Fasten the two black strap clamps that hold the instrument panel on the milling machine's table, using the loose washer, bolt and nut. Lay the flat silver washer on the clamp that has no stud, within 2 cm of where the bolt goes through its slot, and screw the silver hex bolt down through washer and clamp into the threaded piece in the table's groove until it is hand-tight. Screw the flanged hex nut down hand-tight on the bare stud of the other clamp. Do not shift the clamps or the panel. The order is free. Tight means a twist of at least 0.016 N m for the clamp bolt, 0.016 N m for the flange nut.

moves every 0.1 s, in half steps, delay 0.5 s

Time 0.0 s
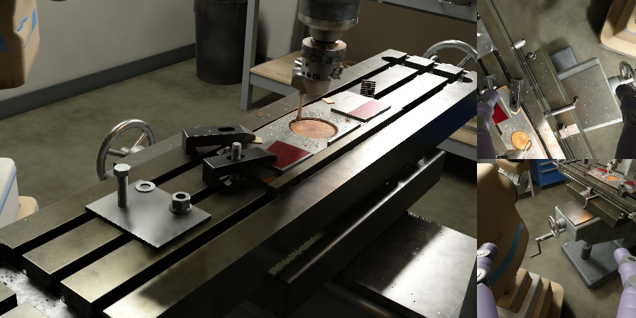C527 R342544475581544539538510408126t500426646i500574647e239524493 L464551480492597475453518587126t500575646i500426647e429495533

R500498502 L500498502
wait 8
L500498502500498500500t500499500i500501500
L499504496498484500500t500488500i500512500e484498498
L499512485496466499500i500512500
L502516474490446498500t500489500i500511500
L506516464486432499500t500493500i500511500
L499510457477434509500t500494500i500511500
L490510451469444518500t500495500i500511500
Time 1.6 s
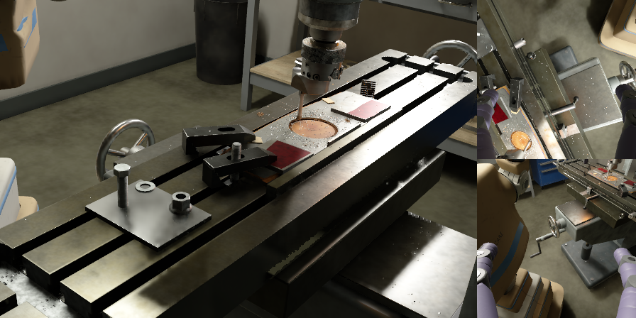C527 R342544475581544539538510408126t500426646i500574647e239524493 L465551480492597476453518586126t500574646i500426647e429495533

L486530444476468517500t500494500i500511500
L485554439488486510500t500493499i500511495
L489564430492484508500t500492500i500511491
R500498502 L493562423492470510500t500492500i500513485
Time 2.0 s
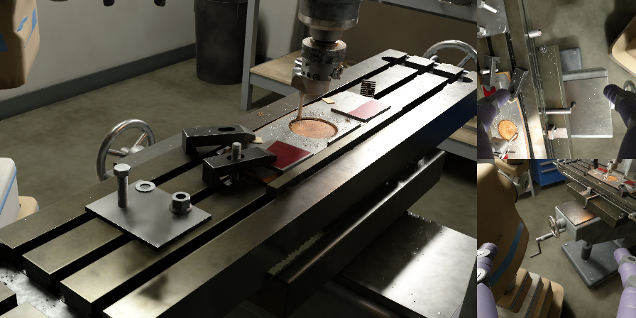C527 R342544475581545539538510408126t500426646i500574647e239524493 L466555474502595469426522564102t500560646i500441647e419495529

L507552422489454514500t500492496i500511488
L522544419484442517500t500492493i500510493
L534540419478440516500t500492490i500503497
L542540421477442511500t500488487i500505499
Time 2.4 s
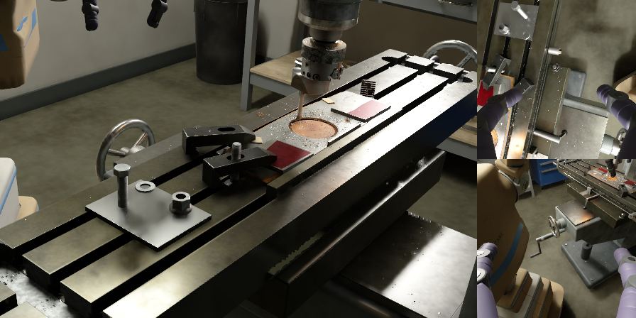C527 R342544475581545538538510408126t500426646i500574647e239524493 L463561462502590456410521538080t500552646i500456646e415498524

L544540422475450509500t500490491
L539538425476456507500t500492495e516540456
L532532438478466505500t500495499e513538462
L523522454483476502500t500505504i500503499e503536468
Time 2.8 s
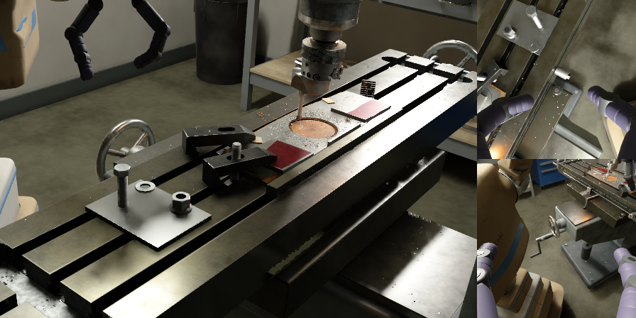C527 R342544475581544539538510408126t500426646i500574647e239524493 L465573445508587451401513508054t500541642i500471631e416504514

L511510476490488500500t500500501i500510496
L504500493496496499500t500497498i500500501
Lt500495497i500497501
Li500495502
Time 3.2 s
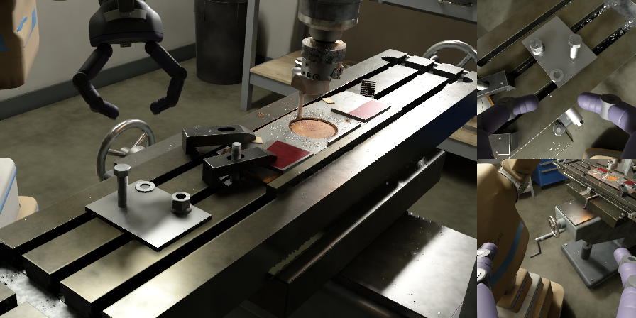C527 R342544475581544538538510408126t500426646i500574647e239524493 L474582428521580443405504470037t500529631i500475630e418512504

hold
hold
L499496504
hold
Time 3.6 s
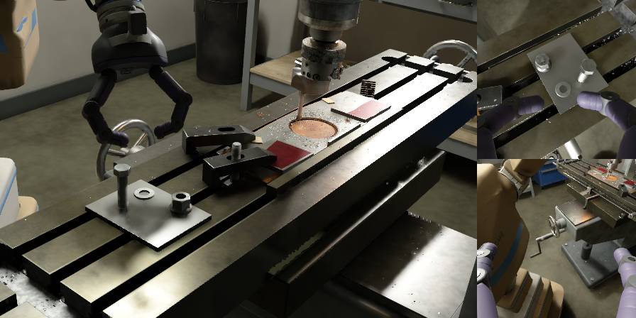C527 R342544475581544539538510408126t500426646i500574647e239524493 L477585421526576440408500460031t500528632i500481629e418516500

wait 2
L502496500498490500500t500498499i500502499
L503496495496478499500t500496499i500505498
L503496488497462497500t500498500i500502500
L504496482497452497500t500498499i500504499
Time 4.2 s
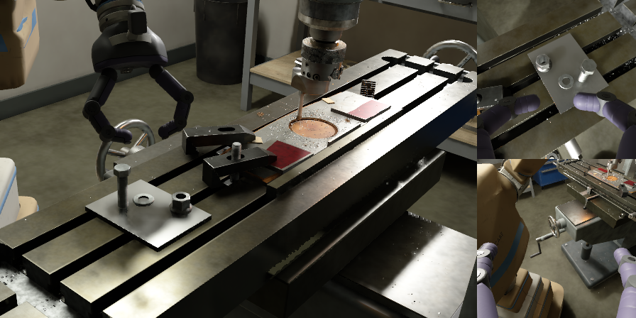C527 R342544475581544539538510408126t500426646i500574647e239524493 L477585422526576440408500460033t500525630i500476630e418516500

L504496480495446495500t500501501i500498501
L506496481495444495500i500498501
L507496479495442495500
L507496479495442495500
L507504479497444493500
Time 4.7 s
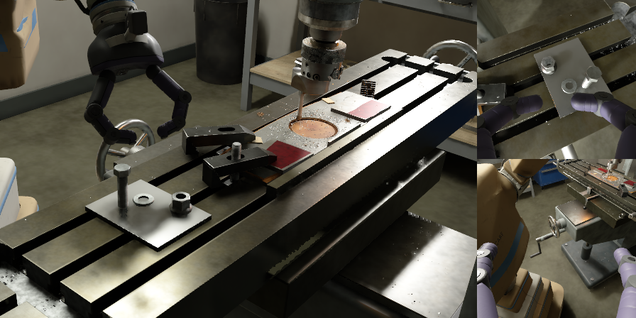C527 R342544475581545539538510408126t500426646i500574647e239524493 L478585420536574444415500447027t500522629i500479629e414518499

L507514479497448493500
L503530486497462495500
L502538492498476498500
L498534500
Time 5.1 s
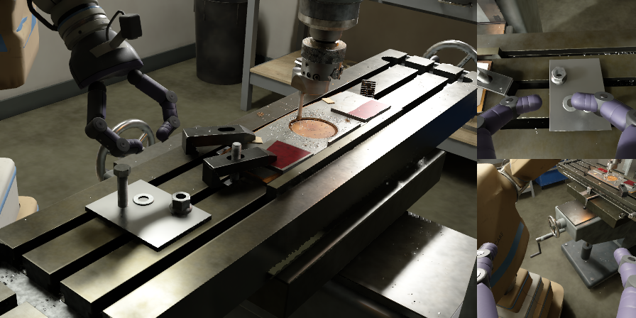C527 R342544475581544539538510408126t500426646i500574647e239524493 L480584416557572460443500418029t500523630i500478630e409526494

L499524504500496498500
L499512506
hold
hold
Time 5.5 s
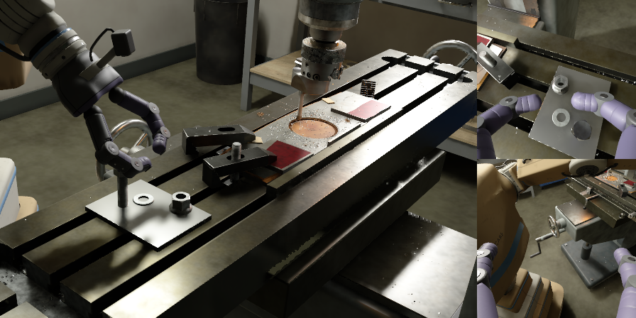C527 R342544475581544538538510408126t500426646i500574647e239524493 L481588412570569482475500403029t500523630i500477630e416540487

hold
hold
hold
L499496506
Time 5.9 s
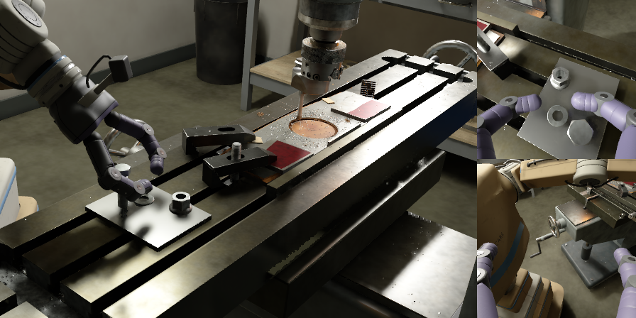C527 R342544475581544539538510408126t500426646i500574647e239524493 L481593411572568486480500402029t500523630i500477630e418547485

hold
hold
L501498506
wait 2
L497504505
L492512507
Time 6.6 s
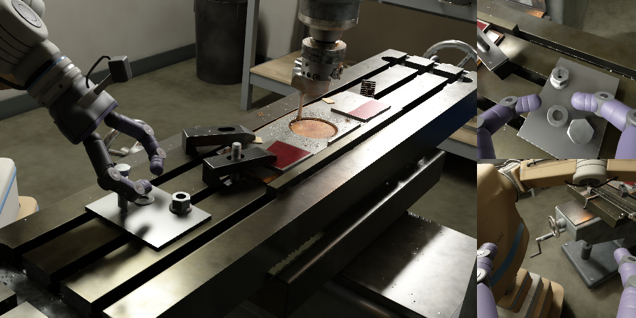C527 R342544475581544539538510408126t500426646i500574647e239524493 L481593411572568486480500402029t500523630i500477630e417546485

L490520508
L490524506
L494520507
L497514505
L499508506
L499506506
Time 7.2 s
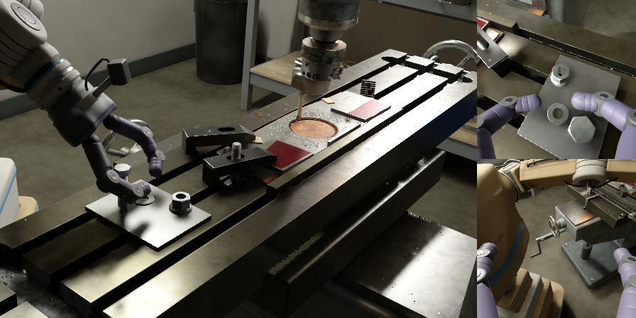C527 R342544475581544539538510408126t500426646i500574647e239524493 L480595412572568486480500402029t500523630i500477630e416546485

hold
hold
hold
L501502504
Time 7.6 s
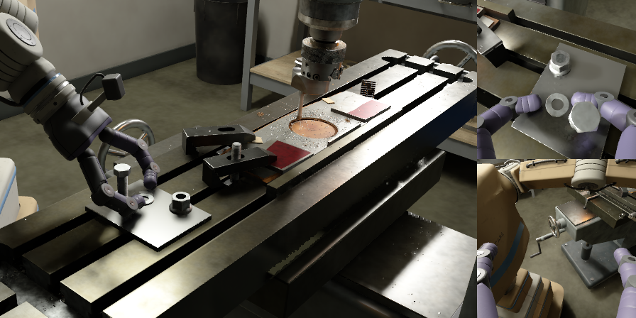C527 R342544475581544539538510408126t500426646i500574647e239524493 L479599412572568486480500402029t500523630i500477630e414548485

Lt500495500i500505500
hold
hold
Lt500497501i500504501
Lt500502500i500501500
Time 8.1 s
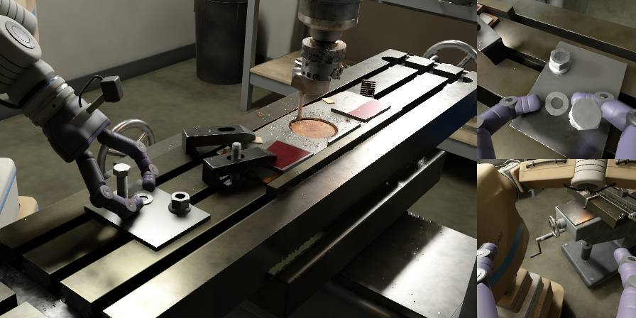C527 R342544475581544539538510408126t500426646i500574647e239524493 L478600412572568486480500402029t500523630i500477630e414548485

Lt500500499i500504498
L503500507t500498499i500505498
L501494504
L501490504
L505484505
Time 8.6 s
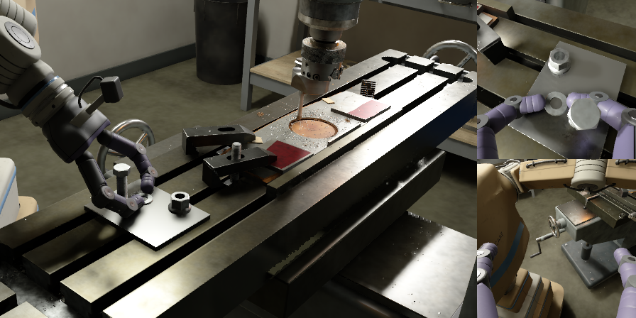C527 R342544475581544539538510408126t500426646i500574647e239524493 L478600412572568485480500402019t500518630i500482630e414548485

L507478506t500498499i500503499
L507478504
L508480502
L507486504
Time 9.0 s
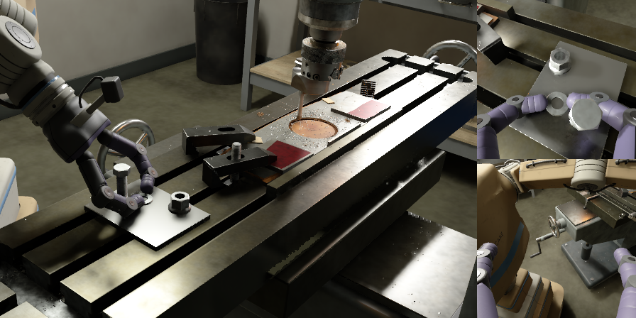C527 R342544475581544539538510408126t500426646i500574647e239524493 L478600412572568486480500402018t500518629i500484630e414548485

hold
hold
L499496504
hold
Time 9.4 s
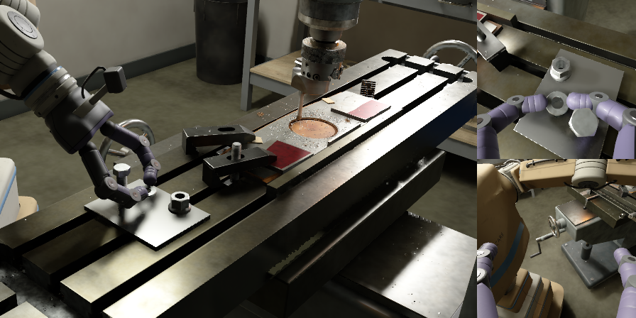C527 R342544475581544539538510408126t500426646i500574647e239524493 L479596412572568486480501402018t500518630i500484630e415547485

hold
L501488506
L503474507500502500500
L508456508500506500500
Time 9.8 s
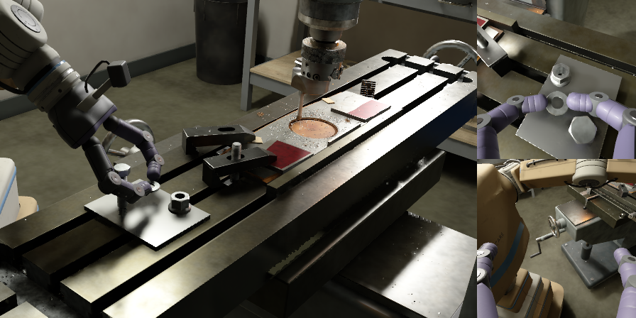C527 R342544475581544539538510408126t500426646i500574647e239524493 L480595412572568486480501402018t500518630i500484630e416546485

L513446513500508502500
L518448531500516502500
L523464552501524504500
L531480574503532507500e460434534
L537496590504540509500e477434538
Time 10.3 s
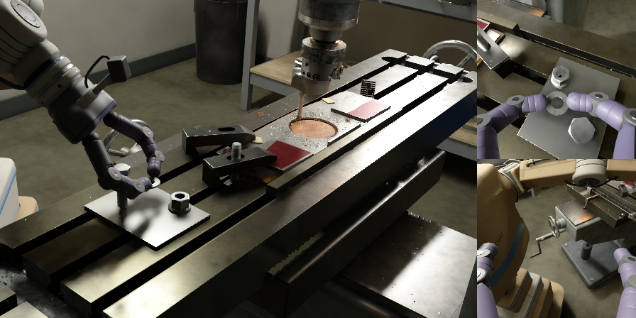C527 R342544475581544539538510408126t500426646i500574647e239524493 L480593412572568486480501402018t500518630i500484630e416545485

L545506600506544511500e502440535
L549512601508544512500t500497499e532448532
L550516597506540511500i500504499e552458526
L546520588507536508500e563468522
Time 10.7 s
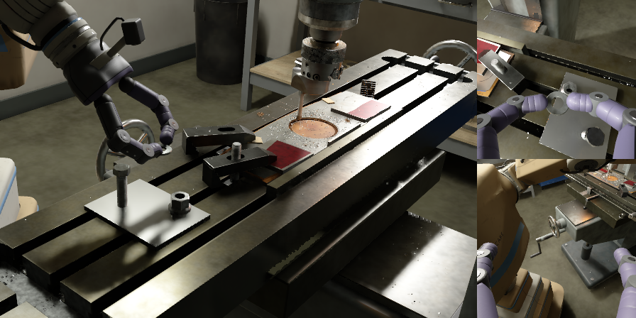C527 R342544475581544539538510408126t500426646i500574647e239524493 L484583417569569478469500405018t500518630i500484630e412533490

L539522574505530505500t500496498i500505498
L530524560503522503500
L522520542502514500500t500497499
L514512528500510500500t500498499i500504499
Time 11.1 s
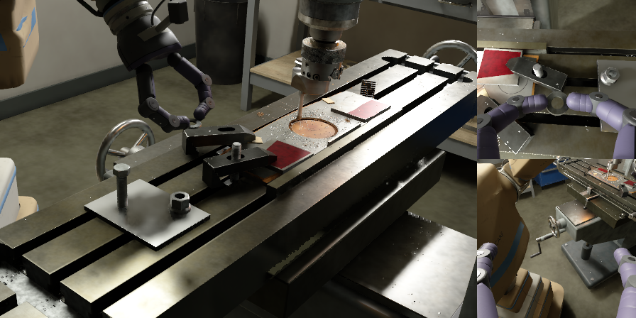C527 R342544475581544539538510408126t500426646i500574647e239524493 L492584435555574461442501419018t500518630i500484630e410520498

L507504516
hold
hold
Li500503498
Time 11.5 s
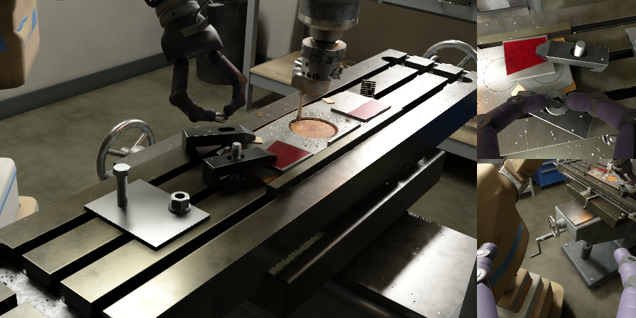C527 R342544475581544539538510408126t500426646i500574647e239524493 L500589450542578453426500433018t500518630i500484631e422515502

hold
hold
L498498500t500499499i500502499
hold
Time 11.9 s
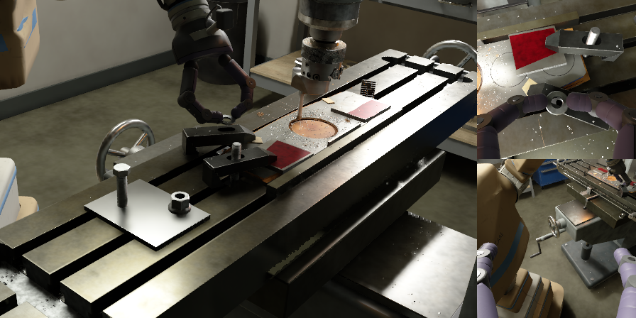C527 R342544475581544539538510408126t500426646i500574647e239524493 L502591454540578451423500437018t500518630i500484631e425514502

Lt500498499i500503499
hold
hold
L500500500
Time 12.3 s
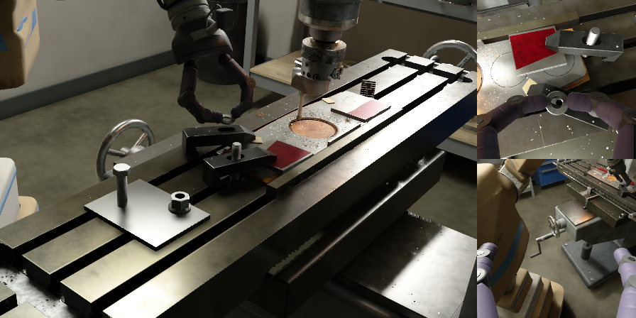C527 R342544475581544539538510408126t500426646i500574647e239524493 L502591454540578451423500437018t500518630i500484631e425514502

L502504498
L502508498
L500510498
L500508500
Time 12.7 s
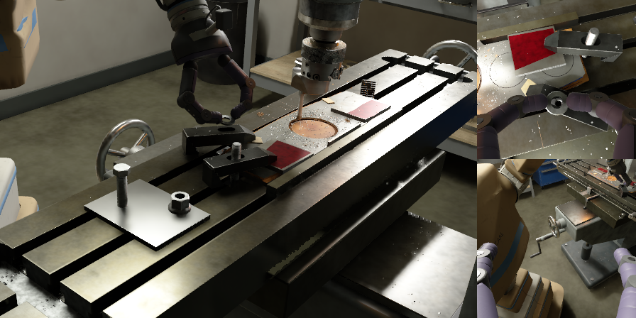C527 R342544475581544539538510408126t500426646i500574647e239524493 L502591454540578451423500437018t500518630i500484631e425514502

hold
L500500502
Lt500499500i500502499
Li500501500
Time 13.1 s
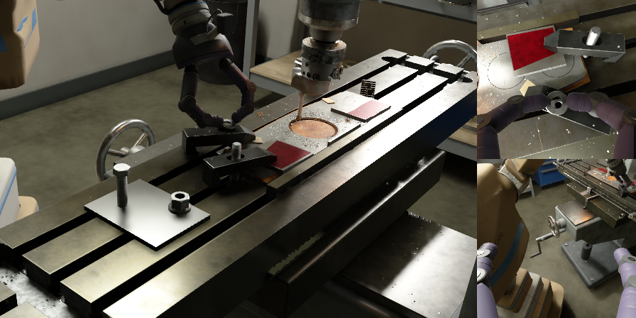C527 R342544475581544539538510408126t500426646i500574647e239524493 L502593453540578451423500437018t500518630i500484631e426515502

Lt500501500i500499500
Lt500503500i500496500
Lt500504500i500495500
hold
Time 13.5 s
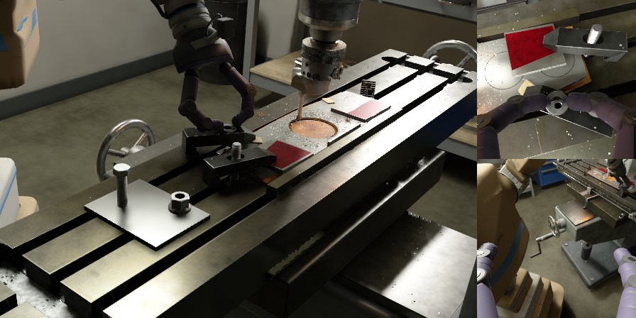C527 R342544475581544539538510408126t500426646i500574647e239524493 L502594453540578451423500437018t500518630i500484631e426516501

Lt500503500
hold
L500496502t500505501i500495501
L500490502t500505501i500494501
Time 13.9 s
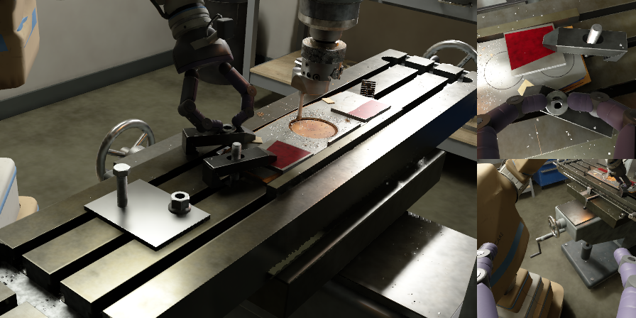C527 R342544475581544539538510408126t500426646i500574647e239524493 L502594453540578451423500437021t500519630i500482631e426516501

L500480502
L500462502t500499500i500499500
L500446502
L499446504
L499456504
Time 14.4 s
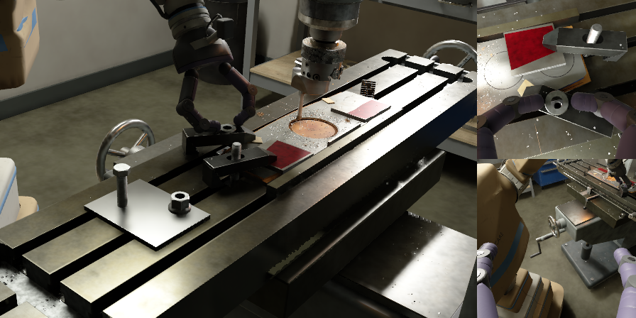C527 R342544475581544539538510408126t500426646i500574647e239524493 L502594453540578451423500437028t500523630i500479631e426516501

L500474502
hold
hold
hold
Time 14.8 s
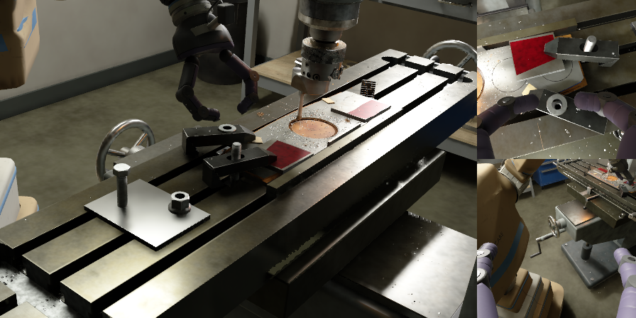C527 R342544475581544539538510408126t500426646i500574647e239524493 L502588453540578451423500437034t500525630i500475631e425513503

Lt500505505i500495505
Lt500517513i500480514
Lt500534516i500462516
Lt500539510i500459509
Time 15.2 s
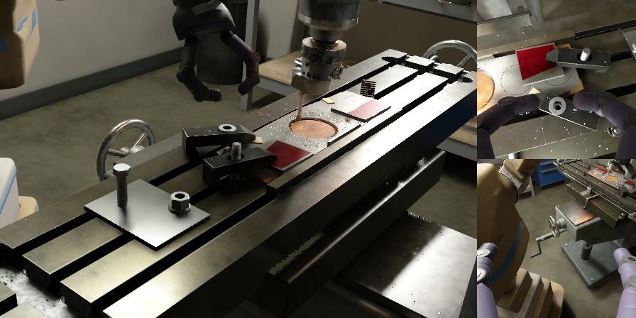C527 R342544475581544539538510408126t500426646i500574647e239524493 L502582453540578451423500437033t500525630i500475631e424511505

Lt500527503
Lt500516499i500487499
Lt500508499
hold
L498496502t500496500i500506500e502498502
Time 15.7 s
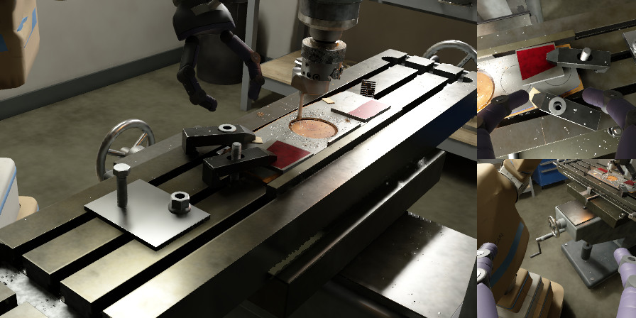C527 R342544475581544539538510408126t500426646i500574647e239524493 L502582453540578451423500437072t500543644i500455645e424511505

L491494496500498500500t500488500i500512500
L478492487500496500500t500489499
L459488471498494498500t500491499i500510499
L447484460498492498500t500493499i500510499
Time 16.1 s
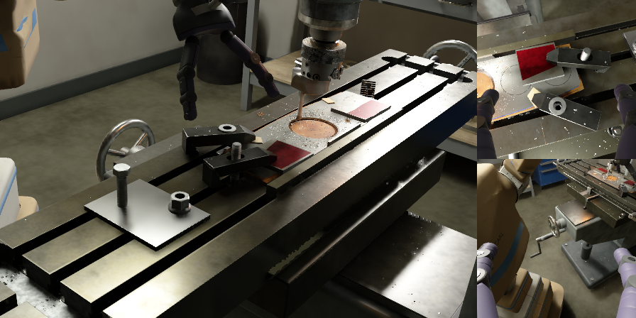C527 R342544475581544539538510408126t500426646i500574647e239524493 L502582453540578451423500437126t500574646i500426647e424511505

L443488451498490498500t500494500i500511499
L443492444498490500500t500494500i500512500
L444496438498490500500t500494500i500513500
L446496437498490498500t500493500i500513500e470520487
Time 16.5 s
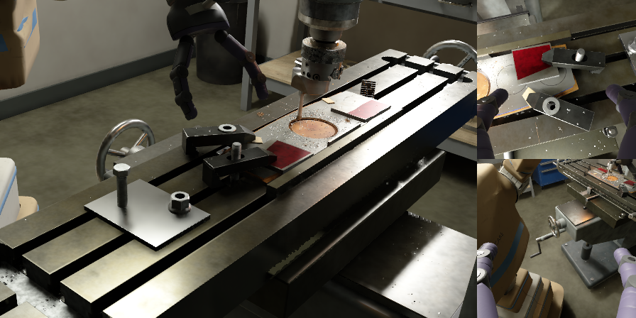C527 R342544475581545539538510408126t500426646i500574647e239524493 L499581450541578452424500435108t500563646i500438647e422511505

L446498437498490498500t500492500i500512500e481514492
L450496440498492500500t500492500i500512500e493508494
L454498441498492500500t500492500i500512500e502510490
L460500440498492500500t500492500i500511500e507518485
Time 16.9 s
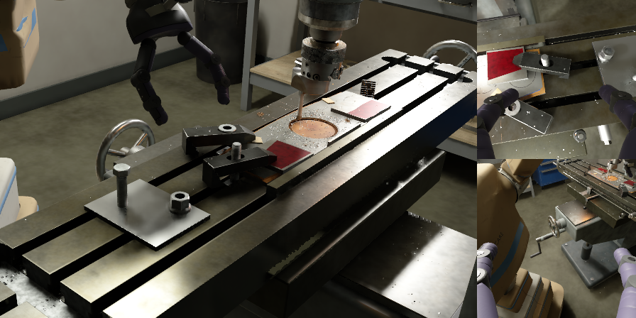C527 R342544475581544539538510408126t500426646i500574647e239524493 L488580439545577454429500430087t500555646i500451646e411514502

L462500440498492498500t500489500i500505500
L467500446498494498500t500488500i500504500
L473500457498496500500t500488500
L483500474t500499500i500505500
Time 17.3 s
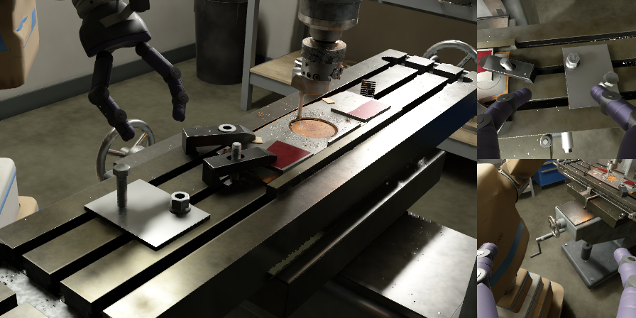C527 R342544475581544539538510408126t500426646i500574647e239524493 L477580426549576457433500425062t500545646i500466646e407517501

L492498488498498500500t500497499i500509498
Lt500498500i500501500
Lt500494499i500504499
L501498504t500497501i500495501
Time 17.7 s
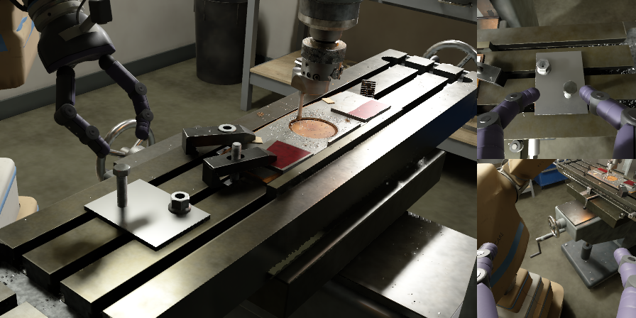C527 R342544475581544539538510408126t500426646i500574647e239524493 L470580414552575459438501422041t500532646i500474646e407521497

hold
L504502501
L506508499
L511516496e509524486
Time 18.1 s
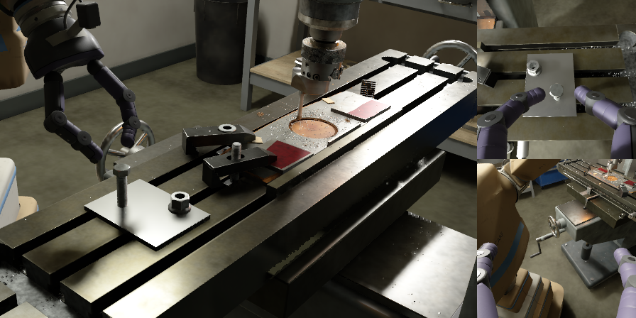C527 R342544475581544539538510408126t500426646i500574647e239524493 L468580411553575460439500421031t500527646i500479646e408524495

L511520496e508528483
L507522497e505524485
L502514498e505518489
L502510502e502516490
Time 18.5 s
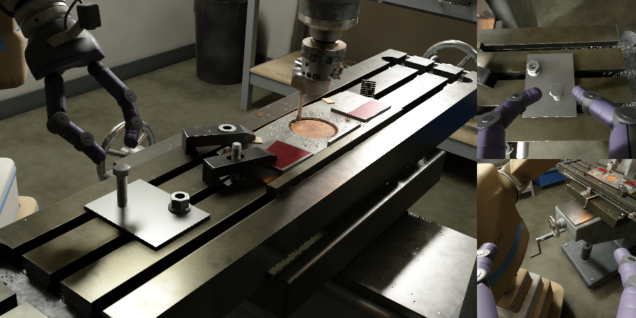C527 R342544475581544539538510408126t500426646i500574647e239524493 L469581411552575459439500421033t500525646i500476646e408524495

L501506504t500498499i500501500e502514492
L501502504
Lt500494500i500506500
Lt500496500i500510500
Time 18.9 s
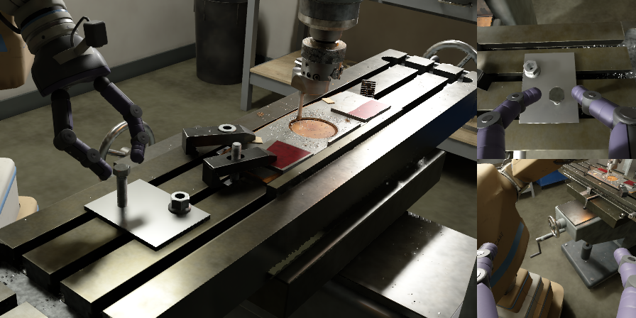C527 R342544475581544539538510408126t500426646i500574647e239524493 L470585409552575459439500421033t500525646i500475646e409528493

Lt500496500i500505500
Lt500495500i500505500
Li500503500
Lt500499500
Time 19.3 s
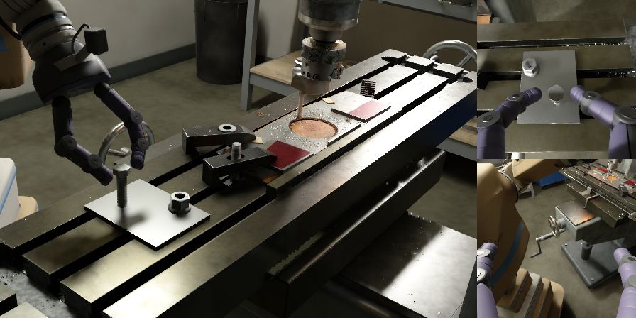C527 R342544475581544539538510408126t500426646i500574647e239524493 L470587409552575459439500421031t500523646i500476646e408530492

Lt500497498i500507497
Lt500493497i500512495
Lt500492497i500512495
L502494502
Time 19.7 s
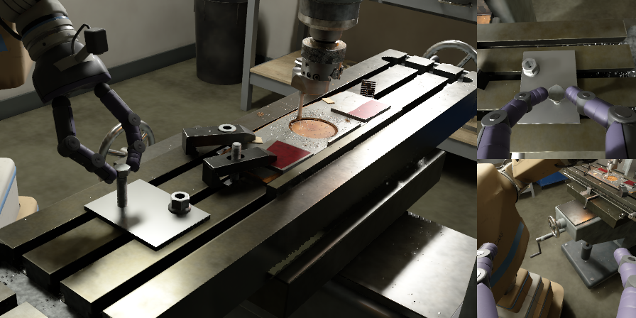C527 R342544475581544539538510408126t500426646i500574647e239524493 L470587409552575459439500421017t500517646i500484647e408530492

L502488502
L501482504
L499480504
L499476504
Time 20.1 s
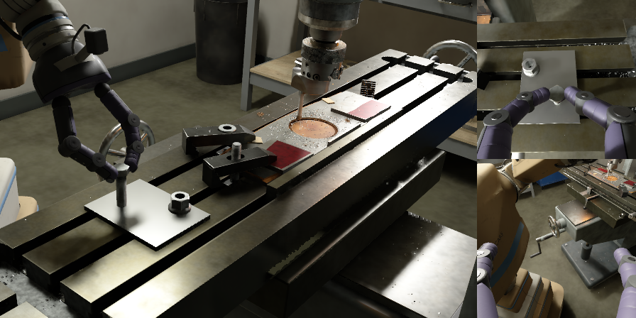C527 R342544475581544539538510408126t500426646i500574647e239524493 L470587409552575459439500421014t500516645i500486646e408530492

L500476502
L502482502
hold
hold
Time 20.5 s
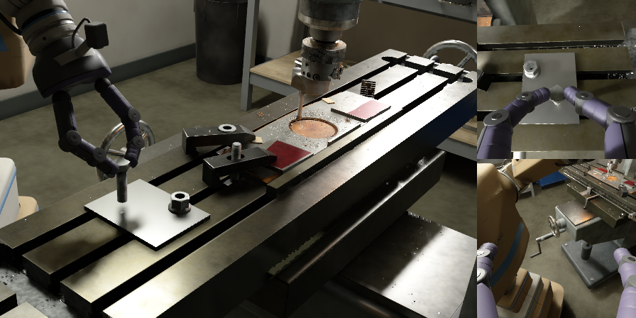C527 R342544475581544539538510408126t500426646i500574647e239524493 L470585409553575459439500421013t500516645i500486646e409529492

hold
L505490513500498500500
L511482523500494500500
L522472538500488500500
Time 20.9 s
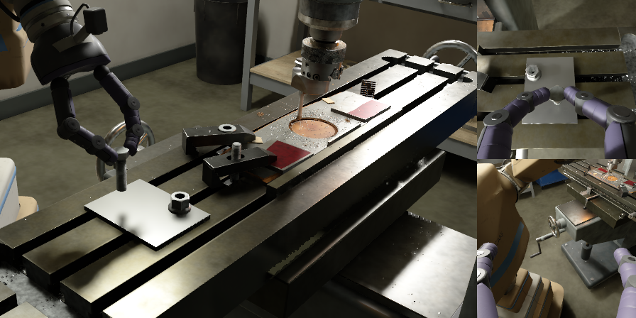C527 R342544475581544539538510408126t500426646i500574647e239524493 L470581409552575459439500421013t500516645i500486646e410528493

L533470552500484500500
L544476569500478500500e498474516
L552486579500474500500e500476516
L555494584500470500500e501482513
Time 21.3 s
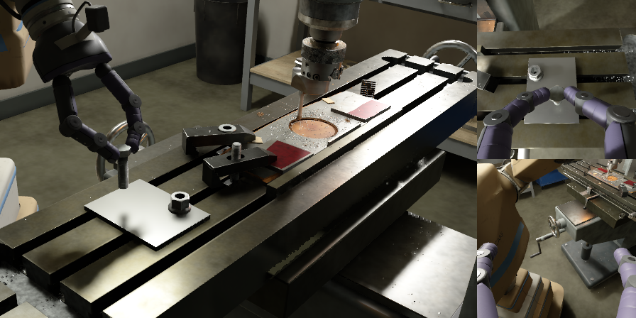C527 R342544475581544539538510408126t500426646i500574647e239524493 L471580410553575460439500420013t500516645i500486646e409527493

L557498586500470500500
L557498584500470500500
L557498586502470500500
L551500577502474500500
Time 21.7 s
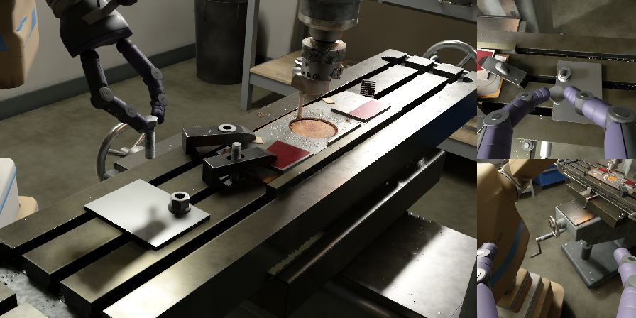C527 R342544475581544539538510408126t500426646i500574647e239524493 L478575422558575467450500413013t500516645i500486646e408522496

L546502570500476500500
L535508555500482500500
L524510538500486498500
L514510521
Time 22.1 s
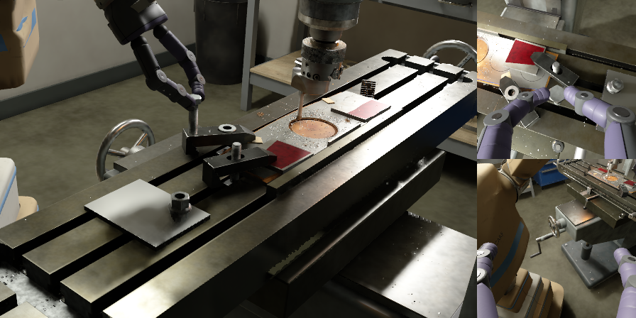C527 R342544475581544539538510408126t500426646i500574647e239524493 L490575439563575479469499405013t500516645i500486646e407518499

L506506511
L501502504
hold
hold
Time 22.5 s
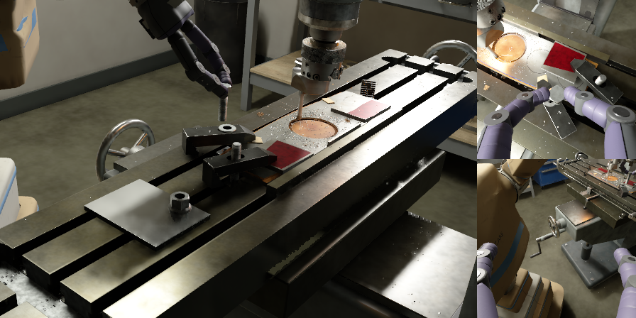C527 R342544475581544539538510408126t500426646i500574647e239524493 L499577452565575489484500401013t500516645i500486646e409517500

hold
L500500502
L500502502
L500504502
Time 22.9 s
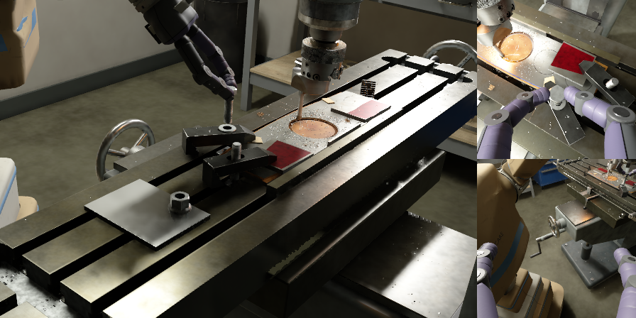C527 R342544475581544539538510408126t500426646i500574647e239524493 L500578454566575491486500401013t500516645i500486646e409518499

L500504502
L500504502
L499504504
L499502504
L500502502
hold
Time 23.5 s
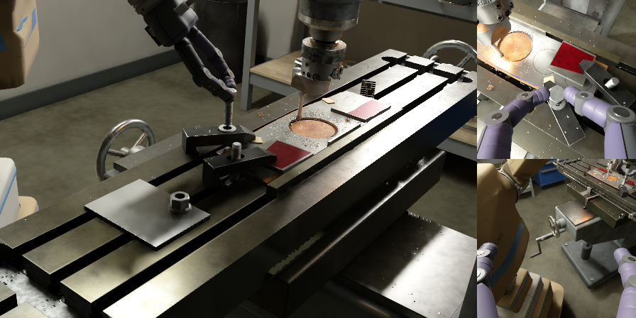C527 R342544475581544539538510408126t500426646i500574647e239524493 L500579454566575491486500401013t500516645i500486646e409518499

L502500502
hold
L499498504
L499498504
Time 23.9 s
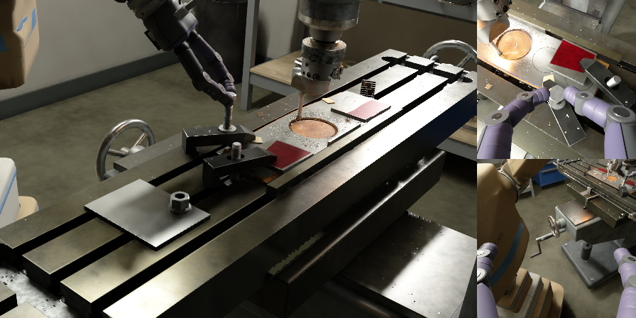C527 R342544475581544539538510408126t500426646i500574647e239524493 L500581454566575491486500401013t500516645i500486646e409519499

hold
hold
L500504502
L499510504
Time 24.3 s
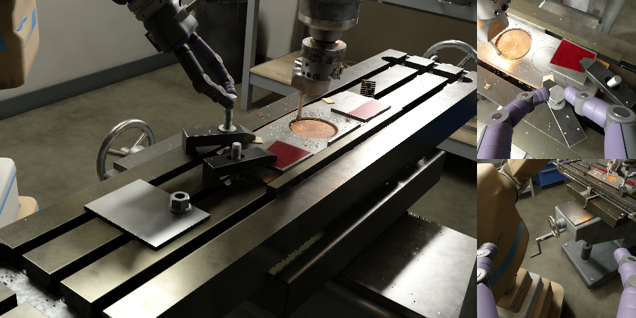C527 R342544475581544539538510408126t500426646i500574647e239524493 L501581454566575491486500401013t500516645i500486646e409519498

L499516504498500502500
L499520504
L499522504
L500520502
L500514502
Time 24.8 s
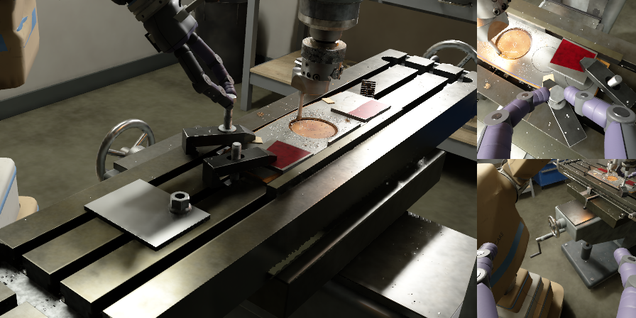C527 R342544475581544539538510408126t500426646i500574647e239524493 L500582454566575491486500401013t500516645i500486646e409519498

L500510502
L499508504
L499506504
L500504502
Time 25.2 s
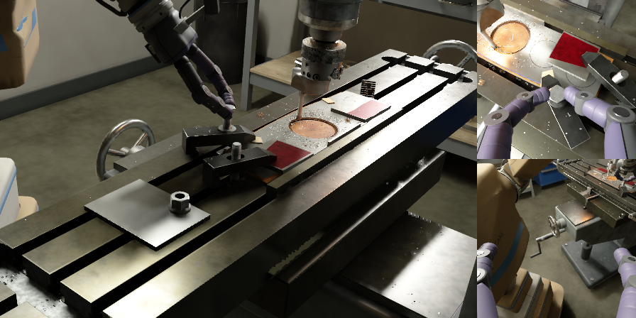C527 R342544475581544539538510408126t500426646i500574647e239524493 L500586454565575490486499401013t500516645i500486646e409521497

L500502502
hold
hold
L500498502500512500500
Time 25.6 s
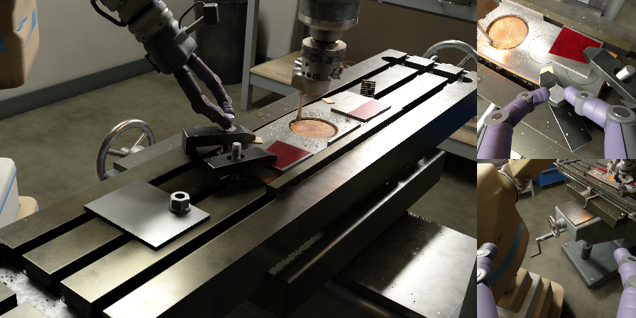C527 R342544475581544539538510408126t500426646i500574647e239524493 L500589454565575490486499401013t500516645i500486646e409522496

L501498504500528500500
L503498507500544500500
L502498509500556500500
L502498509500562500500t500492497i500510497e540466521
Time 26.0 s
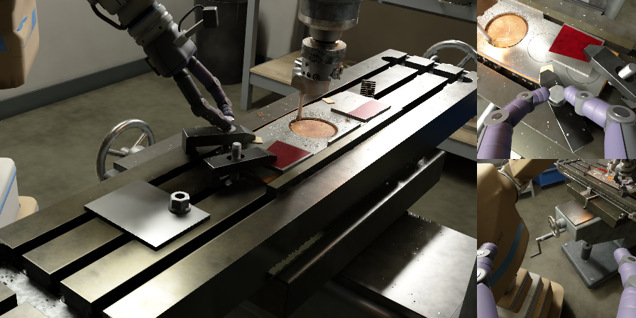C527 R342544475581544539538510408126t500426646i500574647e239524493 L500590454566575490486499401013t500516645i500486646e409523496

L505498507500564500500e560464526
L505498507500564502500
L507498508500566502500
L507498508500564500500
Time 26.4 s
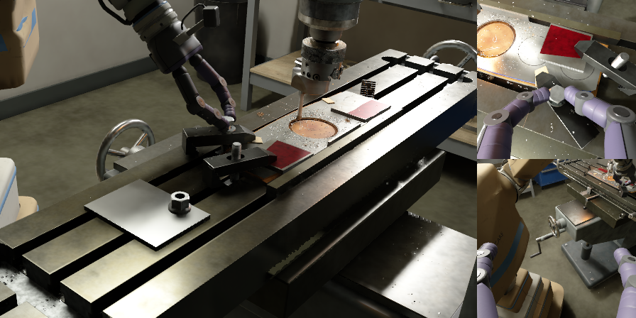C527 R342544475581544539538510408126t500426646i500574647e239524493 L500590454562575476464499407013t500516645i500486646e409521497

L507500506500562500500
L505500503500552500500
L503498505500538500500t500494498i500508498
L499496504500508498500t500498499i500503499
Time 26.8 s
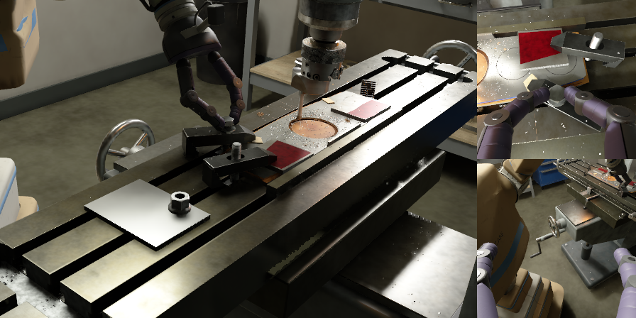C527 R342544475581544539538510408126t500426646i500574647e239524493 L500590455545575451427499431013t500516645i500486646e419514502

L498494502500476498500t500501500i500499500
L492494498502448498500t500503500i500497500e418502472
L490494498502430500500t500505500i500495500
L490494498500420500500t500507500i500492500
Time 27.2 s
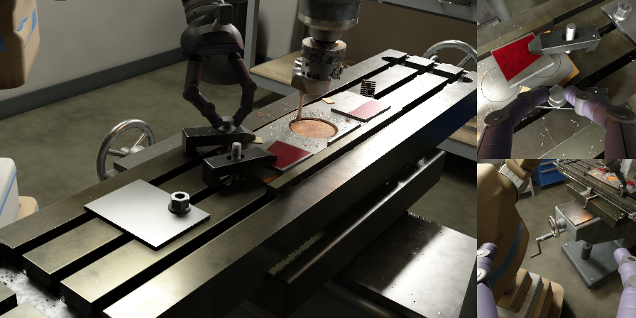C527 R342544475581544539538510408126t500426646i500574647e239524493 L501590455522575437406499465013t500516645i500486646e437511508

L493494496500420500500t500504500
L493496494500418498500
L495500495500420498500i500500501e454542469
L497500497500432498500t500497500i500506499
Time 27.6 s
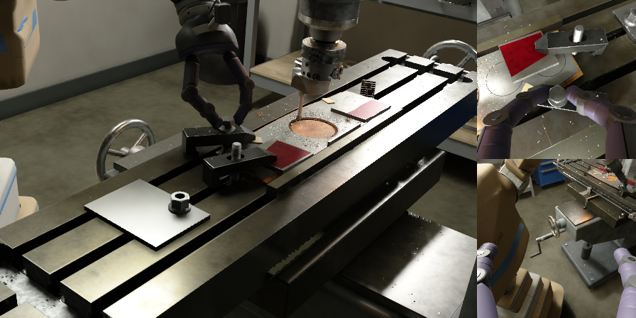C527 R342544475581545539538510408126t500426646i500574647e239524493 L501590455535575444416500446018t500519646i500484646e432511507

L498498498500450500500t500498500i500502500
L500498500500474500500t500497500i500505499
L502498502t500500501i500498500
hold
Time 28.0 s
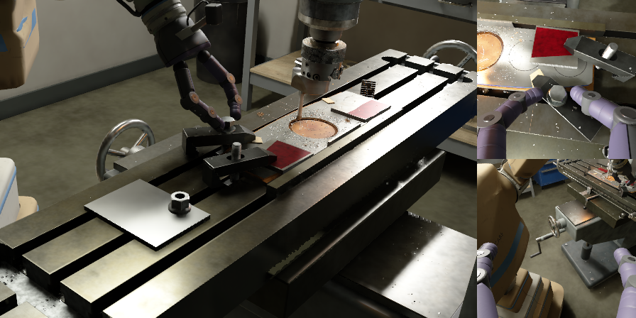C527 R342544475581545539538510408126t500426646i500574647e239524493 L500590454559575472457500409030t500524646i500477646e412518499

L500498502500500500500t500501500
L500498502
Lt500494500i500504501
L502498502500498500500t500495500i500504500
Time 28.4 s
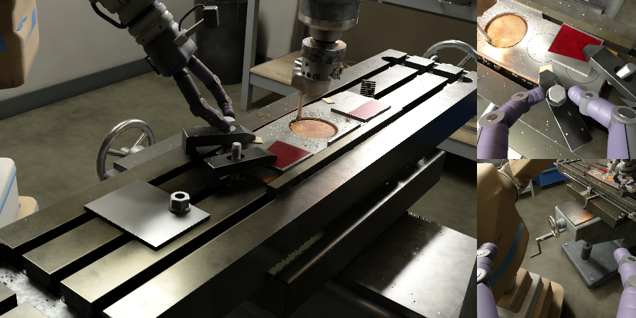C527 R342544475581544539538510408126t500426646i500574647e239524493 L500590454565575491486500401023t500521646i500481646e409522496

Lt500495500i500505500
L502498502
L502496502500502500500t500495498i500507498
L501496504500516500500t500493497i500511496
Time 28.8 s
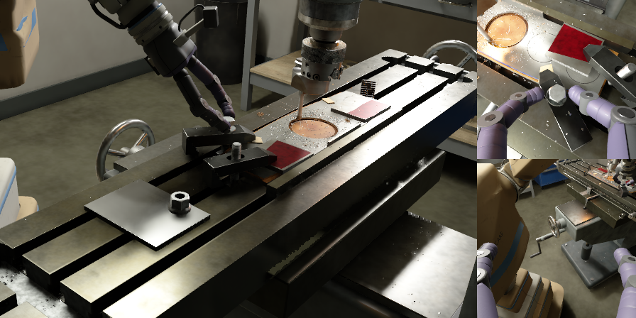C527 R342544475581544539538510408126t500426646i500574647e239524493 L500590454565575491486500401026t500522646i500479646e409523496

L501496506500534500500t500492496i500512495
L502496509500558500500t500492497
L504496509500576500500i500511496e536464524
L506496510498584500500e567458531
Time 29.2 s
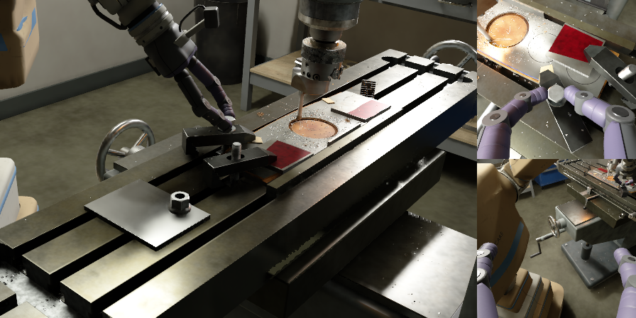C527 R342544475581544539538510408126t500426646i500574647e239524493 L500590454565575492487500401016t500516646i500484647e410523496

L506496510498588502500e597460536
L508496508500586502500e618470540
L509498506500584500500e630484543
L507498506500572500500
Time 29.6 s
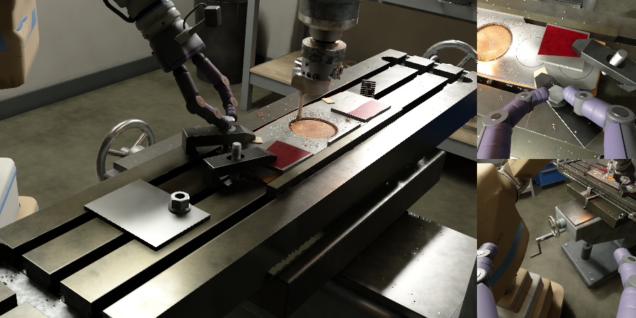C527 R342544475581544539538510408126t500426646i500574647e239524493 L500590454560576473458501409013t500515645i500485646e410520497

L505496505498550500500t500493498i500508497
L499494504500514500500t500498499i500503499
L496492501500476500500t500501500i500499500
L492492498500444500500t500503500i500497500
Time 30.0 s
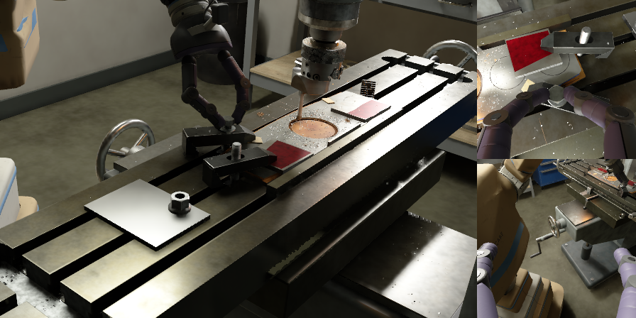C527 R342544475581544539538510408126t500426646i500574647e239524493 L501590455534576444414500449013t500515646i500486646e427512505

L490494498500424500500t500504500i500495500e386508458
L490496498500416500500t500507500i500493500
L492498498500412500500t500505500
L493500496500414500500i500496501
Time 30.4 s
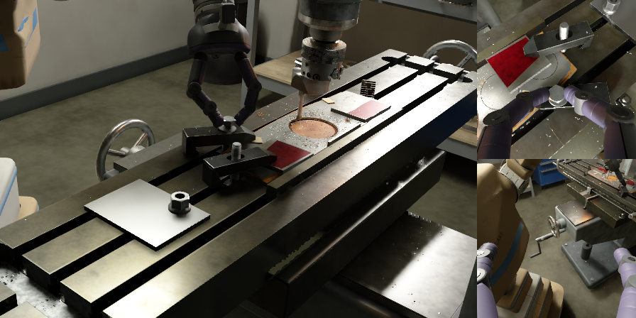C527 R342544475581545539538510408126t500426646i500574647e239524493 L502590455519575437404500472015t500516646i500485646e442512510

L495502495500418498500t500499500i500500501
L497502495500430498500t500495499i500506499
L498500498500448500500t500495500i500504500e500526484
L500498502500472500500t500496500i500505500
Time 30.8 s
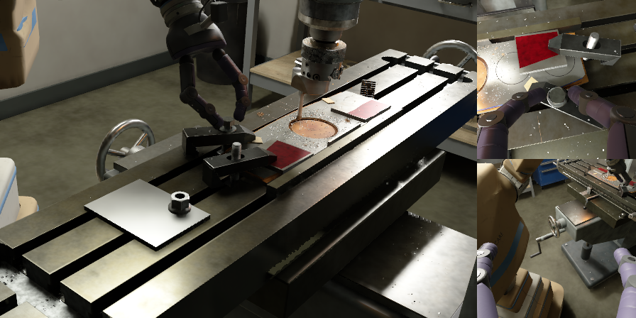C527 R342544475581545539538510408126t500426646i500574647e239524493 L501589455548576455432500427026t500522646i500480646e422513503

Lt500496501i500504501
Lt500496500i500504500
L500498502500504500500t500497499i500504499
L502498502500518500500t500494498i500509497
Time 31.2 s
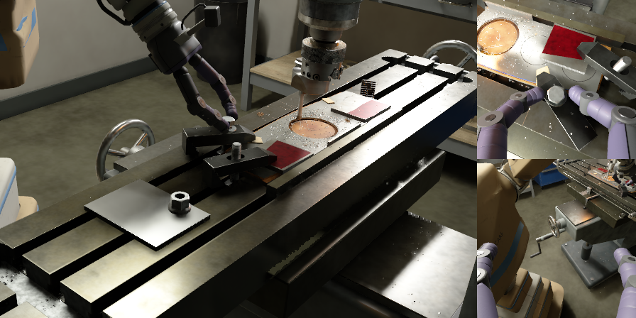C527 R342544475581544539538510408126t500426646i500574647e239524493 L500590454564575486479500402024t500521646i500480646e409522496

L501496504500534500500t500492497i500513495
L502496509500558500500t500492497
L504496511500576500500t500492497e538462525
L506496510500584500500i500511496e569456530
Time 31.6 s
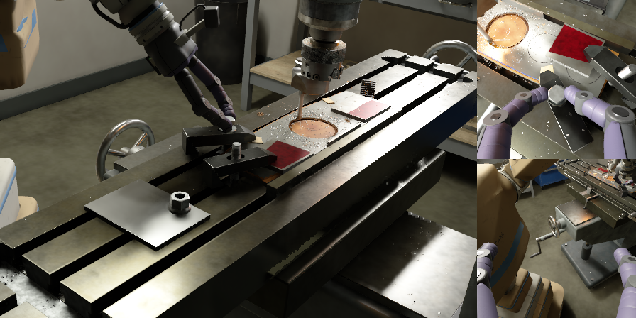C527 R342544475581544539538510408126t500426646i500574647e239524493 L500590454565575491486500401016t500517646i500484647e409523496

L506498510500586500500e597460534
L508498508500586502500i500510496e618470539
L509498506500582502500e630486543
L507498506498570502500
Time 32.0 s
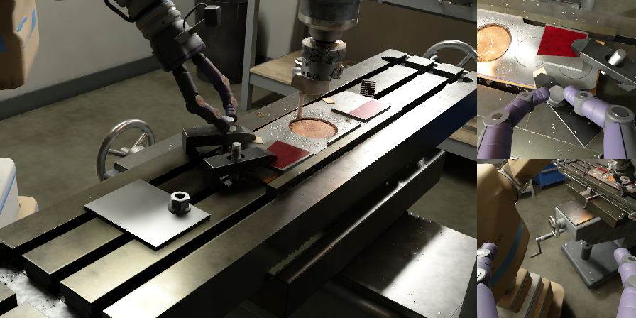C527 R342544475581544539538510408126t500426646i500574647e239524493 L500590454559576472457501410013t500516646i500486646e410520498

L505498505498550500500t500494498i500507497
L499496504500512500500t500498499i500502499
L496494501500476500500t500501500i500499500
R496498501 L492492498500444500500t500503500i500497500
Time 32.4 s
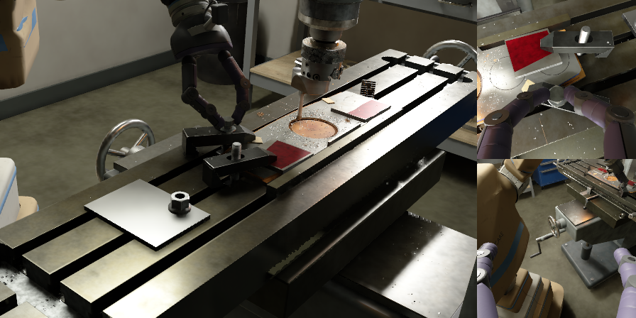C527 R342544475581544539538510408126t500426646i500574647e239524493 L501590455533576444414500449013t500516646i500486646e427512505

L490494498500426500500t500505500i500495500e386508458
L490494498500416500500t500507500i500492500e380522457
L492496498500414500500t500505500i500494500e392538460
L493500494500412500500e414548463
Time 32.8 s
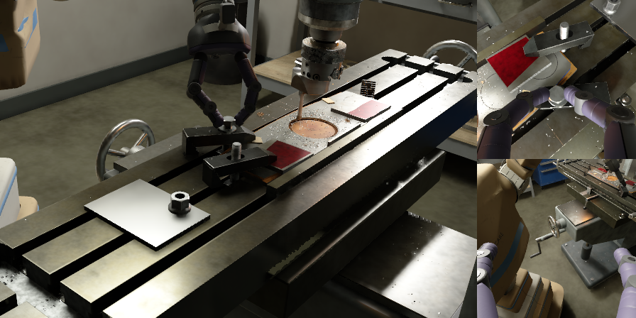C527 R342544475581545539538510408126t500426646i500574647e239524493 L502590455519575437404500471015t500516646i500485646e442512510

L493502494500416498500t500499500i500500501e444548467
L497500495500432498500t500495499i500506499
L498500498500448498500t500495500i500504500
L500500500500472500500t500496500i500505500
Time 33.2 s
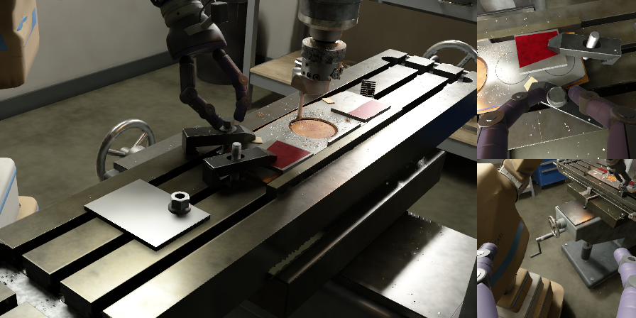C527 R342544475581545539538510408126t500426646i500574647e239524493 L501589455547576455431500427027t500523646i500479646e422513503

L500498502500490500500t500496501i500503501
Lt500496500i500504500
L499498504500504500500t500498499i500503499
L501498504500518500500t500495498i500508497
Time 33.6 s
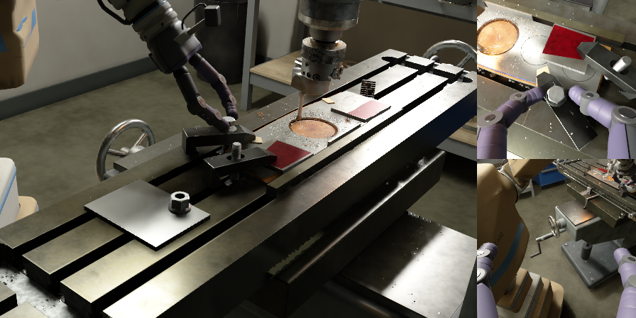C527 R342544475581544539538510408126t500426646i500574647e239524493 L500590454564576486478500402025t500521646i500480646e410521497

L501496506500534500500t500492497i500513495
L503496507500558500500t500491497
L504496509500576500500e538464523
L506496510500584500500e569456530
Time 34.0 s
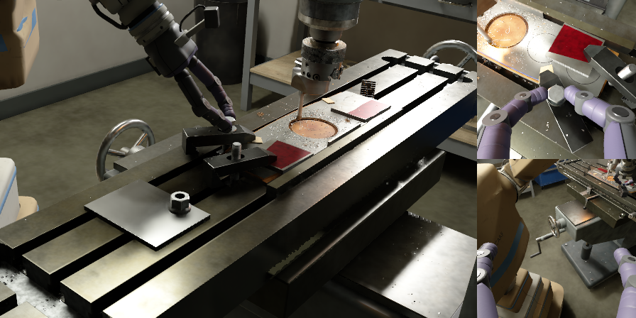C527 R342544475581544539538510408126t500426646i500574647e239524493 L500590454565575491486500401016t500516646i500484647e410523496

L506496510500586500500
L508498508498586502500
L508498508498582502500
L507498506500568500500
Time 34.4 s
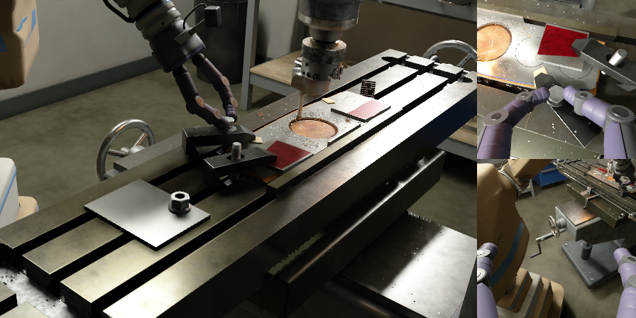C527 R342544475581544539538510408126t500426646i500574647e239524493 L500590454559576473457501410013t500515646i500486646e410520497

L503498505500548500500t500494498i500508497
L500494502500514500500t500498499i500503499e526500512
L496492501500476502500t500501500i500499500
L492492498500444500500t500503500i500497500
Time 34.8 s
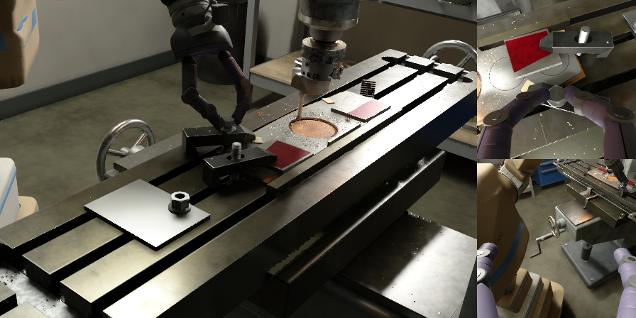C527 R342544475581544539538510408126t500426646i500574647e239524493 L501590455533575443413500450013t500515646i500486646e427512504

L490494498500424500500t500505500i500495500
L488496497500416500500t500507500i500493500
L490498498500414500500t500505500e392538460
L493500496500412498500e416544465
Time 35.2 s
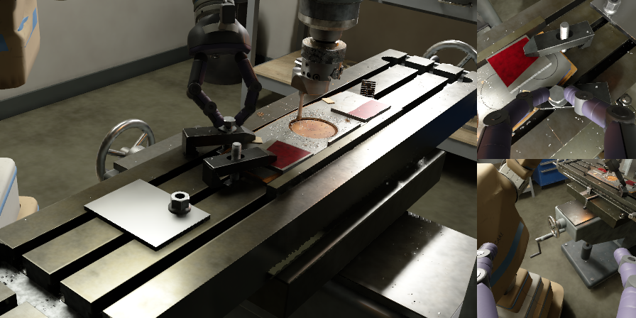C527 R342544475581545539538510408126t500426646i500574647e239524493 L502590455519575437404500471015t500516646i500485646e442512510

L497502495500416498500t500499500i500500501
L497500495500430498500t500496499i500506499
L498500498500448500500t500498500i500502500
L500498500500470500500t500497499i500504499
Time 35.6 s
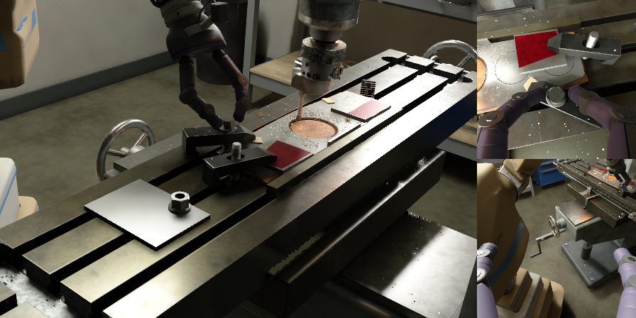C527 R342544475581545539538510408126t500426646i500574647e239524493 L501589455547576455431500427027t500523646i500479646e422513502

Lt500500501i500498501
hold
Lt500501501
hold
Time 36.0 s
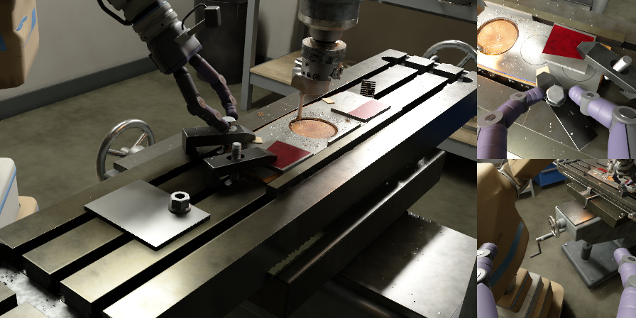C527 R342544475581544539538510408126t500426646i500574647e239524493 L500590454564575486478500402025t500521645i500480646e409521497

hold
hold
L501498504
hold
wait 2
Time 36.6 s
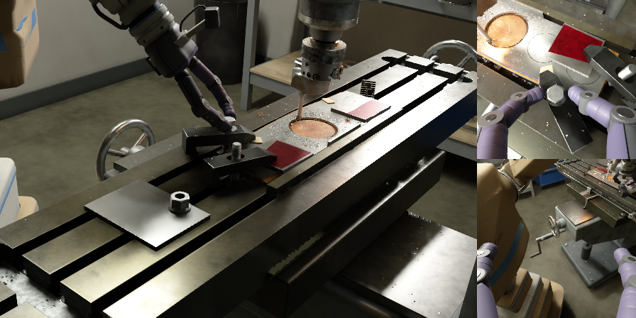C527 R342544475581544539538510408126t500426646i500574647e239524493 L500590454565576491487500401026t500521646i500479647e410523495

L500498502t500494500i500505500
L498498500
Lt500495500i500505500
L500498502500502500500t500497499i500504499
L499498504500516500500t500495498i500508497
L501496506500534500500t500492497i500512495
L502496509500558500500t500493497i500511496
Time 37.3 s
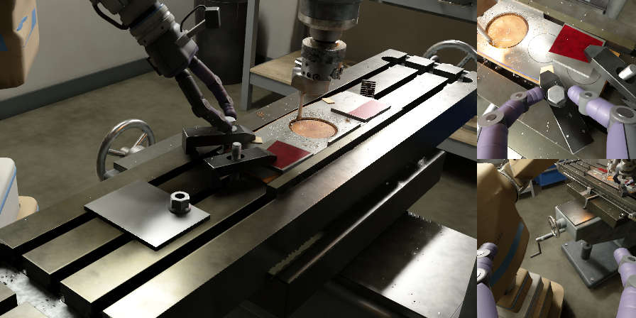C527 R342544475581544539538510408126t500426646i500574647e239524493 L501590454565576491487500401024t500520646i500480647e410523495

L504496509500576500500t500492497i500511496e538462525
L504496509500584500500e569456532
L507496508498586500500i500511496
L508496508498588502500
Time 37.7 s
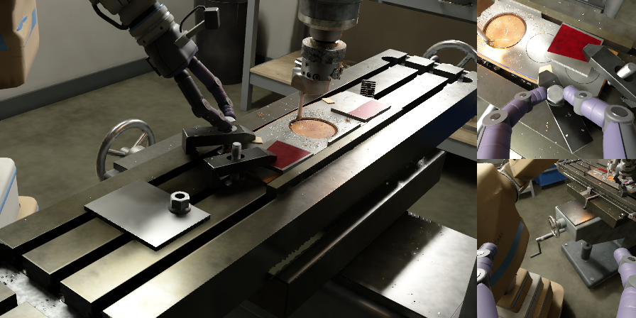C527 R342544475581544539538510408126t500426646i500574647e239524493 L500590454565576489483500402015t500515646i500484647e409523495

L508498508500584502500
L507498506500568500500
L505498503500548500500t500494498i500508498
L500494502500512500500t500498499i500503499e524500511
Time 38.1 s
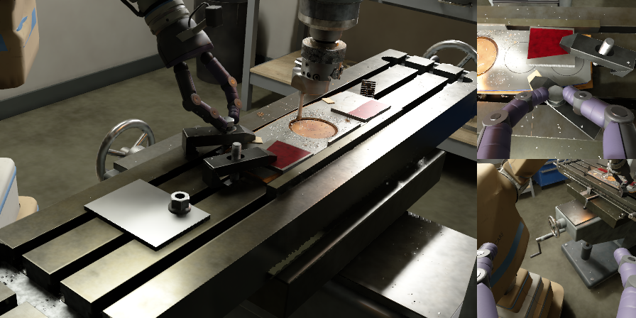C527 R342544475581544539538510408126t500426646i500574647e239524493 L500590454552576460439501421013t500515646i500485646e415516500

L496492501500476500500t500501500i500499500
L492492500500444500500t500503500i500497500
L490494500500426500500t500505500i500495500
L490496498500416500500t500508500i500492500
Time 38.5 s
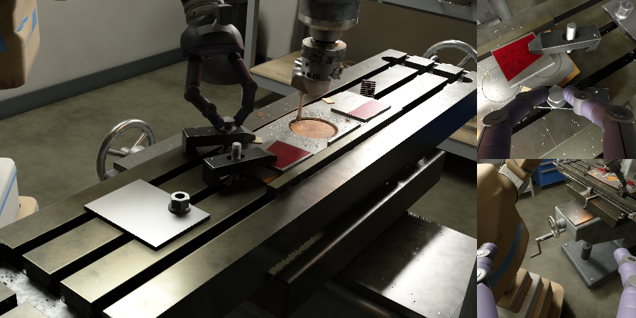C527 R342544475581544539538510408126t500426646i500574647e239524493 L501590455522576438406500466013t500515646i500485646e438512508

L491498496500414500500t500506500i500495500e392538460
L493500494500414498500t500503500e418544465
L495502497500414498500t500499500i500501500e444546467
L497500497500428498500t500495499i500506499
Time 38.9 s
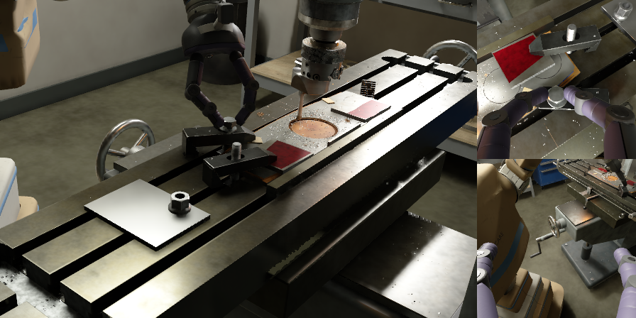C527 R342544475581545539538510408126t500426646i500574647e239524493 L501590454528576441410500457017t500517646i500483646e434512507

L498500498500448498500t500495500i500504500
L500500500500474500500t500495500i500504500
Lt500496501i500503501
Lt500496500i500504500
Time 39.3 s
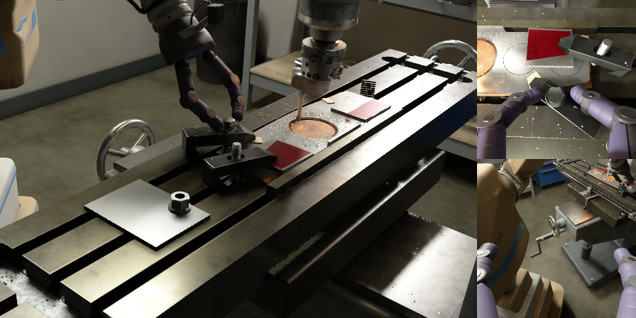C527 R342544475581544539538510408126t500426646i500574647e239524493 L501590454556576467449500414030t500524646i500477646e413518499

L499496504500502500500t500499500i500501500
L499496504500516500500t500496498i500506498
L501496504500534500500t500493497i500510496
L503496507500558500500t500491496i500513495
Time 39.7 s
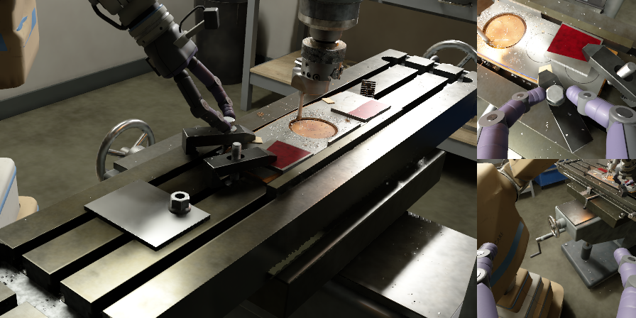C527 R342544475581544539538510408126t500426646i500574647e239524493 L500590454565575491486500401021t500519646i500481646e409523495

L504496509500576500500t500492497e538464523
L506496510500584500500i500511496e567458529
L508496510498586500500e597460534
L508498508498588500500e620470539
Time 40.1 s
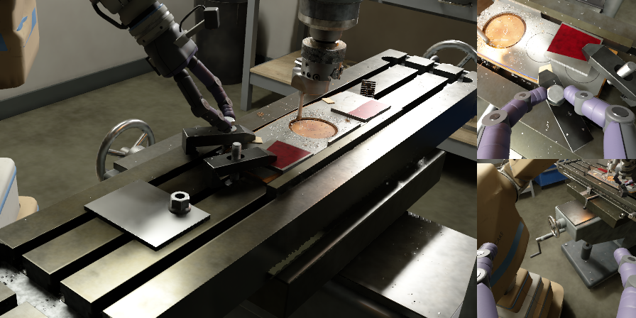C527 R342544475581544539538510408126t500426646i500574647e239524493 L500590454564576488482500402016t500516646i500483646e409523496

L509498506500584500500e630484543
L507498506500570500500
L503498505500550502500t500494498i500508497
L499496504500512502500t500498499i500503499
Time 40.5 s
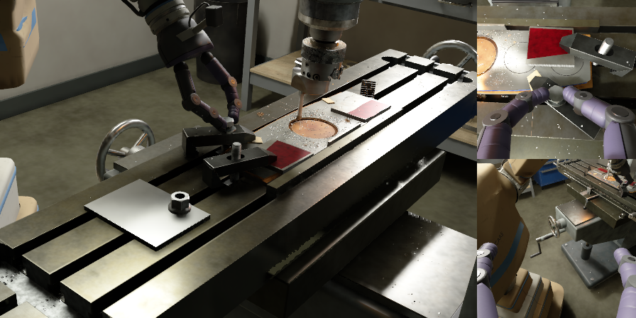C527 R342544475581544539538510408126t500426646i500574647e239524493 L500590454552576460438501421013t500515645i500485646e415516500

L496492501500476500500t500501500i500499500
L492492498500444500500t500503500i500497500
L490494498500426500500t500505500i500495500
L490496498500416500500t500507500i500493500e378524457
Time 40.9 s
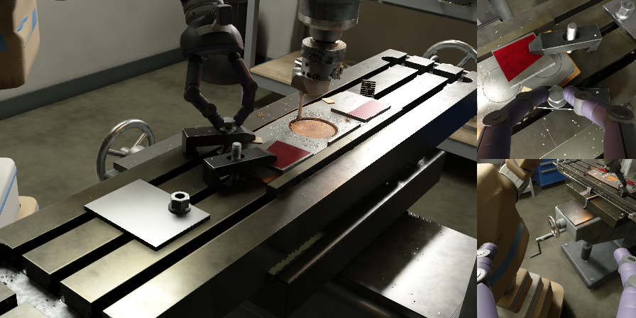C527 R342544475581544539538510408126t500426646i500574647e239524493 L501590454523575438406501466013t500515645i500485646e438512508

L491498496500414498500e390536461
L493500496500414498500e416546465
L495502497500414498500e446550467
L497500497500428498500t500496499i500505499
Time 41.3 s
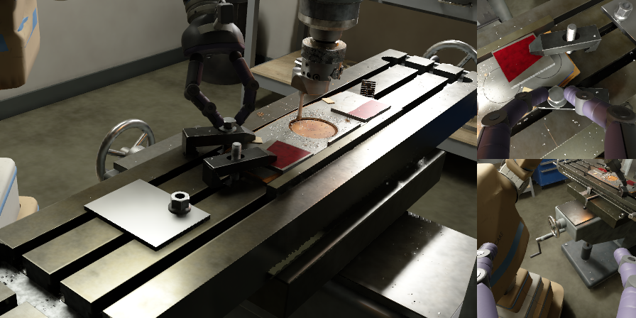C527 R342544475581545539538510408126t500426646i500574647e239524493 L501590454528576441410500457017t500517646i500483646e434512506

L498498498500450500500t500496501i500503501
L500498500500472500500t500496501i500509501
L502500502t500496501i500503501
Lt500495500i500505500
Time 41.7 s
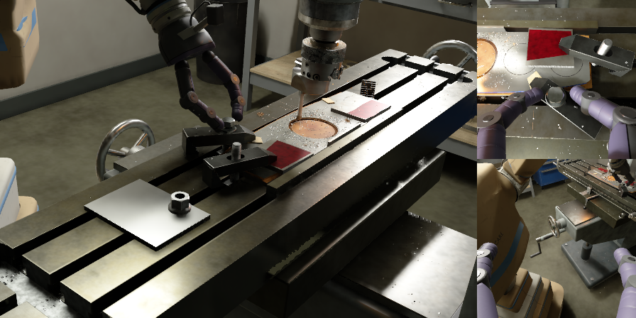C527 R342544475581544539538510408126t500426646i500574647e239524493 L500590454556576467449500414030t500524646i500477646e412518499

L500498502500504500500t500497499i500504499
L499496504500518500500t500495498i500508497
L501496506500536500500t500493497i500512495
L503496507500558500500
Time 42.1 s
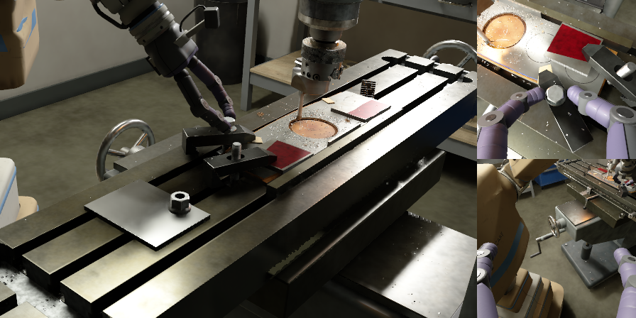C527 R342544475581544539538510408126t500426646i500574647e239524493 L500590454565576491486500401023t500520646i500481647e409523495

L504496509500574500500t500491497i500511496
L506496510500584500500e570456528
L507496508500586502500e599456534
L508498508498586502500e620468539
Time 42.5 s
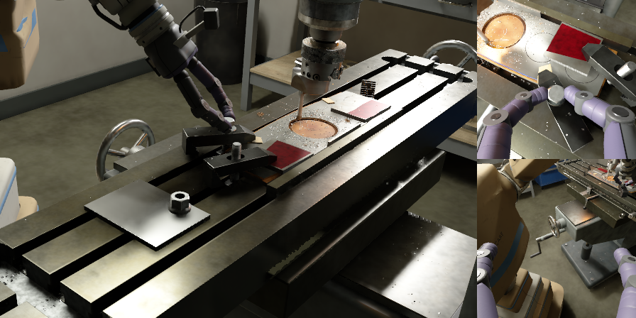C527 R342544475581544539538510408126t500426646i500574647e239524493 L500590454565575488482500402015t500516646i500485646e409523496

L509498506498584500500e630484543
L507498506498570500500
L503498505500548500500t500494497i500508497
L499494504500512500500t500498499i500503499
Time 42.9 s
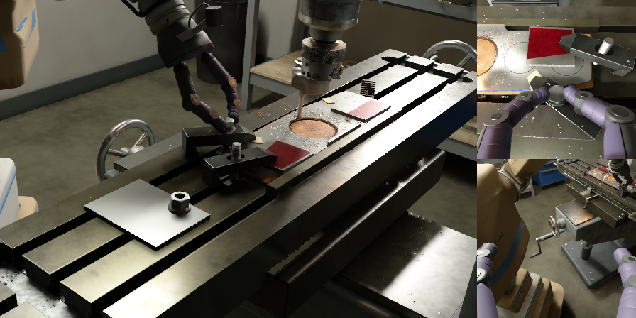C527 R342544475581544539538510408126t500426646i500574647e239524493 L500590454552576460438501422013t500515646i500486646e415516500

L496492501500476500500t500501500i500499500
L492492498500446502500t500503500i500497500
L490494498500426500500t500505500i500495500
L490496498500414500500t500507500i500492500e377526456
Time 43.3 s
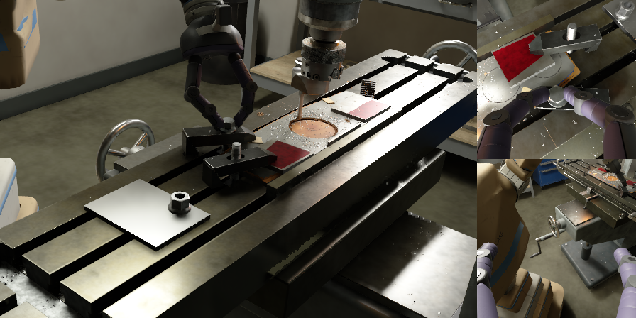C527 R342544475581544539538510408126t500426646i500574647e239524493 L501590454522575438406500466013t500515646i500486646e438512508

L491496496500412500500t500505500i500494500e390536461
L493498496500412498500e415544467
L495502497500414498500t500499500i500500501
L497502497500430498500t500496499i500506499
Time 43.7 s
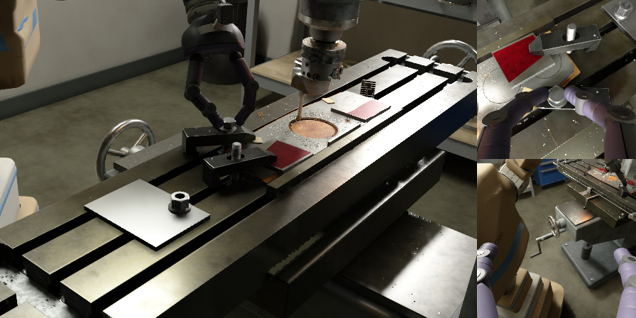C527 R342544475581545539538510408126t500426646i500574647e239524493 L501590454528575441410500457017t500517646i500484646e434512506

L498500498500450500500t500498500i500502500
L500498500500472500500t500497500i500504499
Lt500501501i500499501
hold
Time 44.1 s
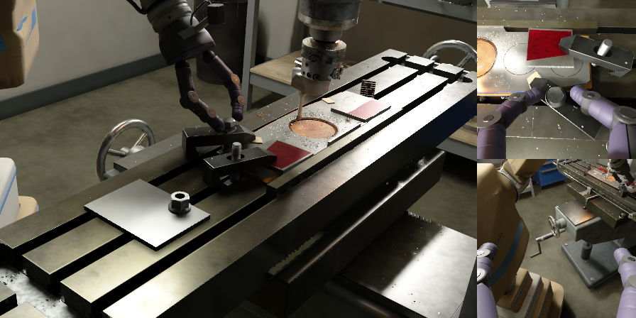C527 R342544475581544539538510408126t500426646i500574647e239524493 L501590454556576467450500414030t500524646i500477646e412518499

Lt500501500
Lt500495500i500505500
hold
L501500504500498500500t500495500i500506500
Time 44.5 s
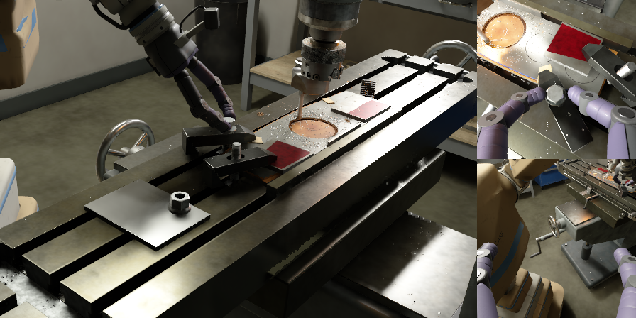C527 R342544475581544539538510408126t500426646i500574647e239524493 L500590454565575490486500401024t500521646i500480646e409523495

Lt500498499i500503499
L500498502500504500500t500496498i500507497
L500496502500518500500t500493497i500511495
L501496506500534500500
L502496509500558500500t500492497i500511496
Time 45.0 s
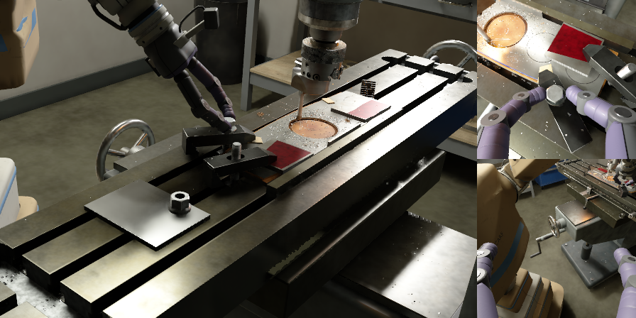C527 R342544475581544539538510408126t500426646i500574647e239524493 L500590454565575491486500401019t500518646i500482647e409524495

L504496509500576500500e536464522
L506496510500586500500e569456530
L507496508500584500500e597460534
L508496508500586502500
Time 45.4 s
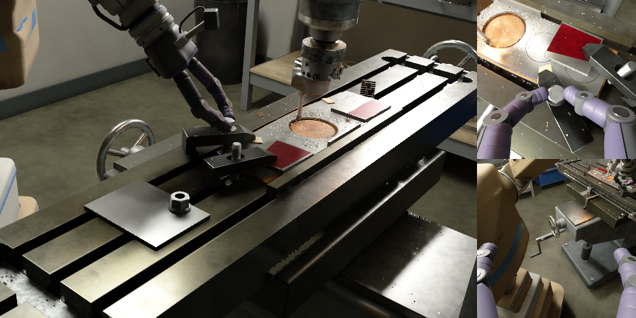C527 R342544475581544539538510408126t500426646i500574647e239524493 L500591454565575488482500402014t500516645i500485646e409523495

L509498506498584502500
L507498506498572500500
L505498505500552500500t500494498i500508498
L500494502500512500500t500498499i500503499
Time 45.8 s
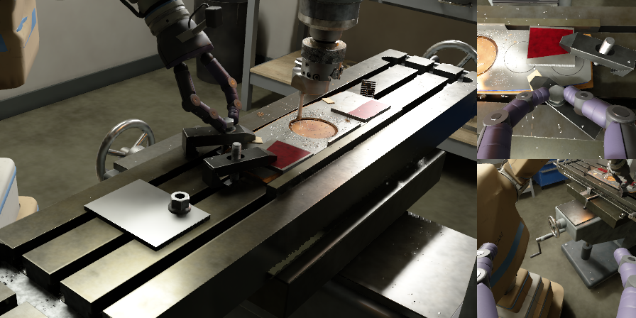C527 R342544475581544539538510408126t500426646i500574647e239524493 L500590454552576460438501421013t500516645i500486646e415517500

L496492501500476502500t500501500i500499500
L490492500500444500500t500503500i500497500e412496470
L490494498500424500500t500505500i500495500e384508460
L490496498500416500500t500506500i500493500e377524456
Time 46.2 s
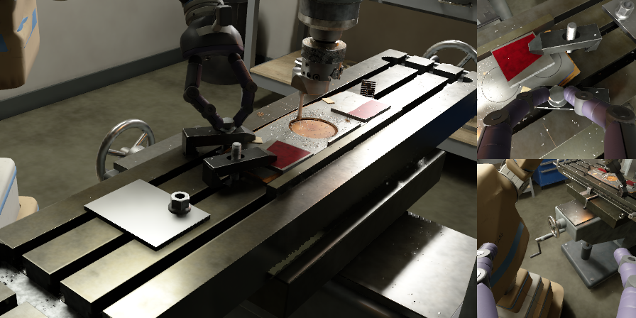C527 R342544475581544539538510408126t500426646i500574647e239524493 L501591455522575438406500467013t500516645i500486646e438513508

L490498498500414500500e390540459
L493500496500414498500e414546464
L495502495500416498500i500500501
L497500497500428498500t500496499i500506499
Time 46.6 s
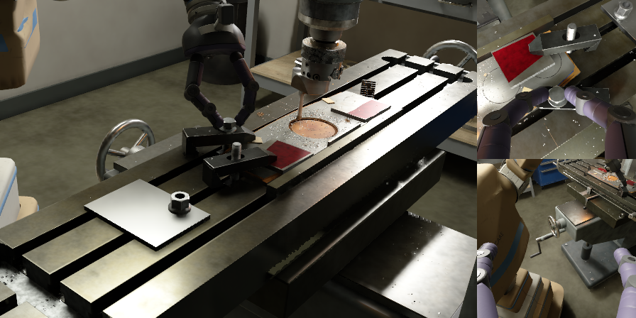C527 R342544475581545539538510408126t500426646i500574647e239524493 L501590454528576441410500457017t500517646i500484646e434512506

L498500500500448498500t500496500i500504500
L500498500500472500500i500505500
L502498502500490500500t500497501i500504501
Lt500496501
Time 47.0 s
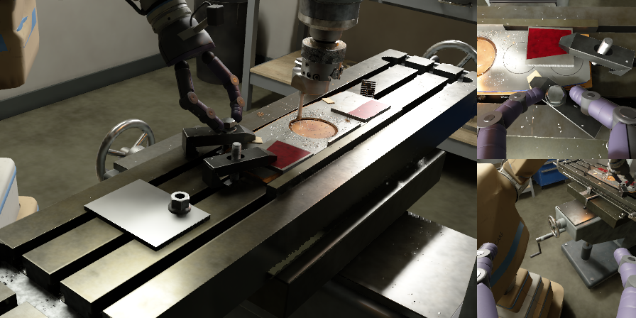C527 R342544475581544539538510408126t500426646i500574647e239524493 L500590454556576467449500414029t500523646i500478646e412518499

L500498502500504500500t500496500i500503500
L500496502500518500500t500498499i500505498
L501496506500536500500t500496498i500509496
L502496509500558500500t500494497i500512495
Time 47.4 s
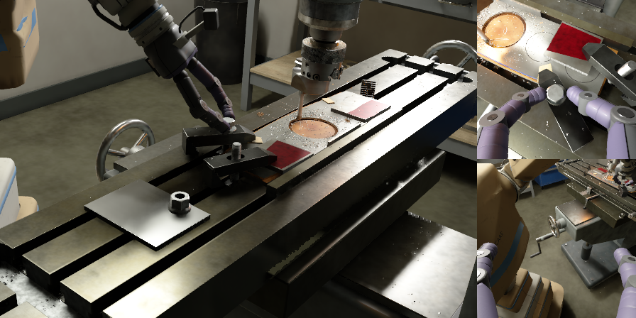C527 R342544475581544539538510408126t500426646i500574647e239524493 L500590454565576490485500401021t500520645i500482646e409524495

L504496509500576500500t500493497e538462523
L506496510500584500500t500492497e569456530
L507496508498584500500e597460534
L507496506498584500500
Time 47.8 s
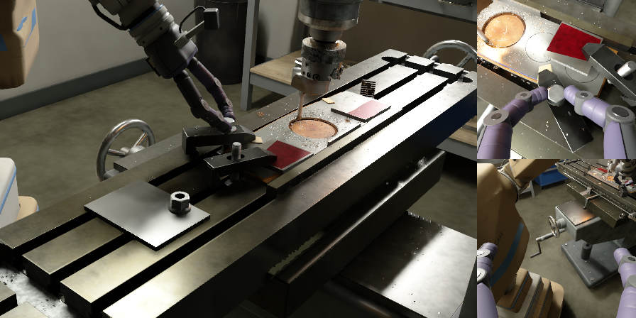C527 R342544475581544539538510408126t500426646i500574647e239524493 L500590454564576488482500402016t500516646i500484647e409523495

L507498506500582502500
L507498506500570500500
L505496505500550500500t500494498i500508498
L500494502500512500500t500498499i500503499
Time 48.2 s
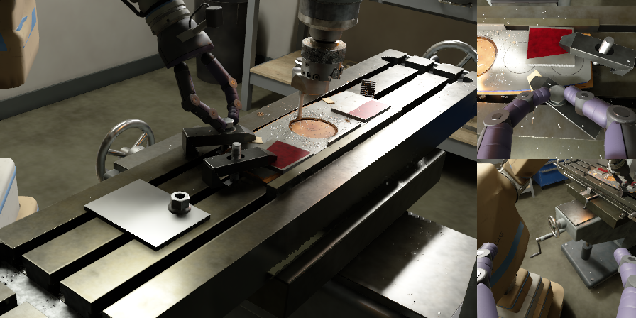C527 R342544475581544539538510408126t500426646i500574647e239524493 L501590454551576460437501422013t500516645i500486646e416516500

L496492501500476500500t500501500i500499500
L490492500500444500500t500503500i500497500e412496472
L490494498500424500500t500505500i500495500e385508462
L490496498500414500500t500506500i500492500e378524459
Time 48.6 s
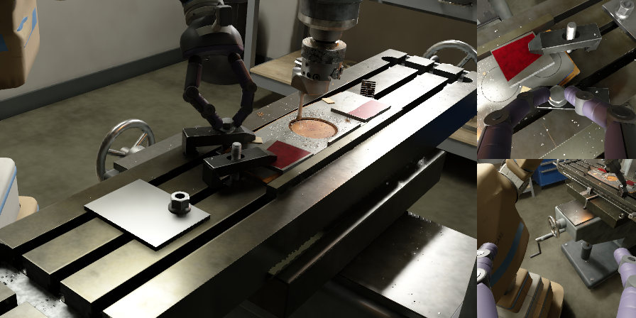C527 R342544475581544539538510408126t500426646i500574647e239524493 L501591455522575438406500467013t500516645i500486646e438513507

L491498496500412500500t500504500i500494500
L493500496500414498500
L495502497500416498500i500499500
L497500497500428498500t500497499i500505499
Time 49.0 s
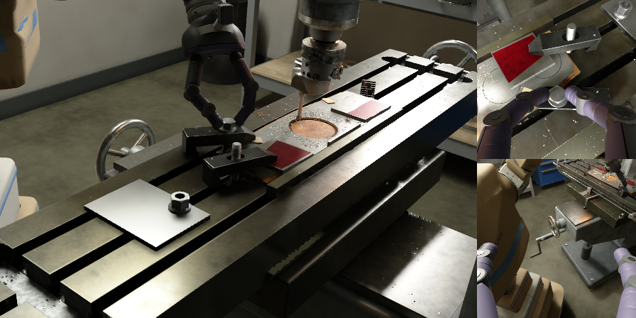C527 R342544475581545539538510408126t500426646i500574647e239524493 L501590454528576441409500458017t500518646i500484646e434512506

L498498498500446498500t500496500i500504500
L500498500500472500500
Lt500497501i500503501
L501498504t500496501i500504501
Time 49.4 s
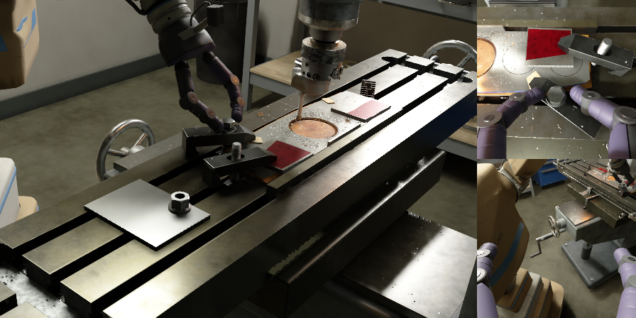C527 R342544475581544539538510408126t500426646i500574647e239524493 L501590454556576467449500414029t500523646i500478646e412518499

L501498504500504500500t500496500i500504500
L501498504500518500500t500498499i500503499
L501498504500534500500t500495498i500508497e502484511
L501496506500558500500t500492497i500513495
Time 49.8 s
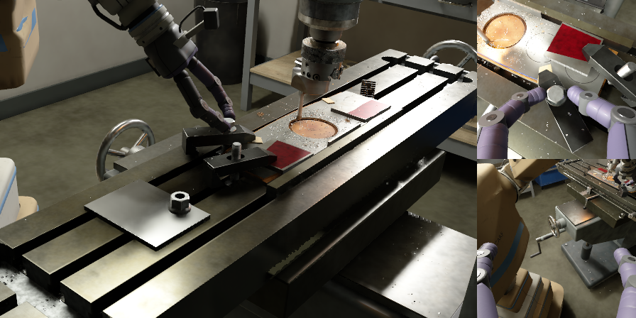C527 R342544475581544539538510408126t500426646i500574647e239524493 L500590454565575491486500401022t500520645i500481646e409524495

L502496509500576500500t500491497
L506496510498584500500
L508496508498586500500e597460532
L508498508500586500500e624464542
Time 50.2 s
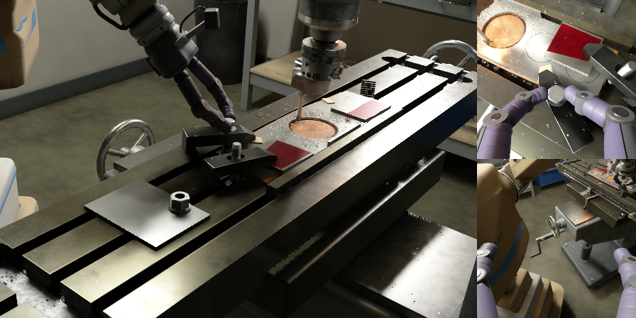C527 R342544475581544539538510408126t500426646i500574647e239524493 L500590454564576488482500402016t500517646i500484647e409524495

L509498506500582502500
L507498506500570502500
L505498505500550500500t500494498i500508497
L500496502500512500500t500498499i500503499
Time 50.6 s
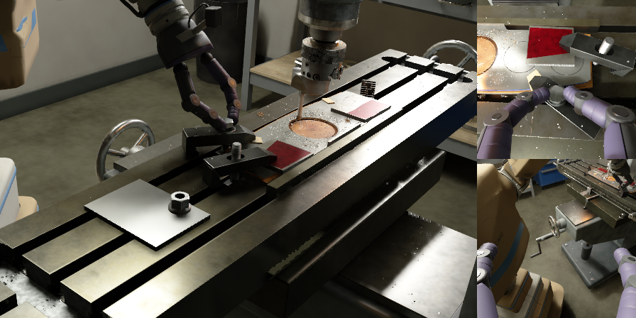C527 R342544475581544539538510408126t500426646i500574647e239524493 L500590454552576460438501421013t500516646i500486646e415517499

L496492501500476500500t500501500i500499500
L492492500500444500500t500503500i500497500
L490494498500426500500t500505500i500495500
L488496497500414500500t500507500i500492500e376524458
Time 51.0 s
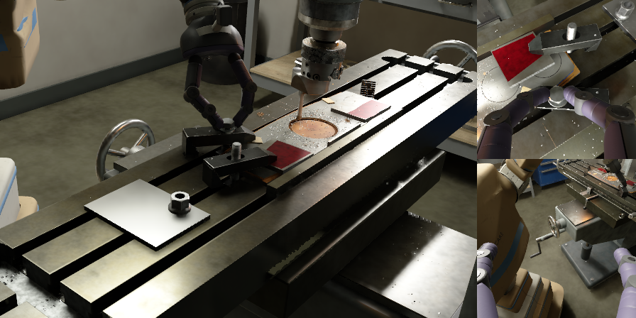C527 R342544475581544539538510408126t500426646i500574647e239524493 L501591454522576438406500466013t500516646i500486646e438512508

L490498498500414500500t500504500i500494500e391536464
L493498496500414498500t500502500e415544467
L495500495500416498500i500500501
L497500495500428498500t500496499i500506499
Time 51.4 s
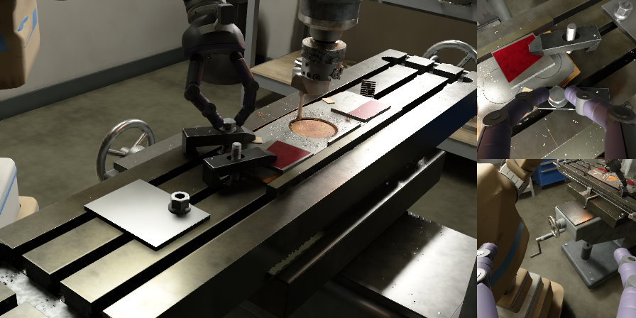C527 R342544475581545539538510408126t500426646i500574647e239524493 L501590455528576441410500457017t500518646i500484646e434513506

L498500498500448498500t500498500i500502500
L500500502500472500500t500497500i500504499
Lt500500501i500498501
hold
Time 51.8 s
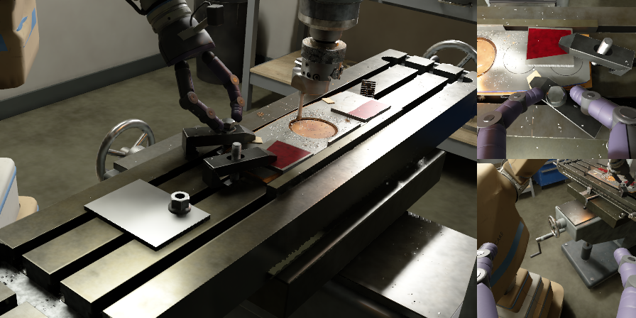C527 R342544475581544539538510408126t500426646i500574647e239524493 L500590454556576467449500414029t500523646i500477646e412518499

Lt500501500
Lt500495500i500505500
L502498502500496500500
L502498502500494500500t500495500i500506500
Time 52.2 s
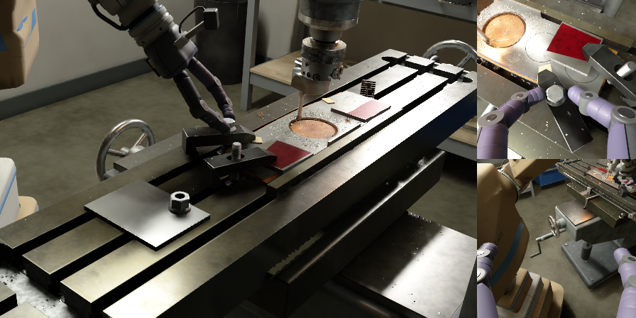C527 R342544475581544539538510408126t500426646i500574647e239524493 L500591454565576491486500401024t500521646i500481646e409524495

Lt500497499i500504499
L500496502500502500500t500494498i500508497
L499496504500516500500t500492497i500512495
L501496506500536500500
L502496509500560500500e509474516
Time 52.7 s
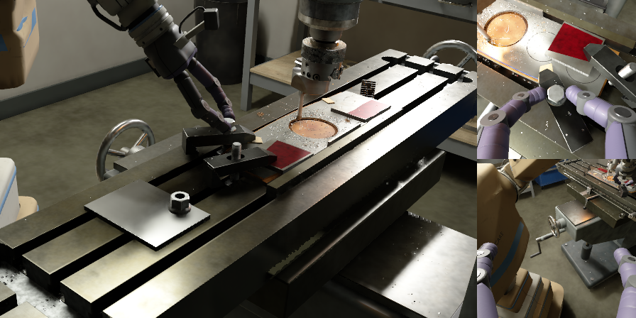C527 R342544475581544539538510408126t500426646i500574647e239524493 L500591454565576492487500401018t500517646i500483647e409524495

L502496509500578500500e534462524
L504496509498586500500t500492497e565458529
L507496508498588500500e597460532
L509496506500588500500e623468537
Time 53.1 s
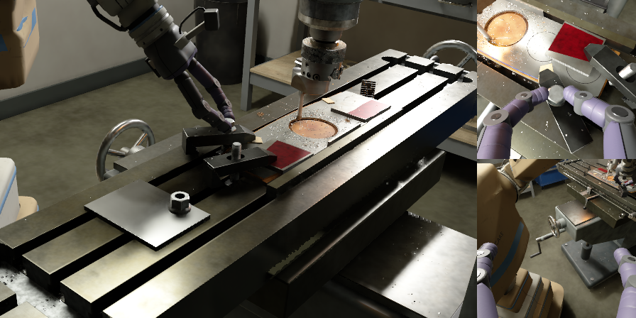C527 R342544475581544539538510408126t500426646i500574647e239524493 L500591454565576490485500401014t500515646i500485646e409524495

L509498506500588502500
L507498506500572502500
L505496505498550500500t500494498i500508498
L500494502500512500500t500498499i500503499
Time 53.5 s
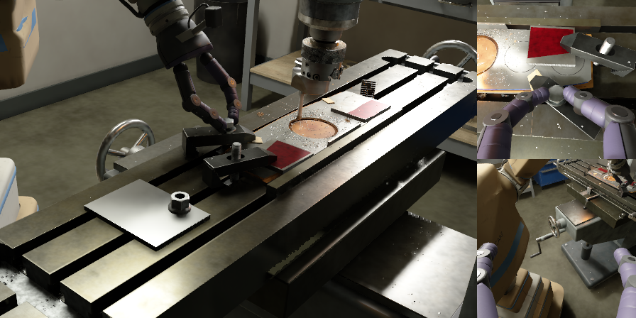C527 R342544475581544539538510408126t500426646i500574647e239524493 L500590454552576460439501421013t500515646i500485646e415517500

L496492501500476500500t500501500i500499500
L490492500500444500500t500503500i500497500
L490494500500424500500t500505500i500495500e384508460
L490496498500416500500t500507500i500493500e378524461
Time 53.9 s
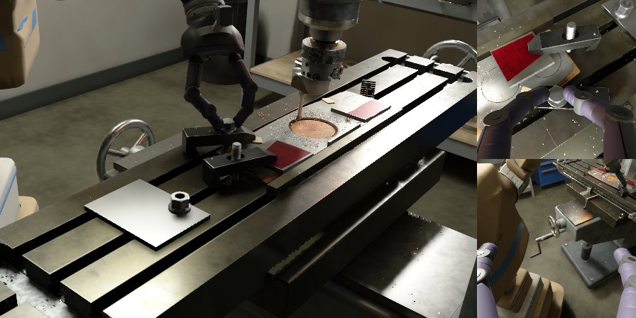C527 R342544475581544539538510408126t500426646i500574647e239524493 L501591455521576438405500467013t500515646i500485646e439513507

L492498498500414500500e392538462
L493500496500412498500e412548464
L495500495500414498500t500499500i500501500
L497502497500428498500t500495499i500506499
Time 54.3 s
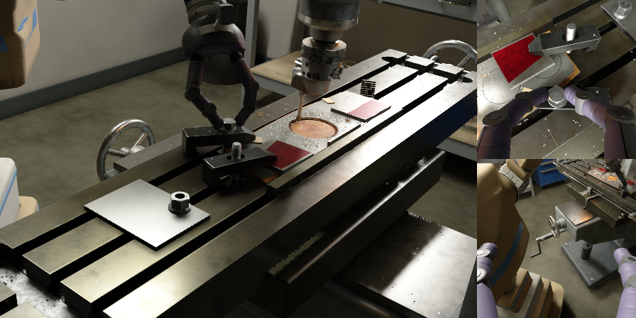C527 R342544475581545539538510408126t500426646i500574647e239524493 L501590454528576441409500458017t500517646i500484646e434513506

L498500498500448500500t500495500i500504500
L500500500500472500500t500495500i500504500
Lt500496501i500503501
Lt500496500i500504500
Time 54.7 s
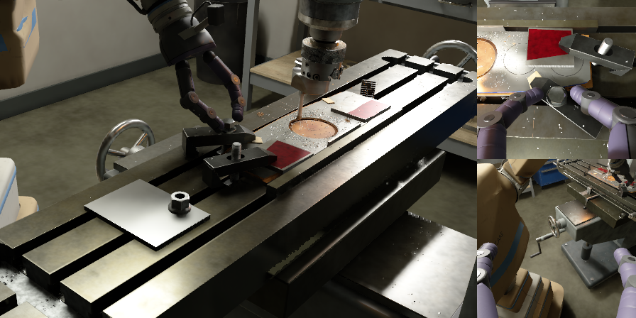C527 R342544475581545539538510408126t500426646i500574647e239524493 L501590454556576466449500414030t500524646i500477646e412518499

L499496504500504500500t500498499i500502499
L499496504500516500500t500495498i500507498
L501496504500534500500t500492497i500512496
L503496507500558500500t500491497i500513496
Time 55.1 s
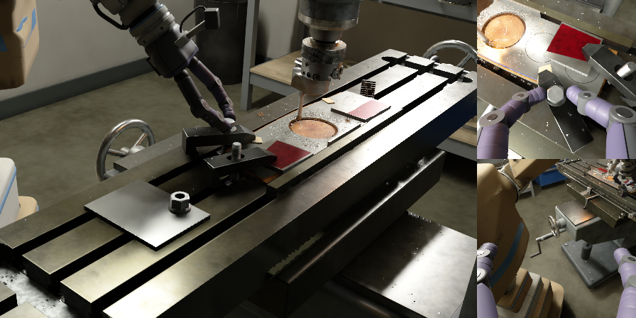C527 R342544475581544539538510408126t500426646i500574647e239524493 L500590454565576490485500401021t500519646i500482646e409524495

L504496509500576500500e538462523
L506496510500584500500e570456528
L506496510498586500500i500511496e597460532
L508498508498586502500t500492497i500510496e621470537
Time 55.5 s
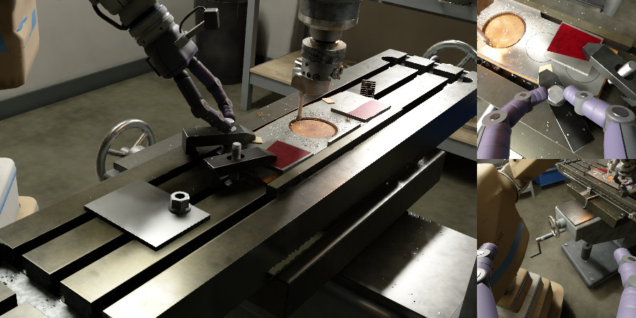C527 R342544475581544539538510408126t500426646i500574647e239524493 L500590454564576488482500402015t500516646i500484646e409524495

L509498506500584502500t500493497i500509496e632484542
L507498504500572500500i500509497e617498538
L503498503500550500500t500495498i500507498
L500496502500512500500t500498499i500502499
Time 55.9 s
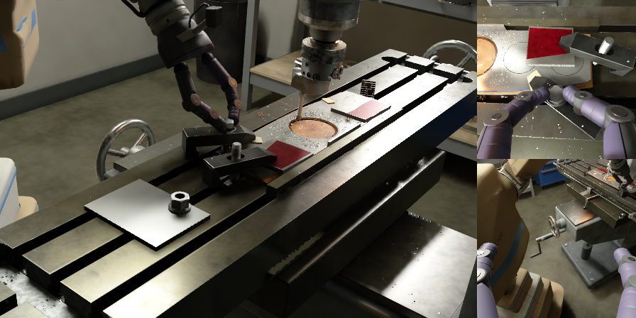C527 R342544475581544539538510408126t500426646i500574647e239524493 L501590454551576460438501422013t500515646i500485646e415517499

L496492501500476500500t500501500i500499500
L492492500500444500500t500503500i500497500
L490494500500424500500t500505500i500495500
L490496498500414500500t500507500i500493500e374526458
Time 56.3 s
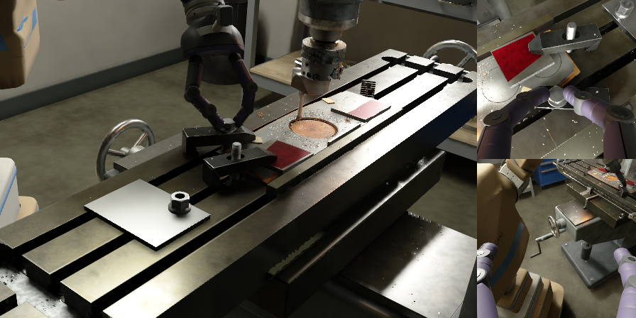C527 R342544475581544539538510408126t500426646i500574647e239524493 L501591454522576438406500467013t500515646i500485646e438513507

L490498498500414500500t500505500e391536464
L493498496500414498500e415544467
L495500495500414498500t500499500i500501500
L497502497500428498500t500495499i500507499
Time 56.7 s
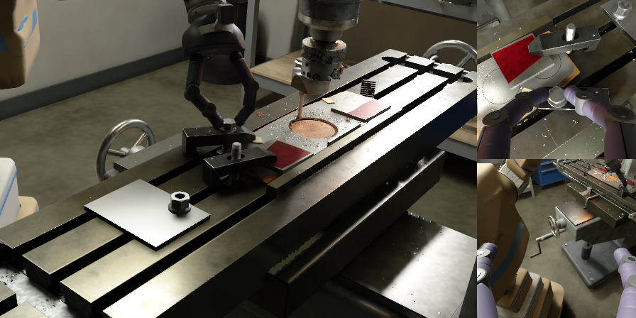C527 R342544475581545539538510408126t500426646i500574647e239524493 L501590454528576441409500458017t500517646i500484646e434513506

L498500498500448498500t500496500i500504500
L500498500500470500500t500496500i500504500
Lt500496501i500503501
L501498504500500500500t500496500i500504500
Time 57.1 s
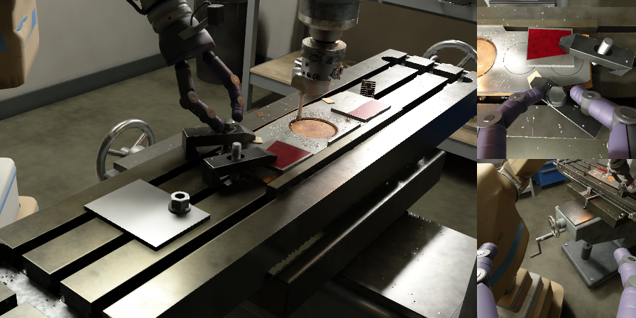C527 R342544475581545539538510408126t500426646i500574647e239524493 L501590454556576467449500414030t500524646i500477646e412519498

L501498504500504500500t500498499
L499498504500518500500t500495498i500508497
L501496504500536500500t500492497i500512495
L503496507500558500500t500491497i500512495
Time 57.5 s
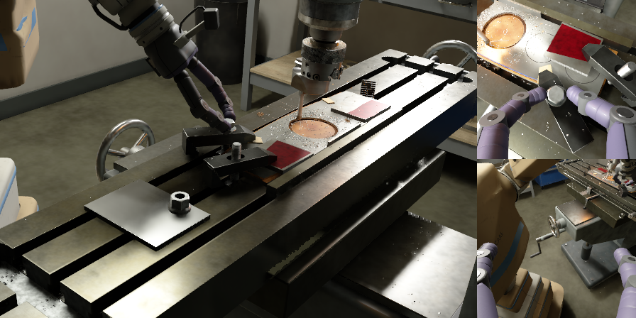C527 R342544475581544539538510408126t500426646i500574647e239524493 L500590454565575491486500401021t500519646i500482646e409524495

L504496509500576500500e538464523
L504496509498584500500i500511496e569456530
L507496508498586500500e599458534
L508496508500586500500
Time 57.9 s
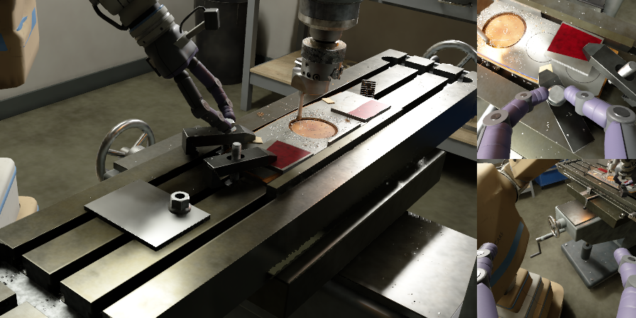C527 R342544475581544539538510408126t500426646i500574647e239524493 L500591454564576488482500402015t500516645i500485646e409524495

L509498506500584500500
L507498504500570502500
L505498503500550502500t500494498i500508497
L499494504500514500500t500498499i500503499
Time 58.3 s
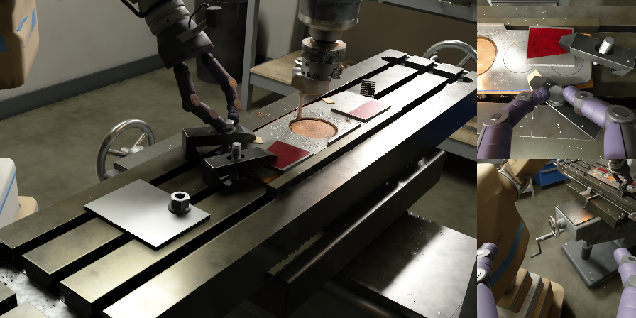C527 R342544475581544539538510408126t500426646i500574647e239524493 L500591454551576460438500422013t500515645i500486646e415517499

L495492503500476500500t500501500i500499500
L492492500500442500500t500503500i500497500e410496470
L490494498500424500500t500505500i500495500e383508462
L490496498500414500500t500506500i500493500e374526458
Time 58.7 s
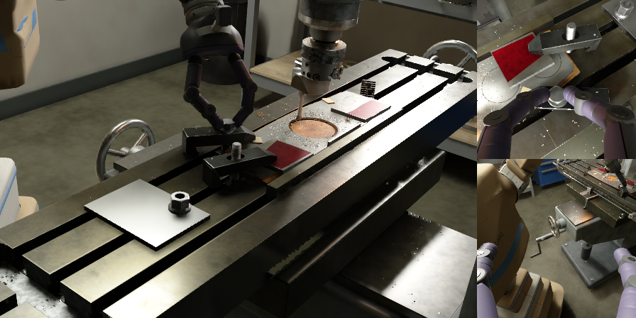C527 R342544475581544539538510408126t500426646i500574647e239524493 L501591454522576438406500467013t500515645i500486646e438513507

L490498498500414498500e390540461
L493498496500414498500
L495500495500414498500t500499500i500500501
L497502497500430498500t500495499i500506499
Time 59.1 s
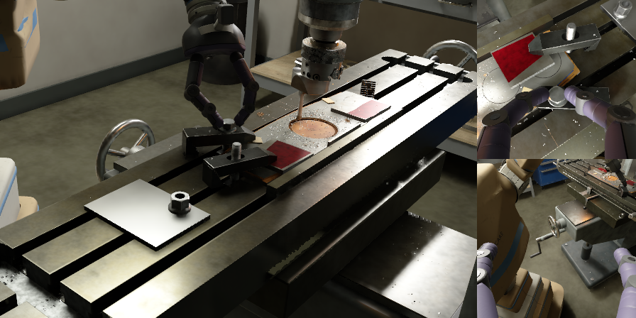C527 R342544475581545539538510408126t500426646i500574647e239524493 L501590454527576441409500458017t500517646i500484646e434513506

L498500498500448498500t500498500i500502500
L500498500498470500500t500497500i500504499
Lt500502501i500498501
L501498504500498500500
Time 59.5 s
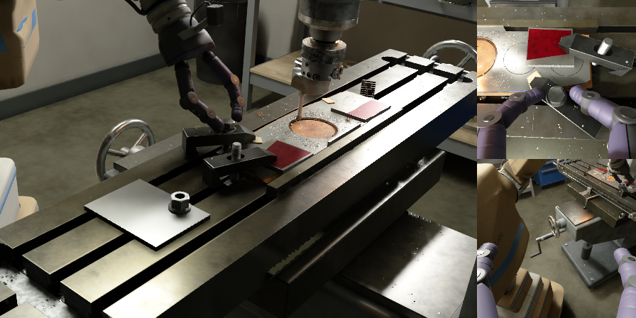C527 R342544475581544539538510408126t500426646i500574647e239524493 L500590454556576467449500414029t500523646i500478646e412519498

Lt500502500
hold
L500498502t500495500i500505500
L500498502500502500500
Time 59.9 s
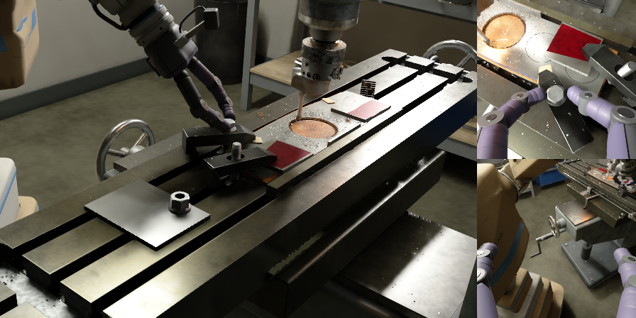C527 R342544475581544539538510408126t500426646i500574647e239524493 L500590454565575491486500401023t500520646i500481646e409525495

L500498502500504500500t500495500i500505500
Lt500498499i500503499
L500496502500504500500t500495498i500508497
L500496502500516500500t500492497i500512495
L501496504500534500500t500492497i500512495
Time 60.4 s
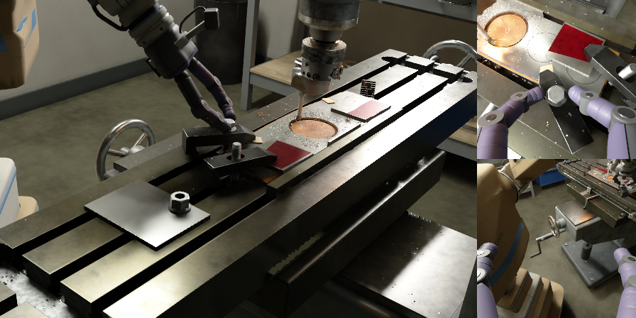C527 R342544475581544539538510408126t500426646i500574647e239524493 L500590454565575491487500401024t500521646i500480647e409525494

L502496509500558500500e515472516
L504496509500574500500i500511496e540462523
L504496509500584500500
L507496508500586500500t500492497
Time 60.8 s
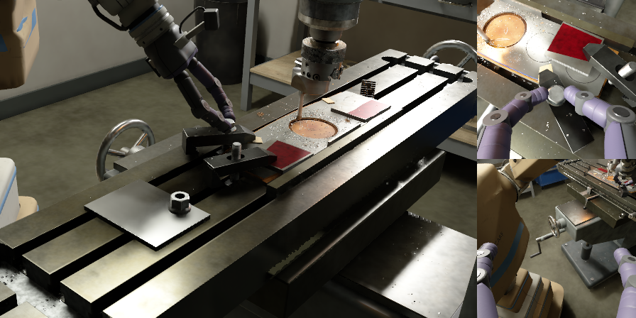C527 R342544475581544539538510408126t500426646i500574647e239524493 L500591454565575490484500401015t500516645i500484646e409525495

L509496506500586502500
L509498506498584502500
L507498506498570502500e616494540
L505496505500550500500t500494498i500508498
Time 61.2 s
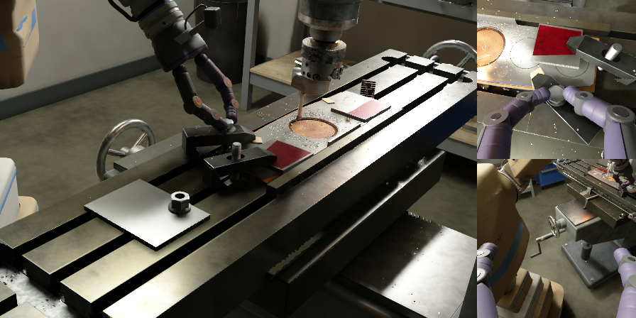C527 R342544475581544539538510408126t500426646i500574647e239524493 L500590454557576467450501414013t500516645i500486645e411519498

L500494502500512500500t500498499i500503499
L496492501500476500500t500501500i500499500
L490492500500444500500t500503500i500497500
L490494500500424500500t500505500i500495500
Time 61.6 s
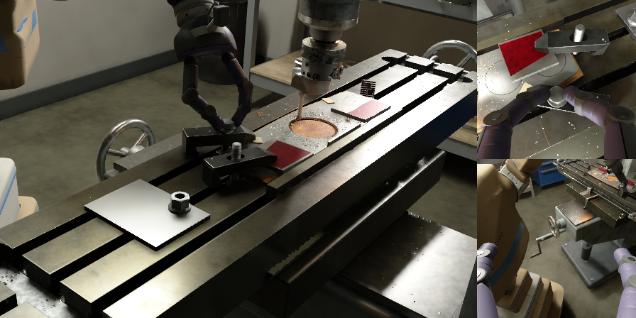C527 R342544475581544539538510408126t500426646i500574647e239525493 L501591454529576441410500456013t500515645i500486646e433514505

L490496498500414500500t500506500i500493500e374526458
L490498498500412500500e389538463
L493500496500412498500e413544468
L495502497500416498500i500500501
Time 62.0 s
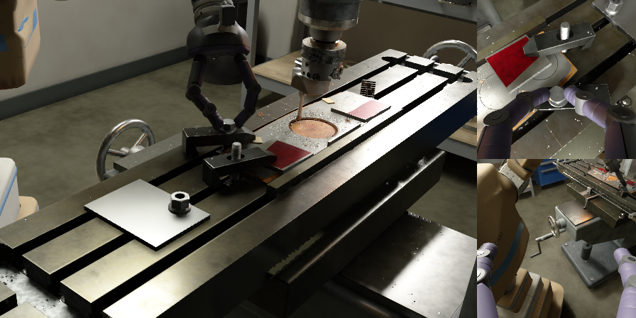C527 R342544475581545539538510408126t500426646i500574647e239524493 L501590454521576438405500468015t500517646i500485646e439513507

L497500497500430498500t500496499i500506499
L498500498500448498500t500496500i500504500
L500498500500472500500i500505500
L502500502500490500500t500497501i500503501
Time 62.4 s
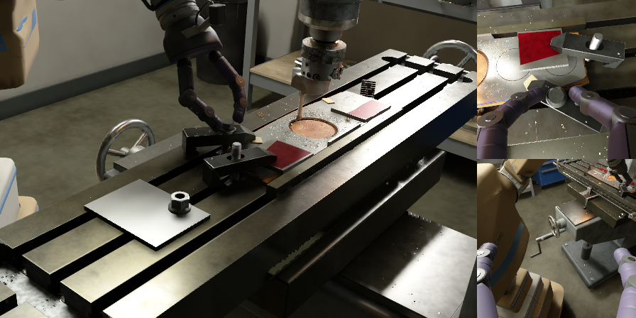C527 R342544475581544539538510408126t500426646i500574647e239524493 L501590454550576459437499422028t500523646i500479646e416517500

L501498504t500496500i500504500
L499498504500504500500t500496500i500503500
L499496504500518500500t500498499i500504498
L501496504500536500500t500495498i500509497
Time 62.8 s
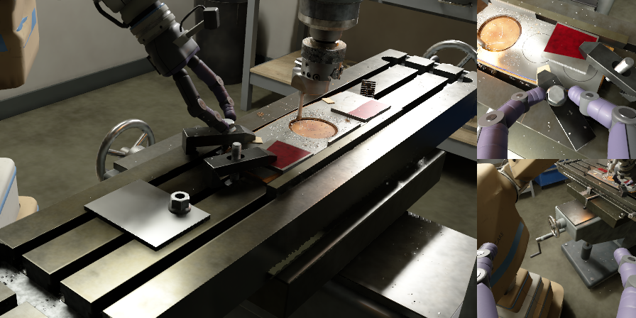C527 R342544475581544539538510408126t500426646i500574647e239524493 L500590454565575488482500402023t500520645i500481646e408524495

L503496507500558500500t500492497i500513495
L504496509500576500500e538464521
L504496509500584500500e570456528
L507496508500586500500t500492497
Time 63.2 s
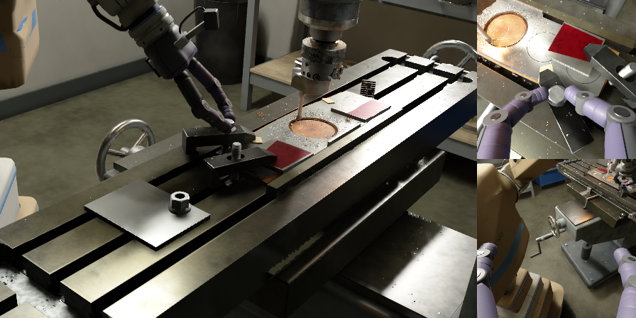C527 R342544475581544539538510408126t500426646i500574647e239524493 L500591454565575491486500401016t500517646i500484647e409525495

L509496506500588502500
L509498506498584502500
L507498506498570500500
L503498505500548500500t500494498i500508497
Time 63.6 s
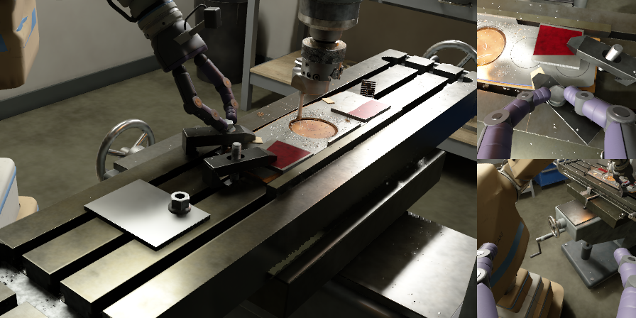C527 R342544475581544539538510408126t500426646i500574647e239524493 L500590454557576468451501413013t500516646i500486646e411520497

L500494502500512500500t500498499i500503499
L496492501500476500500t500501500i500499500e465494490
L492492500500444500500t500503500i500497500e414496473
L490494500500424500500t500505500i500495500e382508461
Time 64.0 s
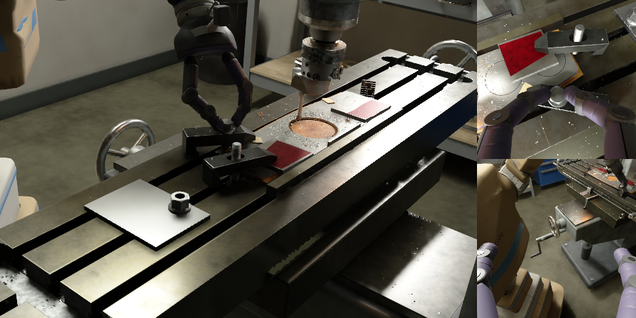C527 R342544475581544539538510408126t500426646i500574647e239524493 L501590454528576441410500457013t500516646i500486646e433513505

L490496498500414500500t500506500i500492500
L491498496500412500500t500504500
L493500496500412500500
L495502497500414498500i500500501e446542474
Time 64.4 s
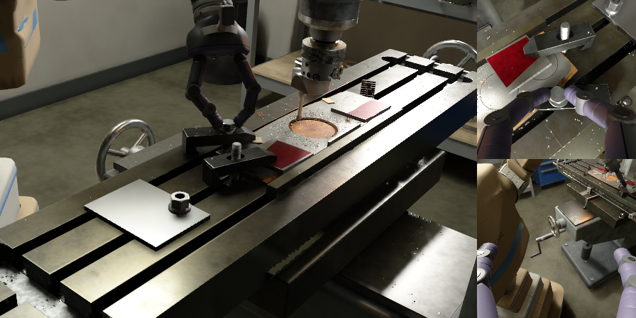C527 R342544475581545539538510408126t500426646i500574647e239524493 L501590454521575438405500468015t500517646i500486646e439513507

L497500497500430498500t500496499i500506499
L498498498500448498500t500496500i500504500
L500500502500472500500t500496500i500505500
Lt500497501i500503501
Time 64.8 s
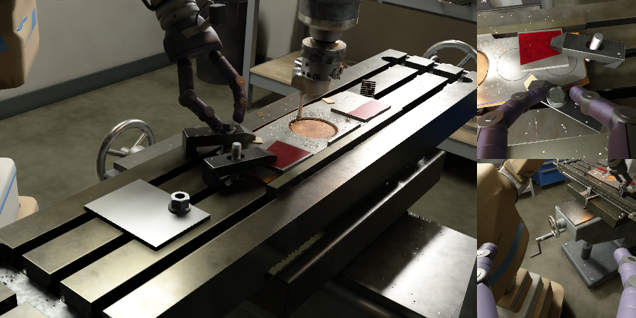C527 R342544475581544539538510408126t500426646i500574647e239524493 L501590454550576459437500423028t500523646i500479646e416517499

Lt500496500i500504500
L502498502500504500500t500496500
L502496502500518500500t500497499i500505498
L501496504500536500500t500495498i500509497
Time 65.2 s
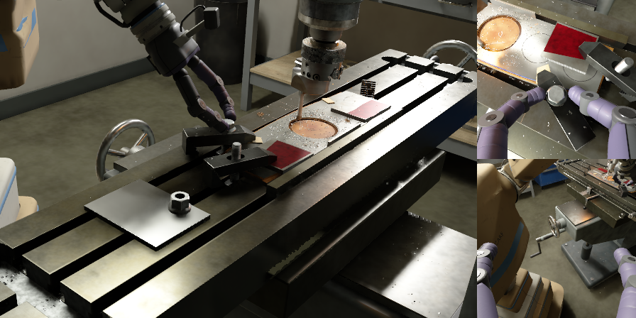C527 R342544475581544539538510408126t500426646i500574647e239524493 L500590454564576488482500402023t500521645i500481646e409524495

L501496506500558500500t500492497i500513495e513474517
L502496509500574500500
L506496510500584500500
L508496508500586500500e597460532
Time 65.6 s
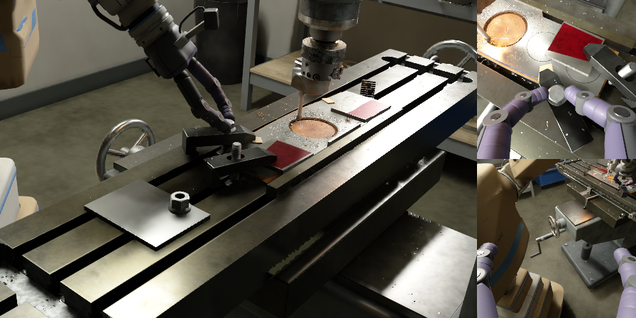C527 R342544475581544539538510408126t500426646i500574647e239524493 L500591454565576490486500401016t500517646i500484647e409524495

L509498506500586500500t500492497e620468539
L509498506498582500500e630484541
L507498504498570502500
L503496503500550502500t500494498i500508497
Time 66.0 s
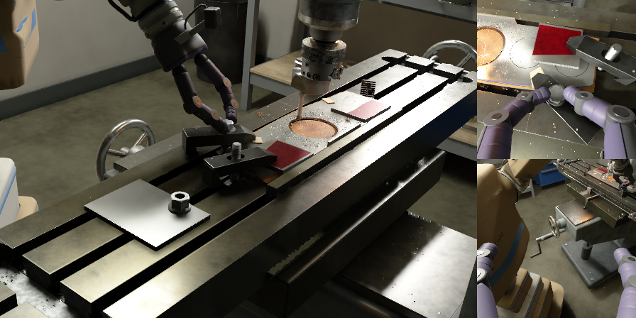C527 R342544475581544539538510408126t500426646i500574647e239525493 L500590454557576468450500413013t500516646i500486646e412519498

L500496502500512500500t500498499i500503499
L496492501500476500500t500501500i500499500
L490492500500444500500t500503500i500497500
L490494500500426500500t500505500i500495500e384510460
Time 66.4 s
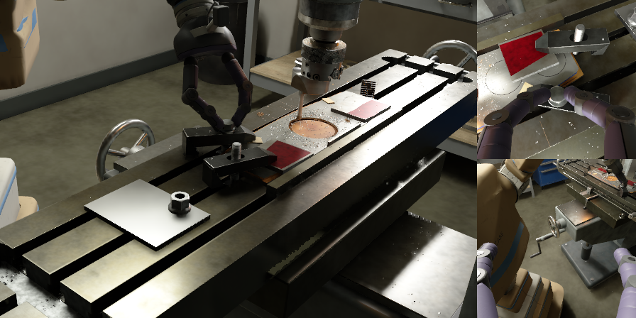C527 R342544475581544539538510408126t500426646i500574647e239524493 L501591454529576441410501456013t500516646i500486646e433513506

L490496498500416500500t500507500i500492500e376524458
L492498498500412500500t500504500e390538461
L493500496500410498500e410546464
L495502497500414498500i500500501
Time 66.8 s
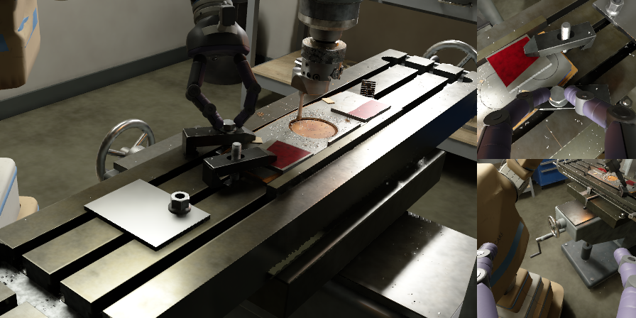C527 R342544475581545539538510408126t500426646i500574647e239524493 L502590454521575438405500468015t500517646i500485646e439513508

L497500497500430498500t500496499i500506499
L498500498500448498500t500498500i500502500
L500500500500472500500t500497500i500504499
L500498502t500500501i500499501
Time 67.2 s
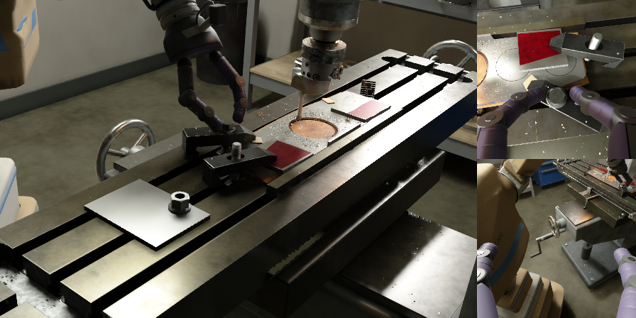C527 R342544475581545539538510408126t500426646i500574647e239524493 L501590454550576458437499423029t500524646i500478646e416516500

L501496504500498500500
Li500498501
Lt500495500i500505500
L499498504500502500500
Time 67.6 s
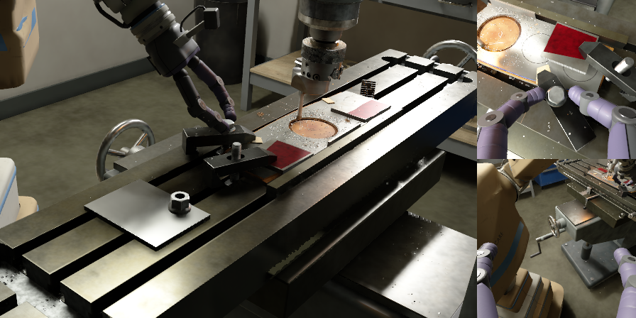C527 R342544475581544539538510408126t500426646i500574647e239524493 L500590454565575488482500402024t500521645i500480646e409524495

L499498504500504500500t500495500i500505500
L499498504500504500500t500497499i500504499
L501498504500506500500t500494498i500508497
L501498504500518500500t500492496i500512495
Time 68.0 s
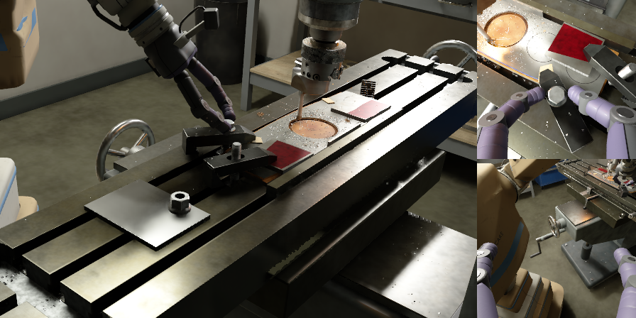C527 R342544475581544539538510408126t500426646i500574647e239524493 L500590454565575491487500401025t500521646i500480647e409524495

L501496504500534500500t500492497i500510496
L501496506500556500500t500492497i500510496
L502496509500574500500t500491497i500511496e540462523
L506496510500582500500
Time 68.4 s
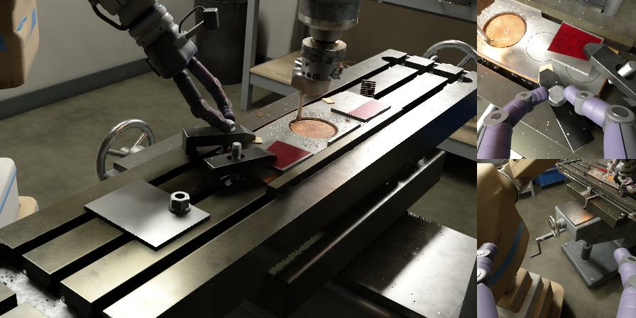C527 R342544475581544539538510408126t500426646i500574647e239524493 L500591454565575490484500401015t500516646i500485647e409524495

L507496508500584500500
L509496506500586500500
L509498506500584502500e632482544
L507498506500570502500e618496542
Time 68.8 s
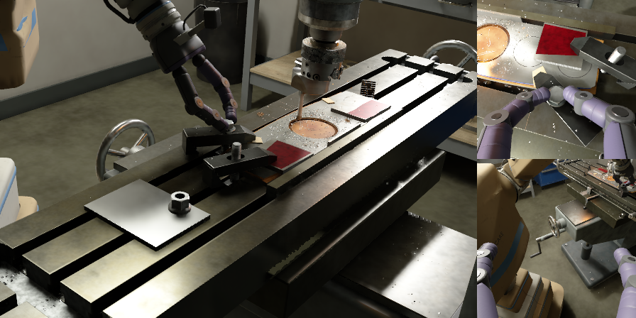C527 R342544475581544539538510408126t500426646i500574647e239524493 L500591454559575471455501411013t500515646i500486646e409521497

L503498505498548500500t500494498i500508497
L500496502500512500500t500498499i500503499
L496492501500476500500t500501500i500499500
L492492500500444500500t500503500i500497500
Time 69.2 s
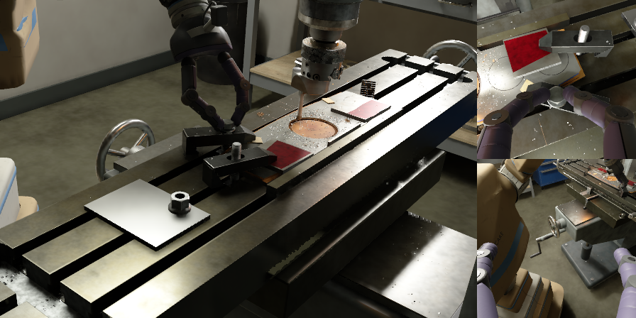C527 R342544475581544539538510408126t500426646i500574647e239524493 L501590454533576443413501451013t500515646i500486646e426514503

L490494500500424500500t500505500i500495500
L490496498500416500500t500507500i500492500e378524459
L491496496500414500500t500505500i500494501e391536464
L493498496500414498500e415544467
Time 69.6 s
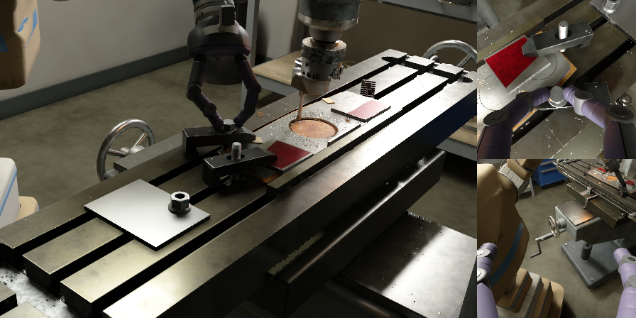C527 R342544475581545539538510408126t500426646i500574647e239524493 L502590455519576437404500472014t500516646i500485646e442513509

L495502497500414498500t500498500i500501500
L497502497500428498500t500494499i500507498
L498500498500446500500t500499500i500501500
L500500500500470500500
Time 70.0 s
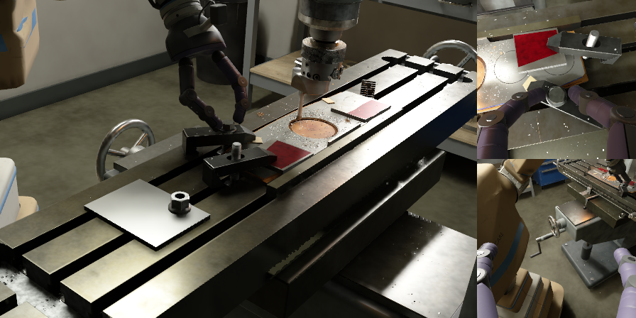C527 R342544475581544539538510408126t500426646i500574647e239524493 L501590454547576455431500428027t500522646i500479646e421515502

Lt500502500i500498501
L501498504
hold
Lt500496500i500505500
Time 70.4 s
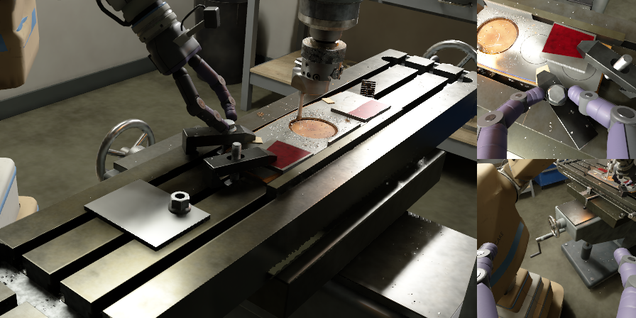C527 R342544475581544539538510408126t500426646i500574647e239524493 L500590454564576486478500402023t500520646i500481646e409522496

L500498502500502500500
Lt500496500i500505500
L502498502500502500500t500496500i500504500
Lt500497499i500505498
Lt500494498i500510496
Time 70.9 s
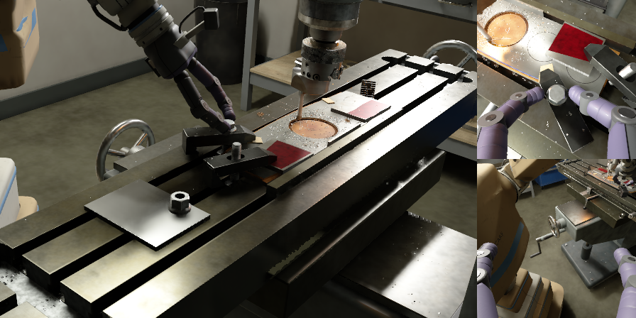C527 R342544475581544539538510408126t500426646i500574647e239524493 L500590454565575491487500401026t500522646i500479647e409524495

L500498502500502500500t500492497i500513495
L499498504500512500500
L499496504500526500500t500492497
L501496504500544500500
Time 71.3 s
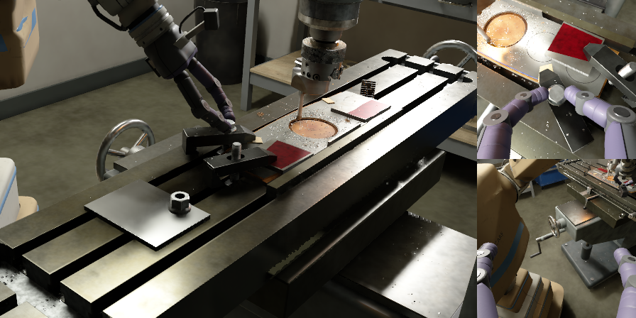C527 R342544475581544539538510408126t500426646i500574647e239524493 L500591454565575491486500401016t500517646i500484647e409524495

L503496507500556500500
L505498507498560500500e537468518
L505498507498564500500
L505498507500564500500
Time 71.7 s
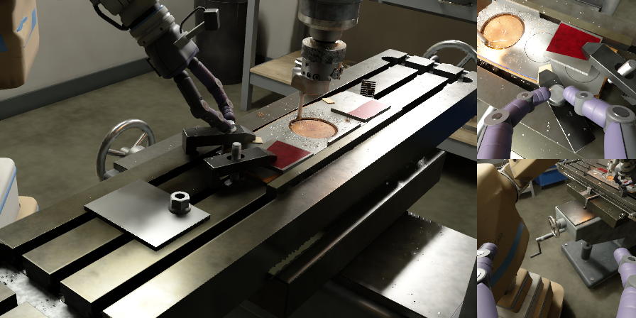C527 R342544475581544539538510408126t500426646i500574647e239524493 L500591454564575487480500402013t500516645i500486646e409524495

L505498505500564500500
L505498505500564500500
L505498505500564500500
L507498504500566500500e608496538
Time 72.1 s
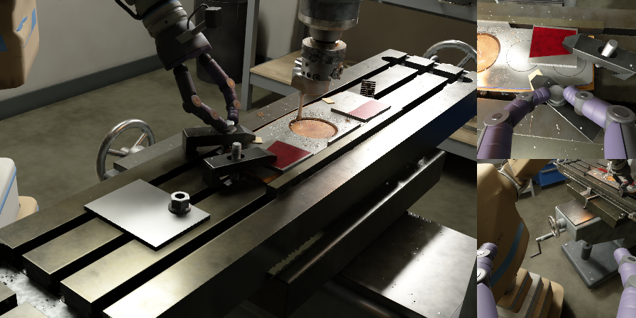C527 R342544475581544539538510408126t500426646i500574647e239524493 L501591454555575463444500417013t500516645i500486646e412519498

L507498504500564500500
L503498503500552500500
L502498502500538500500
L501498504502520500500
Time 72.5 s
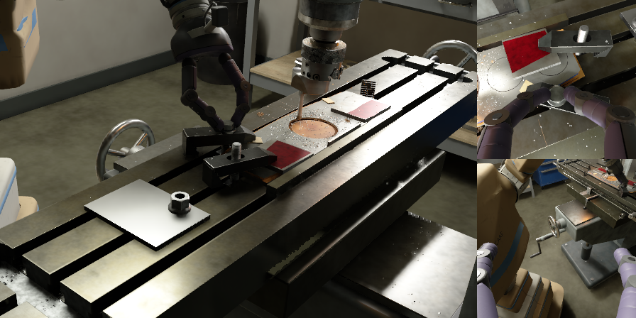C527 R342544475581544539538510408126t500426646i500574647e239524493 L501591454533575443414500450013t500516646i500486646e427514503

Lt500494498i500507498
Lt500498499i500502499
Lt500501500i500499500
Lt500503500i500497500
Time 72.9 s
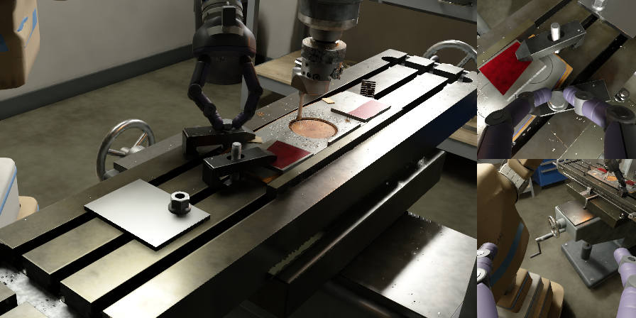C527 R342544475581544539538510408126t500426646i500574647e239524493 L501591454508575434401500488012t500515645i500487646e447514510

Lt500505500i500495500
Lt500510500i500489500
Lt500510500
Lt500509500i500494500
Lt500506500
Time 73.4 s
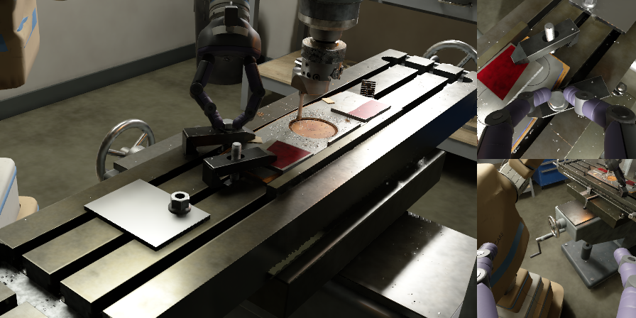C527 R342544475581545539538510408126t500426646i500574647e239524493 L502591454504575434400500494014t500516646i500486646e451516512

hold
Lt500502501
Lt500500501
Lt500499501
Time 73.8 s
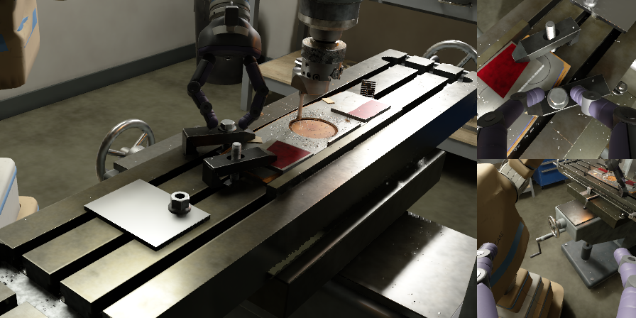C527 R342544475581545539538510408126t500426646i500574647e239524493 L502591454504576435400500494032t500525646i500477646e451516512

L498496502t500501500
L498490500t500498500i500498500
L497480497498500500500t500497500
L487468483498498500500t500497500
L477458464496494499500
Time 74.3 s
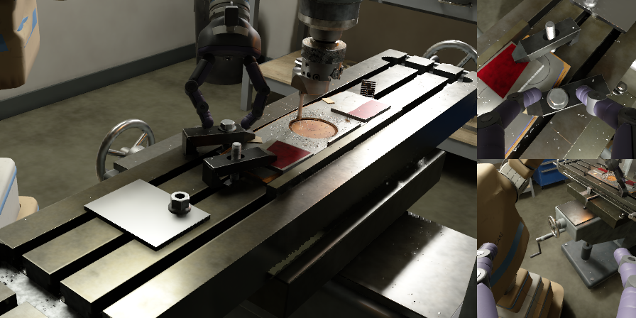C527 R342544475581545539538510408126t500426646i500574647e239524493 L502591454504576435400500494038t500530646i500475646e451516512

L469462438494492499500
L463472418494490499500
L462488405494490499500e464514467
L464496404492490498500
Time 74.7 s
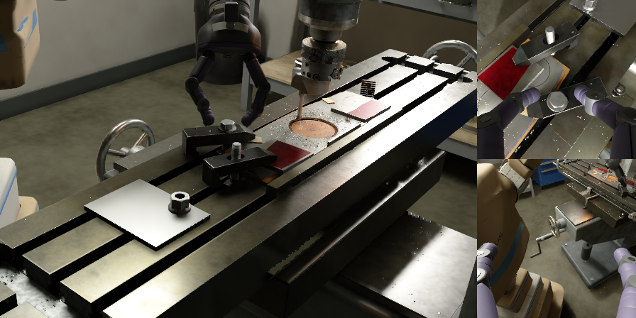C527 R342544475581545539538510408126t500426646i500574647e239524493 L501589454504575434400500494037t500528646i500474646e451515512

L470506412492492500500
L476516423494494499500
L482522433496494499500
L484524441496494499500
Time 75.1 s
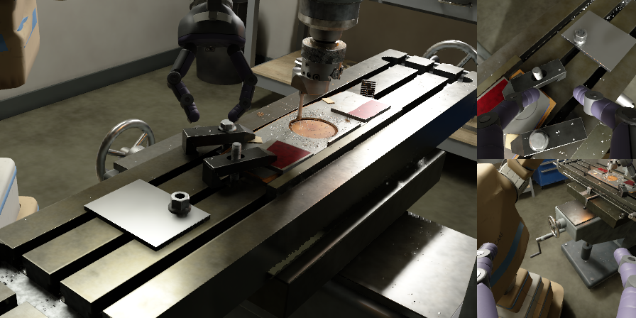C527 R342544475581545539538510408126t500426646i500574647e239524493 L495582439509573433401500488037t500527646i500474646e443514508

L489520457
L492512474e495530478
L496504489
L497500497498500500500
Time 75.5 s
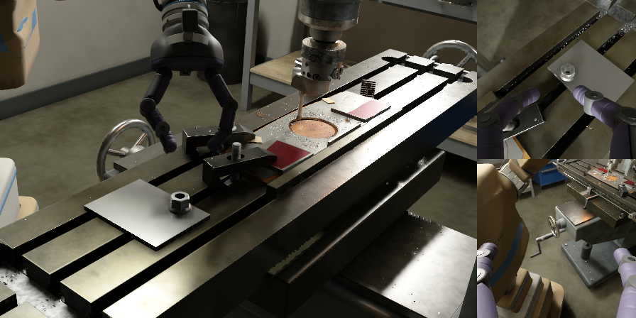C527 R342544475581545539538510408126t500426646i500574647e239524493 L490585421512571430402500483037t500527646i500473646e438519502

L500498502
hold
L499496504
hold
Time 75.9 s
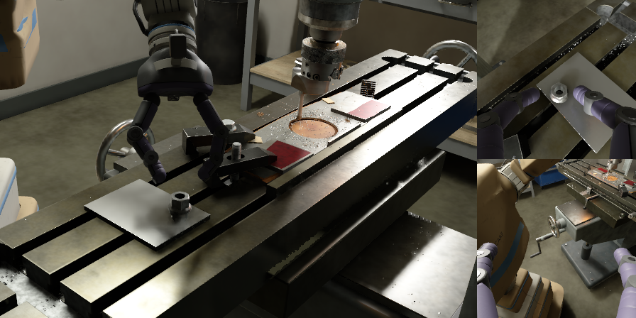C527 R342544475581545539538510408126t500426646i500574647e239524493 L488589412514570430402500480037t500527646i500473646e437526496

L497496503
L497496503
hold
hold
L498502500
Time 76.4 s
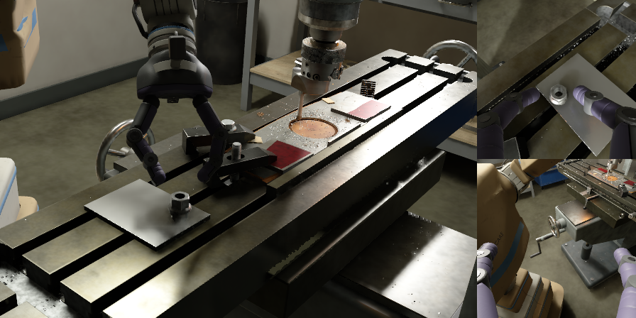C527 R342544475581544539538510408126t500426646i500574647e239524493 L488589412514569429402500480037t500527646i500473646e437526496

L498508498
L499514494
L500518492
L499518494
L498514498
L498508502e494518490
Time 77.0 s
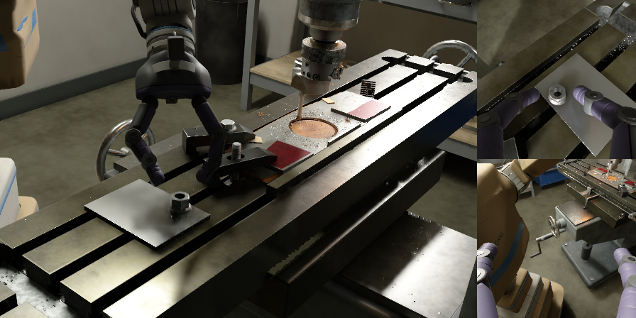C527 R342544475581544539538510408126t500426646i500574647e239524493 L488590412514570429402500480037t500527646i500473646e437526496

L498506502e494518490
L500502502t500496499i500505499e498516491
Lt500498500i500502500e499514494
Lt500497499i500504499
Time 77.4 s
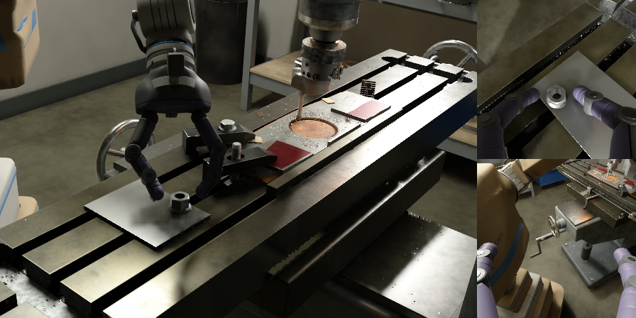C527 R342544475581545539538510408126t500426646i500574647e239524493 L488594410514570430402500480037t500527646i500473646e438529494

Lt500496501i500503501
Li500509501
Lt500496501i500503501
Lt500494500i500505500
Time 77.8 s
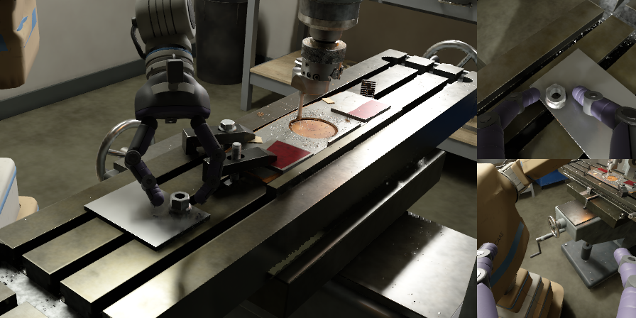C527 R342544475581544539538510408126t500426646i500574647e239524493 L488595410514569429402500480033t500525646i500475646e437532493

Lt500496499i500504499
Lt500494498i500509497
Lt500491496i500513495
Li500513495
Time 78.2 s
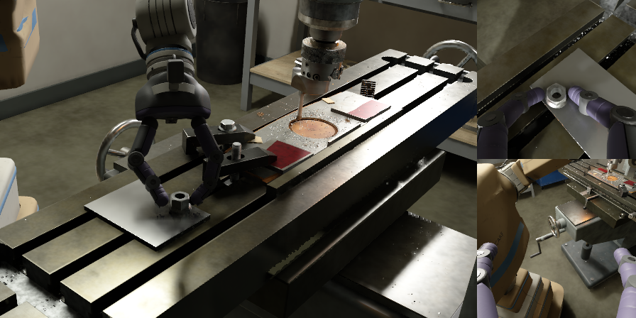C527 R342544475581544539538510408126t500426646i500574647e239524493 L488595410514569429402500480024t500521646i500481647e436532492

hold
L497492503
L497488503
L499482504
L500478502
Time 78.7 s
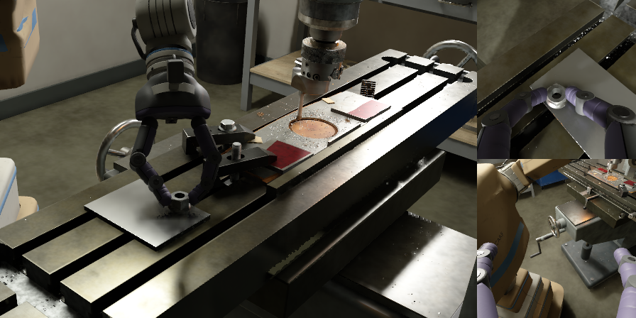C527 R342544475581544539538510408126t500426646i500574647e239524493 L488596410514569429402500480017t500517646i500484646e436532492

L500476502
L499476504
L499482504
hold
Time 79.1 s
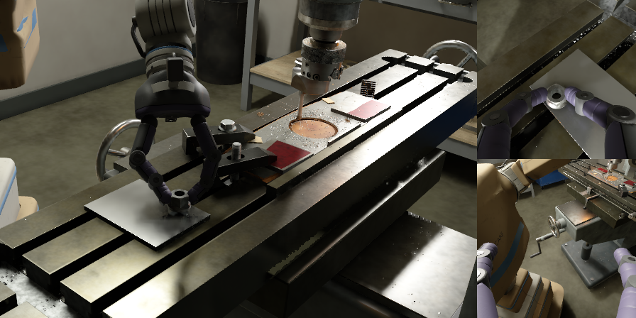C527 R342544475581544539538510408126t500426646i500574647e239524493 L488595410514569429402500480016t500516645i500484646e436532492

hold
hold
L501486506500492500500
L503472513500484500500
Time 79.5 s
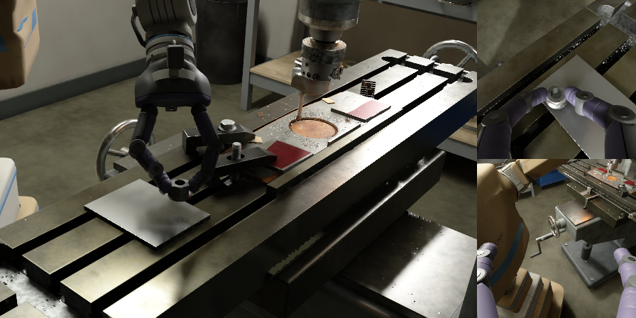C527 R342544475581544539538510408126t500426646i500574647e239524493 L488591410514570429402500480016t500516645i500484646e436530493

L506458520500472498500
L511452525500462500500
L514462528500454500500
L518476531500448500500e445490500
L517492533500446498500e450502495
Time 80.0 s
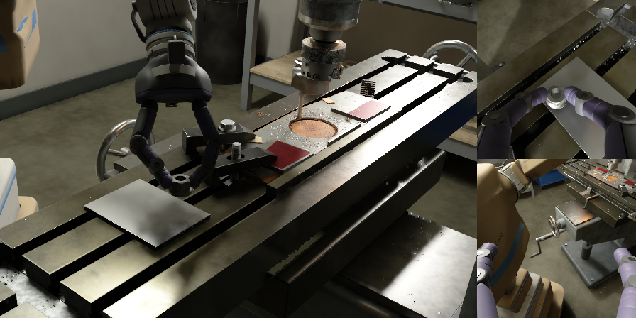C527 R342544475581545539538510408126t500426646i500574647e239524493 L488589410515570430402500478016t500516645i500484646e436529494

L517496533500444498500
L518498531500444500500
L520496531500442500500
L520498531500444500500
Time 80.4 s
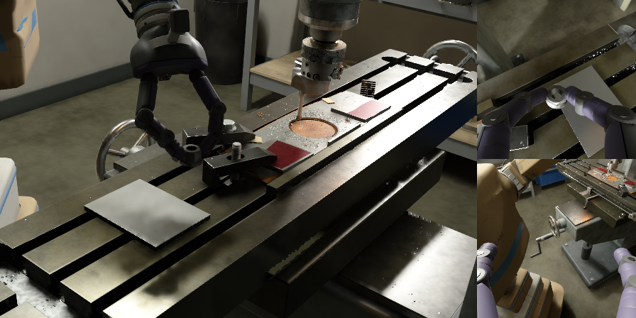C527 R342544475581544539538510408126t500426646i500574647e239524493 L491581414532570436411500455016t500516645i500484646e426524495

L522498531500442498500
L520500529500444498500
L520500529500446500500
L519504527500454500500
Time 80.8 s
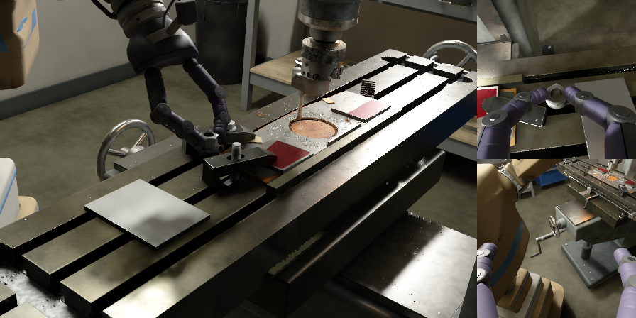C527 R342544475581544539538510408126t500426646i500574647e239524493 L495580421554570453435500424016t500516645i500484646e416525494

L516506522500464500500
L509508514500478500500
L504506509
hold
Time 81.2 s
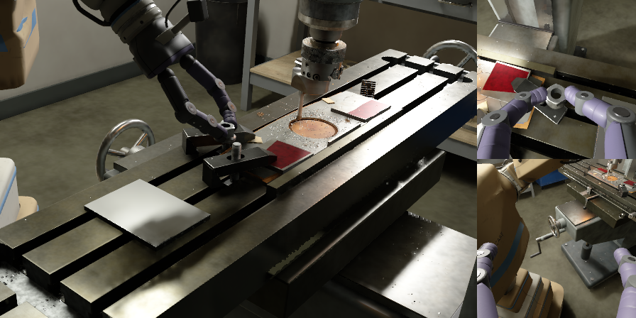C527 R342544475581544539538510408126t500426646i500574647e239524493 L500580427569569478470500405016t500516645i500484646e416530491

hold
L498498502
hold
L499498504
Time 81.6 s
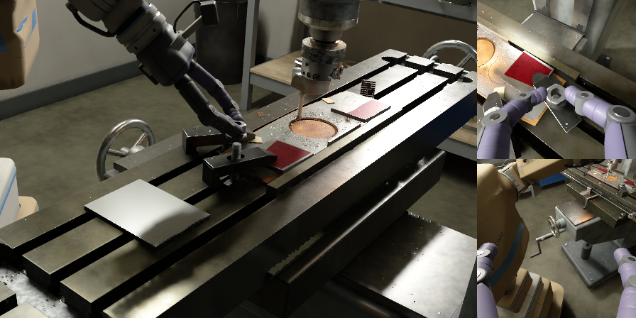C527 R342544475581544539538510408126t500426646i500574647e239524493 L503582432572570497496500400016t500516645i500484646e422534489

hold
hold
L500500502
L502502502
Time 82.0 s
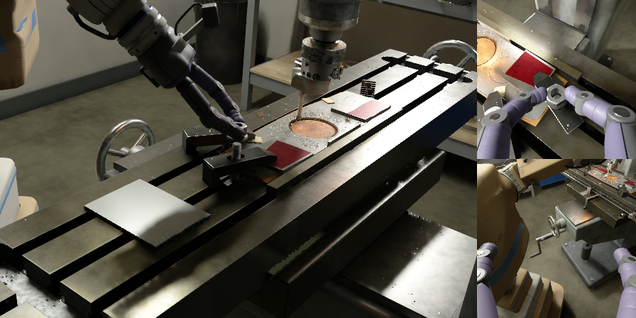C527 R342544475581544539538510408126t500426646i500574647e239524493 L503583432572569497497500400016t500516645i500484646e422534489

L502504502
L499506504
L499506504
hold
L499502504
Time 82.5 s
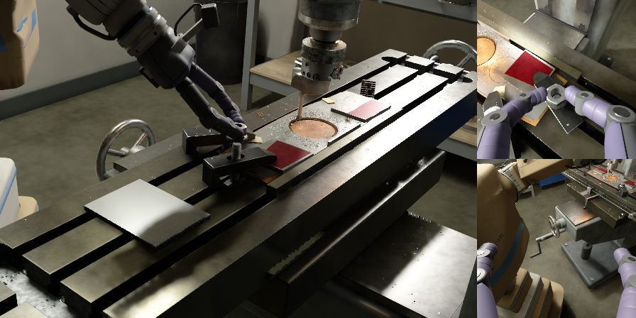C527 R342544475581544539538510408126t500426646i500574647e239524493 L503583432572569497496500400016t500516645i500484646e422535489

hold
L499502504
hold
L499500504
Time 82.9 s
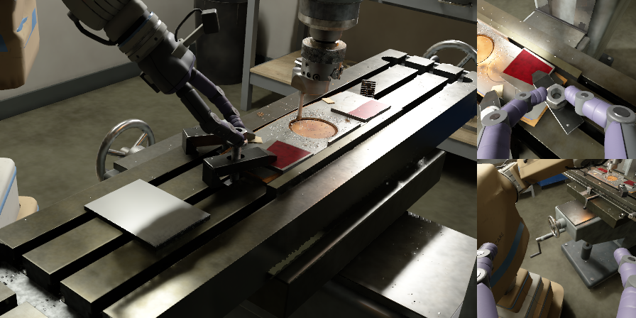C527 R342544475581544539538510408126t500426646i500574647e239524493 L504584432572569497496500400016t500516645i500484646e422535489

hold
hold
hold
L500502502
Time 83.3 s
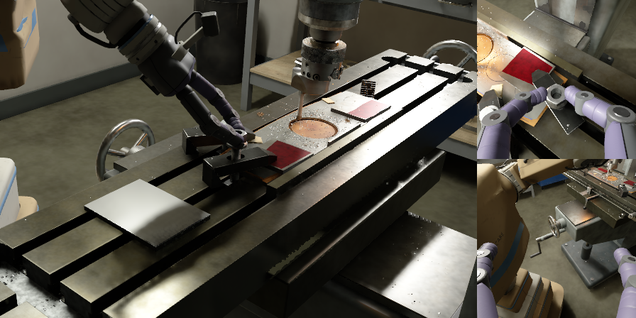C527 R342544475581544539538510408126t500426646i500574647e239524493 L504585432572569497496500400016t500516645i500484646e422535488

L500506502
L499510504
L499508504
L499504504
L499502504
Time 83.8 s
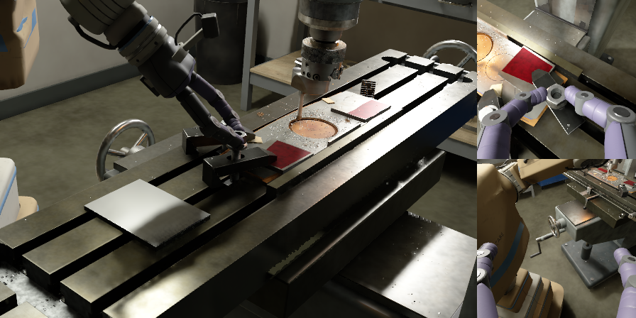C527 R342544475581544539538510408126t500426646i500574647e239524493 L504586432572569497496500400016t500516645i500484646e422536488

hold
hold
hold
L501500504500512500500
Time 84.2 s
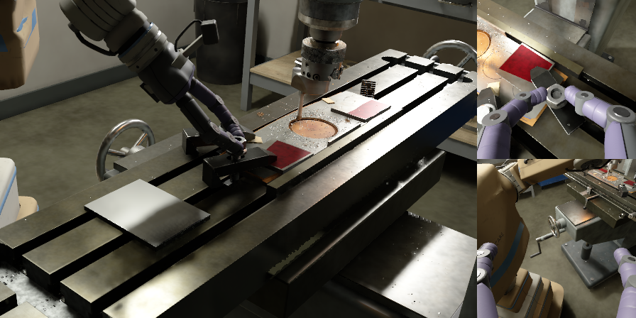C527 R342544475581544539538510408126t500426646i500574647e239524493 L503588432572569497496500400016t500516645i500484646e422537488

L501500506500526500500
L498498510500544500500
L500498510500558500500e474466515
L502498509500564500500e492464517
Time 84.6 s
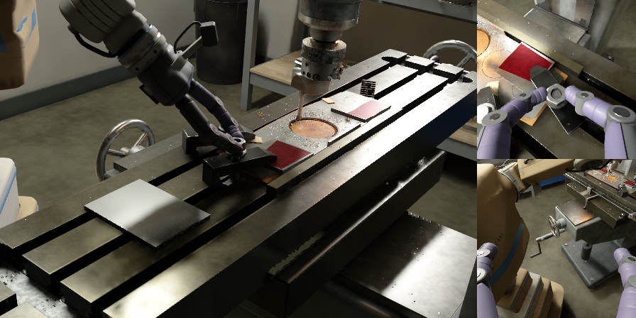C527 R342544475581544539538510408126t500426646i500574647e239524493 L503588432572569497496500400016t500516645i500484646e421537488

L502498509500564500500
L504498509500566500500
L505498507500564500500
L505500505500564502500
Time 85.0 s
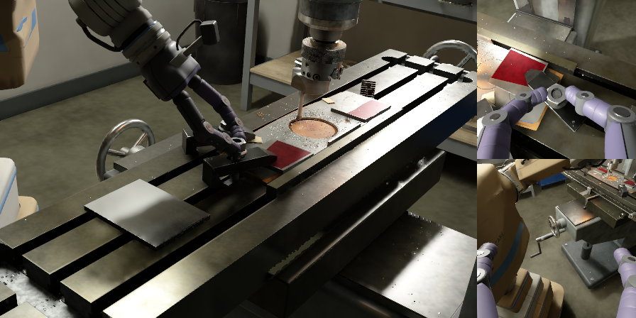C527 R342544475581544539538510408126t500426646i500574647e239524493 L503588432570569481474500403016t500517646i500484646e416534489

L505498505500562502500e589484522
L505498505500552500500
L503498505500536500500t500494498i500510497
L499496504502506500500t500498499i500503499
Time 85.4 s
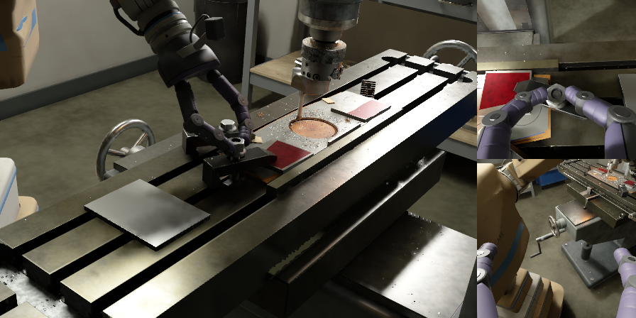C527 R342544475581544539538510408126t500426646i500574647e239524493 L503588433554569452433500426016t500517646i500484646e417526493

L496494501502476500500t500501500i500499500
L492494498502446500500t500503500i500497500
L492492498500428500500t500505500i500495500e411518476
L492492498500420500500t500506500i500493500e423526479
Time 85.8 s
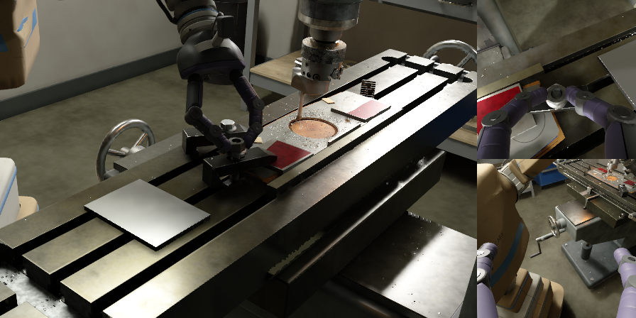C527 R342544475581544539538510408126t500426646i500574647e239524493 L504588433531569435410500457016t500517646i500484646e432523497

L492494498500418500500t500505500i500494500e449534479
L495496495500418500500
L497498495500420498500t500499500i500501500
L499500496500432498500t500495499i500507499
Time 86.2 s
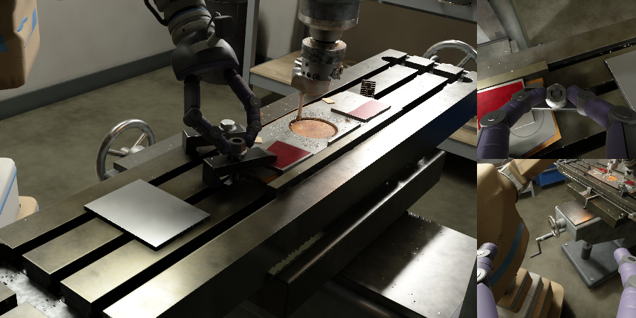C527 R342544475581545539538510408126t500426646i500574647e239524493 L504588433544570444421500438021t500519646i500482646e427524495

L500500498500450500500t500499500i500502500
L502498502500474500500t500498500i500503500
Lt500501501i500498501
hold
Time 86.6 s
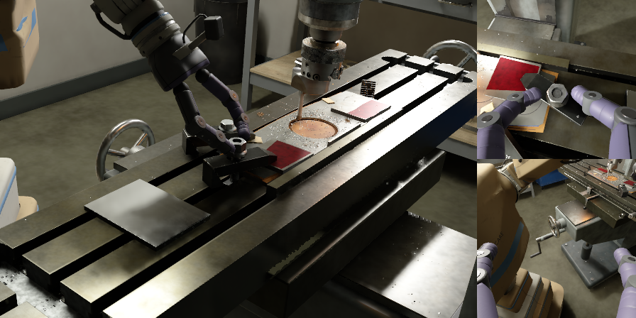C527 R342544475581544539538510408126t500426646i500574647e239524493 L503588433566571477467500406033t500525646i500476646e416529491

L497496503500500500500
Lt500501500
hold
hold
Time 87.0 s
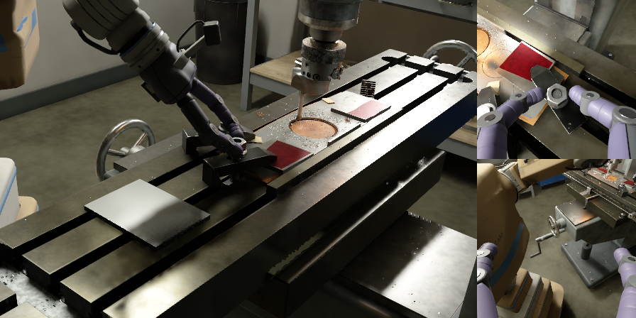C527 R342544475581544539538510408126t500426646i500574647e239524493 L504588432571571498497500400026t500522646i500479646e422536488

hold
L502498502
hold
hold
hold
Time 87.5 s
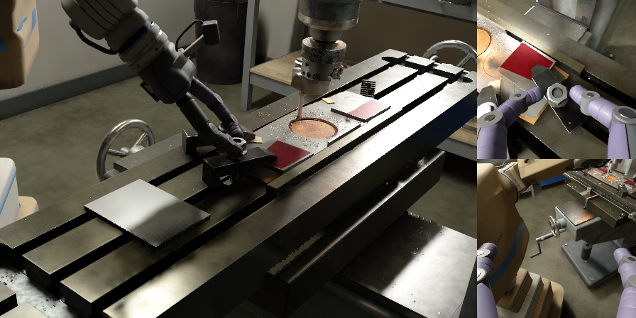C527 R342544475581544539538510408126t500426646i500574647e239524493 L503588432571571498497500400029t500523646i500478647e422536488

L499498504500498500500t500495500i500505500
hold
Lt500495500i500505500
L499498504500502500500t500499500i500502500
L499498506500516500500t500495499i500506498
L500496508500534500500t500492497i500511496
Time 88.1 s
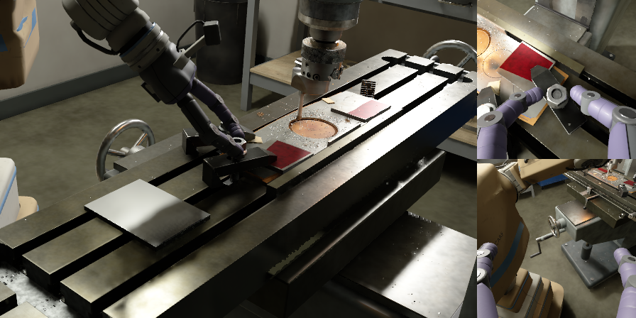C527 R342544475581544539538510408126t500426646i500574647e239524493 L504588432571571498497500400029t500523646i500478647e423536488

L500494510498558500500t500491496i500513495
L502496511500576500500t500492497e477460520
L502496511500584500500t500491497
L506496510500586500500
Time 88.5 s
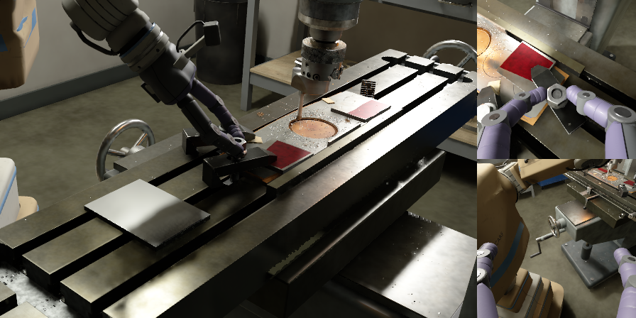C527 R342544475581544539538510408126t500426646i500574647e239524493 L504588432571571498496501400020t500519646i500483647e423536488

L508496508498586502500
L508496508498584502500
L507496506500570500500e608488530
L505496503500548500500t500494498i500509497e585498525
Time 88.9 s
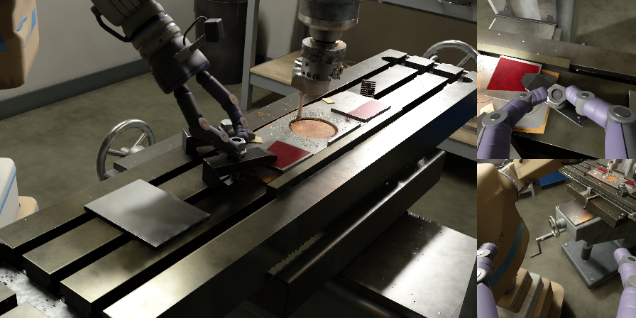C527 R342544475581544539538510408126t500426646i500574647e239524493 L504588433563571468453501411016t500517646i500484646e416530491

L500494502500512502500t500498499i500503499
L496492501500476502500t500501500i500499500
L490492500500446500500t500503500i500497500
L488494497500426498500t500505500i500495500
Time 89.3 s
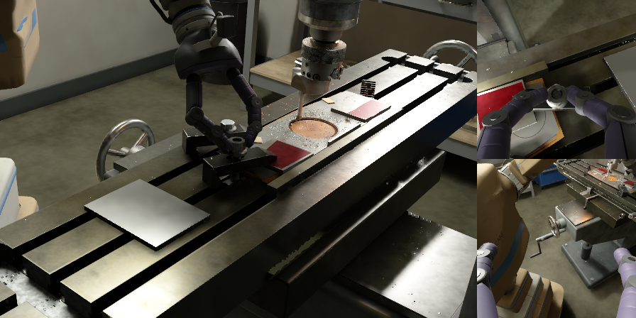C527 R342544475581544539538510408126t500426646i500574647e239524493 L504588433534571438412500452016t500517646i500484646e429523496

L491496496500416498500t500506500i500492500
L493496496500412500500i500493500
L495500495500412500500i500496500
L495502495500414498500t500499500i500501500
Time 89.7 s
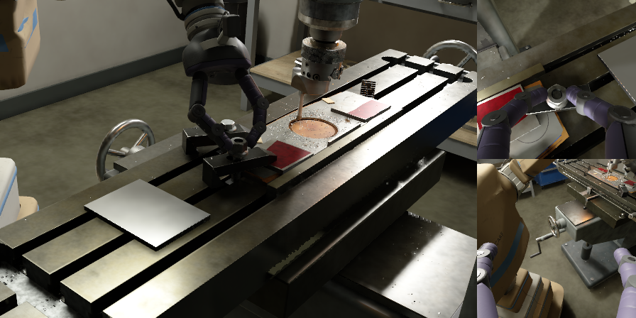C527 R342544475581545539538510408126t500426646i500574647e239524493 L505588433533571438412500453019t500519646i500483646e435522498

L497502495500430498500t500495499i500507499
L500500498498448498500t500495500i500504500
L502500502498472500500t500495500i500504500
L499500504500490500500t500496501i500503501
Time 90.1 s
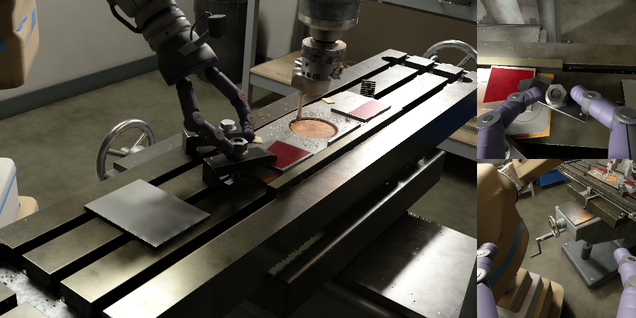C527 R342544475581544539538510408126t500426646i500574647e239524493 L504587433561571466452500412033t500525646i500475646e417527492

L499496504t500496500i500504500
L499496504500504500500i500504500
L499496506500518500500t500497499i500504499
L498496508500536500500t500494497i500508497e467476509
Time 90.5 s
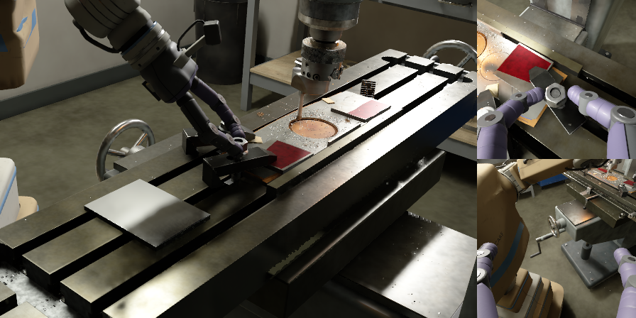C527 R342544475581544539538510408126t500426646i500574647e239524493 L504588432571571496495500400024t500520646i500480646e421536488

L500496510500558500500t500491496i500512495e464466515
L502496511500576500500e480462518
L504496511500584500500t500491497e510464519
L506496510500586500500e547466521
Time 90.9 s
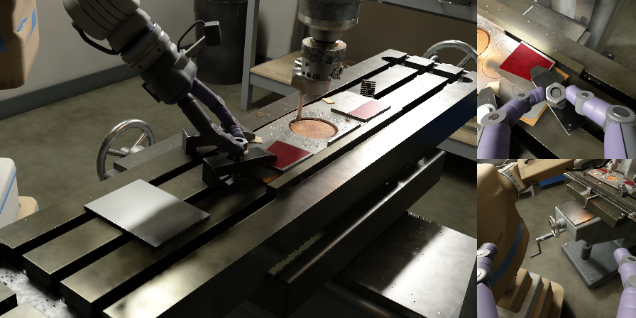C527 R342544475581544539538510408126t500426646i500574647e239524493 L504588432570571496495500400018t500517646i500482647e422536488

L508496508500586500500e581470522
L509496506498582500500e605480525
L507496506498570502500
L505498505500548502500t500494498i500509497
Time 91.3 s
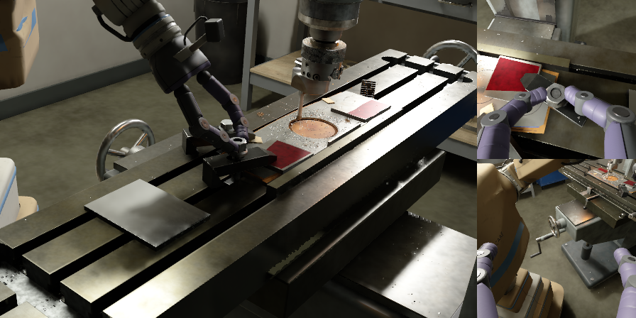C527 R342544475581544539538510408126t500426646i500574647e239524493 L504588433562571467453500412016t500516646i500483646e416530491

L502494502500512500500t500498499i500503499
L496492501500476500500t500501500i500499500
L490492498500446500500t500503500i500497500
L489494495500426500500t500505500i500495500
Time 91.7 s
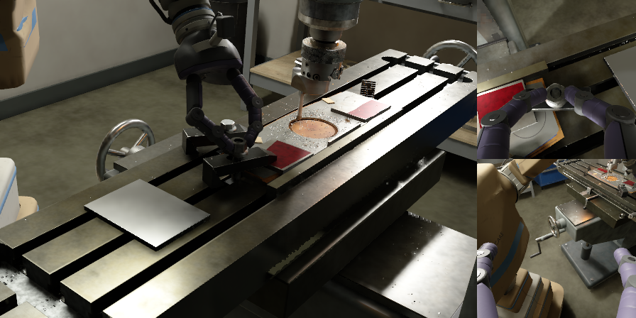C527 R342544475581544539538510408126t500426646i500574647e239524493 L504588433534571438412501453016t500516646i500483646e429523496

L491496496500416500500t500508500i500492500e410528474
L491498496500412500500t500506500e435536477
L495498497500412498500i500497500e472542477
L497502495500414498500t500499500
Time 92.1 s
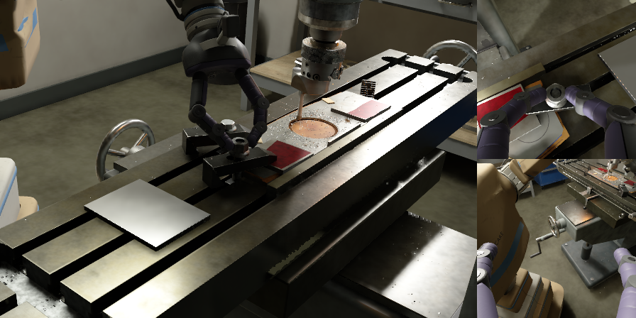C527 R342544475581545539538510408126t500426646i500574647e239524493 L505588433533571438412500453019t500517646i500482646e434523497

L497502495498428498500t500496499i500505499
L498500498500450498500t500496500i500504500
L500498502500472500500t500496500i500510500
L501498504t500496501i500503501
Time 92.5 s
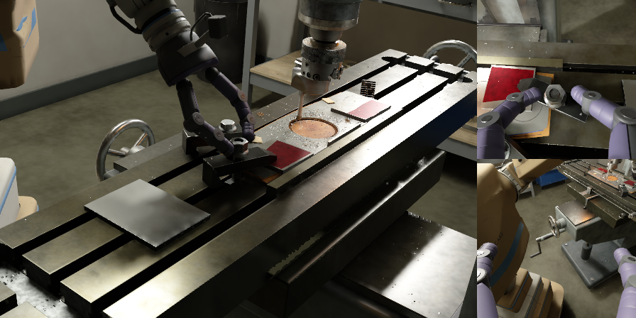C527 R342544475581544539538510408126t500426646i500574647e239524493 L504588433561571466452500412034t500525646i500475646e417527492

Lt500496500i500504500
L499498504500504500500t500499500i500501500
L499496504500518500500t500497498i500507498
L499496506500536500500t500494498i500511497
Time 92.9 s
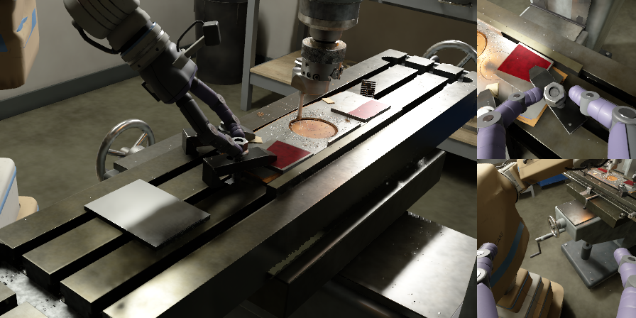C527 R342544475581544539538510408126t500426646i500574647e239524493 L504588432571571497495500400027t500522646i500478646e421535488

L500496510500558500500t500492497i500513495
L502496511500576500500i500511496
L504496511500584500500t500492497i500511496e508464518
L504496509498586500500e547462521
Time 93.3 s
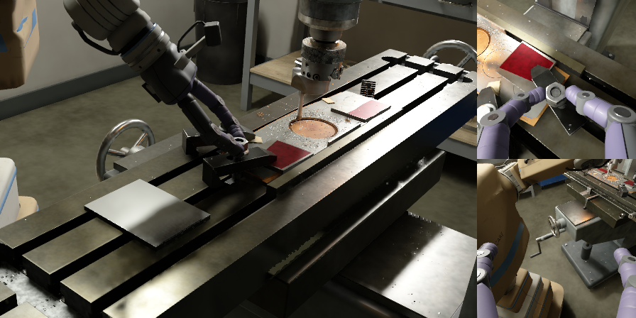C527 R342544475581544539538510408126t500426646i500574647e239524493 L504588432570571497495500400020t500518646i500482646e422536488

L507496508498586500500e581466524
L509496506500582500500
L509496506500570502500
L505498503500548502500t500494498i500508497
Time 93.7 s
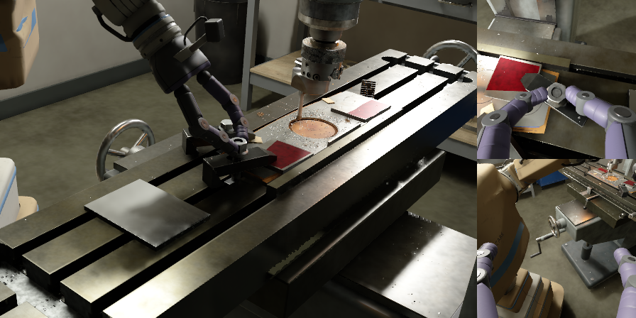C527 R342544475581544539538510408126t500426646i500574647e239524493 L504588433562571467453501412016t500517645i500484646e415531491

L500494502498512500500t500498499i500503499
L496492501500476500500t500501500i500499500
L490492498500444500500t500503500i500497500
L489494495500426500500t500505500i500495500
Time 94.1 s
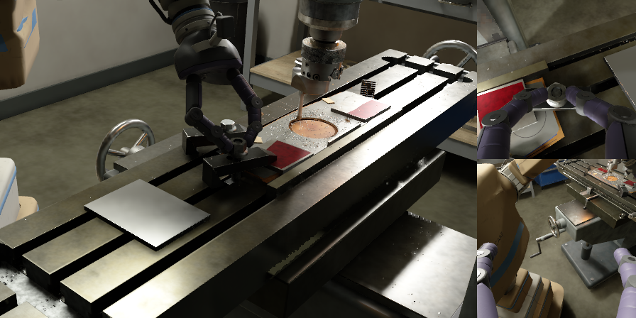C527 R342544475581544539538510408126t500426646i500574647e239524493 L504588433534571438412501453016t500517645i500484646e429524496

L489496495500414500500t500506500i500493500e410528474
L493496496500412500500i500493500e439534478
L495498497500412498500i500496500e474540478
L495502495500416498500i500500501
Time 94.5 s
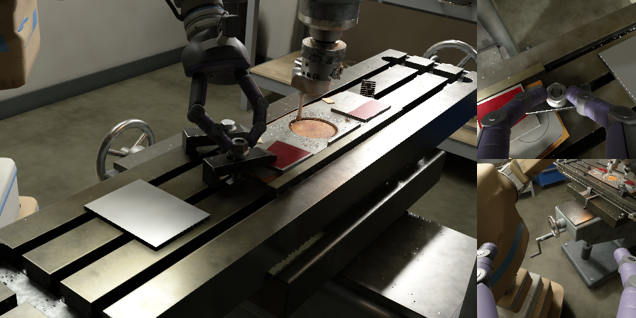C527 R342544475581545539538510408126t500426646i500574647e239524493 L505588433533571438411500454019t500518645i500483646e434523497

L497502495498430498500t500497500i500507499
L500502498500448500500t500499500i500502500
L500500500500472500500t500497500i500504499
Lt500500501i500498501
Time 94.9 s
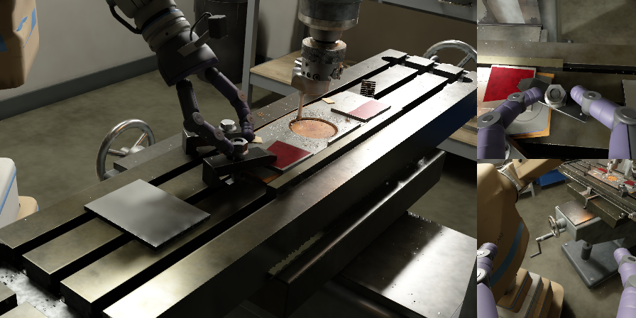C527 R342544475581544539538510408126t500426646i500574647e239524493 L504587433562571466452500412032t500524645i500476646e417528492

hold
hold
L499498504500498500500t500495500i500505500
Lt500494500
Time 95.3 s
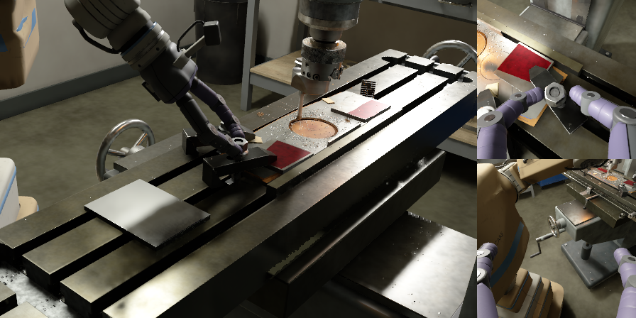C527 R342544475581544538538510408126t500426646i500574647e239524493 L504588432570571497495500400028t500523645i500479646e421535488

L501498504500498500500t500494500i500506500
L501496504500502500500t500498499i500502499
L499496506500516500500t500496498i500506498
L499496506500536500500t500493497i500511496
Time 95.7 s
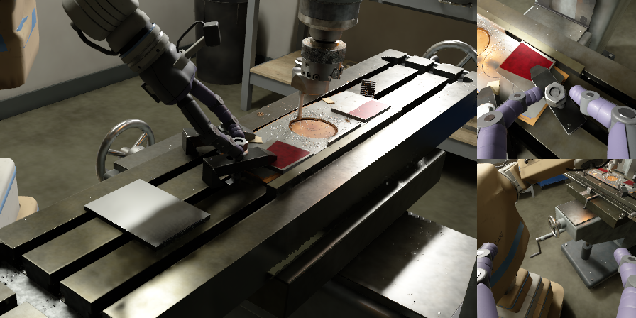C527 R342544475581544539538510408126t500426646i500574647e239524493 L504588432571571498497500400029t500523646i500477647e423537488

L498494508500560500500t500492497i500512496
L502494511500576500500t500492497i500512496
L504496511500584500500
L506496510498588500500t500491497e545462520
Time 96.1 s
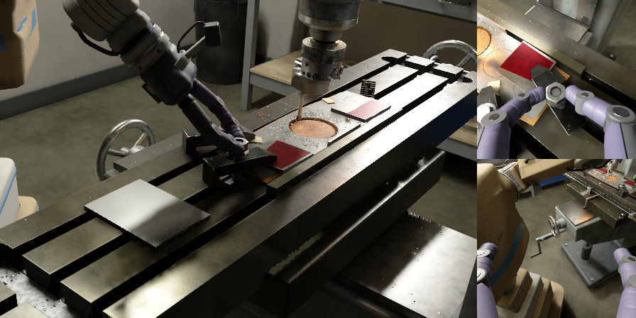C527 R342544475581544539538510408126t500426646i500574647e239524493 L504588432571571498496500400019t500517646i500482647e423537488

L508496508498586502500e583464524
L509498506500584502500e610476529
L507498504500570500500
L505496503498550500500t500494498i500509497
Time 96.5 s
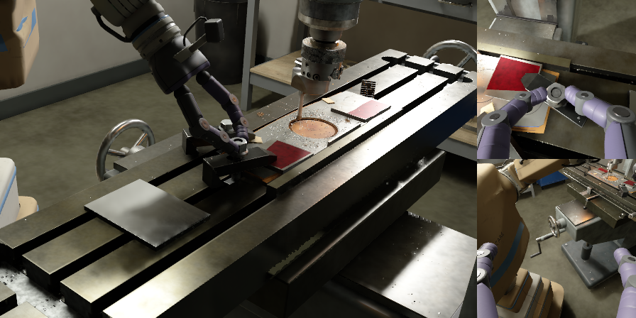C527 R342544475581544539538510408126t500426646i500574647e239524493 L504588433563571468454501411016t500517646i500484646e415531490

L502494502498514502500t500498499i500503499
L496492501500476502500t500501500i500499500
L490492498500444500500t500503500i500497500
L489494495500426498500t500505500i500495500
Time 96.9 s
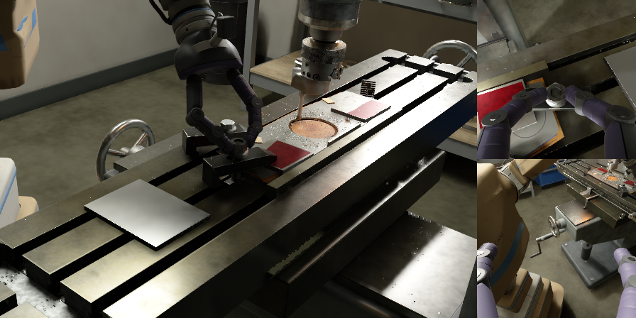C527 R342544475581544539538510408126t500426646i500574647e239524493 L504588433534571438412501452016t500516646i500484646e429524495

L489496495500414500500t500507500i500492500
L491496496500412500500i500494500e435534477
L495500497500410498500i500497500e474538480
L497502497500414498500t500499500i500501500
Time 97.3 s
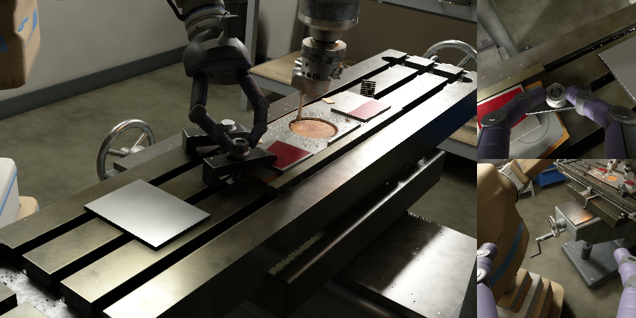C527 R342544475581545539538510408126t500426646i500574647e239524493 L505588433532571437411500454019t500518646i500482646e434524497

L497502497500430500500t500495499i500506499
L500500498500450500500t500496500i500504500
L502500500500472500500t500496500i500504500
Lt500496501i500503501
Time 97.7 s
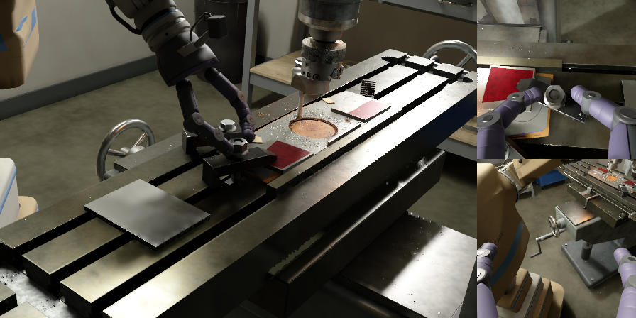C527 R342544475581544539538510408126t500426646i500574647e239524493 L504587433562571466452500412033t500525646i500475646e417528492

Lt500496500i500504500
L497496505500504498500t500496500i500505500
L499496506500518498500t500498499i500504499
L499496506500534500500t500495498i500508497
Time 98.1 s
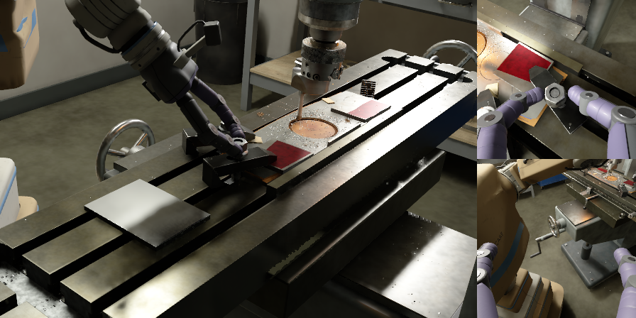C527 R342544475581544538538510408126t500426646i500574647e239524493 L504588432570571496495500400025t500521646i500479646e421535489

L500496508500556500500t500492496i500512495
L502496511500576500500t500492497
L504494511500584500500t500491497
L506494510500586502500i500511496e547464519
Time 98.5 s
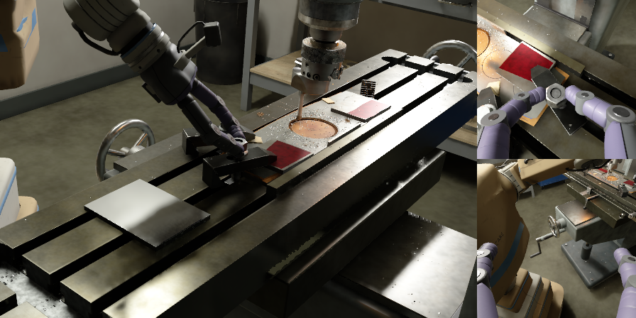C527 R342544475581544539538510408126t500426646i500574647e239524493 L504588432571571496494500400019t500517646i500482647e422536488

L508496508500584502500e583466523
L509498506498584502500e608476528
L507498506498570500500e607492526
L505496503498550500500t500494498i500509498
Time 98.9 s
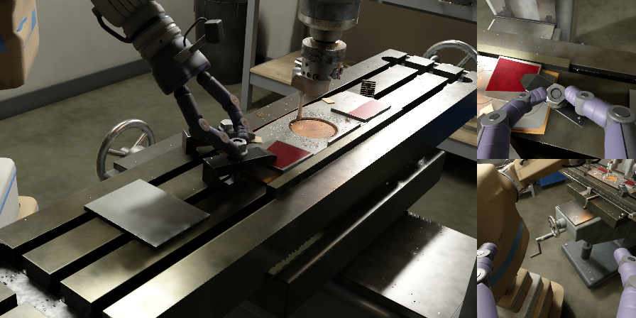C527 R342544475581544539538510408126t500426646i500574647e239524493 L504588433562571467452501412016t500516645i500484646e415531490

L500494502500512500500t500498499i500503499
L496492501500476502500t500501500i500499500
L490492498500444500500t500503500i500497500
L490494498500426500500t500505500i500495500
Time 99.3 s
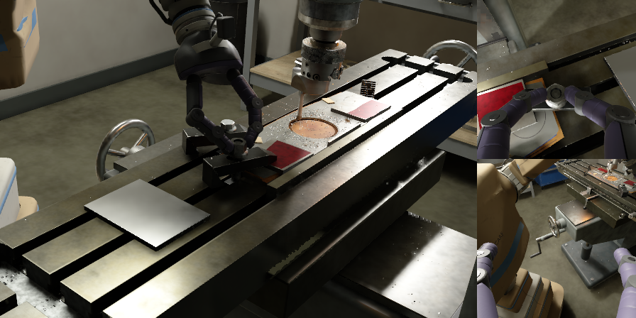C527 R342544475581544539538510408126t500426646i500574647e239524493 L504588433534571438412500452016t500516646i500484646e428525495

L488496497500416500500t500508500i500493500
L493498496500412500500t500506500e437534480
L495498495500412498500i500497500e474538480
L497502495500414498500t500499500i500501500
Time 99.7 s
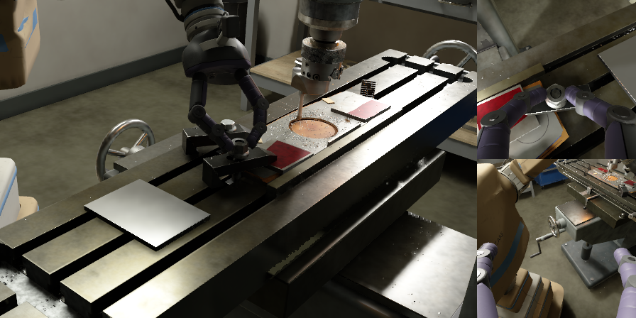C527 R342544475581545539538510408126t500426646i500574647e239524493 L505588433533571437412500453019t500517646i500482646e434524496

L497502497500428498500t500495499i500507499
L498500498500448500500t500496500i500504500
L500498500498472500500t500496500i500504500
Lt500496501i500504501
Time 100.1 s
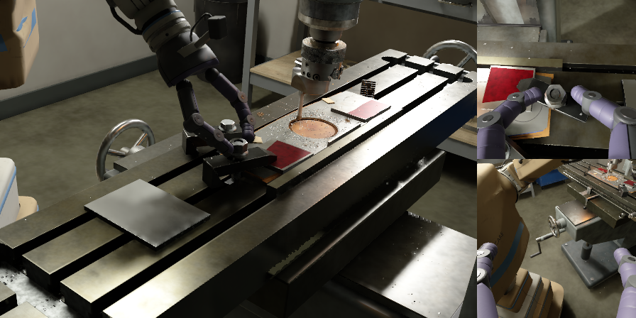C527 R342544475581544539538510408126t500426646i500574647e239524493 L504588433561571466451500413033t500525646i500476646e417529492

Lt500496500
L499496504502504500500t500498500i500502500
L499496506502518500500t500497499i500505498
L499496506500536500500t500494498i500510496
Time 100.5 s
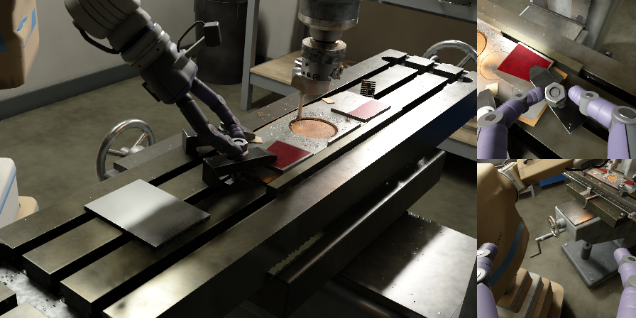C527 R342544475581544539538510408126t500426646i500574647e239524493 L504588432570571496495500400025t500521646i500480646e421536488

L498496508500558500500t500492497i500512495
L502496511500574500500e478468516
L506496511498584500500t500491497i500511496
L506496510498584500500
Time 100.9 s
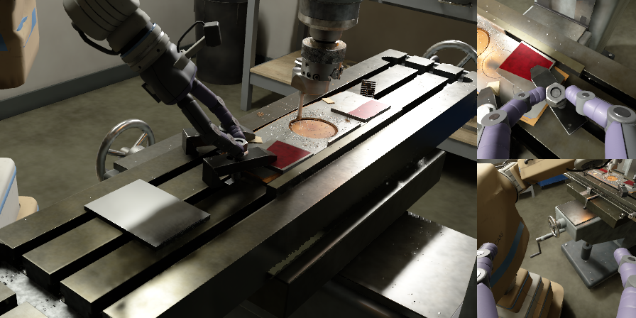C527 R342544475581544539538510408126t500426646i500574647e239524493 L504588432570571497495500400019t500518646i500482647e422537488

L508496508500586500500
L509496506500584500500t500492497
L509496504500570502500e610488529
L505498503500550502500t500494498i500509498e587496525
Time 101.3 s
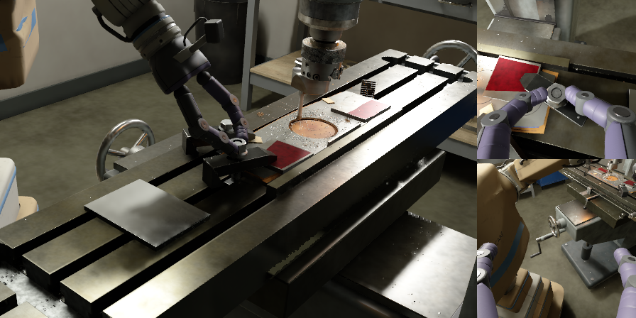C527 R342544475581544539538510408126t500426646i500574647e239524493 L504588433562571467453501412016t500517646i500484646e415531490

L500494502500514502500t500498499i500503499
L496492501500476500500t500501500i500499500
L490492498500444500500t500503500i500497500
L488494497500424500500t500505500i500495500
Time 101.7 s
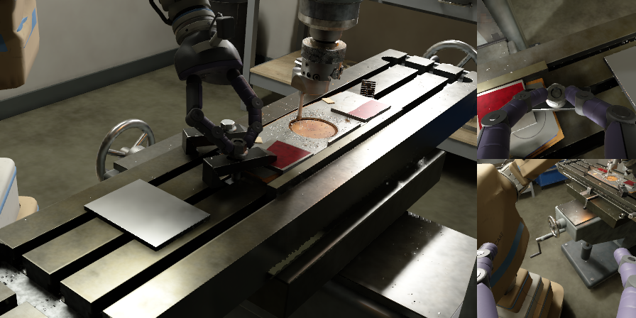C527 R342544475581544539538510408126t500426646i500574647e239524493 L504588433534571438412501453016t500517646i500484646e428526494

L490496498500416498500t500507500i500493500
L493498496500412498500i500494500e433536479
L495498495498412498500i500497500e473536482
L497500495498414498500t500499500i500501500
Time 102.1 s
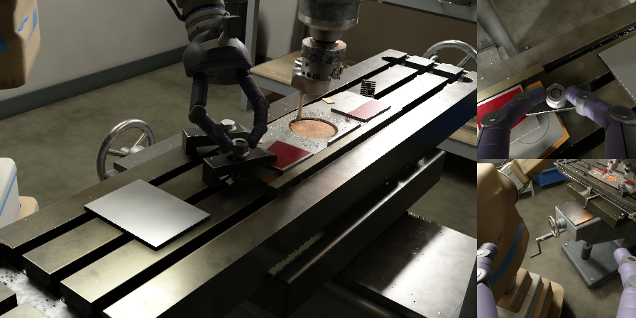C527 R342544475581545539538510408126t500426646i500574647e239524493 L505588433533571438411500454019t500518646i500482646e434525496

L497502497500430500500t500495499i500507499
L498500498500448500500t500500501i500500501
L500498502500472500500t500497499i500505499
L501498504t500501500i500498500
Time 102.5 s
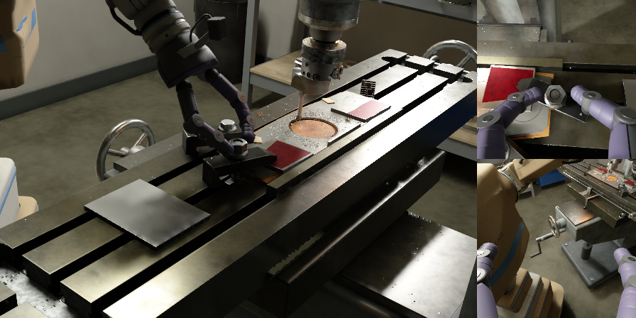C527 R342544475581544539538510408126t500426646i500574647e239524493 L504588433562571466452500412033t500525646i500476646e417529491

Li500499500
L499498504500500498500
hold
hold
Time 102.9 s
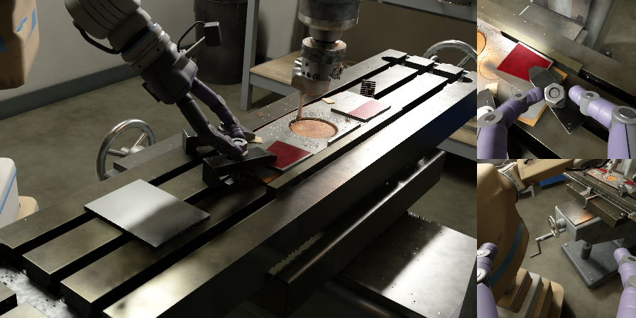C527 R342544475581544538538510408126t500426646i500574647e239524493 L504588432570571497495500400028t500523646i500478646e422536488

Lt500496500i500504500
L497498503500502500500
Lt500496500i500505500
L497496503500504500500t500496500i500505500
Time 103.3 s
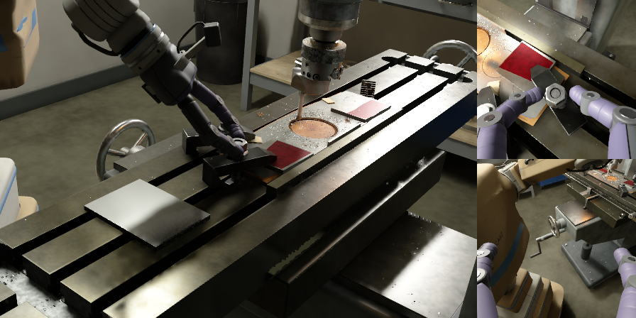C527 R342544475581544539538510408126t500426646i500574647e239524493 L504588432571571498497500400029t500523646i500478646e423537488

L499496504500518500500t500499500i500502499
L499496506500536500500t500497499i500506498
L500496510500558502500t500494498i500511496
L502494511500574502500t500493497i500511496
L504494509498582500500t500491497i500511496e509466516
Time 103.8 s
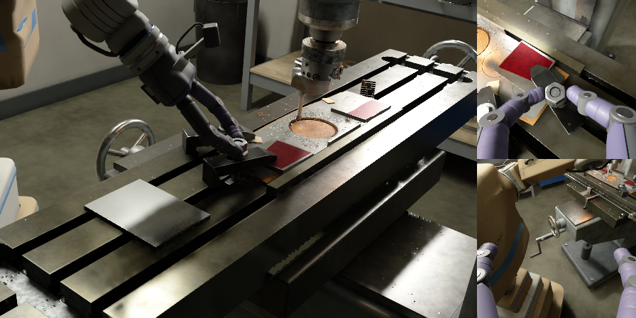C527 R342544475581544539538510408126t500426646i500574647e239524493 L503589432571570498496501400021t500519646i500481646e422537488

L507496508498586500500
L509496506500586500500
L509496506500584500500t500492497
L507496504498568502500
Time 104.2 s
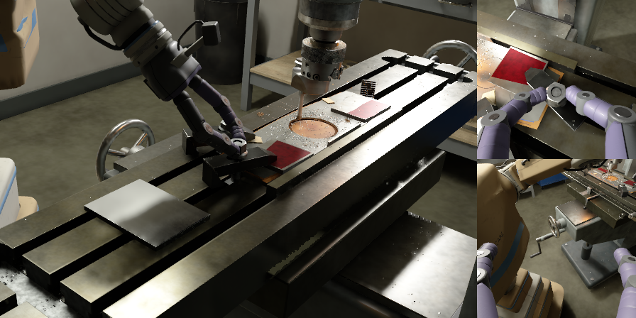C527 R342544475581544539538510408126t500426646i500574647e239524493 L503589432568571481473501404017t500518646i500484646e416534489

L505496503498548502500t500494498i500509497
L500494502500512500500t500498499i500503499
L496492499500478500500t500501500i500499500
L490492498500446500500t500503500i500497500e416504479
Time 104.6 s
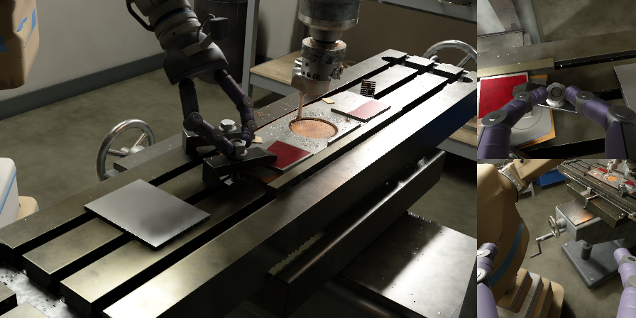C527 R342544475581544539538510408126t500426646i500574647e239524493 L504588433546571446423501436016t500517645i500484646e423527493

L488494497500424500500t500505500i500495500e399514476
L488496497500414500500t500507500i500493500e407528475
L493498496500412498500i500493500e435538477
L495500497500412498500i500496500
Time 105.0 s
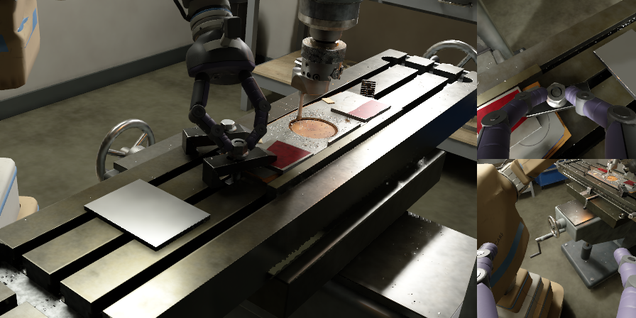C527 R342544475581545539538510408126t500426646i500574647e239524493 L505588433526571434407500464017t500517646i500484646e437526496

L497502497500416498500t500500501i500500501
L497502497500430498500t500496499i500507499
L498500498500448500500t500496500i500504500
L500498502500472500500t500495500i500505500
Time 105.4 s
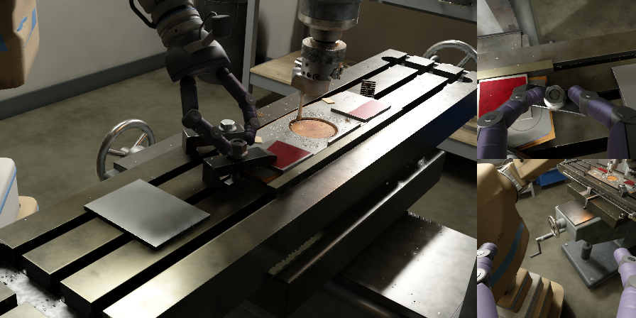C527 R342544475581544539538510408126t500426646i500574647e239524493 L504588433552571452433499426028t500522646i500478646e419527492

L501498504i500504501
Lt500496500
L499498504500504500500t500498500i500502500
L499496504500518500500t500496499i500506498
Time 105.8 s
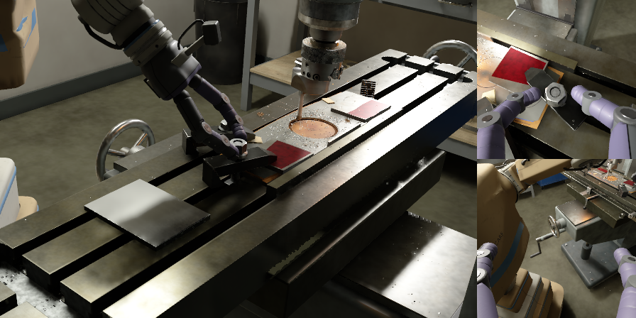C527 R342544475581544539538510408126t500426646i500574647e239524493 L503588432570571489485500401031t500524646i500476646e419535489

L499496506500536500500t500493498i500511496
L500496508500558500500t500492497i500513495
L500496510500576500500t500492497e474468515
L504496511500584500500t500492497i500512496
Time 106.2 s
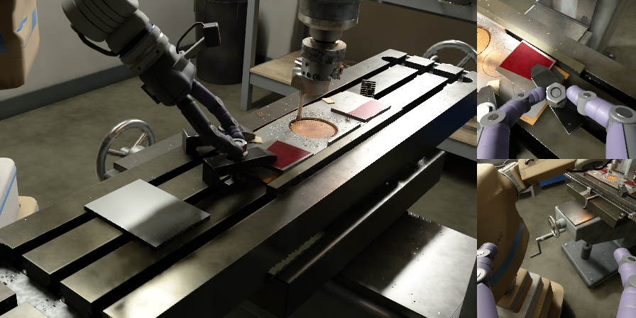C527 R342544475581544539538510408126t500426646i500574647e239524493 L503588432571571498497500400021t500519646i500482647e423537488

L506496510498586500500
L509496506498586502500
L509496506500584502500
L507498504500570500500
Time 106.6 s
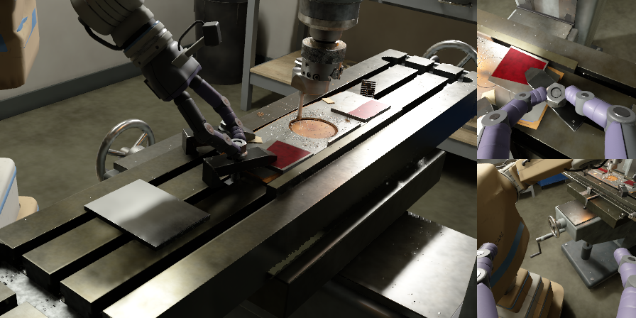C527 R342544475581544539538510408126t500426646i500574647e239524493 L503588432568571482474501404017t500517646i500484646e416534489

L505496503498548500500t500494498i500509497
L500494502500512500500t500498499i500503499
L496492501500478500500t500501500i500499500e467496493
L490492498500444500500t500503500i500497500
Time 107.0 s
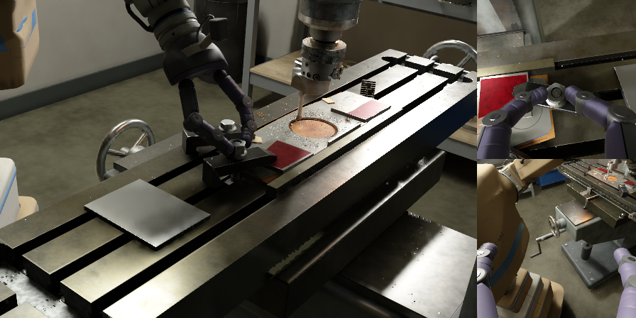C527 R342544475581544539538510408126t500426646i500574647e239524493 L504589433546571446424500435016t500517646i500484646e422527492

L488494497500424500500t500505500i500495500
L488496497500416500500t500507500i500493500
L492498498500412500500t500505500i500493500
L495500497500412500500i500496500
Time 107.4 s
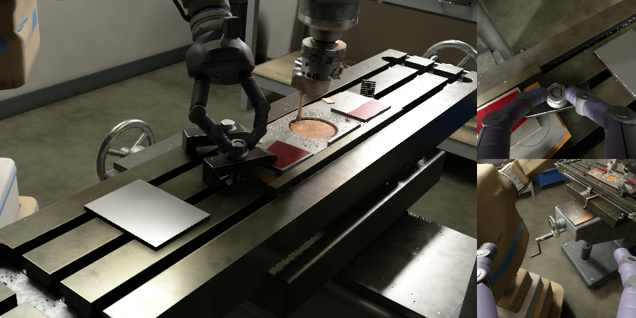C527 R342544475581545539538510408126t500426646i500574647e239524493 L505588433526571434407500464017t500517646i500484646e436526496

L497502497500416498500t500499500i500501500
L497500497500430498500t500496499i500507498
L498500498498450498500t500496500i500504500
L502498502498472498500t500496501i500504501
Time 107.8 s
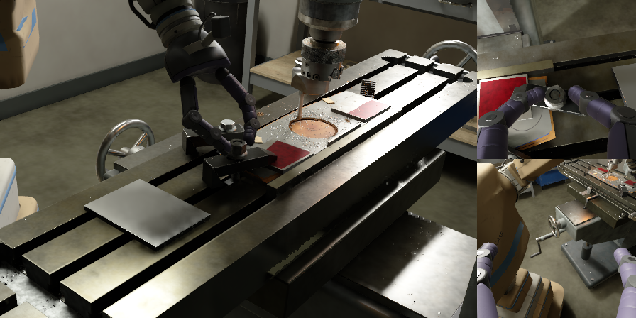C527 R342544475581544539538510408126t500426646i500574647e239524493 L504588433552571453433500426027t500523646i500479646e419528492

L501500504500490500500t500497501i500503501
Lt500496500i500504500
L497496503500504500500t500498499i500502499
L497496503500518500500t500495498i500506498
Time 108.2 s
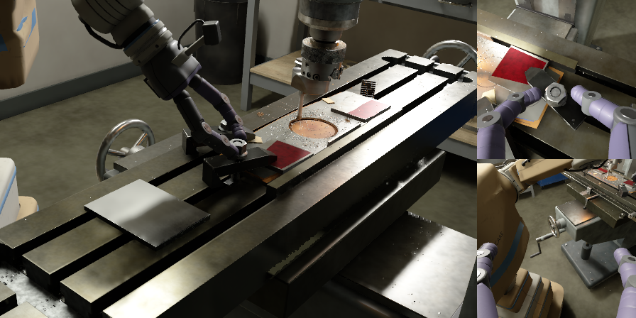C527 R342544475581544539538510408126t500426646i500574647e239524493 L503588432569571489484500401030t500523646i500477646e419536488

L499496506500536500500t500492497i500511496
L500496508500558500500t500491497i500513495e461474512
L502494511500574500500i500512496
L504494511500584500500
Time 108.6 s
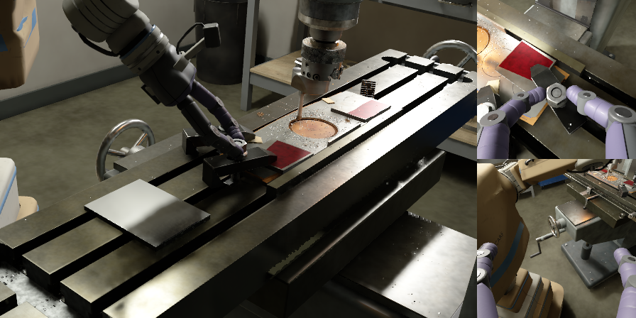C527 R342544475581544539538510408126t500426646i500574647e239524493 L503589432571571498497500400021t500519646i500482647e423538488

L506496510500586500500
L508498508500586500500
L509498506498582500500e607476524
L507496504498570502500
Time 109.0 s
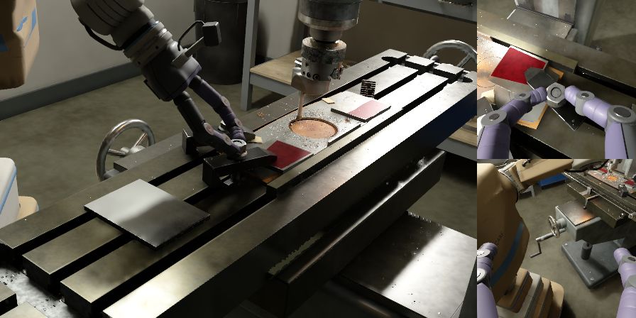C527 R342544475581544539538510408126t500426646i500574647e239524493 L503589432568571481473500404016t500517645i500484646e416534489

L505496503500550502500t500494498i500508497
L502494502500512500500t500498499i500503499
L496492501500476500500t500501500i500499500
L488492499500444500500t500503500i500497500
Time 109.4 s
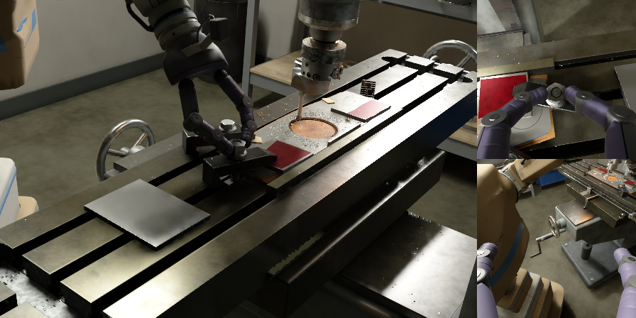C527 R342544475581544539538510408126t500426646i500574647e239524493 L504589433546571447424501435016t500517645i500484646e422528492

L488494497500424500500t500505500i500495500
L490496498500416500500t500507500i500493500
L493498496500414500500t500505500i500494500
L495500497500412498500e477534483
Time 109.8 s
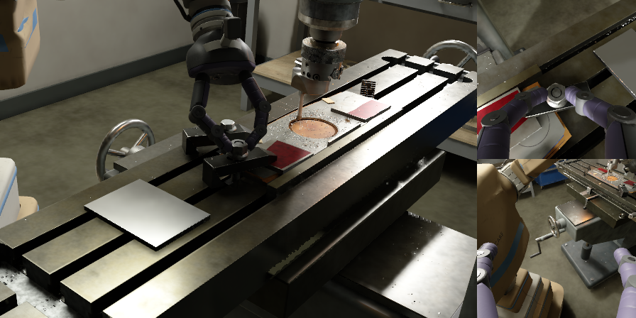C527 R342544475581545539538510408126t500426646i500574647e239524493 L505589433525571434407500464017t500517646i500484646e437526496

L495502495500414498500i500500501
L497502497500428498500t500496499i500506499
L498500498500448498500t500498500i500502500
L500500502498472500500t500497500i500504499
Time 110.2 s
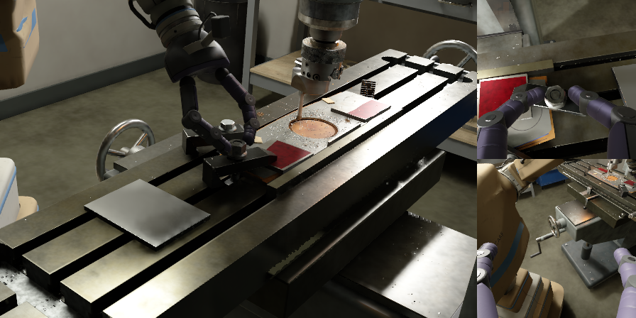C527 R342544475581544539538510408126t500426646i500574647e239524493 L504588433552571453433500426027t500522646i500479646e419529491

Lt500501501i500499501
hold
hold
L500496502500502500500t500495500i500505500
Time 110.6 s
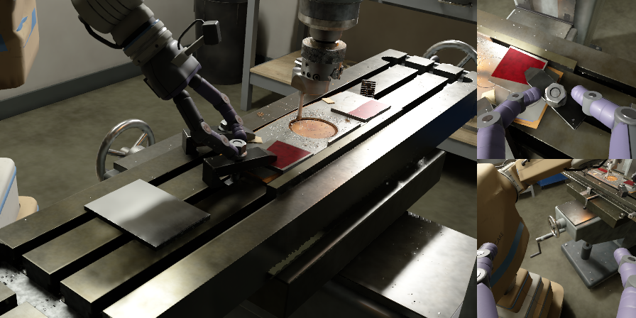C527 R342544475581544539538510408126t500426646i500574647e239524493 L503588432570571489484500401031t500524645i500477646e419535488

L501496504500504500500
L501496504500504500500t500495500i500505500
L499498506500506500500t500499500
L499498506500518500500t500496499i500507498
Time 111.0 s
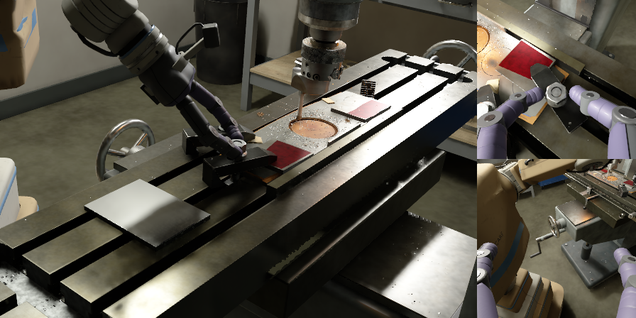C527 R342544475581544539538510408126t500426646i500574647e239524493 L503589432571571497497500400028t500523646i500478647e422537488

L499496506500534500500t500492497i500512495
L500496508500556500500t500491497i500512495
L502496509500574500500t500491497i500512496
L504494511500582500500e509470514
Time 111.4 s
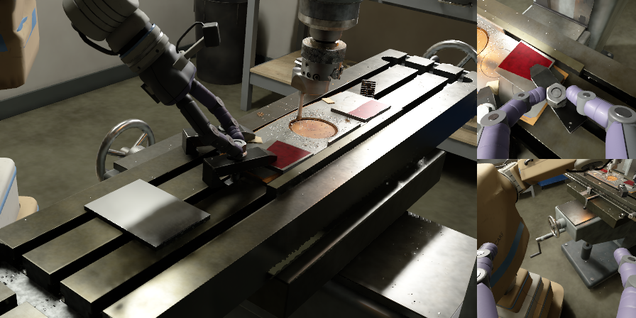C527 R342544475581544539538510408126t500426646i500574647e239524493 L503589432571571496495500400020t500518646i500482647e422537488

L507496508500582500500e546468516
L509498506500584500500e580472518
L509498506500582500500e606480521
L507496506498568500500
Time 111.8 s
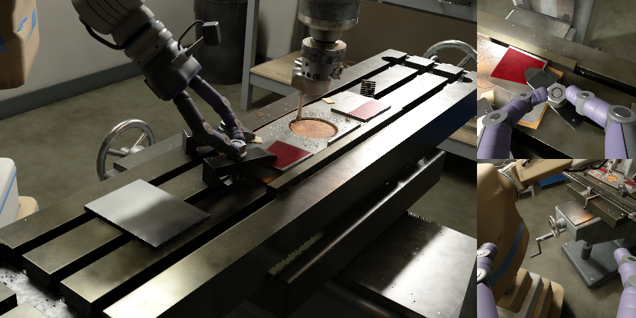C527 R342544475581544539538510408126t500426646i500574647e239524493 L503589432568571480472500404016t500517646i500485646e416534489

L505496503498548502500t500494498i500509497
L500494502500510502500t500498499i500503499
L496492501500476500500t500501500i500499500
L490492498500446500500t500503500i500497500
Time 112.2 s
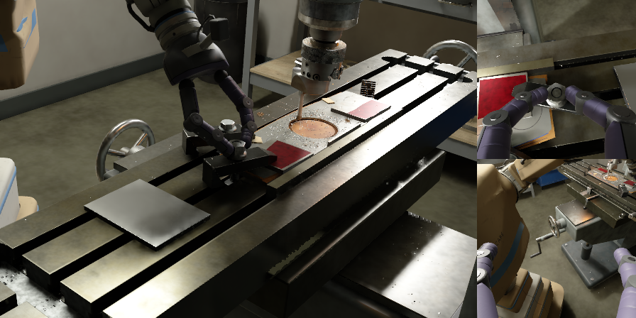C527 R342544475581544539538510408126t500426646i500574647e239524493 L504589433545571446423501436016t500517646i500484646e422528492

L488494497500424500500t500505500i500495500
L490496498500416500500t500507500i500492500
L490498498500412498500t500505500e436532482
L493500496500412498500i500496500
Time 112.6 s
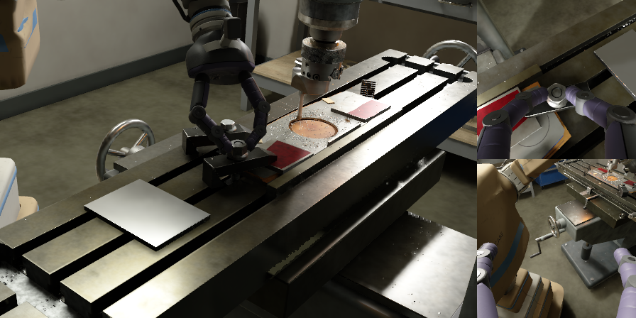C527 R342544475581545539538510408126t500426646i500574647e239524493 L505589433526571434407500463017t500517646i500484646e436527496

L495500495500416498500t500499500i500501500
L498502498500430500500t500495499i500507499
L500500500498450500500t500495500i500505500
L500498502498474498500t500495500i500505500
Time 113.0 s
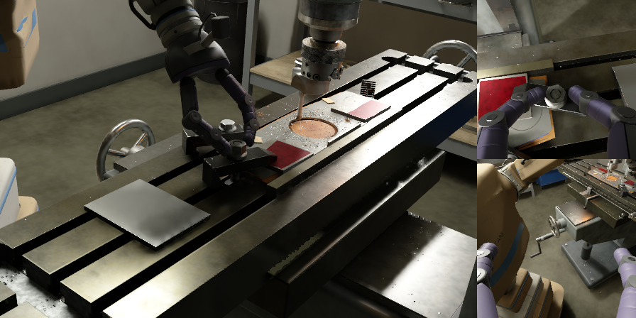C527 R342544475581544539538510408126t500426646i500574647e239524493 L504588433552571453433500426027t500523646i500479647e418530491

L499498504500490498500t500496500i500504500
Lt500495500i500505500
L499498504500504500500t500497499i500504499
L499498504500518500500t500495498i500508497
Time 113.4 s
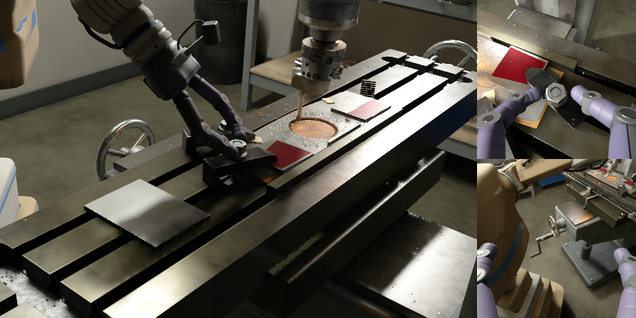C527 R342544475581544539538510408126t500426646i500574647e239524493 L503589432570571490485500401030t500524646i500477646e419536488

L501496506500534500500t500492497i500512495
L500496508500558500500i500511496
L502494511500574500500t500492497i500511496
L504494511500584500500e507468514
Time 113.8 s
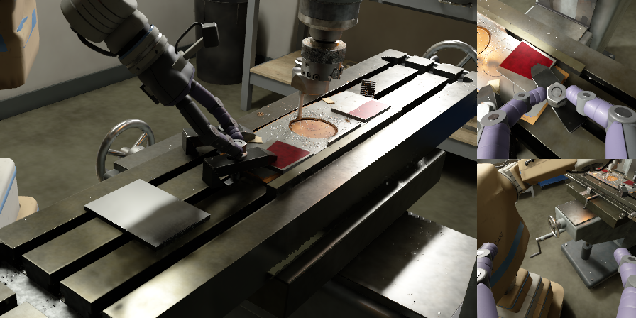C527 R342544475581544539538510408126t500426646i500574647e239524493 L503589432571570498497500400019t500518646i500483646e422538488

L507496508500586502500
L507498506500586502500
L509498506500582500500
L507498506498570500500
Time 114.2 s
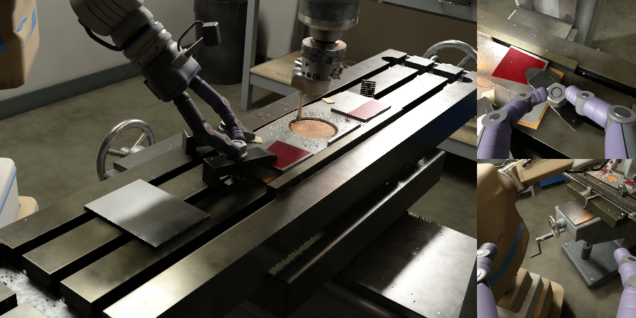C527 R342544475581544539538510408126t500426646i500574647e239524493 L503589432568571481473500404016t500517646i500484646e415535488

L505496503498550502500t500494498i500508498
L500494502500512502500t500498499i500503499
L496492501500476500500t500501500i500499500
L490492498500444500500t500503500i500497500e416504479
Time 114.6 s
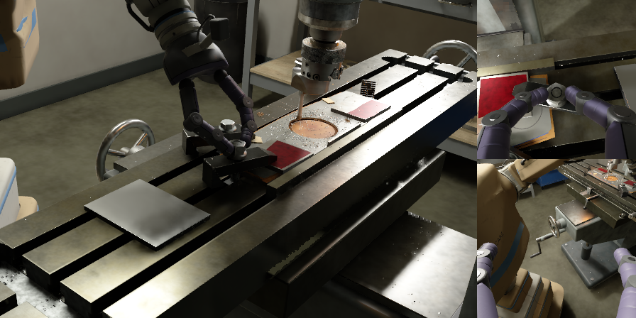C527 R342544475581544539538510408126t500426646i500574647e239524493 L504589433546571447424500435016t500517646i500484646e422529492

L488494497500426500500t500505500i500495500e400516478
L490496498500414500500t500506500i500493500e408528480
L492498498500412498500e438534482
L495498497500414498500e477536483
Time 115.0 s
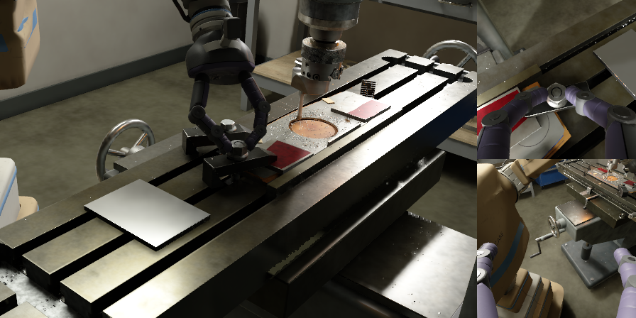C527 R342544475581545539538510408126t500426646i500574647e239524493 L505589433526571434407500463017t500517646i500484646e436527495

L495500495500416498500t500500501i500500501
L497502497500430500500t500496499i500506499
L498502498500448500500t500496500i500504500
L502498502500472500500t500495500i500505500
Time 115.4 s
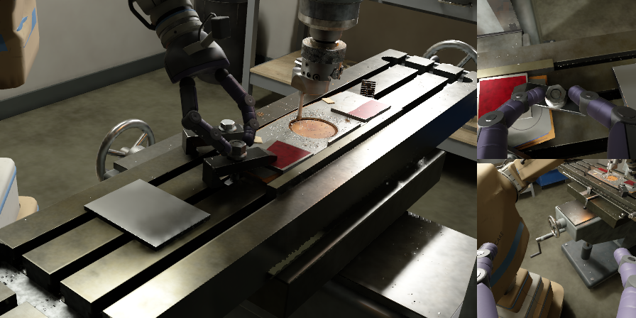C527 R342544475581544539538510408126t500426646i500574647e239524493 L504588433553571453434500425027t500522646i500479646e418530491

L501498504i500504501
Lt500496500i500504500
L497498503500504498500t500498499i500502499
L499498504500518498500t500495498i500507497
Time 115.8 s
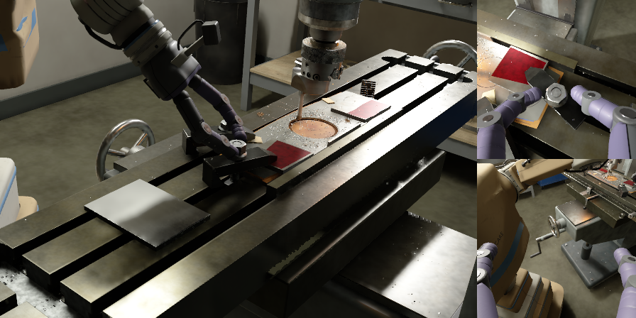C527 R342544475581544539538510408126t500426646i500574647e239524493 L503589432570571489484500401030t500523646i500477646e418536488

L499496506500536500500t500492497i500511496
L500494510500558502500t500492497i500512496
L502494511500574500500
L504494511498582500500e503470513
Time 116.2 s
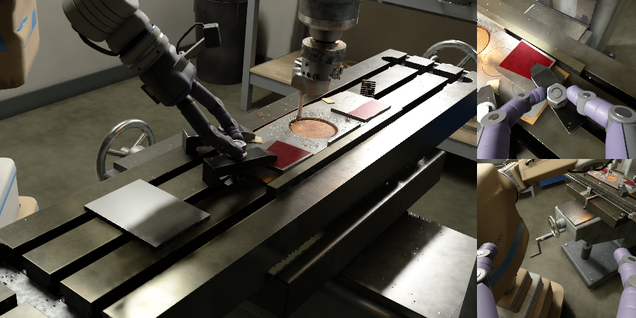C527 R342544475581544539538510408126t500426646i500574647e239524493 L503589432570571498497500400020t500519646i500482647e423538488

L507496508498586500500
L509498506500586500500
L509498506500582500500
L507498506500570502500
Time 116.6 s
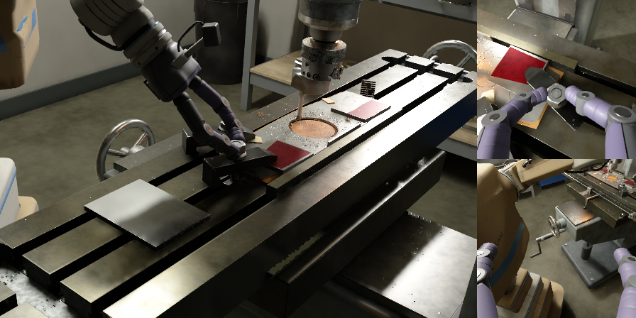C527 R342544475581544539538510408126t500426646i500574647e239524493 L503589432568571482473501404016t500517645i500484646e416535488

L505496503498548502500t500494498i500508497
L500494502500512502500t500498499i500503499
L496492501500476500500t500501500i500499500
L490492498500444500500t500503500i500497500e416506479
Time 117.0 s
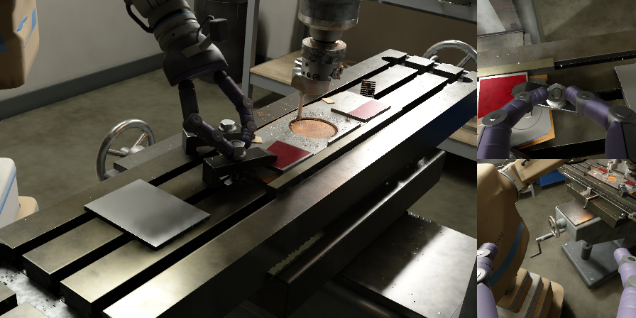C527 R342544475581544539538510408126t500426646i500574647e239524493 L504589433546571447424501435016t500517645i500484646e421530491

L488492497500426500500t500505500i500495500e400514480
L490494498500416500500t500506500i500493500
L492498498500414498500i500493500
L495500497500410498500
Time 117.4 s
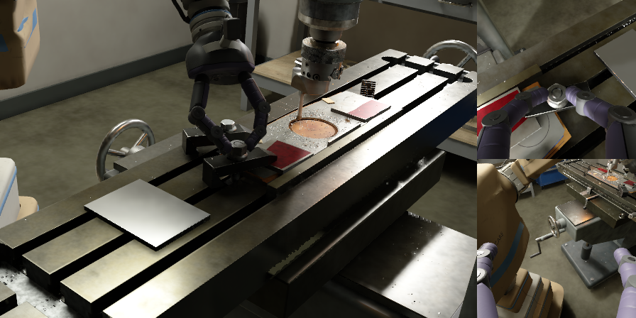C527 R342544475581545539538510408126t500426646i500574647e239524493 L505589433526571434407500463017t500518645i500484646e436528494

L495502495500414498500i500500501
L497502495500430498500t500496499i500506499
L498502498498448500500t500498500i500502500
L502500502498472500500t500497500i500504499
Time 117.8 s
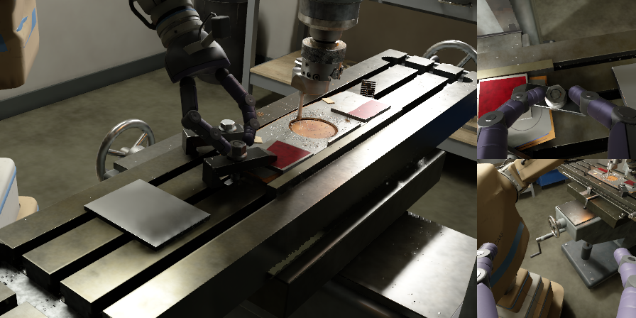C527 R342544475581544539538510408126t500426646i500574647e239524493 L504588433552571453433500426027t500523646i500479646e418530491

Lt500502501i500499501
Lt500501501
hold
Lt500495500i500505500
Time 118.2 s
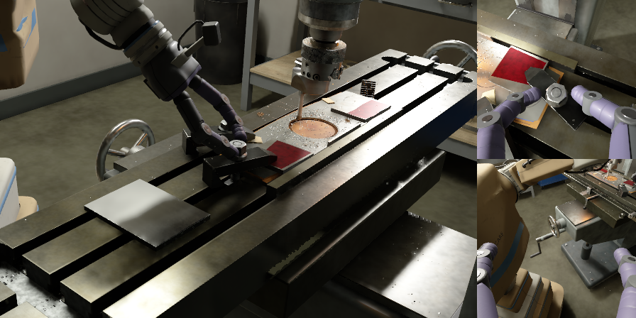C527 R342544475581544539538510408126t500426646i500574647e239524493 L503589432570571490485501401031t500524645i500477646e419537488

L499498504500504500500
L499498504500506500500t500495500i500505500
L499496504t500499500
L499496504500504500500t500495499i500507498
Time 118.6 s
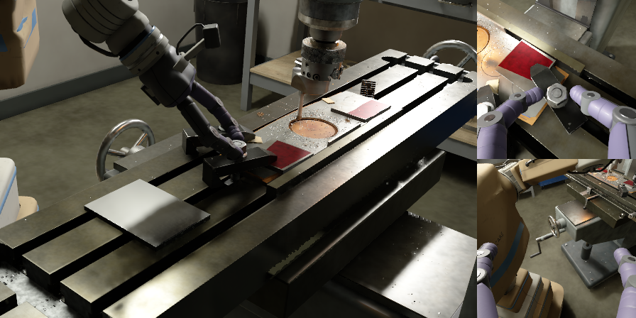C527 R342544475581544539538510408126t500426646i500574647e239524493 L503589432571571498497500400029t500523646i500478647e423539487

L499496506500516500500t500492497i500512496
L501496506500534500500t500491497i500513495
L500494508500556500500t500491497i500513495e461480508
L502494509500572500500
L504496509500582500500
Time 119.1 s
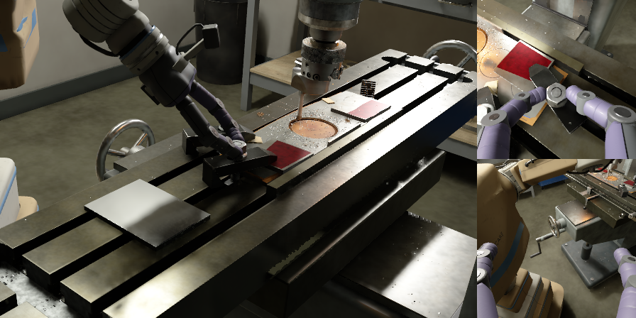C527 R342544475581544539538510408126t500426646i500574647e239524493 L503589432571571496494500400020t500518646i500482647e422538487

L507496508500584500500
L508496508500584500500
L509498506498582500500e606476521
L507498504498568502500i500511496
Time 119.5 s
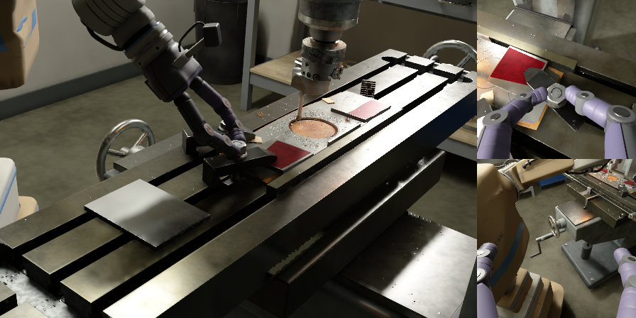C527 R342544475581544539538510408126t500426646i500574647e239524493 L503589432568571481472500404016t500517646i500484646e416536488

L503496503500548502500t500494498i500508497
L500494502500512500500t500498499i500503499
L496492501500478500500t500501500i500499500
L490492498500444500500t500503500i500497500
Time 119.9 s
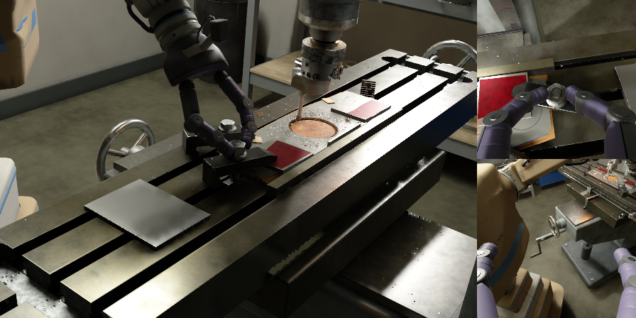C527 R342544475581544539538510408126t500426646i500574647e239524493 L504589433546571447424501435016t500517646i500484646e421531491

L488494497500426500500t500505500i500495500
L488496497500414500500t500507500i500492500
L490496498500412500500i500494500e440530485
L495500497500412498500e480530487
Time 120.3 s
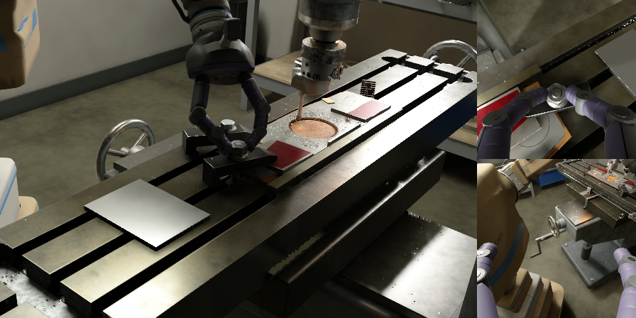C527 R342544475581545539538510408126t500426646i500574647e239524493 L505589433526571434407500463017t500517646i500484646e436528494

L497502495500416498500t500498500i500501500
L497504497500430498500t500494499i500507499
L500498498498450498500t500495500i500504500
L500498502498472500500t500495500i500504500
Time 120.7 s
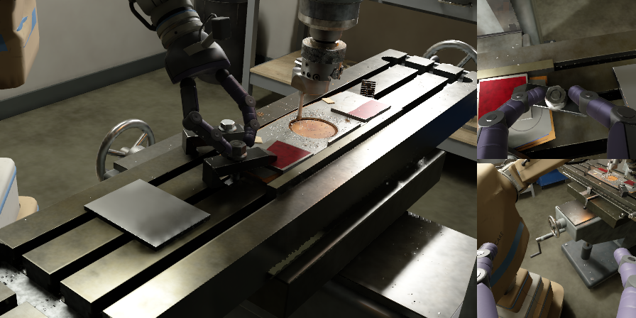C527 R342544475581544539538510408126t500426646i500574647e239524493 L504588432552571453433500425027t500523646i500479646e418532490

L499498504500490500500t500496500i500504500
Lt500496500i500504500
L499498504500504500500t500499500i500500501
L501496504500518500500t500497499i500504499
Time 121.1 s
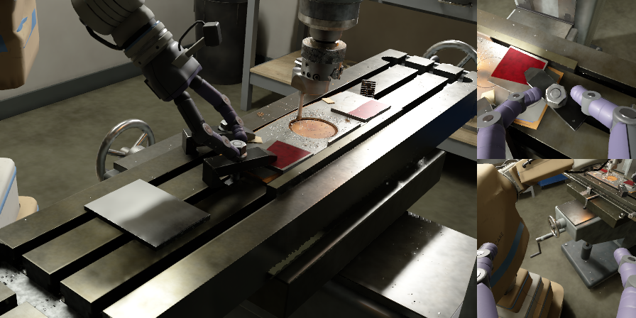C527 R342544475581544539538510408126t500426646i500574647e239524493 L503589432570571489484500401029t500523646i500478646e419537488

L501496506500534500500t500494497i500509496
L500496508500556500500t500492497i500512495
L502494511500574500500
L504494511500584500500t500492497e502474511
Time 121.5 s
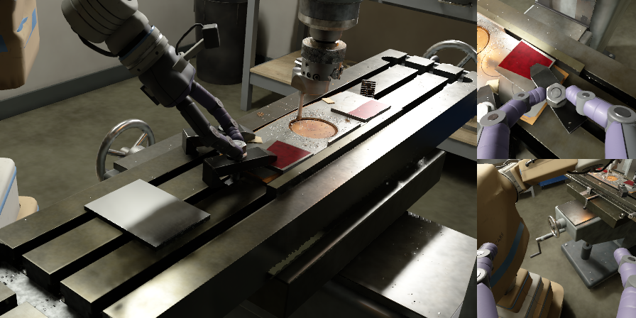C527 R342544475581544539538510408126t500426646i500574647e239524493 L503589432571571498497500400019t500518646i500482646e423539487

L507496508500586500500e540468513
L507498506498586500500
L509498506498584502500
L507498506500568502500
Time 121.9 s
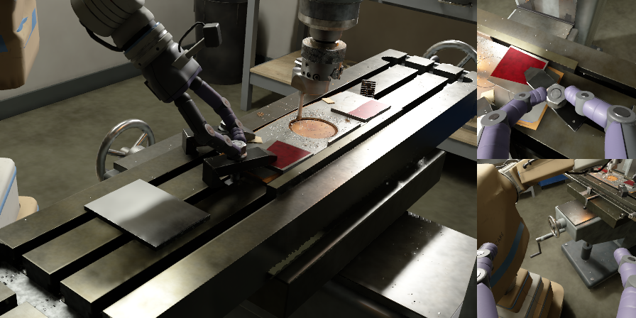C527 R342544475581544539538510408126t500426646i500574647e239524493 L504589432568571482474500403017t500517645i500484646e416536488

L505496503500548500500t500494498i500508498
L500494502500512500500t500498499i500503499
L496492501500476502500t500501500i500499500
L490492498500446500500t500503500i500497500
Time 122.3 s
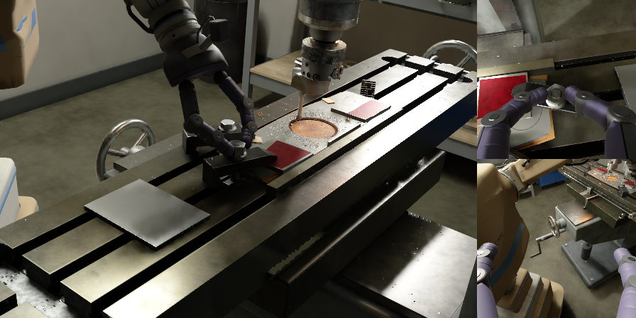C527 R342544475581544539538510408126t500426646i500574647e239524493 L504589432546571447424501435016t500517645i500484646e421531491

L488494497500426500500t500505500i500495500e400518478
L490496498500416500500t500507500i500493500e412526482
L492496498500412498500e442530485
L495498497500412498500i500497500
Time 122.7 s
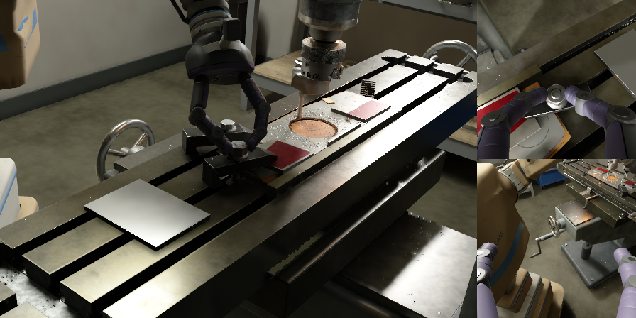C527 R342544475581545539538510408126t500426646i500574647e239524493 L505589433526571434407500463017t500517645i500483646e435529494

L495500495500416498500t500500501
L497502497500428498500t500496499i500506499
L500500500498450498500t500496500i500503500
L500498502498472500500t500495500i500509501
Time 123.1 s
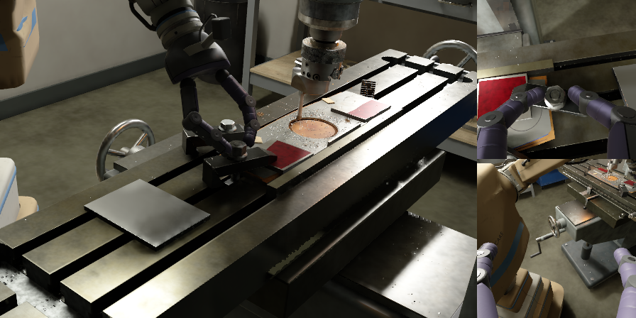C527 R342544475581544539538510408126t500426646i500574647e239524493 L504588432552571453434500425027t500522646i500478646e418532490

L499500504i500503501
L499498504500500500500t500496500i500504500
L499498504500506500500t500499500
L499496504500518500500t500496499i500507498
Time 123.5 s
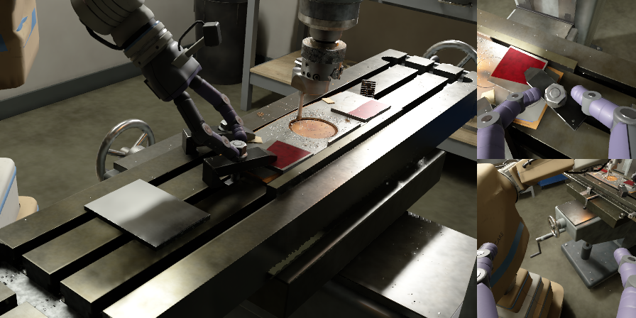C527 R342544475581544539538510408126t500426646i500574647e239524493 L503589432570571490485501401031t500524646i500476646e419537488

L499496506500534500500t500493498i500512496
L500496508500556500500t500492497i500513495
L502494511500574500500t500492497
L504494509500582500500t500492497i500512496e502476511
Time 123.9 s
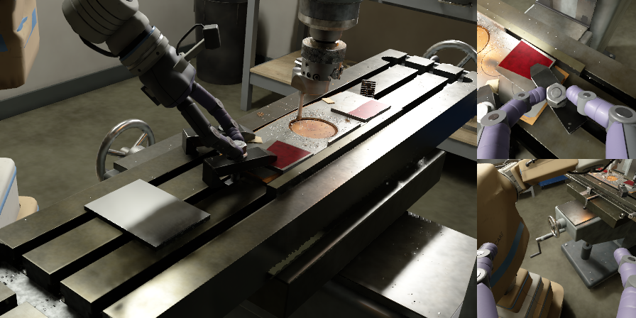C527 R342544475581544539538510408126t500426646i500574647e239524493 L503589432571571498497500400020t500519646i500482647e423539487

L507496508500586500500e540470513
L507498508500584500500e577470515
L509498506498582500500
L507498504498568502500
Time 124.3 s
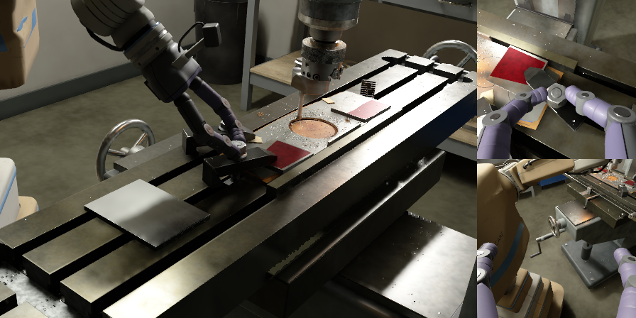C527 R342544475581544539538510408126t500426646i500574647e239524493 L503589432568571481473500404016t500517646i500484646e416537488

L505498503500550502500t500494498i500509497
L500494502500514500500t500498499i500503499
L496492501500476500500t500501500i500499500
L490492498500444500500t500503500i500497500
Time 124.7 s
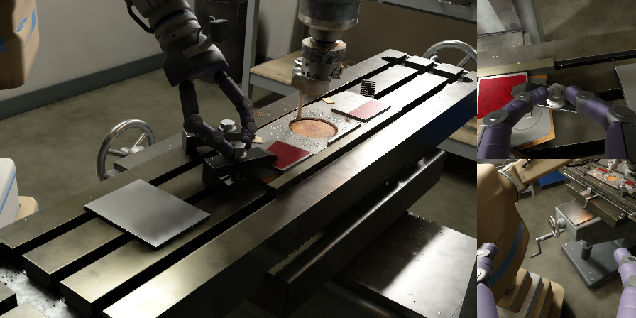C527 R342544475581544539538510408126t500426646i500574647e239524493 L504589433546571447424501435016t500517646i500485646e421531490

L488494497500426500500t500505500i500495500
L490494498500416500500t500507500i500492500
L493496496500414500500t500505500
L495500497500414498500t500502500i500496500
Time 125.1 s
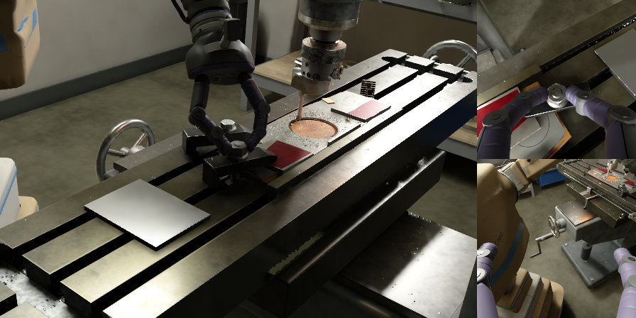C527 R342544475581545539538510408126t500426646i500574647e239524493 L505589433526571434407500463017t500518646i500484646e435529494

L495502495500414498500i500501500
L497502497500428498500t500496499i500507499
L500500500498450498500t500500501i500500501
L502500502500474500500t500496499i500504499
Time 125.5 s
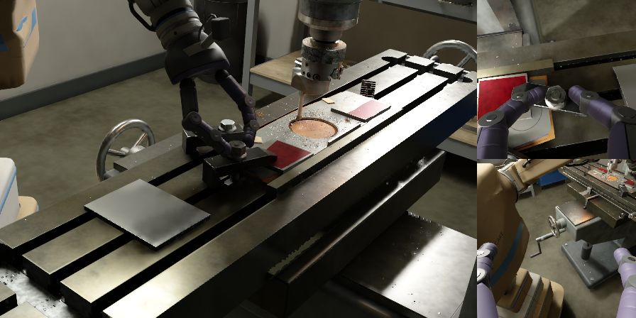C527 R342544475581544539538510408126t500426646i500574647e239524493 L504588432552571453434500425027t500523646i500479646e418533489

L499498504500490500500t500500501i500498500
Li500499500
L499498504
hold
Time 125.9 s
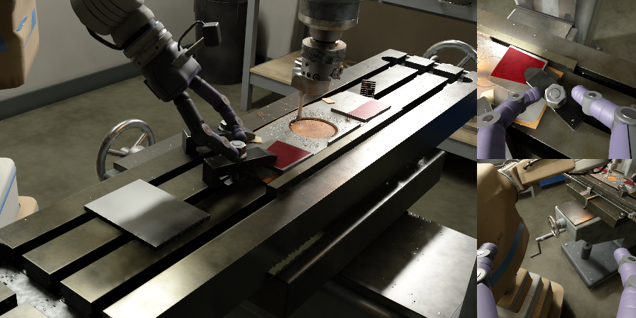C527 R342544475581544539538510408126t500426646i500574647e239524493 L503589432570571490485500401030t500524646i500477646e419538487

Lt500494499i500504500
L499498504500502500500
Lt500494499i500505500
Lt500497500i500504500
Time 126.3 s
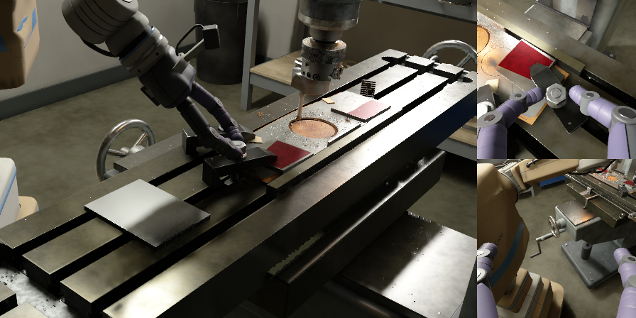C527 R342544475581544539538510408126t500426646i500574647e239524493 L503589432571571498497500400028t500523646i500478646e424540487

L499496506500504500500t500499500i500502500
L499496506500518500500t500496499i500506498
L499496506500534500500t500492497i500511496e460488503
L500496508500556500500
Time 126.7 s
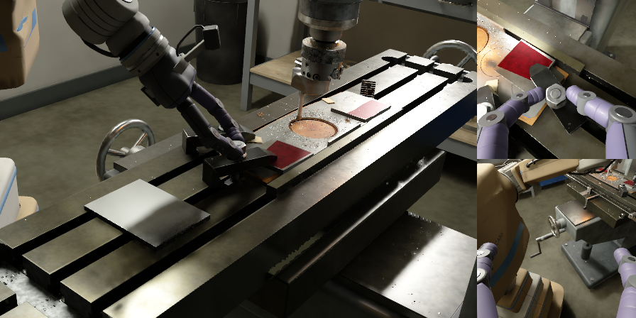C527 R342544475581544539538510408126t500426646i500574647e239524493 L503589432571571498496500400021t500518646i500481646e424540487

L502494511500574500500t500491497i500512496
L502494511498582500500
L505496507498584500500
L507498506500584500500
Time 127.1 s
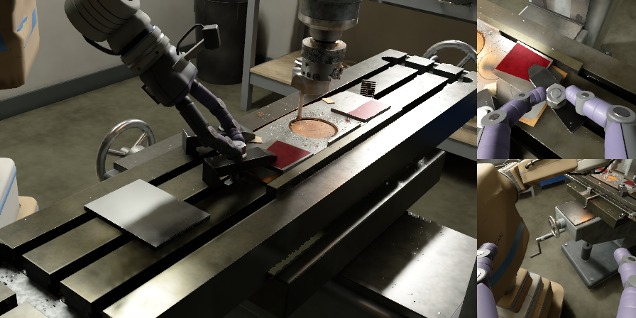C527 R342544475581544539538510408126t500426646i500574647e239524493 L504589432570571492488501401018t500517646i500483646e421539487

L509498506500582502500e608472522
L509498506500570502500
L505496503500550502500t500493497i500509497
L500494502500512500500t500498499i500503499
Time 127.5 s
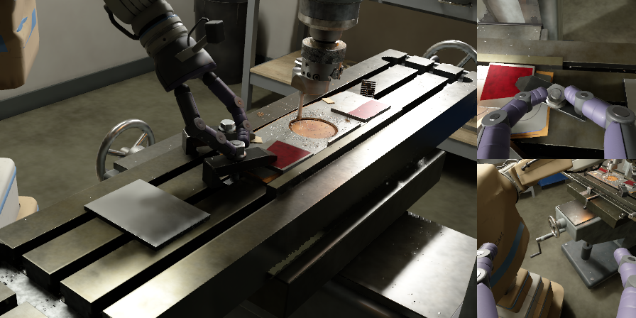C527 R342544475581544539538510408126t500426646i500574647e239524493 L503589433557571458440500420016t500516646i500484646e414535489

L496492501500476500500t500501500i500499500
L490492500500444500500t500503500i500497500
L490494498500426500500t500505500i500495500
L490496498500416500500t500508500i500492500
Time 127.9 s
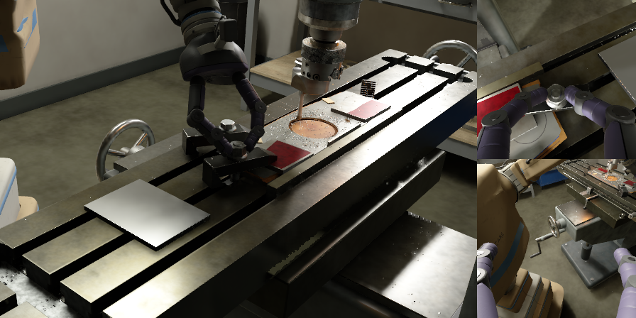C527 R342544475581544539538510408126t500426646i500574647e239524493 L504589433528571435408500460016t500516646i500484646e432530492

L493496496500414498500t500506500i500495500e441528487
L493500496500414498500t500503500
L495502495500416498500t500498500i500501500
L497504497500432500500t500494499i500507499
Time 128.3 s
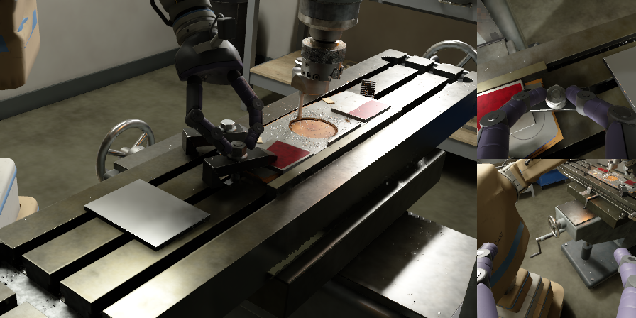C527 R342544475581545539538510408126t500426646i500574647e239524493 L504588433541571443419500441021t500519646i500481646e427531491

L500500498498450500500t500499500i500500501
L500500502498470500500i500500501
Lt500502500i500498500
hold
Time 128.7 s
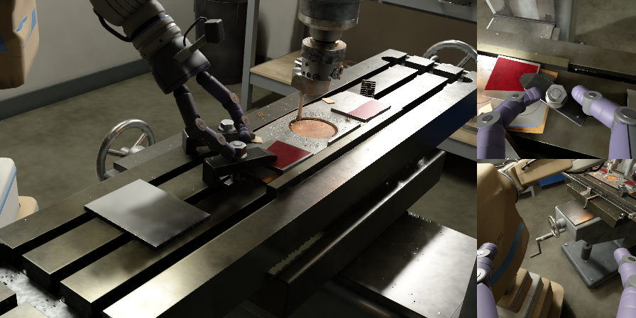C527 R342544475581544539538510408126t500426646i500574647e239524493 L503589432566571477467500406033t500525646i500476646e414536488

hold
Lt500496500i500505500
Li500504500
Lt500496500i500504500
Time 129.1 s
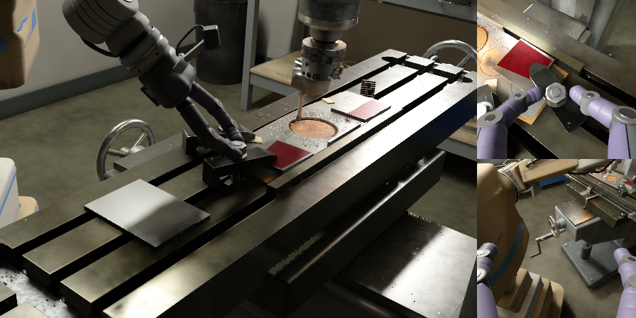C527 R342544475581544538538510408126t500426646i500574647e239524493 L503589432570571498497500400029t500523646i500478647e423539487

Lt500496500i500504500
L501496504t500501500i500501500
Lt500497499i500505498
Lt500494498i500510497
Lt500491497i500513495
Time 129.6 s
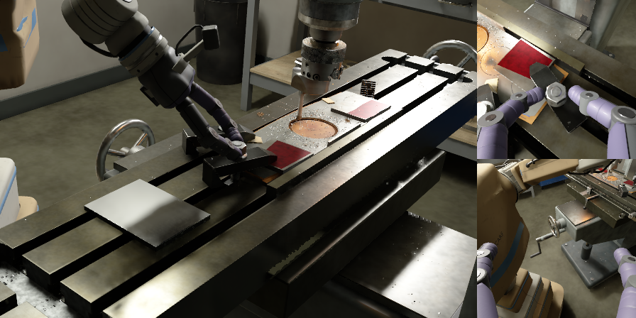C527 R342544475581544539538510408126t500426646i500574647e239524493 L503589432571571498497500400024t500521646i500480646e423539487

hold
Li500511496
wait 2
L499496504500502500500
L499496504500512500500
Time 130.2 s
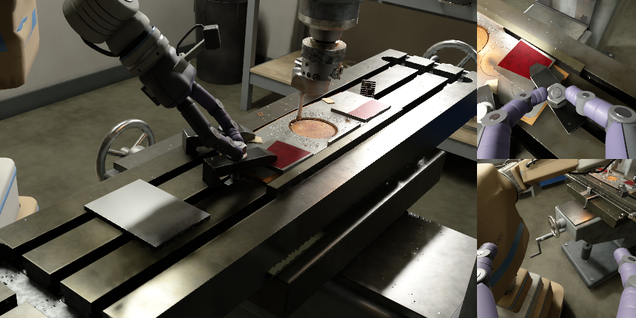C527 R342544475581544539538510408126t500426646i500574647e239524493 L503589432570571498497500400016t500517645i500484646e423539487

L499496506500526500500
L498496508500544500500
L498496508500556500500
L500496508500562498500
L505496507500562500500e501486506
L505496505500562500500
L505496505500562500500
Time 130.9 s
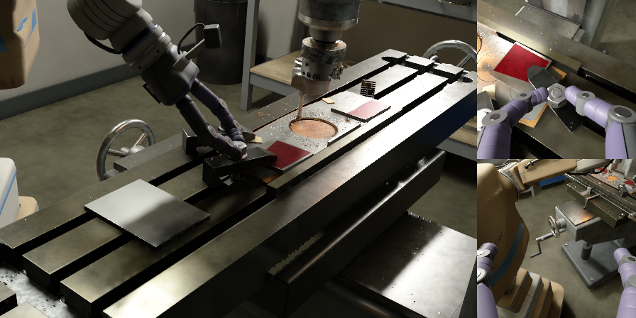C527 R342544475581544539538510408126t500426646i500574647e239524493 L504589432570571489484500401016t500517645i500484646e420539487

L505496505500564500500
L505498505500564500500
L507498506498564502500e599482524
L507498506500562502500e608488530
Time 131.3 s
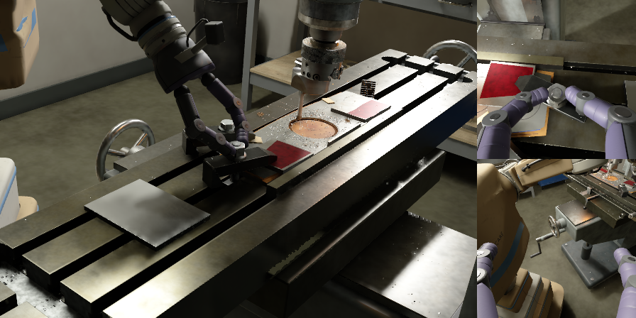C527 R342544475581544539538510408126t500426646i500574647e239524493 L504589432559571461444500417016t500517645i500485646e414537488

L505498503500552500500e596498529
L502498502500538500500
L500498502500522502500
Lt500494498i500507498
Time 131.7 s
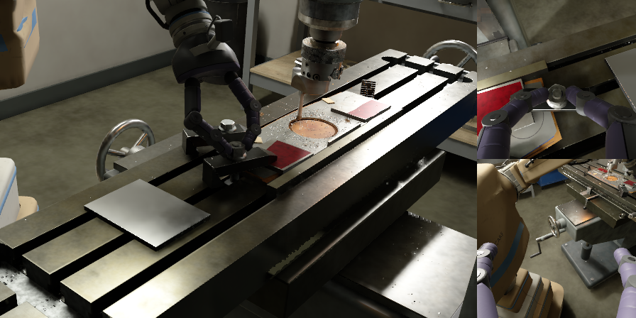C527 R342544475581544539538510408126t500426646i500574647e239524493 L504589432536571439414501449017t500518646i500485645e425533490

Lt500498499i500502499
Lt500501500i500499500
Lt500504500i500497500
Lt500505500i500495500
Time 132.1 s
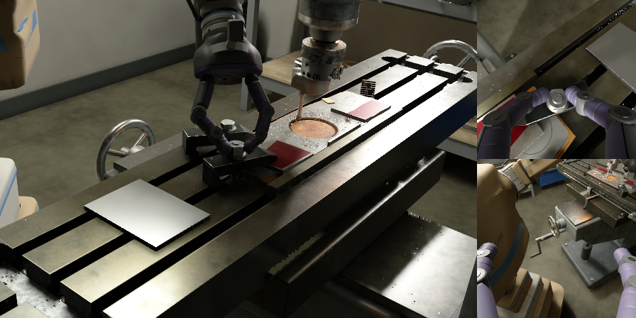C527 R342544475581544539538510408126t500426646i500574647e239525493 L505589432514571431402500480015t500517645i500486645e443531496

Lt500509500i500490500
Lt500506501i500491501
Lt500503500i500494501
hold
hold
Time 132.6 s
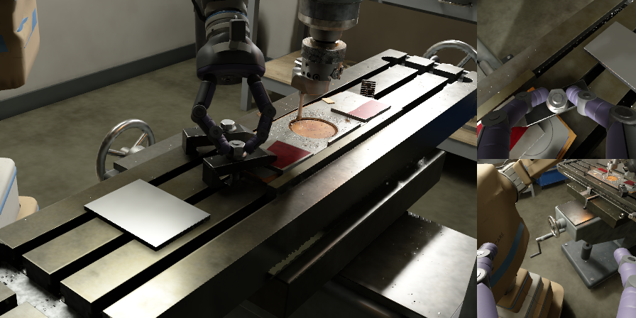C527 R342544475581545539538510408126t500426646i500574647e239524493 L505589432513571430402500482019t500520646i500484646e446531497

hold
hold
L496496501
L494496501
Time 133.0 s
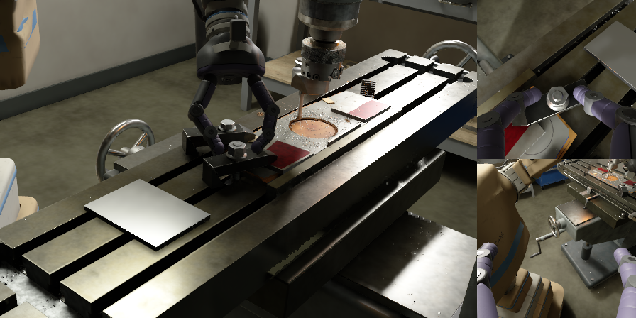C527 R342544475581545539538510408126t500426646i500574647e239524493 L505589432513571430402500481036t500527646i500474646e446531497

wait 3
L499488504t500504500i500495500
L497478505
L489468514498496498500
L479460528497492497500t500506500i500494500e462464504
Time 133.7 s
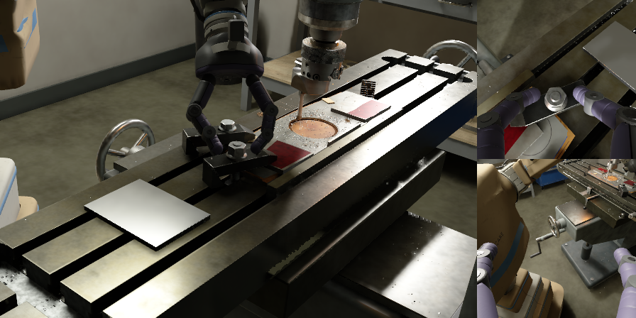C527 R342544475581545539538510408126t500426646i500574647e239524493 L504589432513571430402500481036t500527646i500474646e445531496

L462456551494488499500e438446511
L450458571492482498500i500496500e418436519
L441464579490480498500e409440523
L442468577492480498500e413456522
L453474563494484499500i500499500e429474515
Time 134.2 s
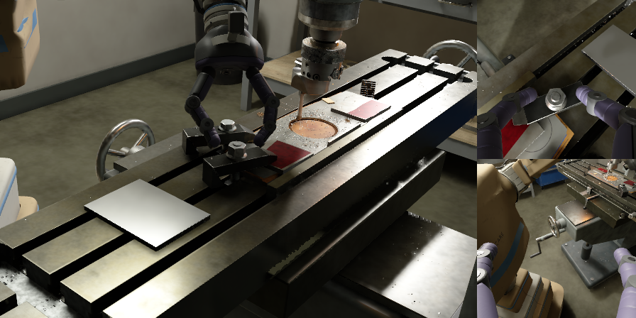C527 R342544475581545539538510408126t500426646i500574647e239524493 L504586433514570430402500481044t500530646i500470647e444529497

L470482543496490499500e453488508
L487490522e479496503
L496496507500498500500e492500500
hold
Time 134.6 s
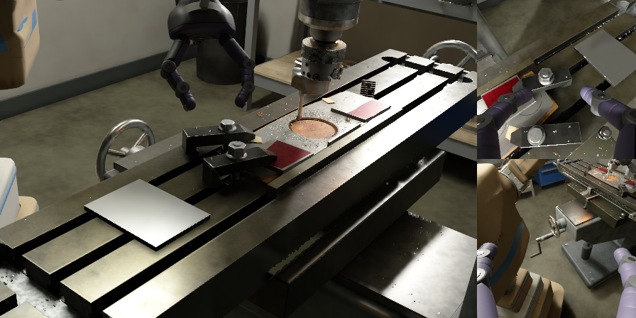C527 R342544475581545539538510408126t500426646i500574647e239524493 L495578445523565428405500469053t500535646i500465646e428517501

hold
hold
hold
hold
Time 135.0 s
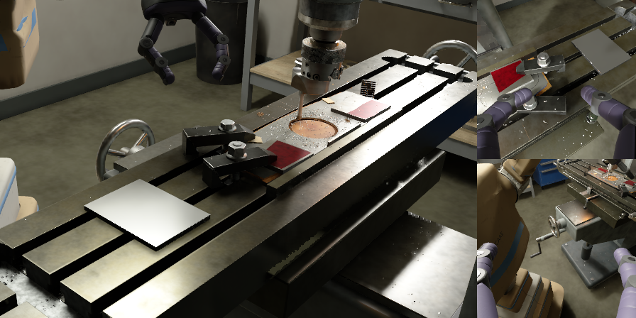C527 R342544475581544539538510408126t500426646i500574647e239524493 L488574455530563428408500462054t500535646i500465646e418513503

L501498504
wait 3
L500498502
hold
hold
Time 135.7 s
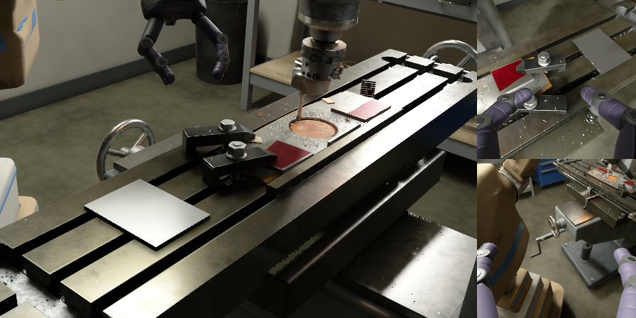C527 R342544475581544539538510408126t500426646i500574647e239524493 L488574455530563428408500461054t500535646i500465646e418513503

hold
hold
hold
hold
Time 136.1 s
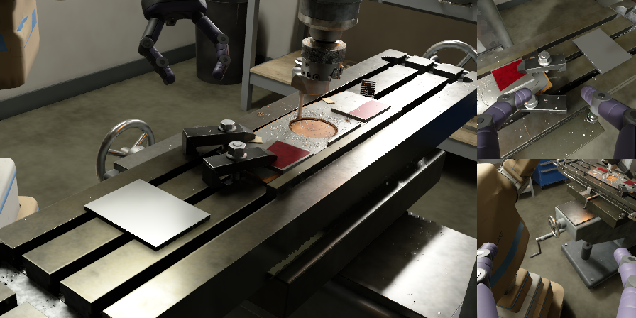C527 R342544475581544539538510408126t500426646i500574647e239524493 L488574455530563428408500461054t500535646i500465646e418513503

hold
hold
hold
hold
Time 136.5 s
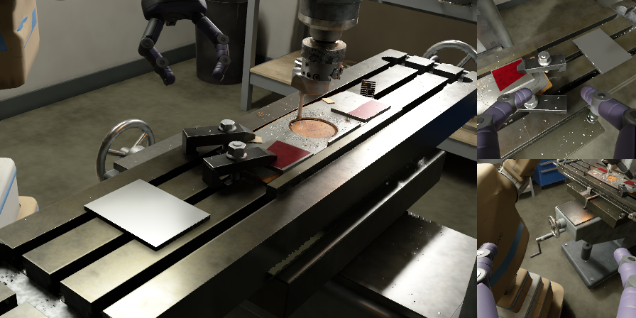C527 R342544475581544539538510408126t500426646i500574647e239524493 L488574455530563428408500461054t500535646i500465646e418513503

done
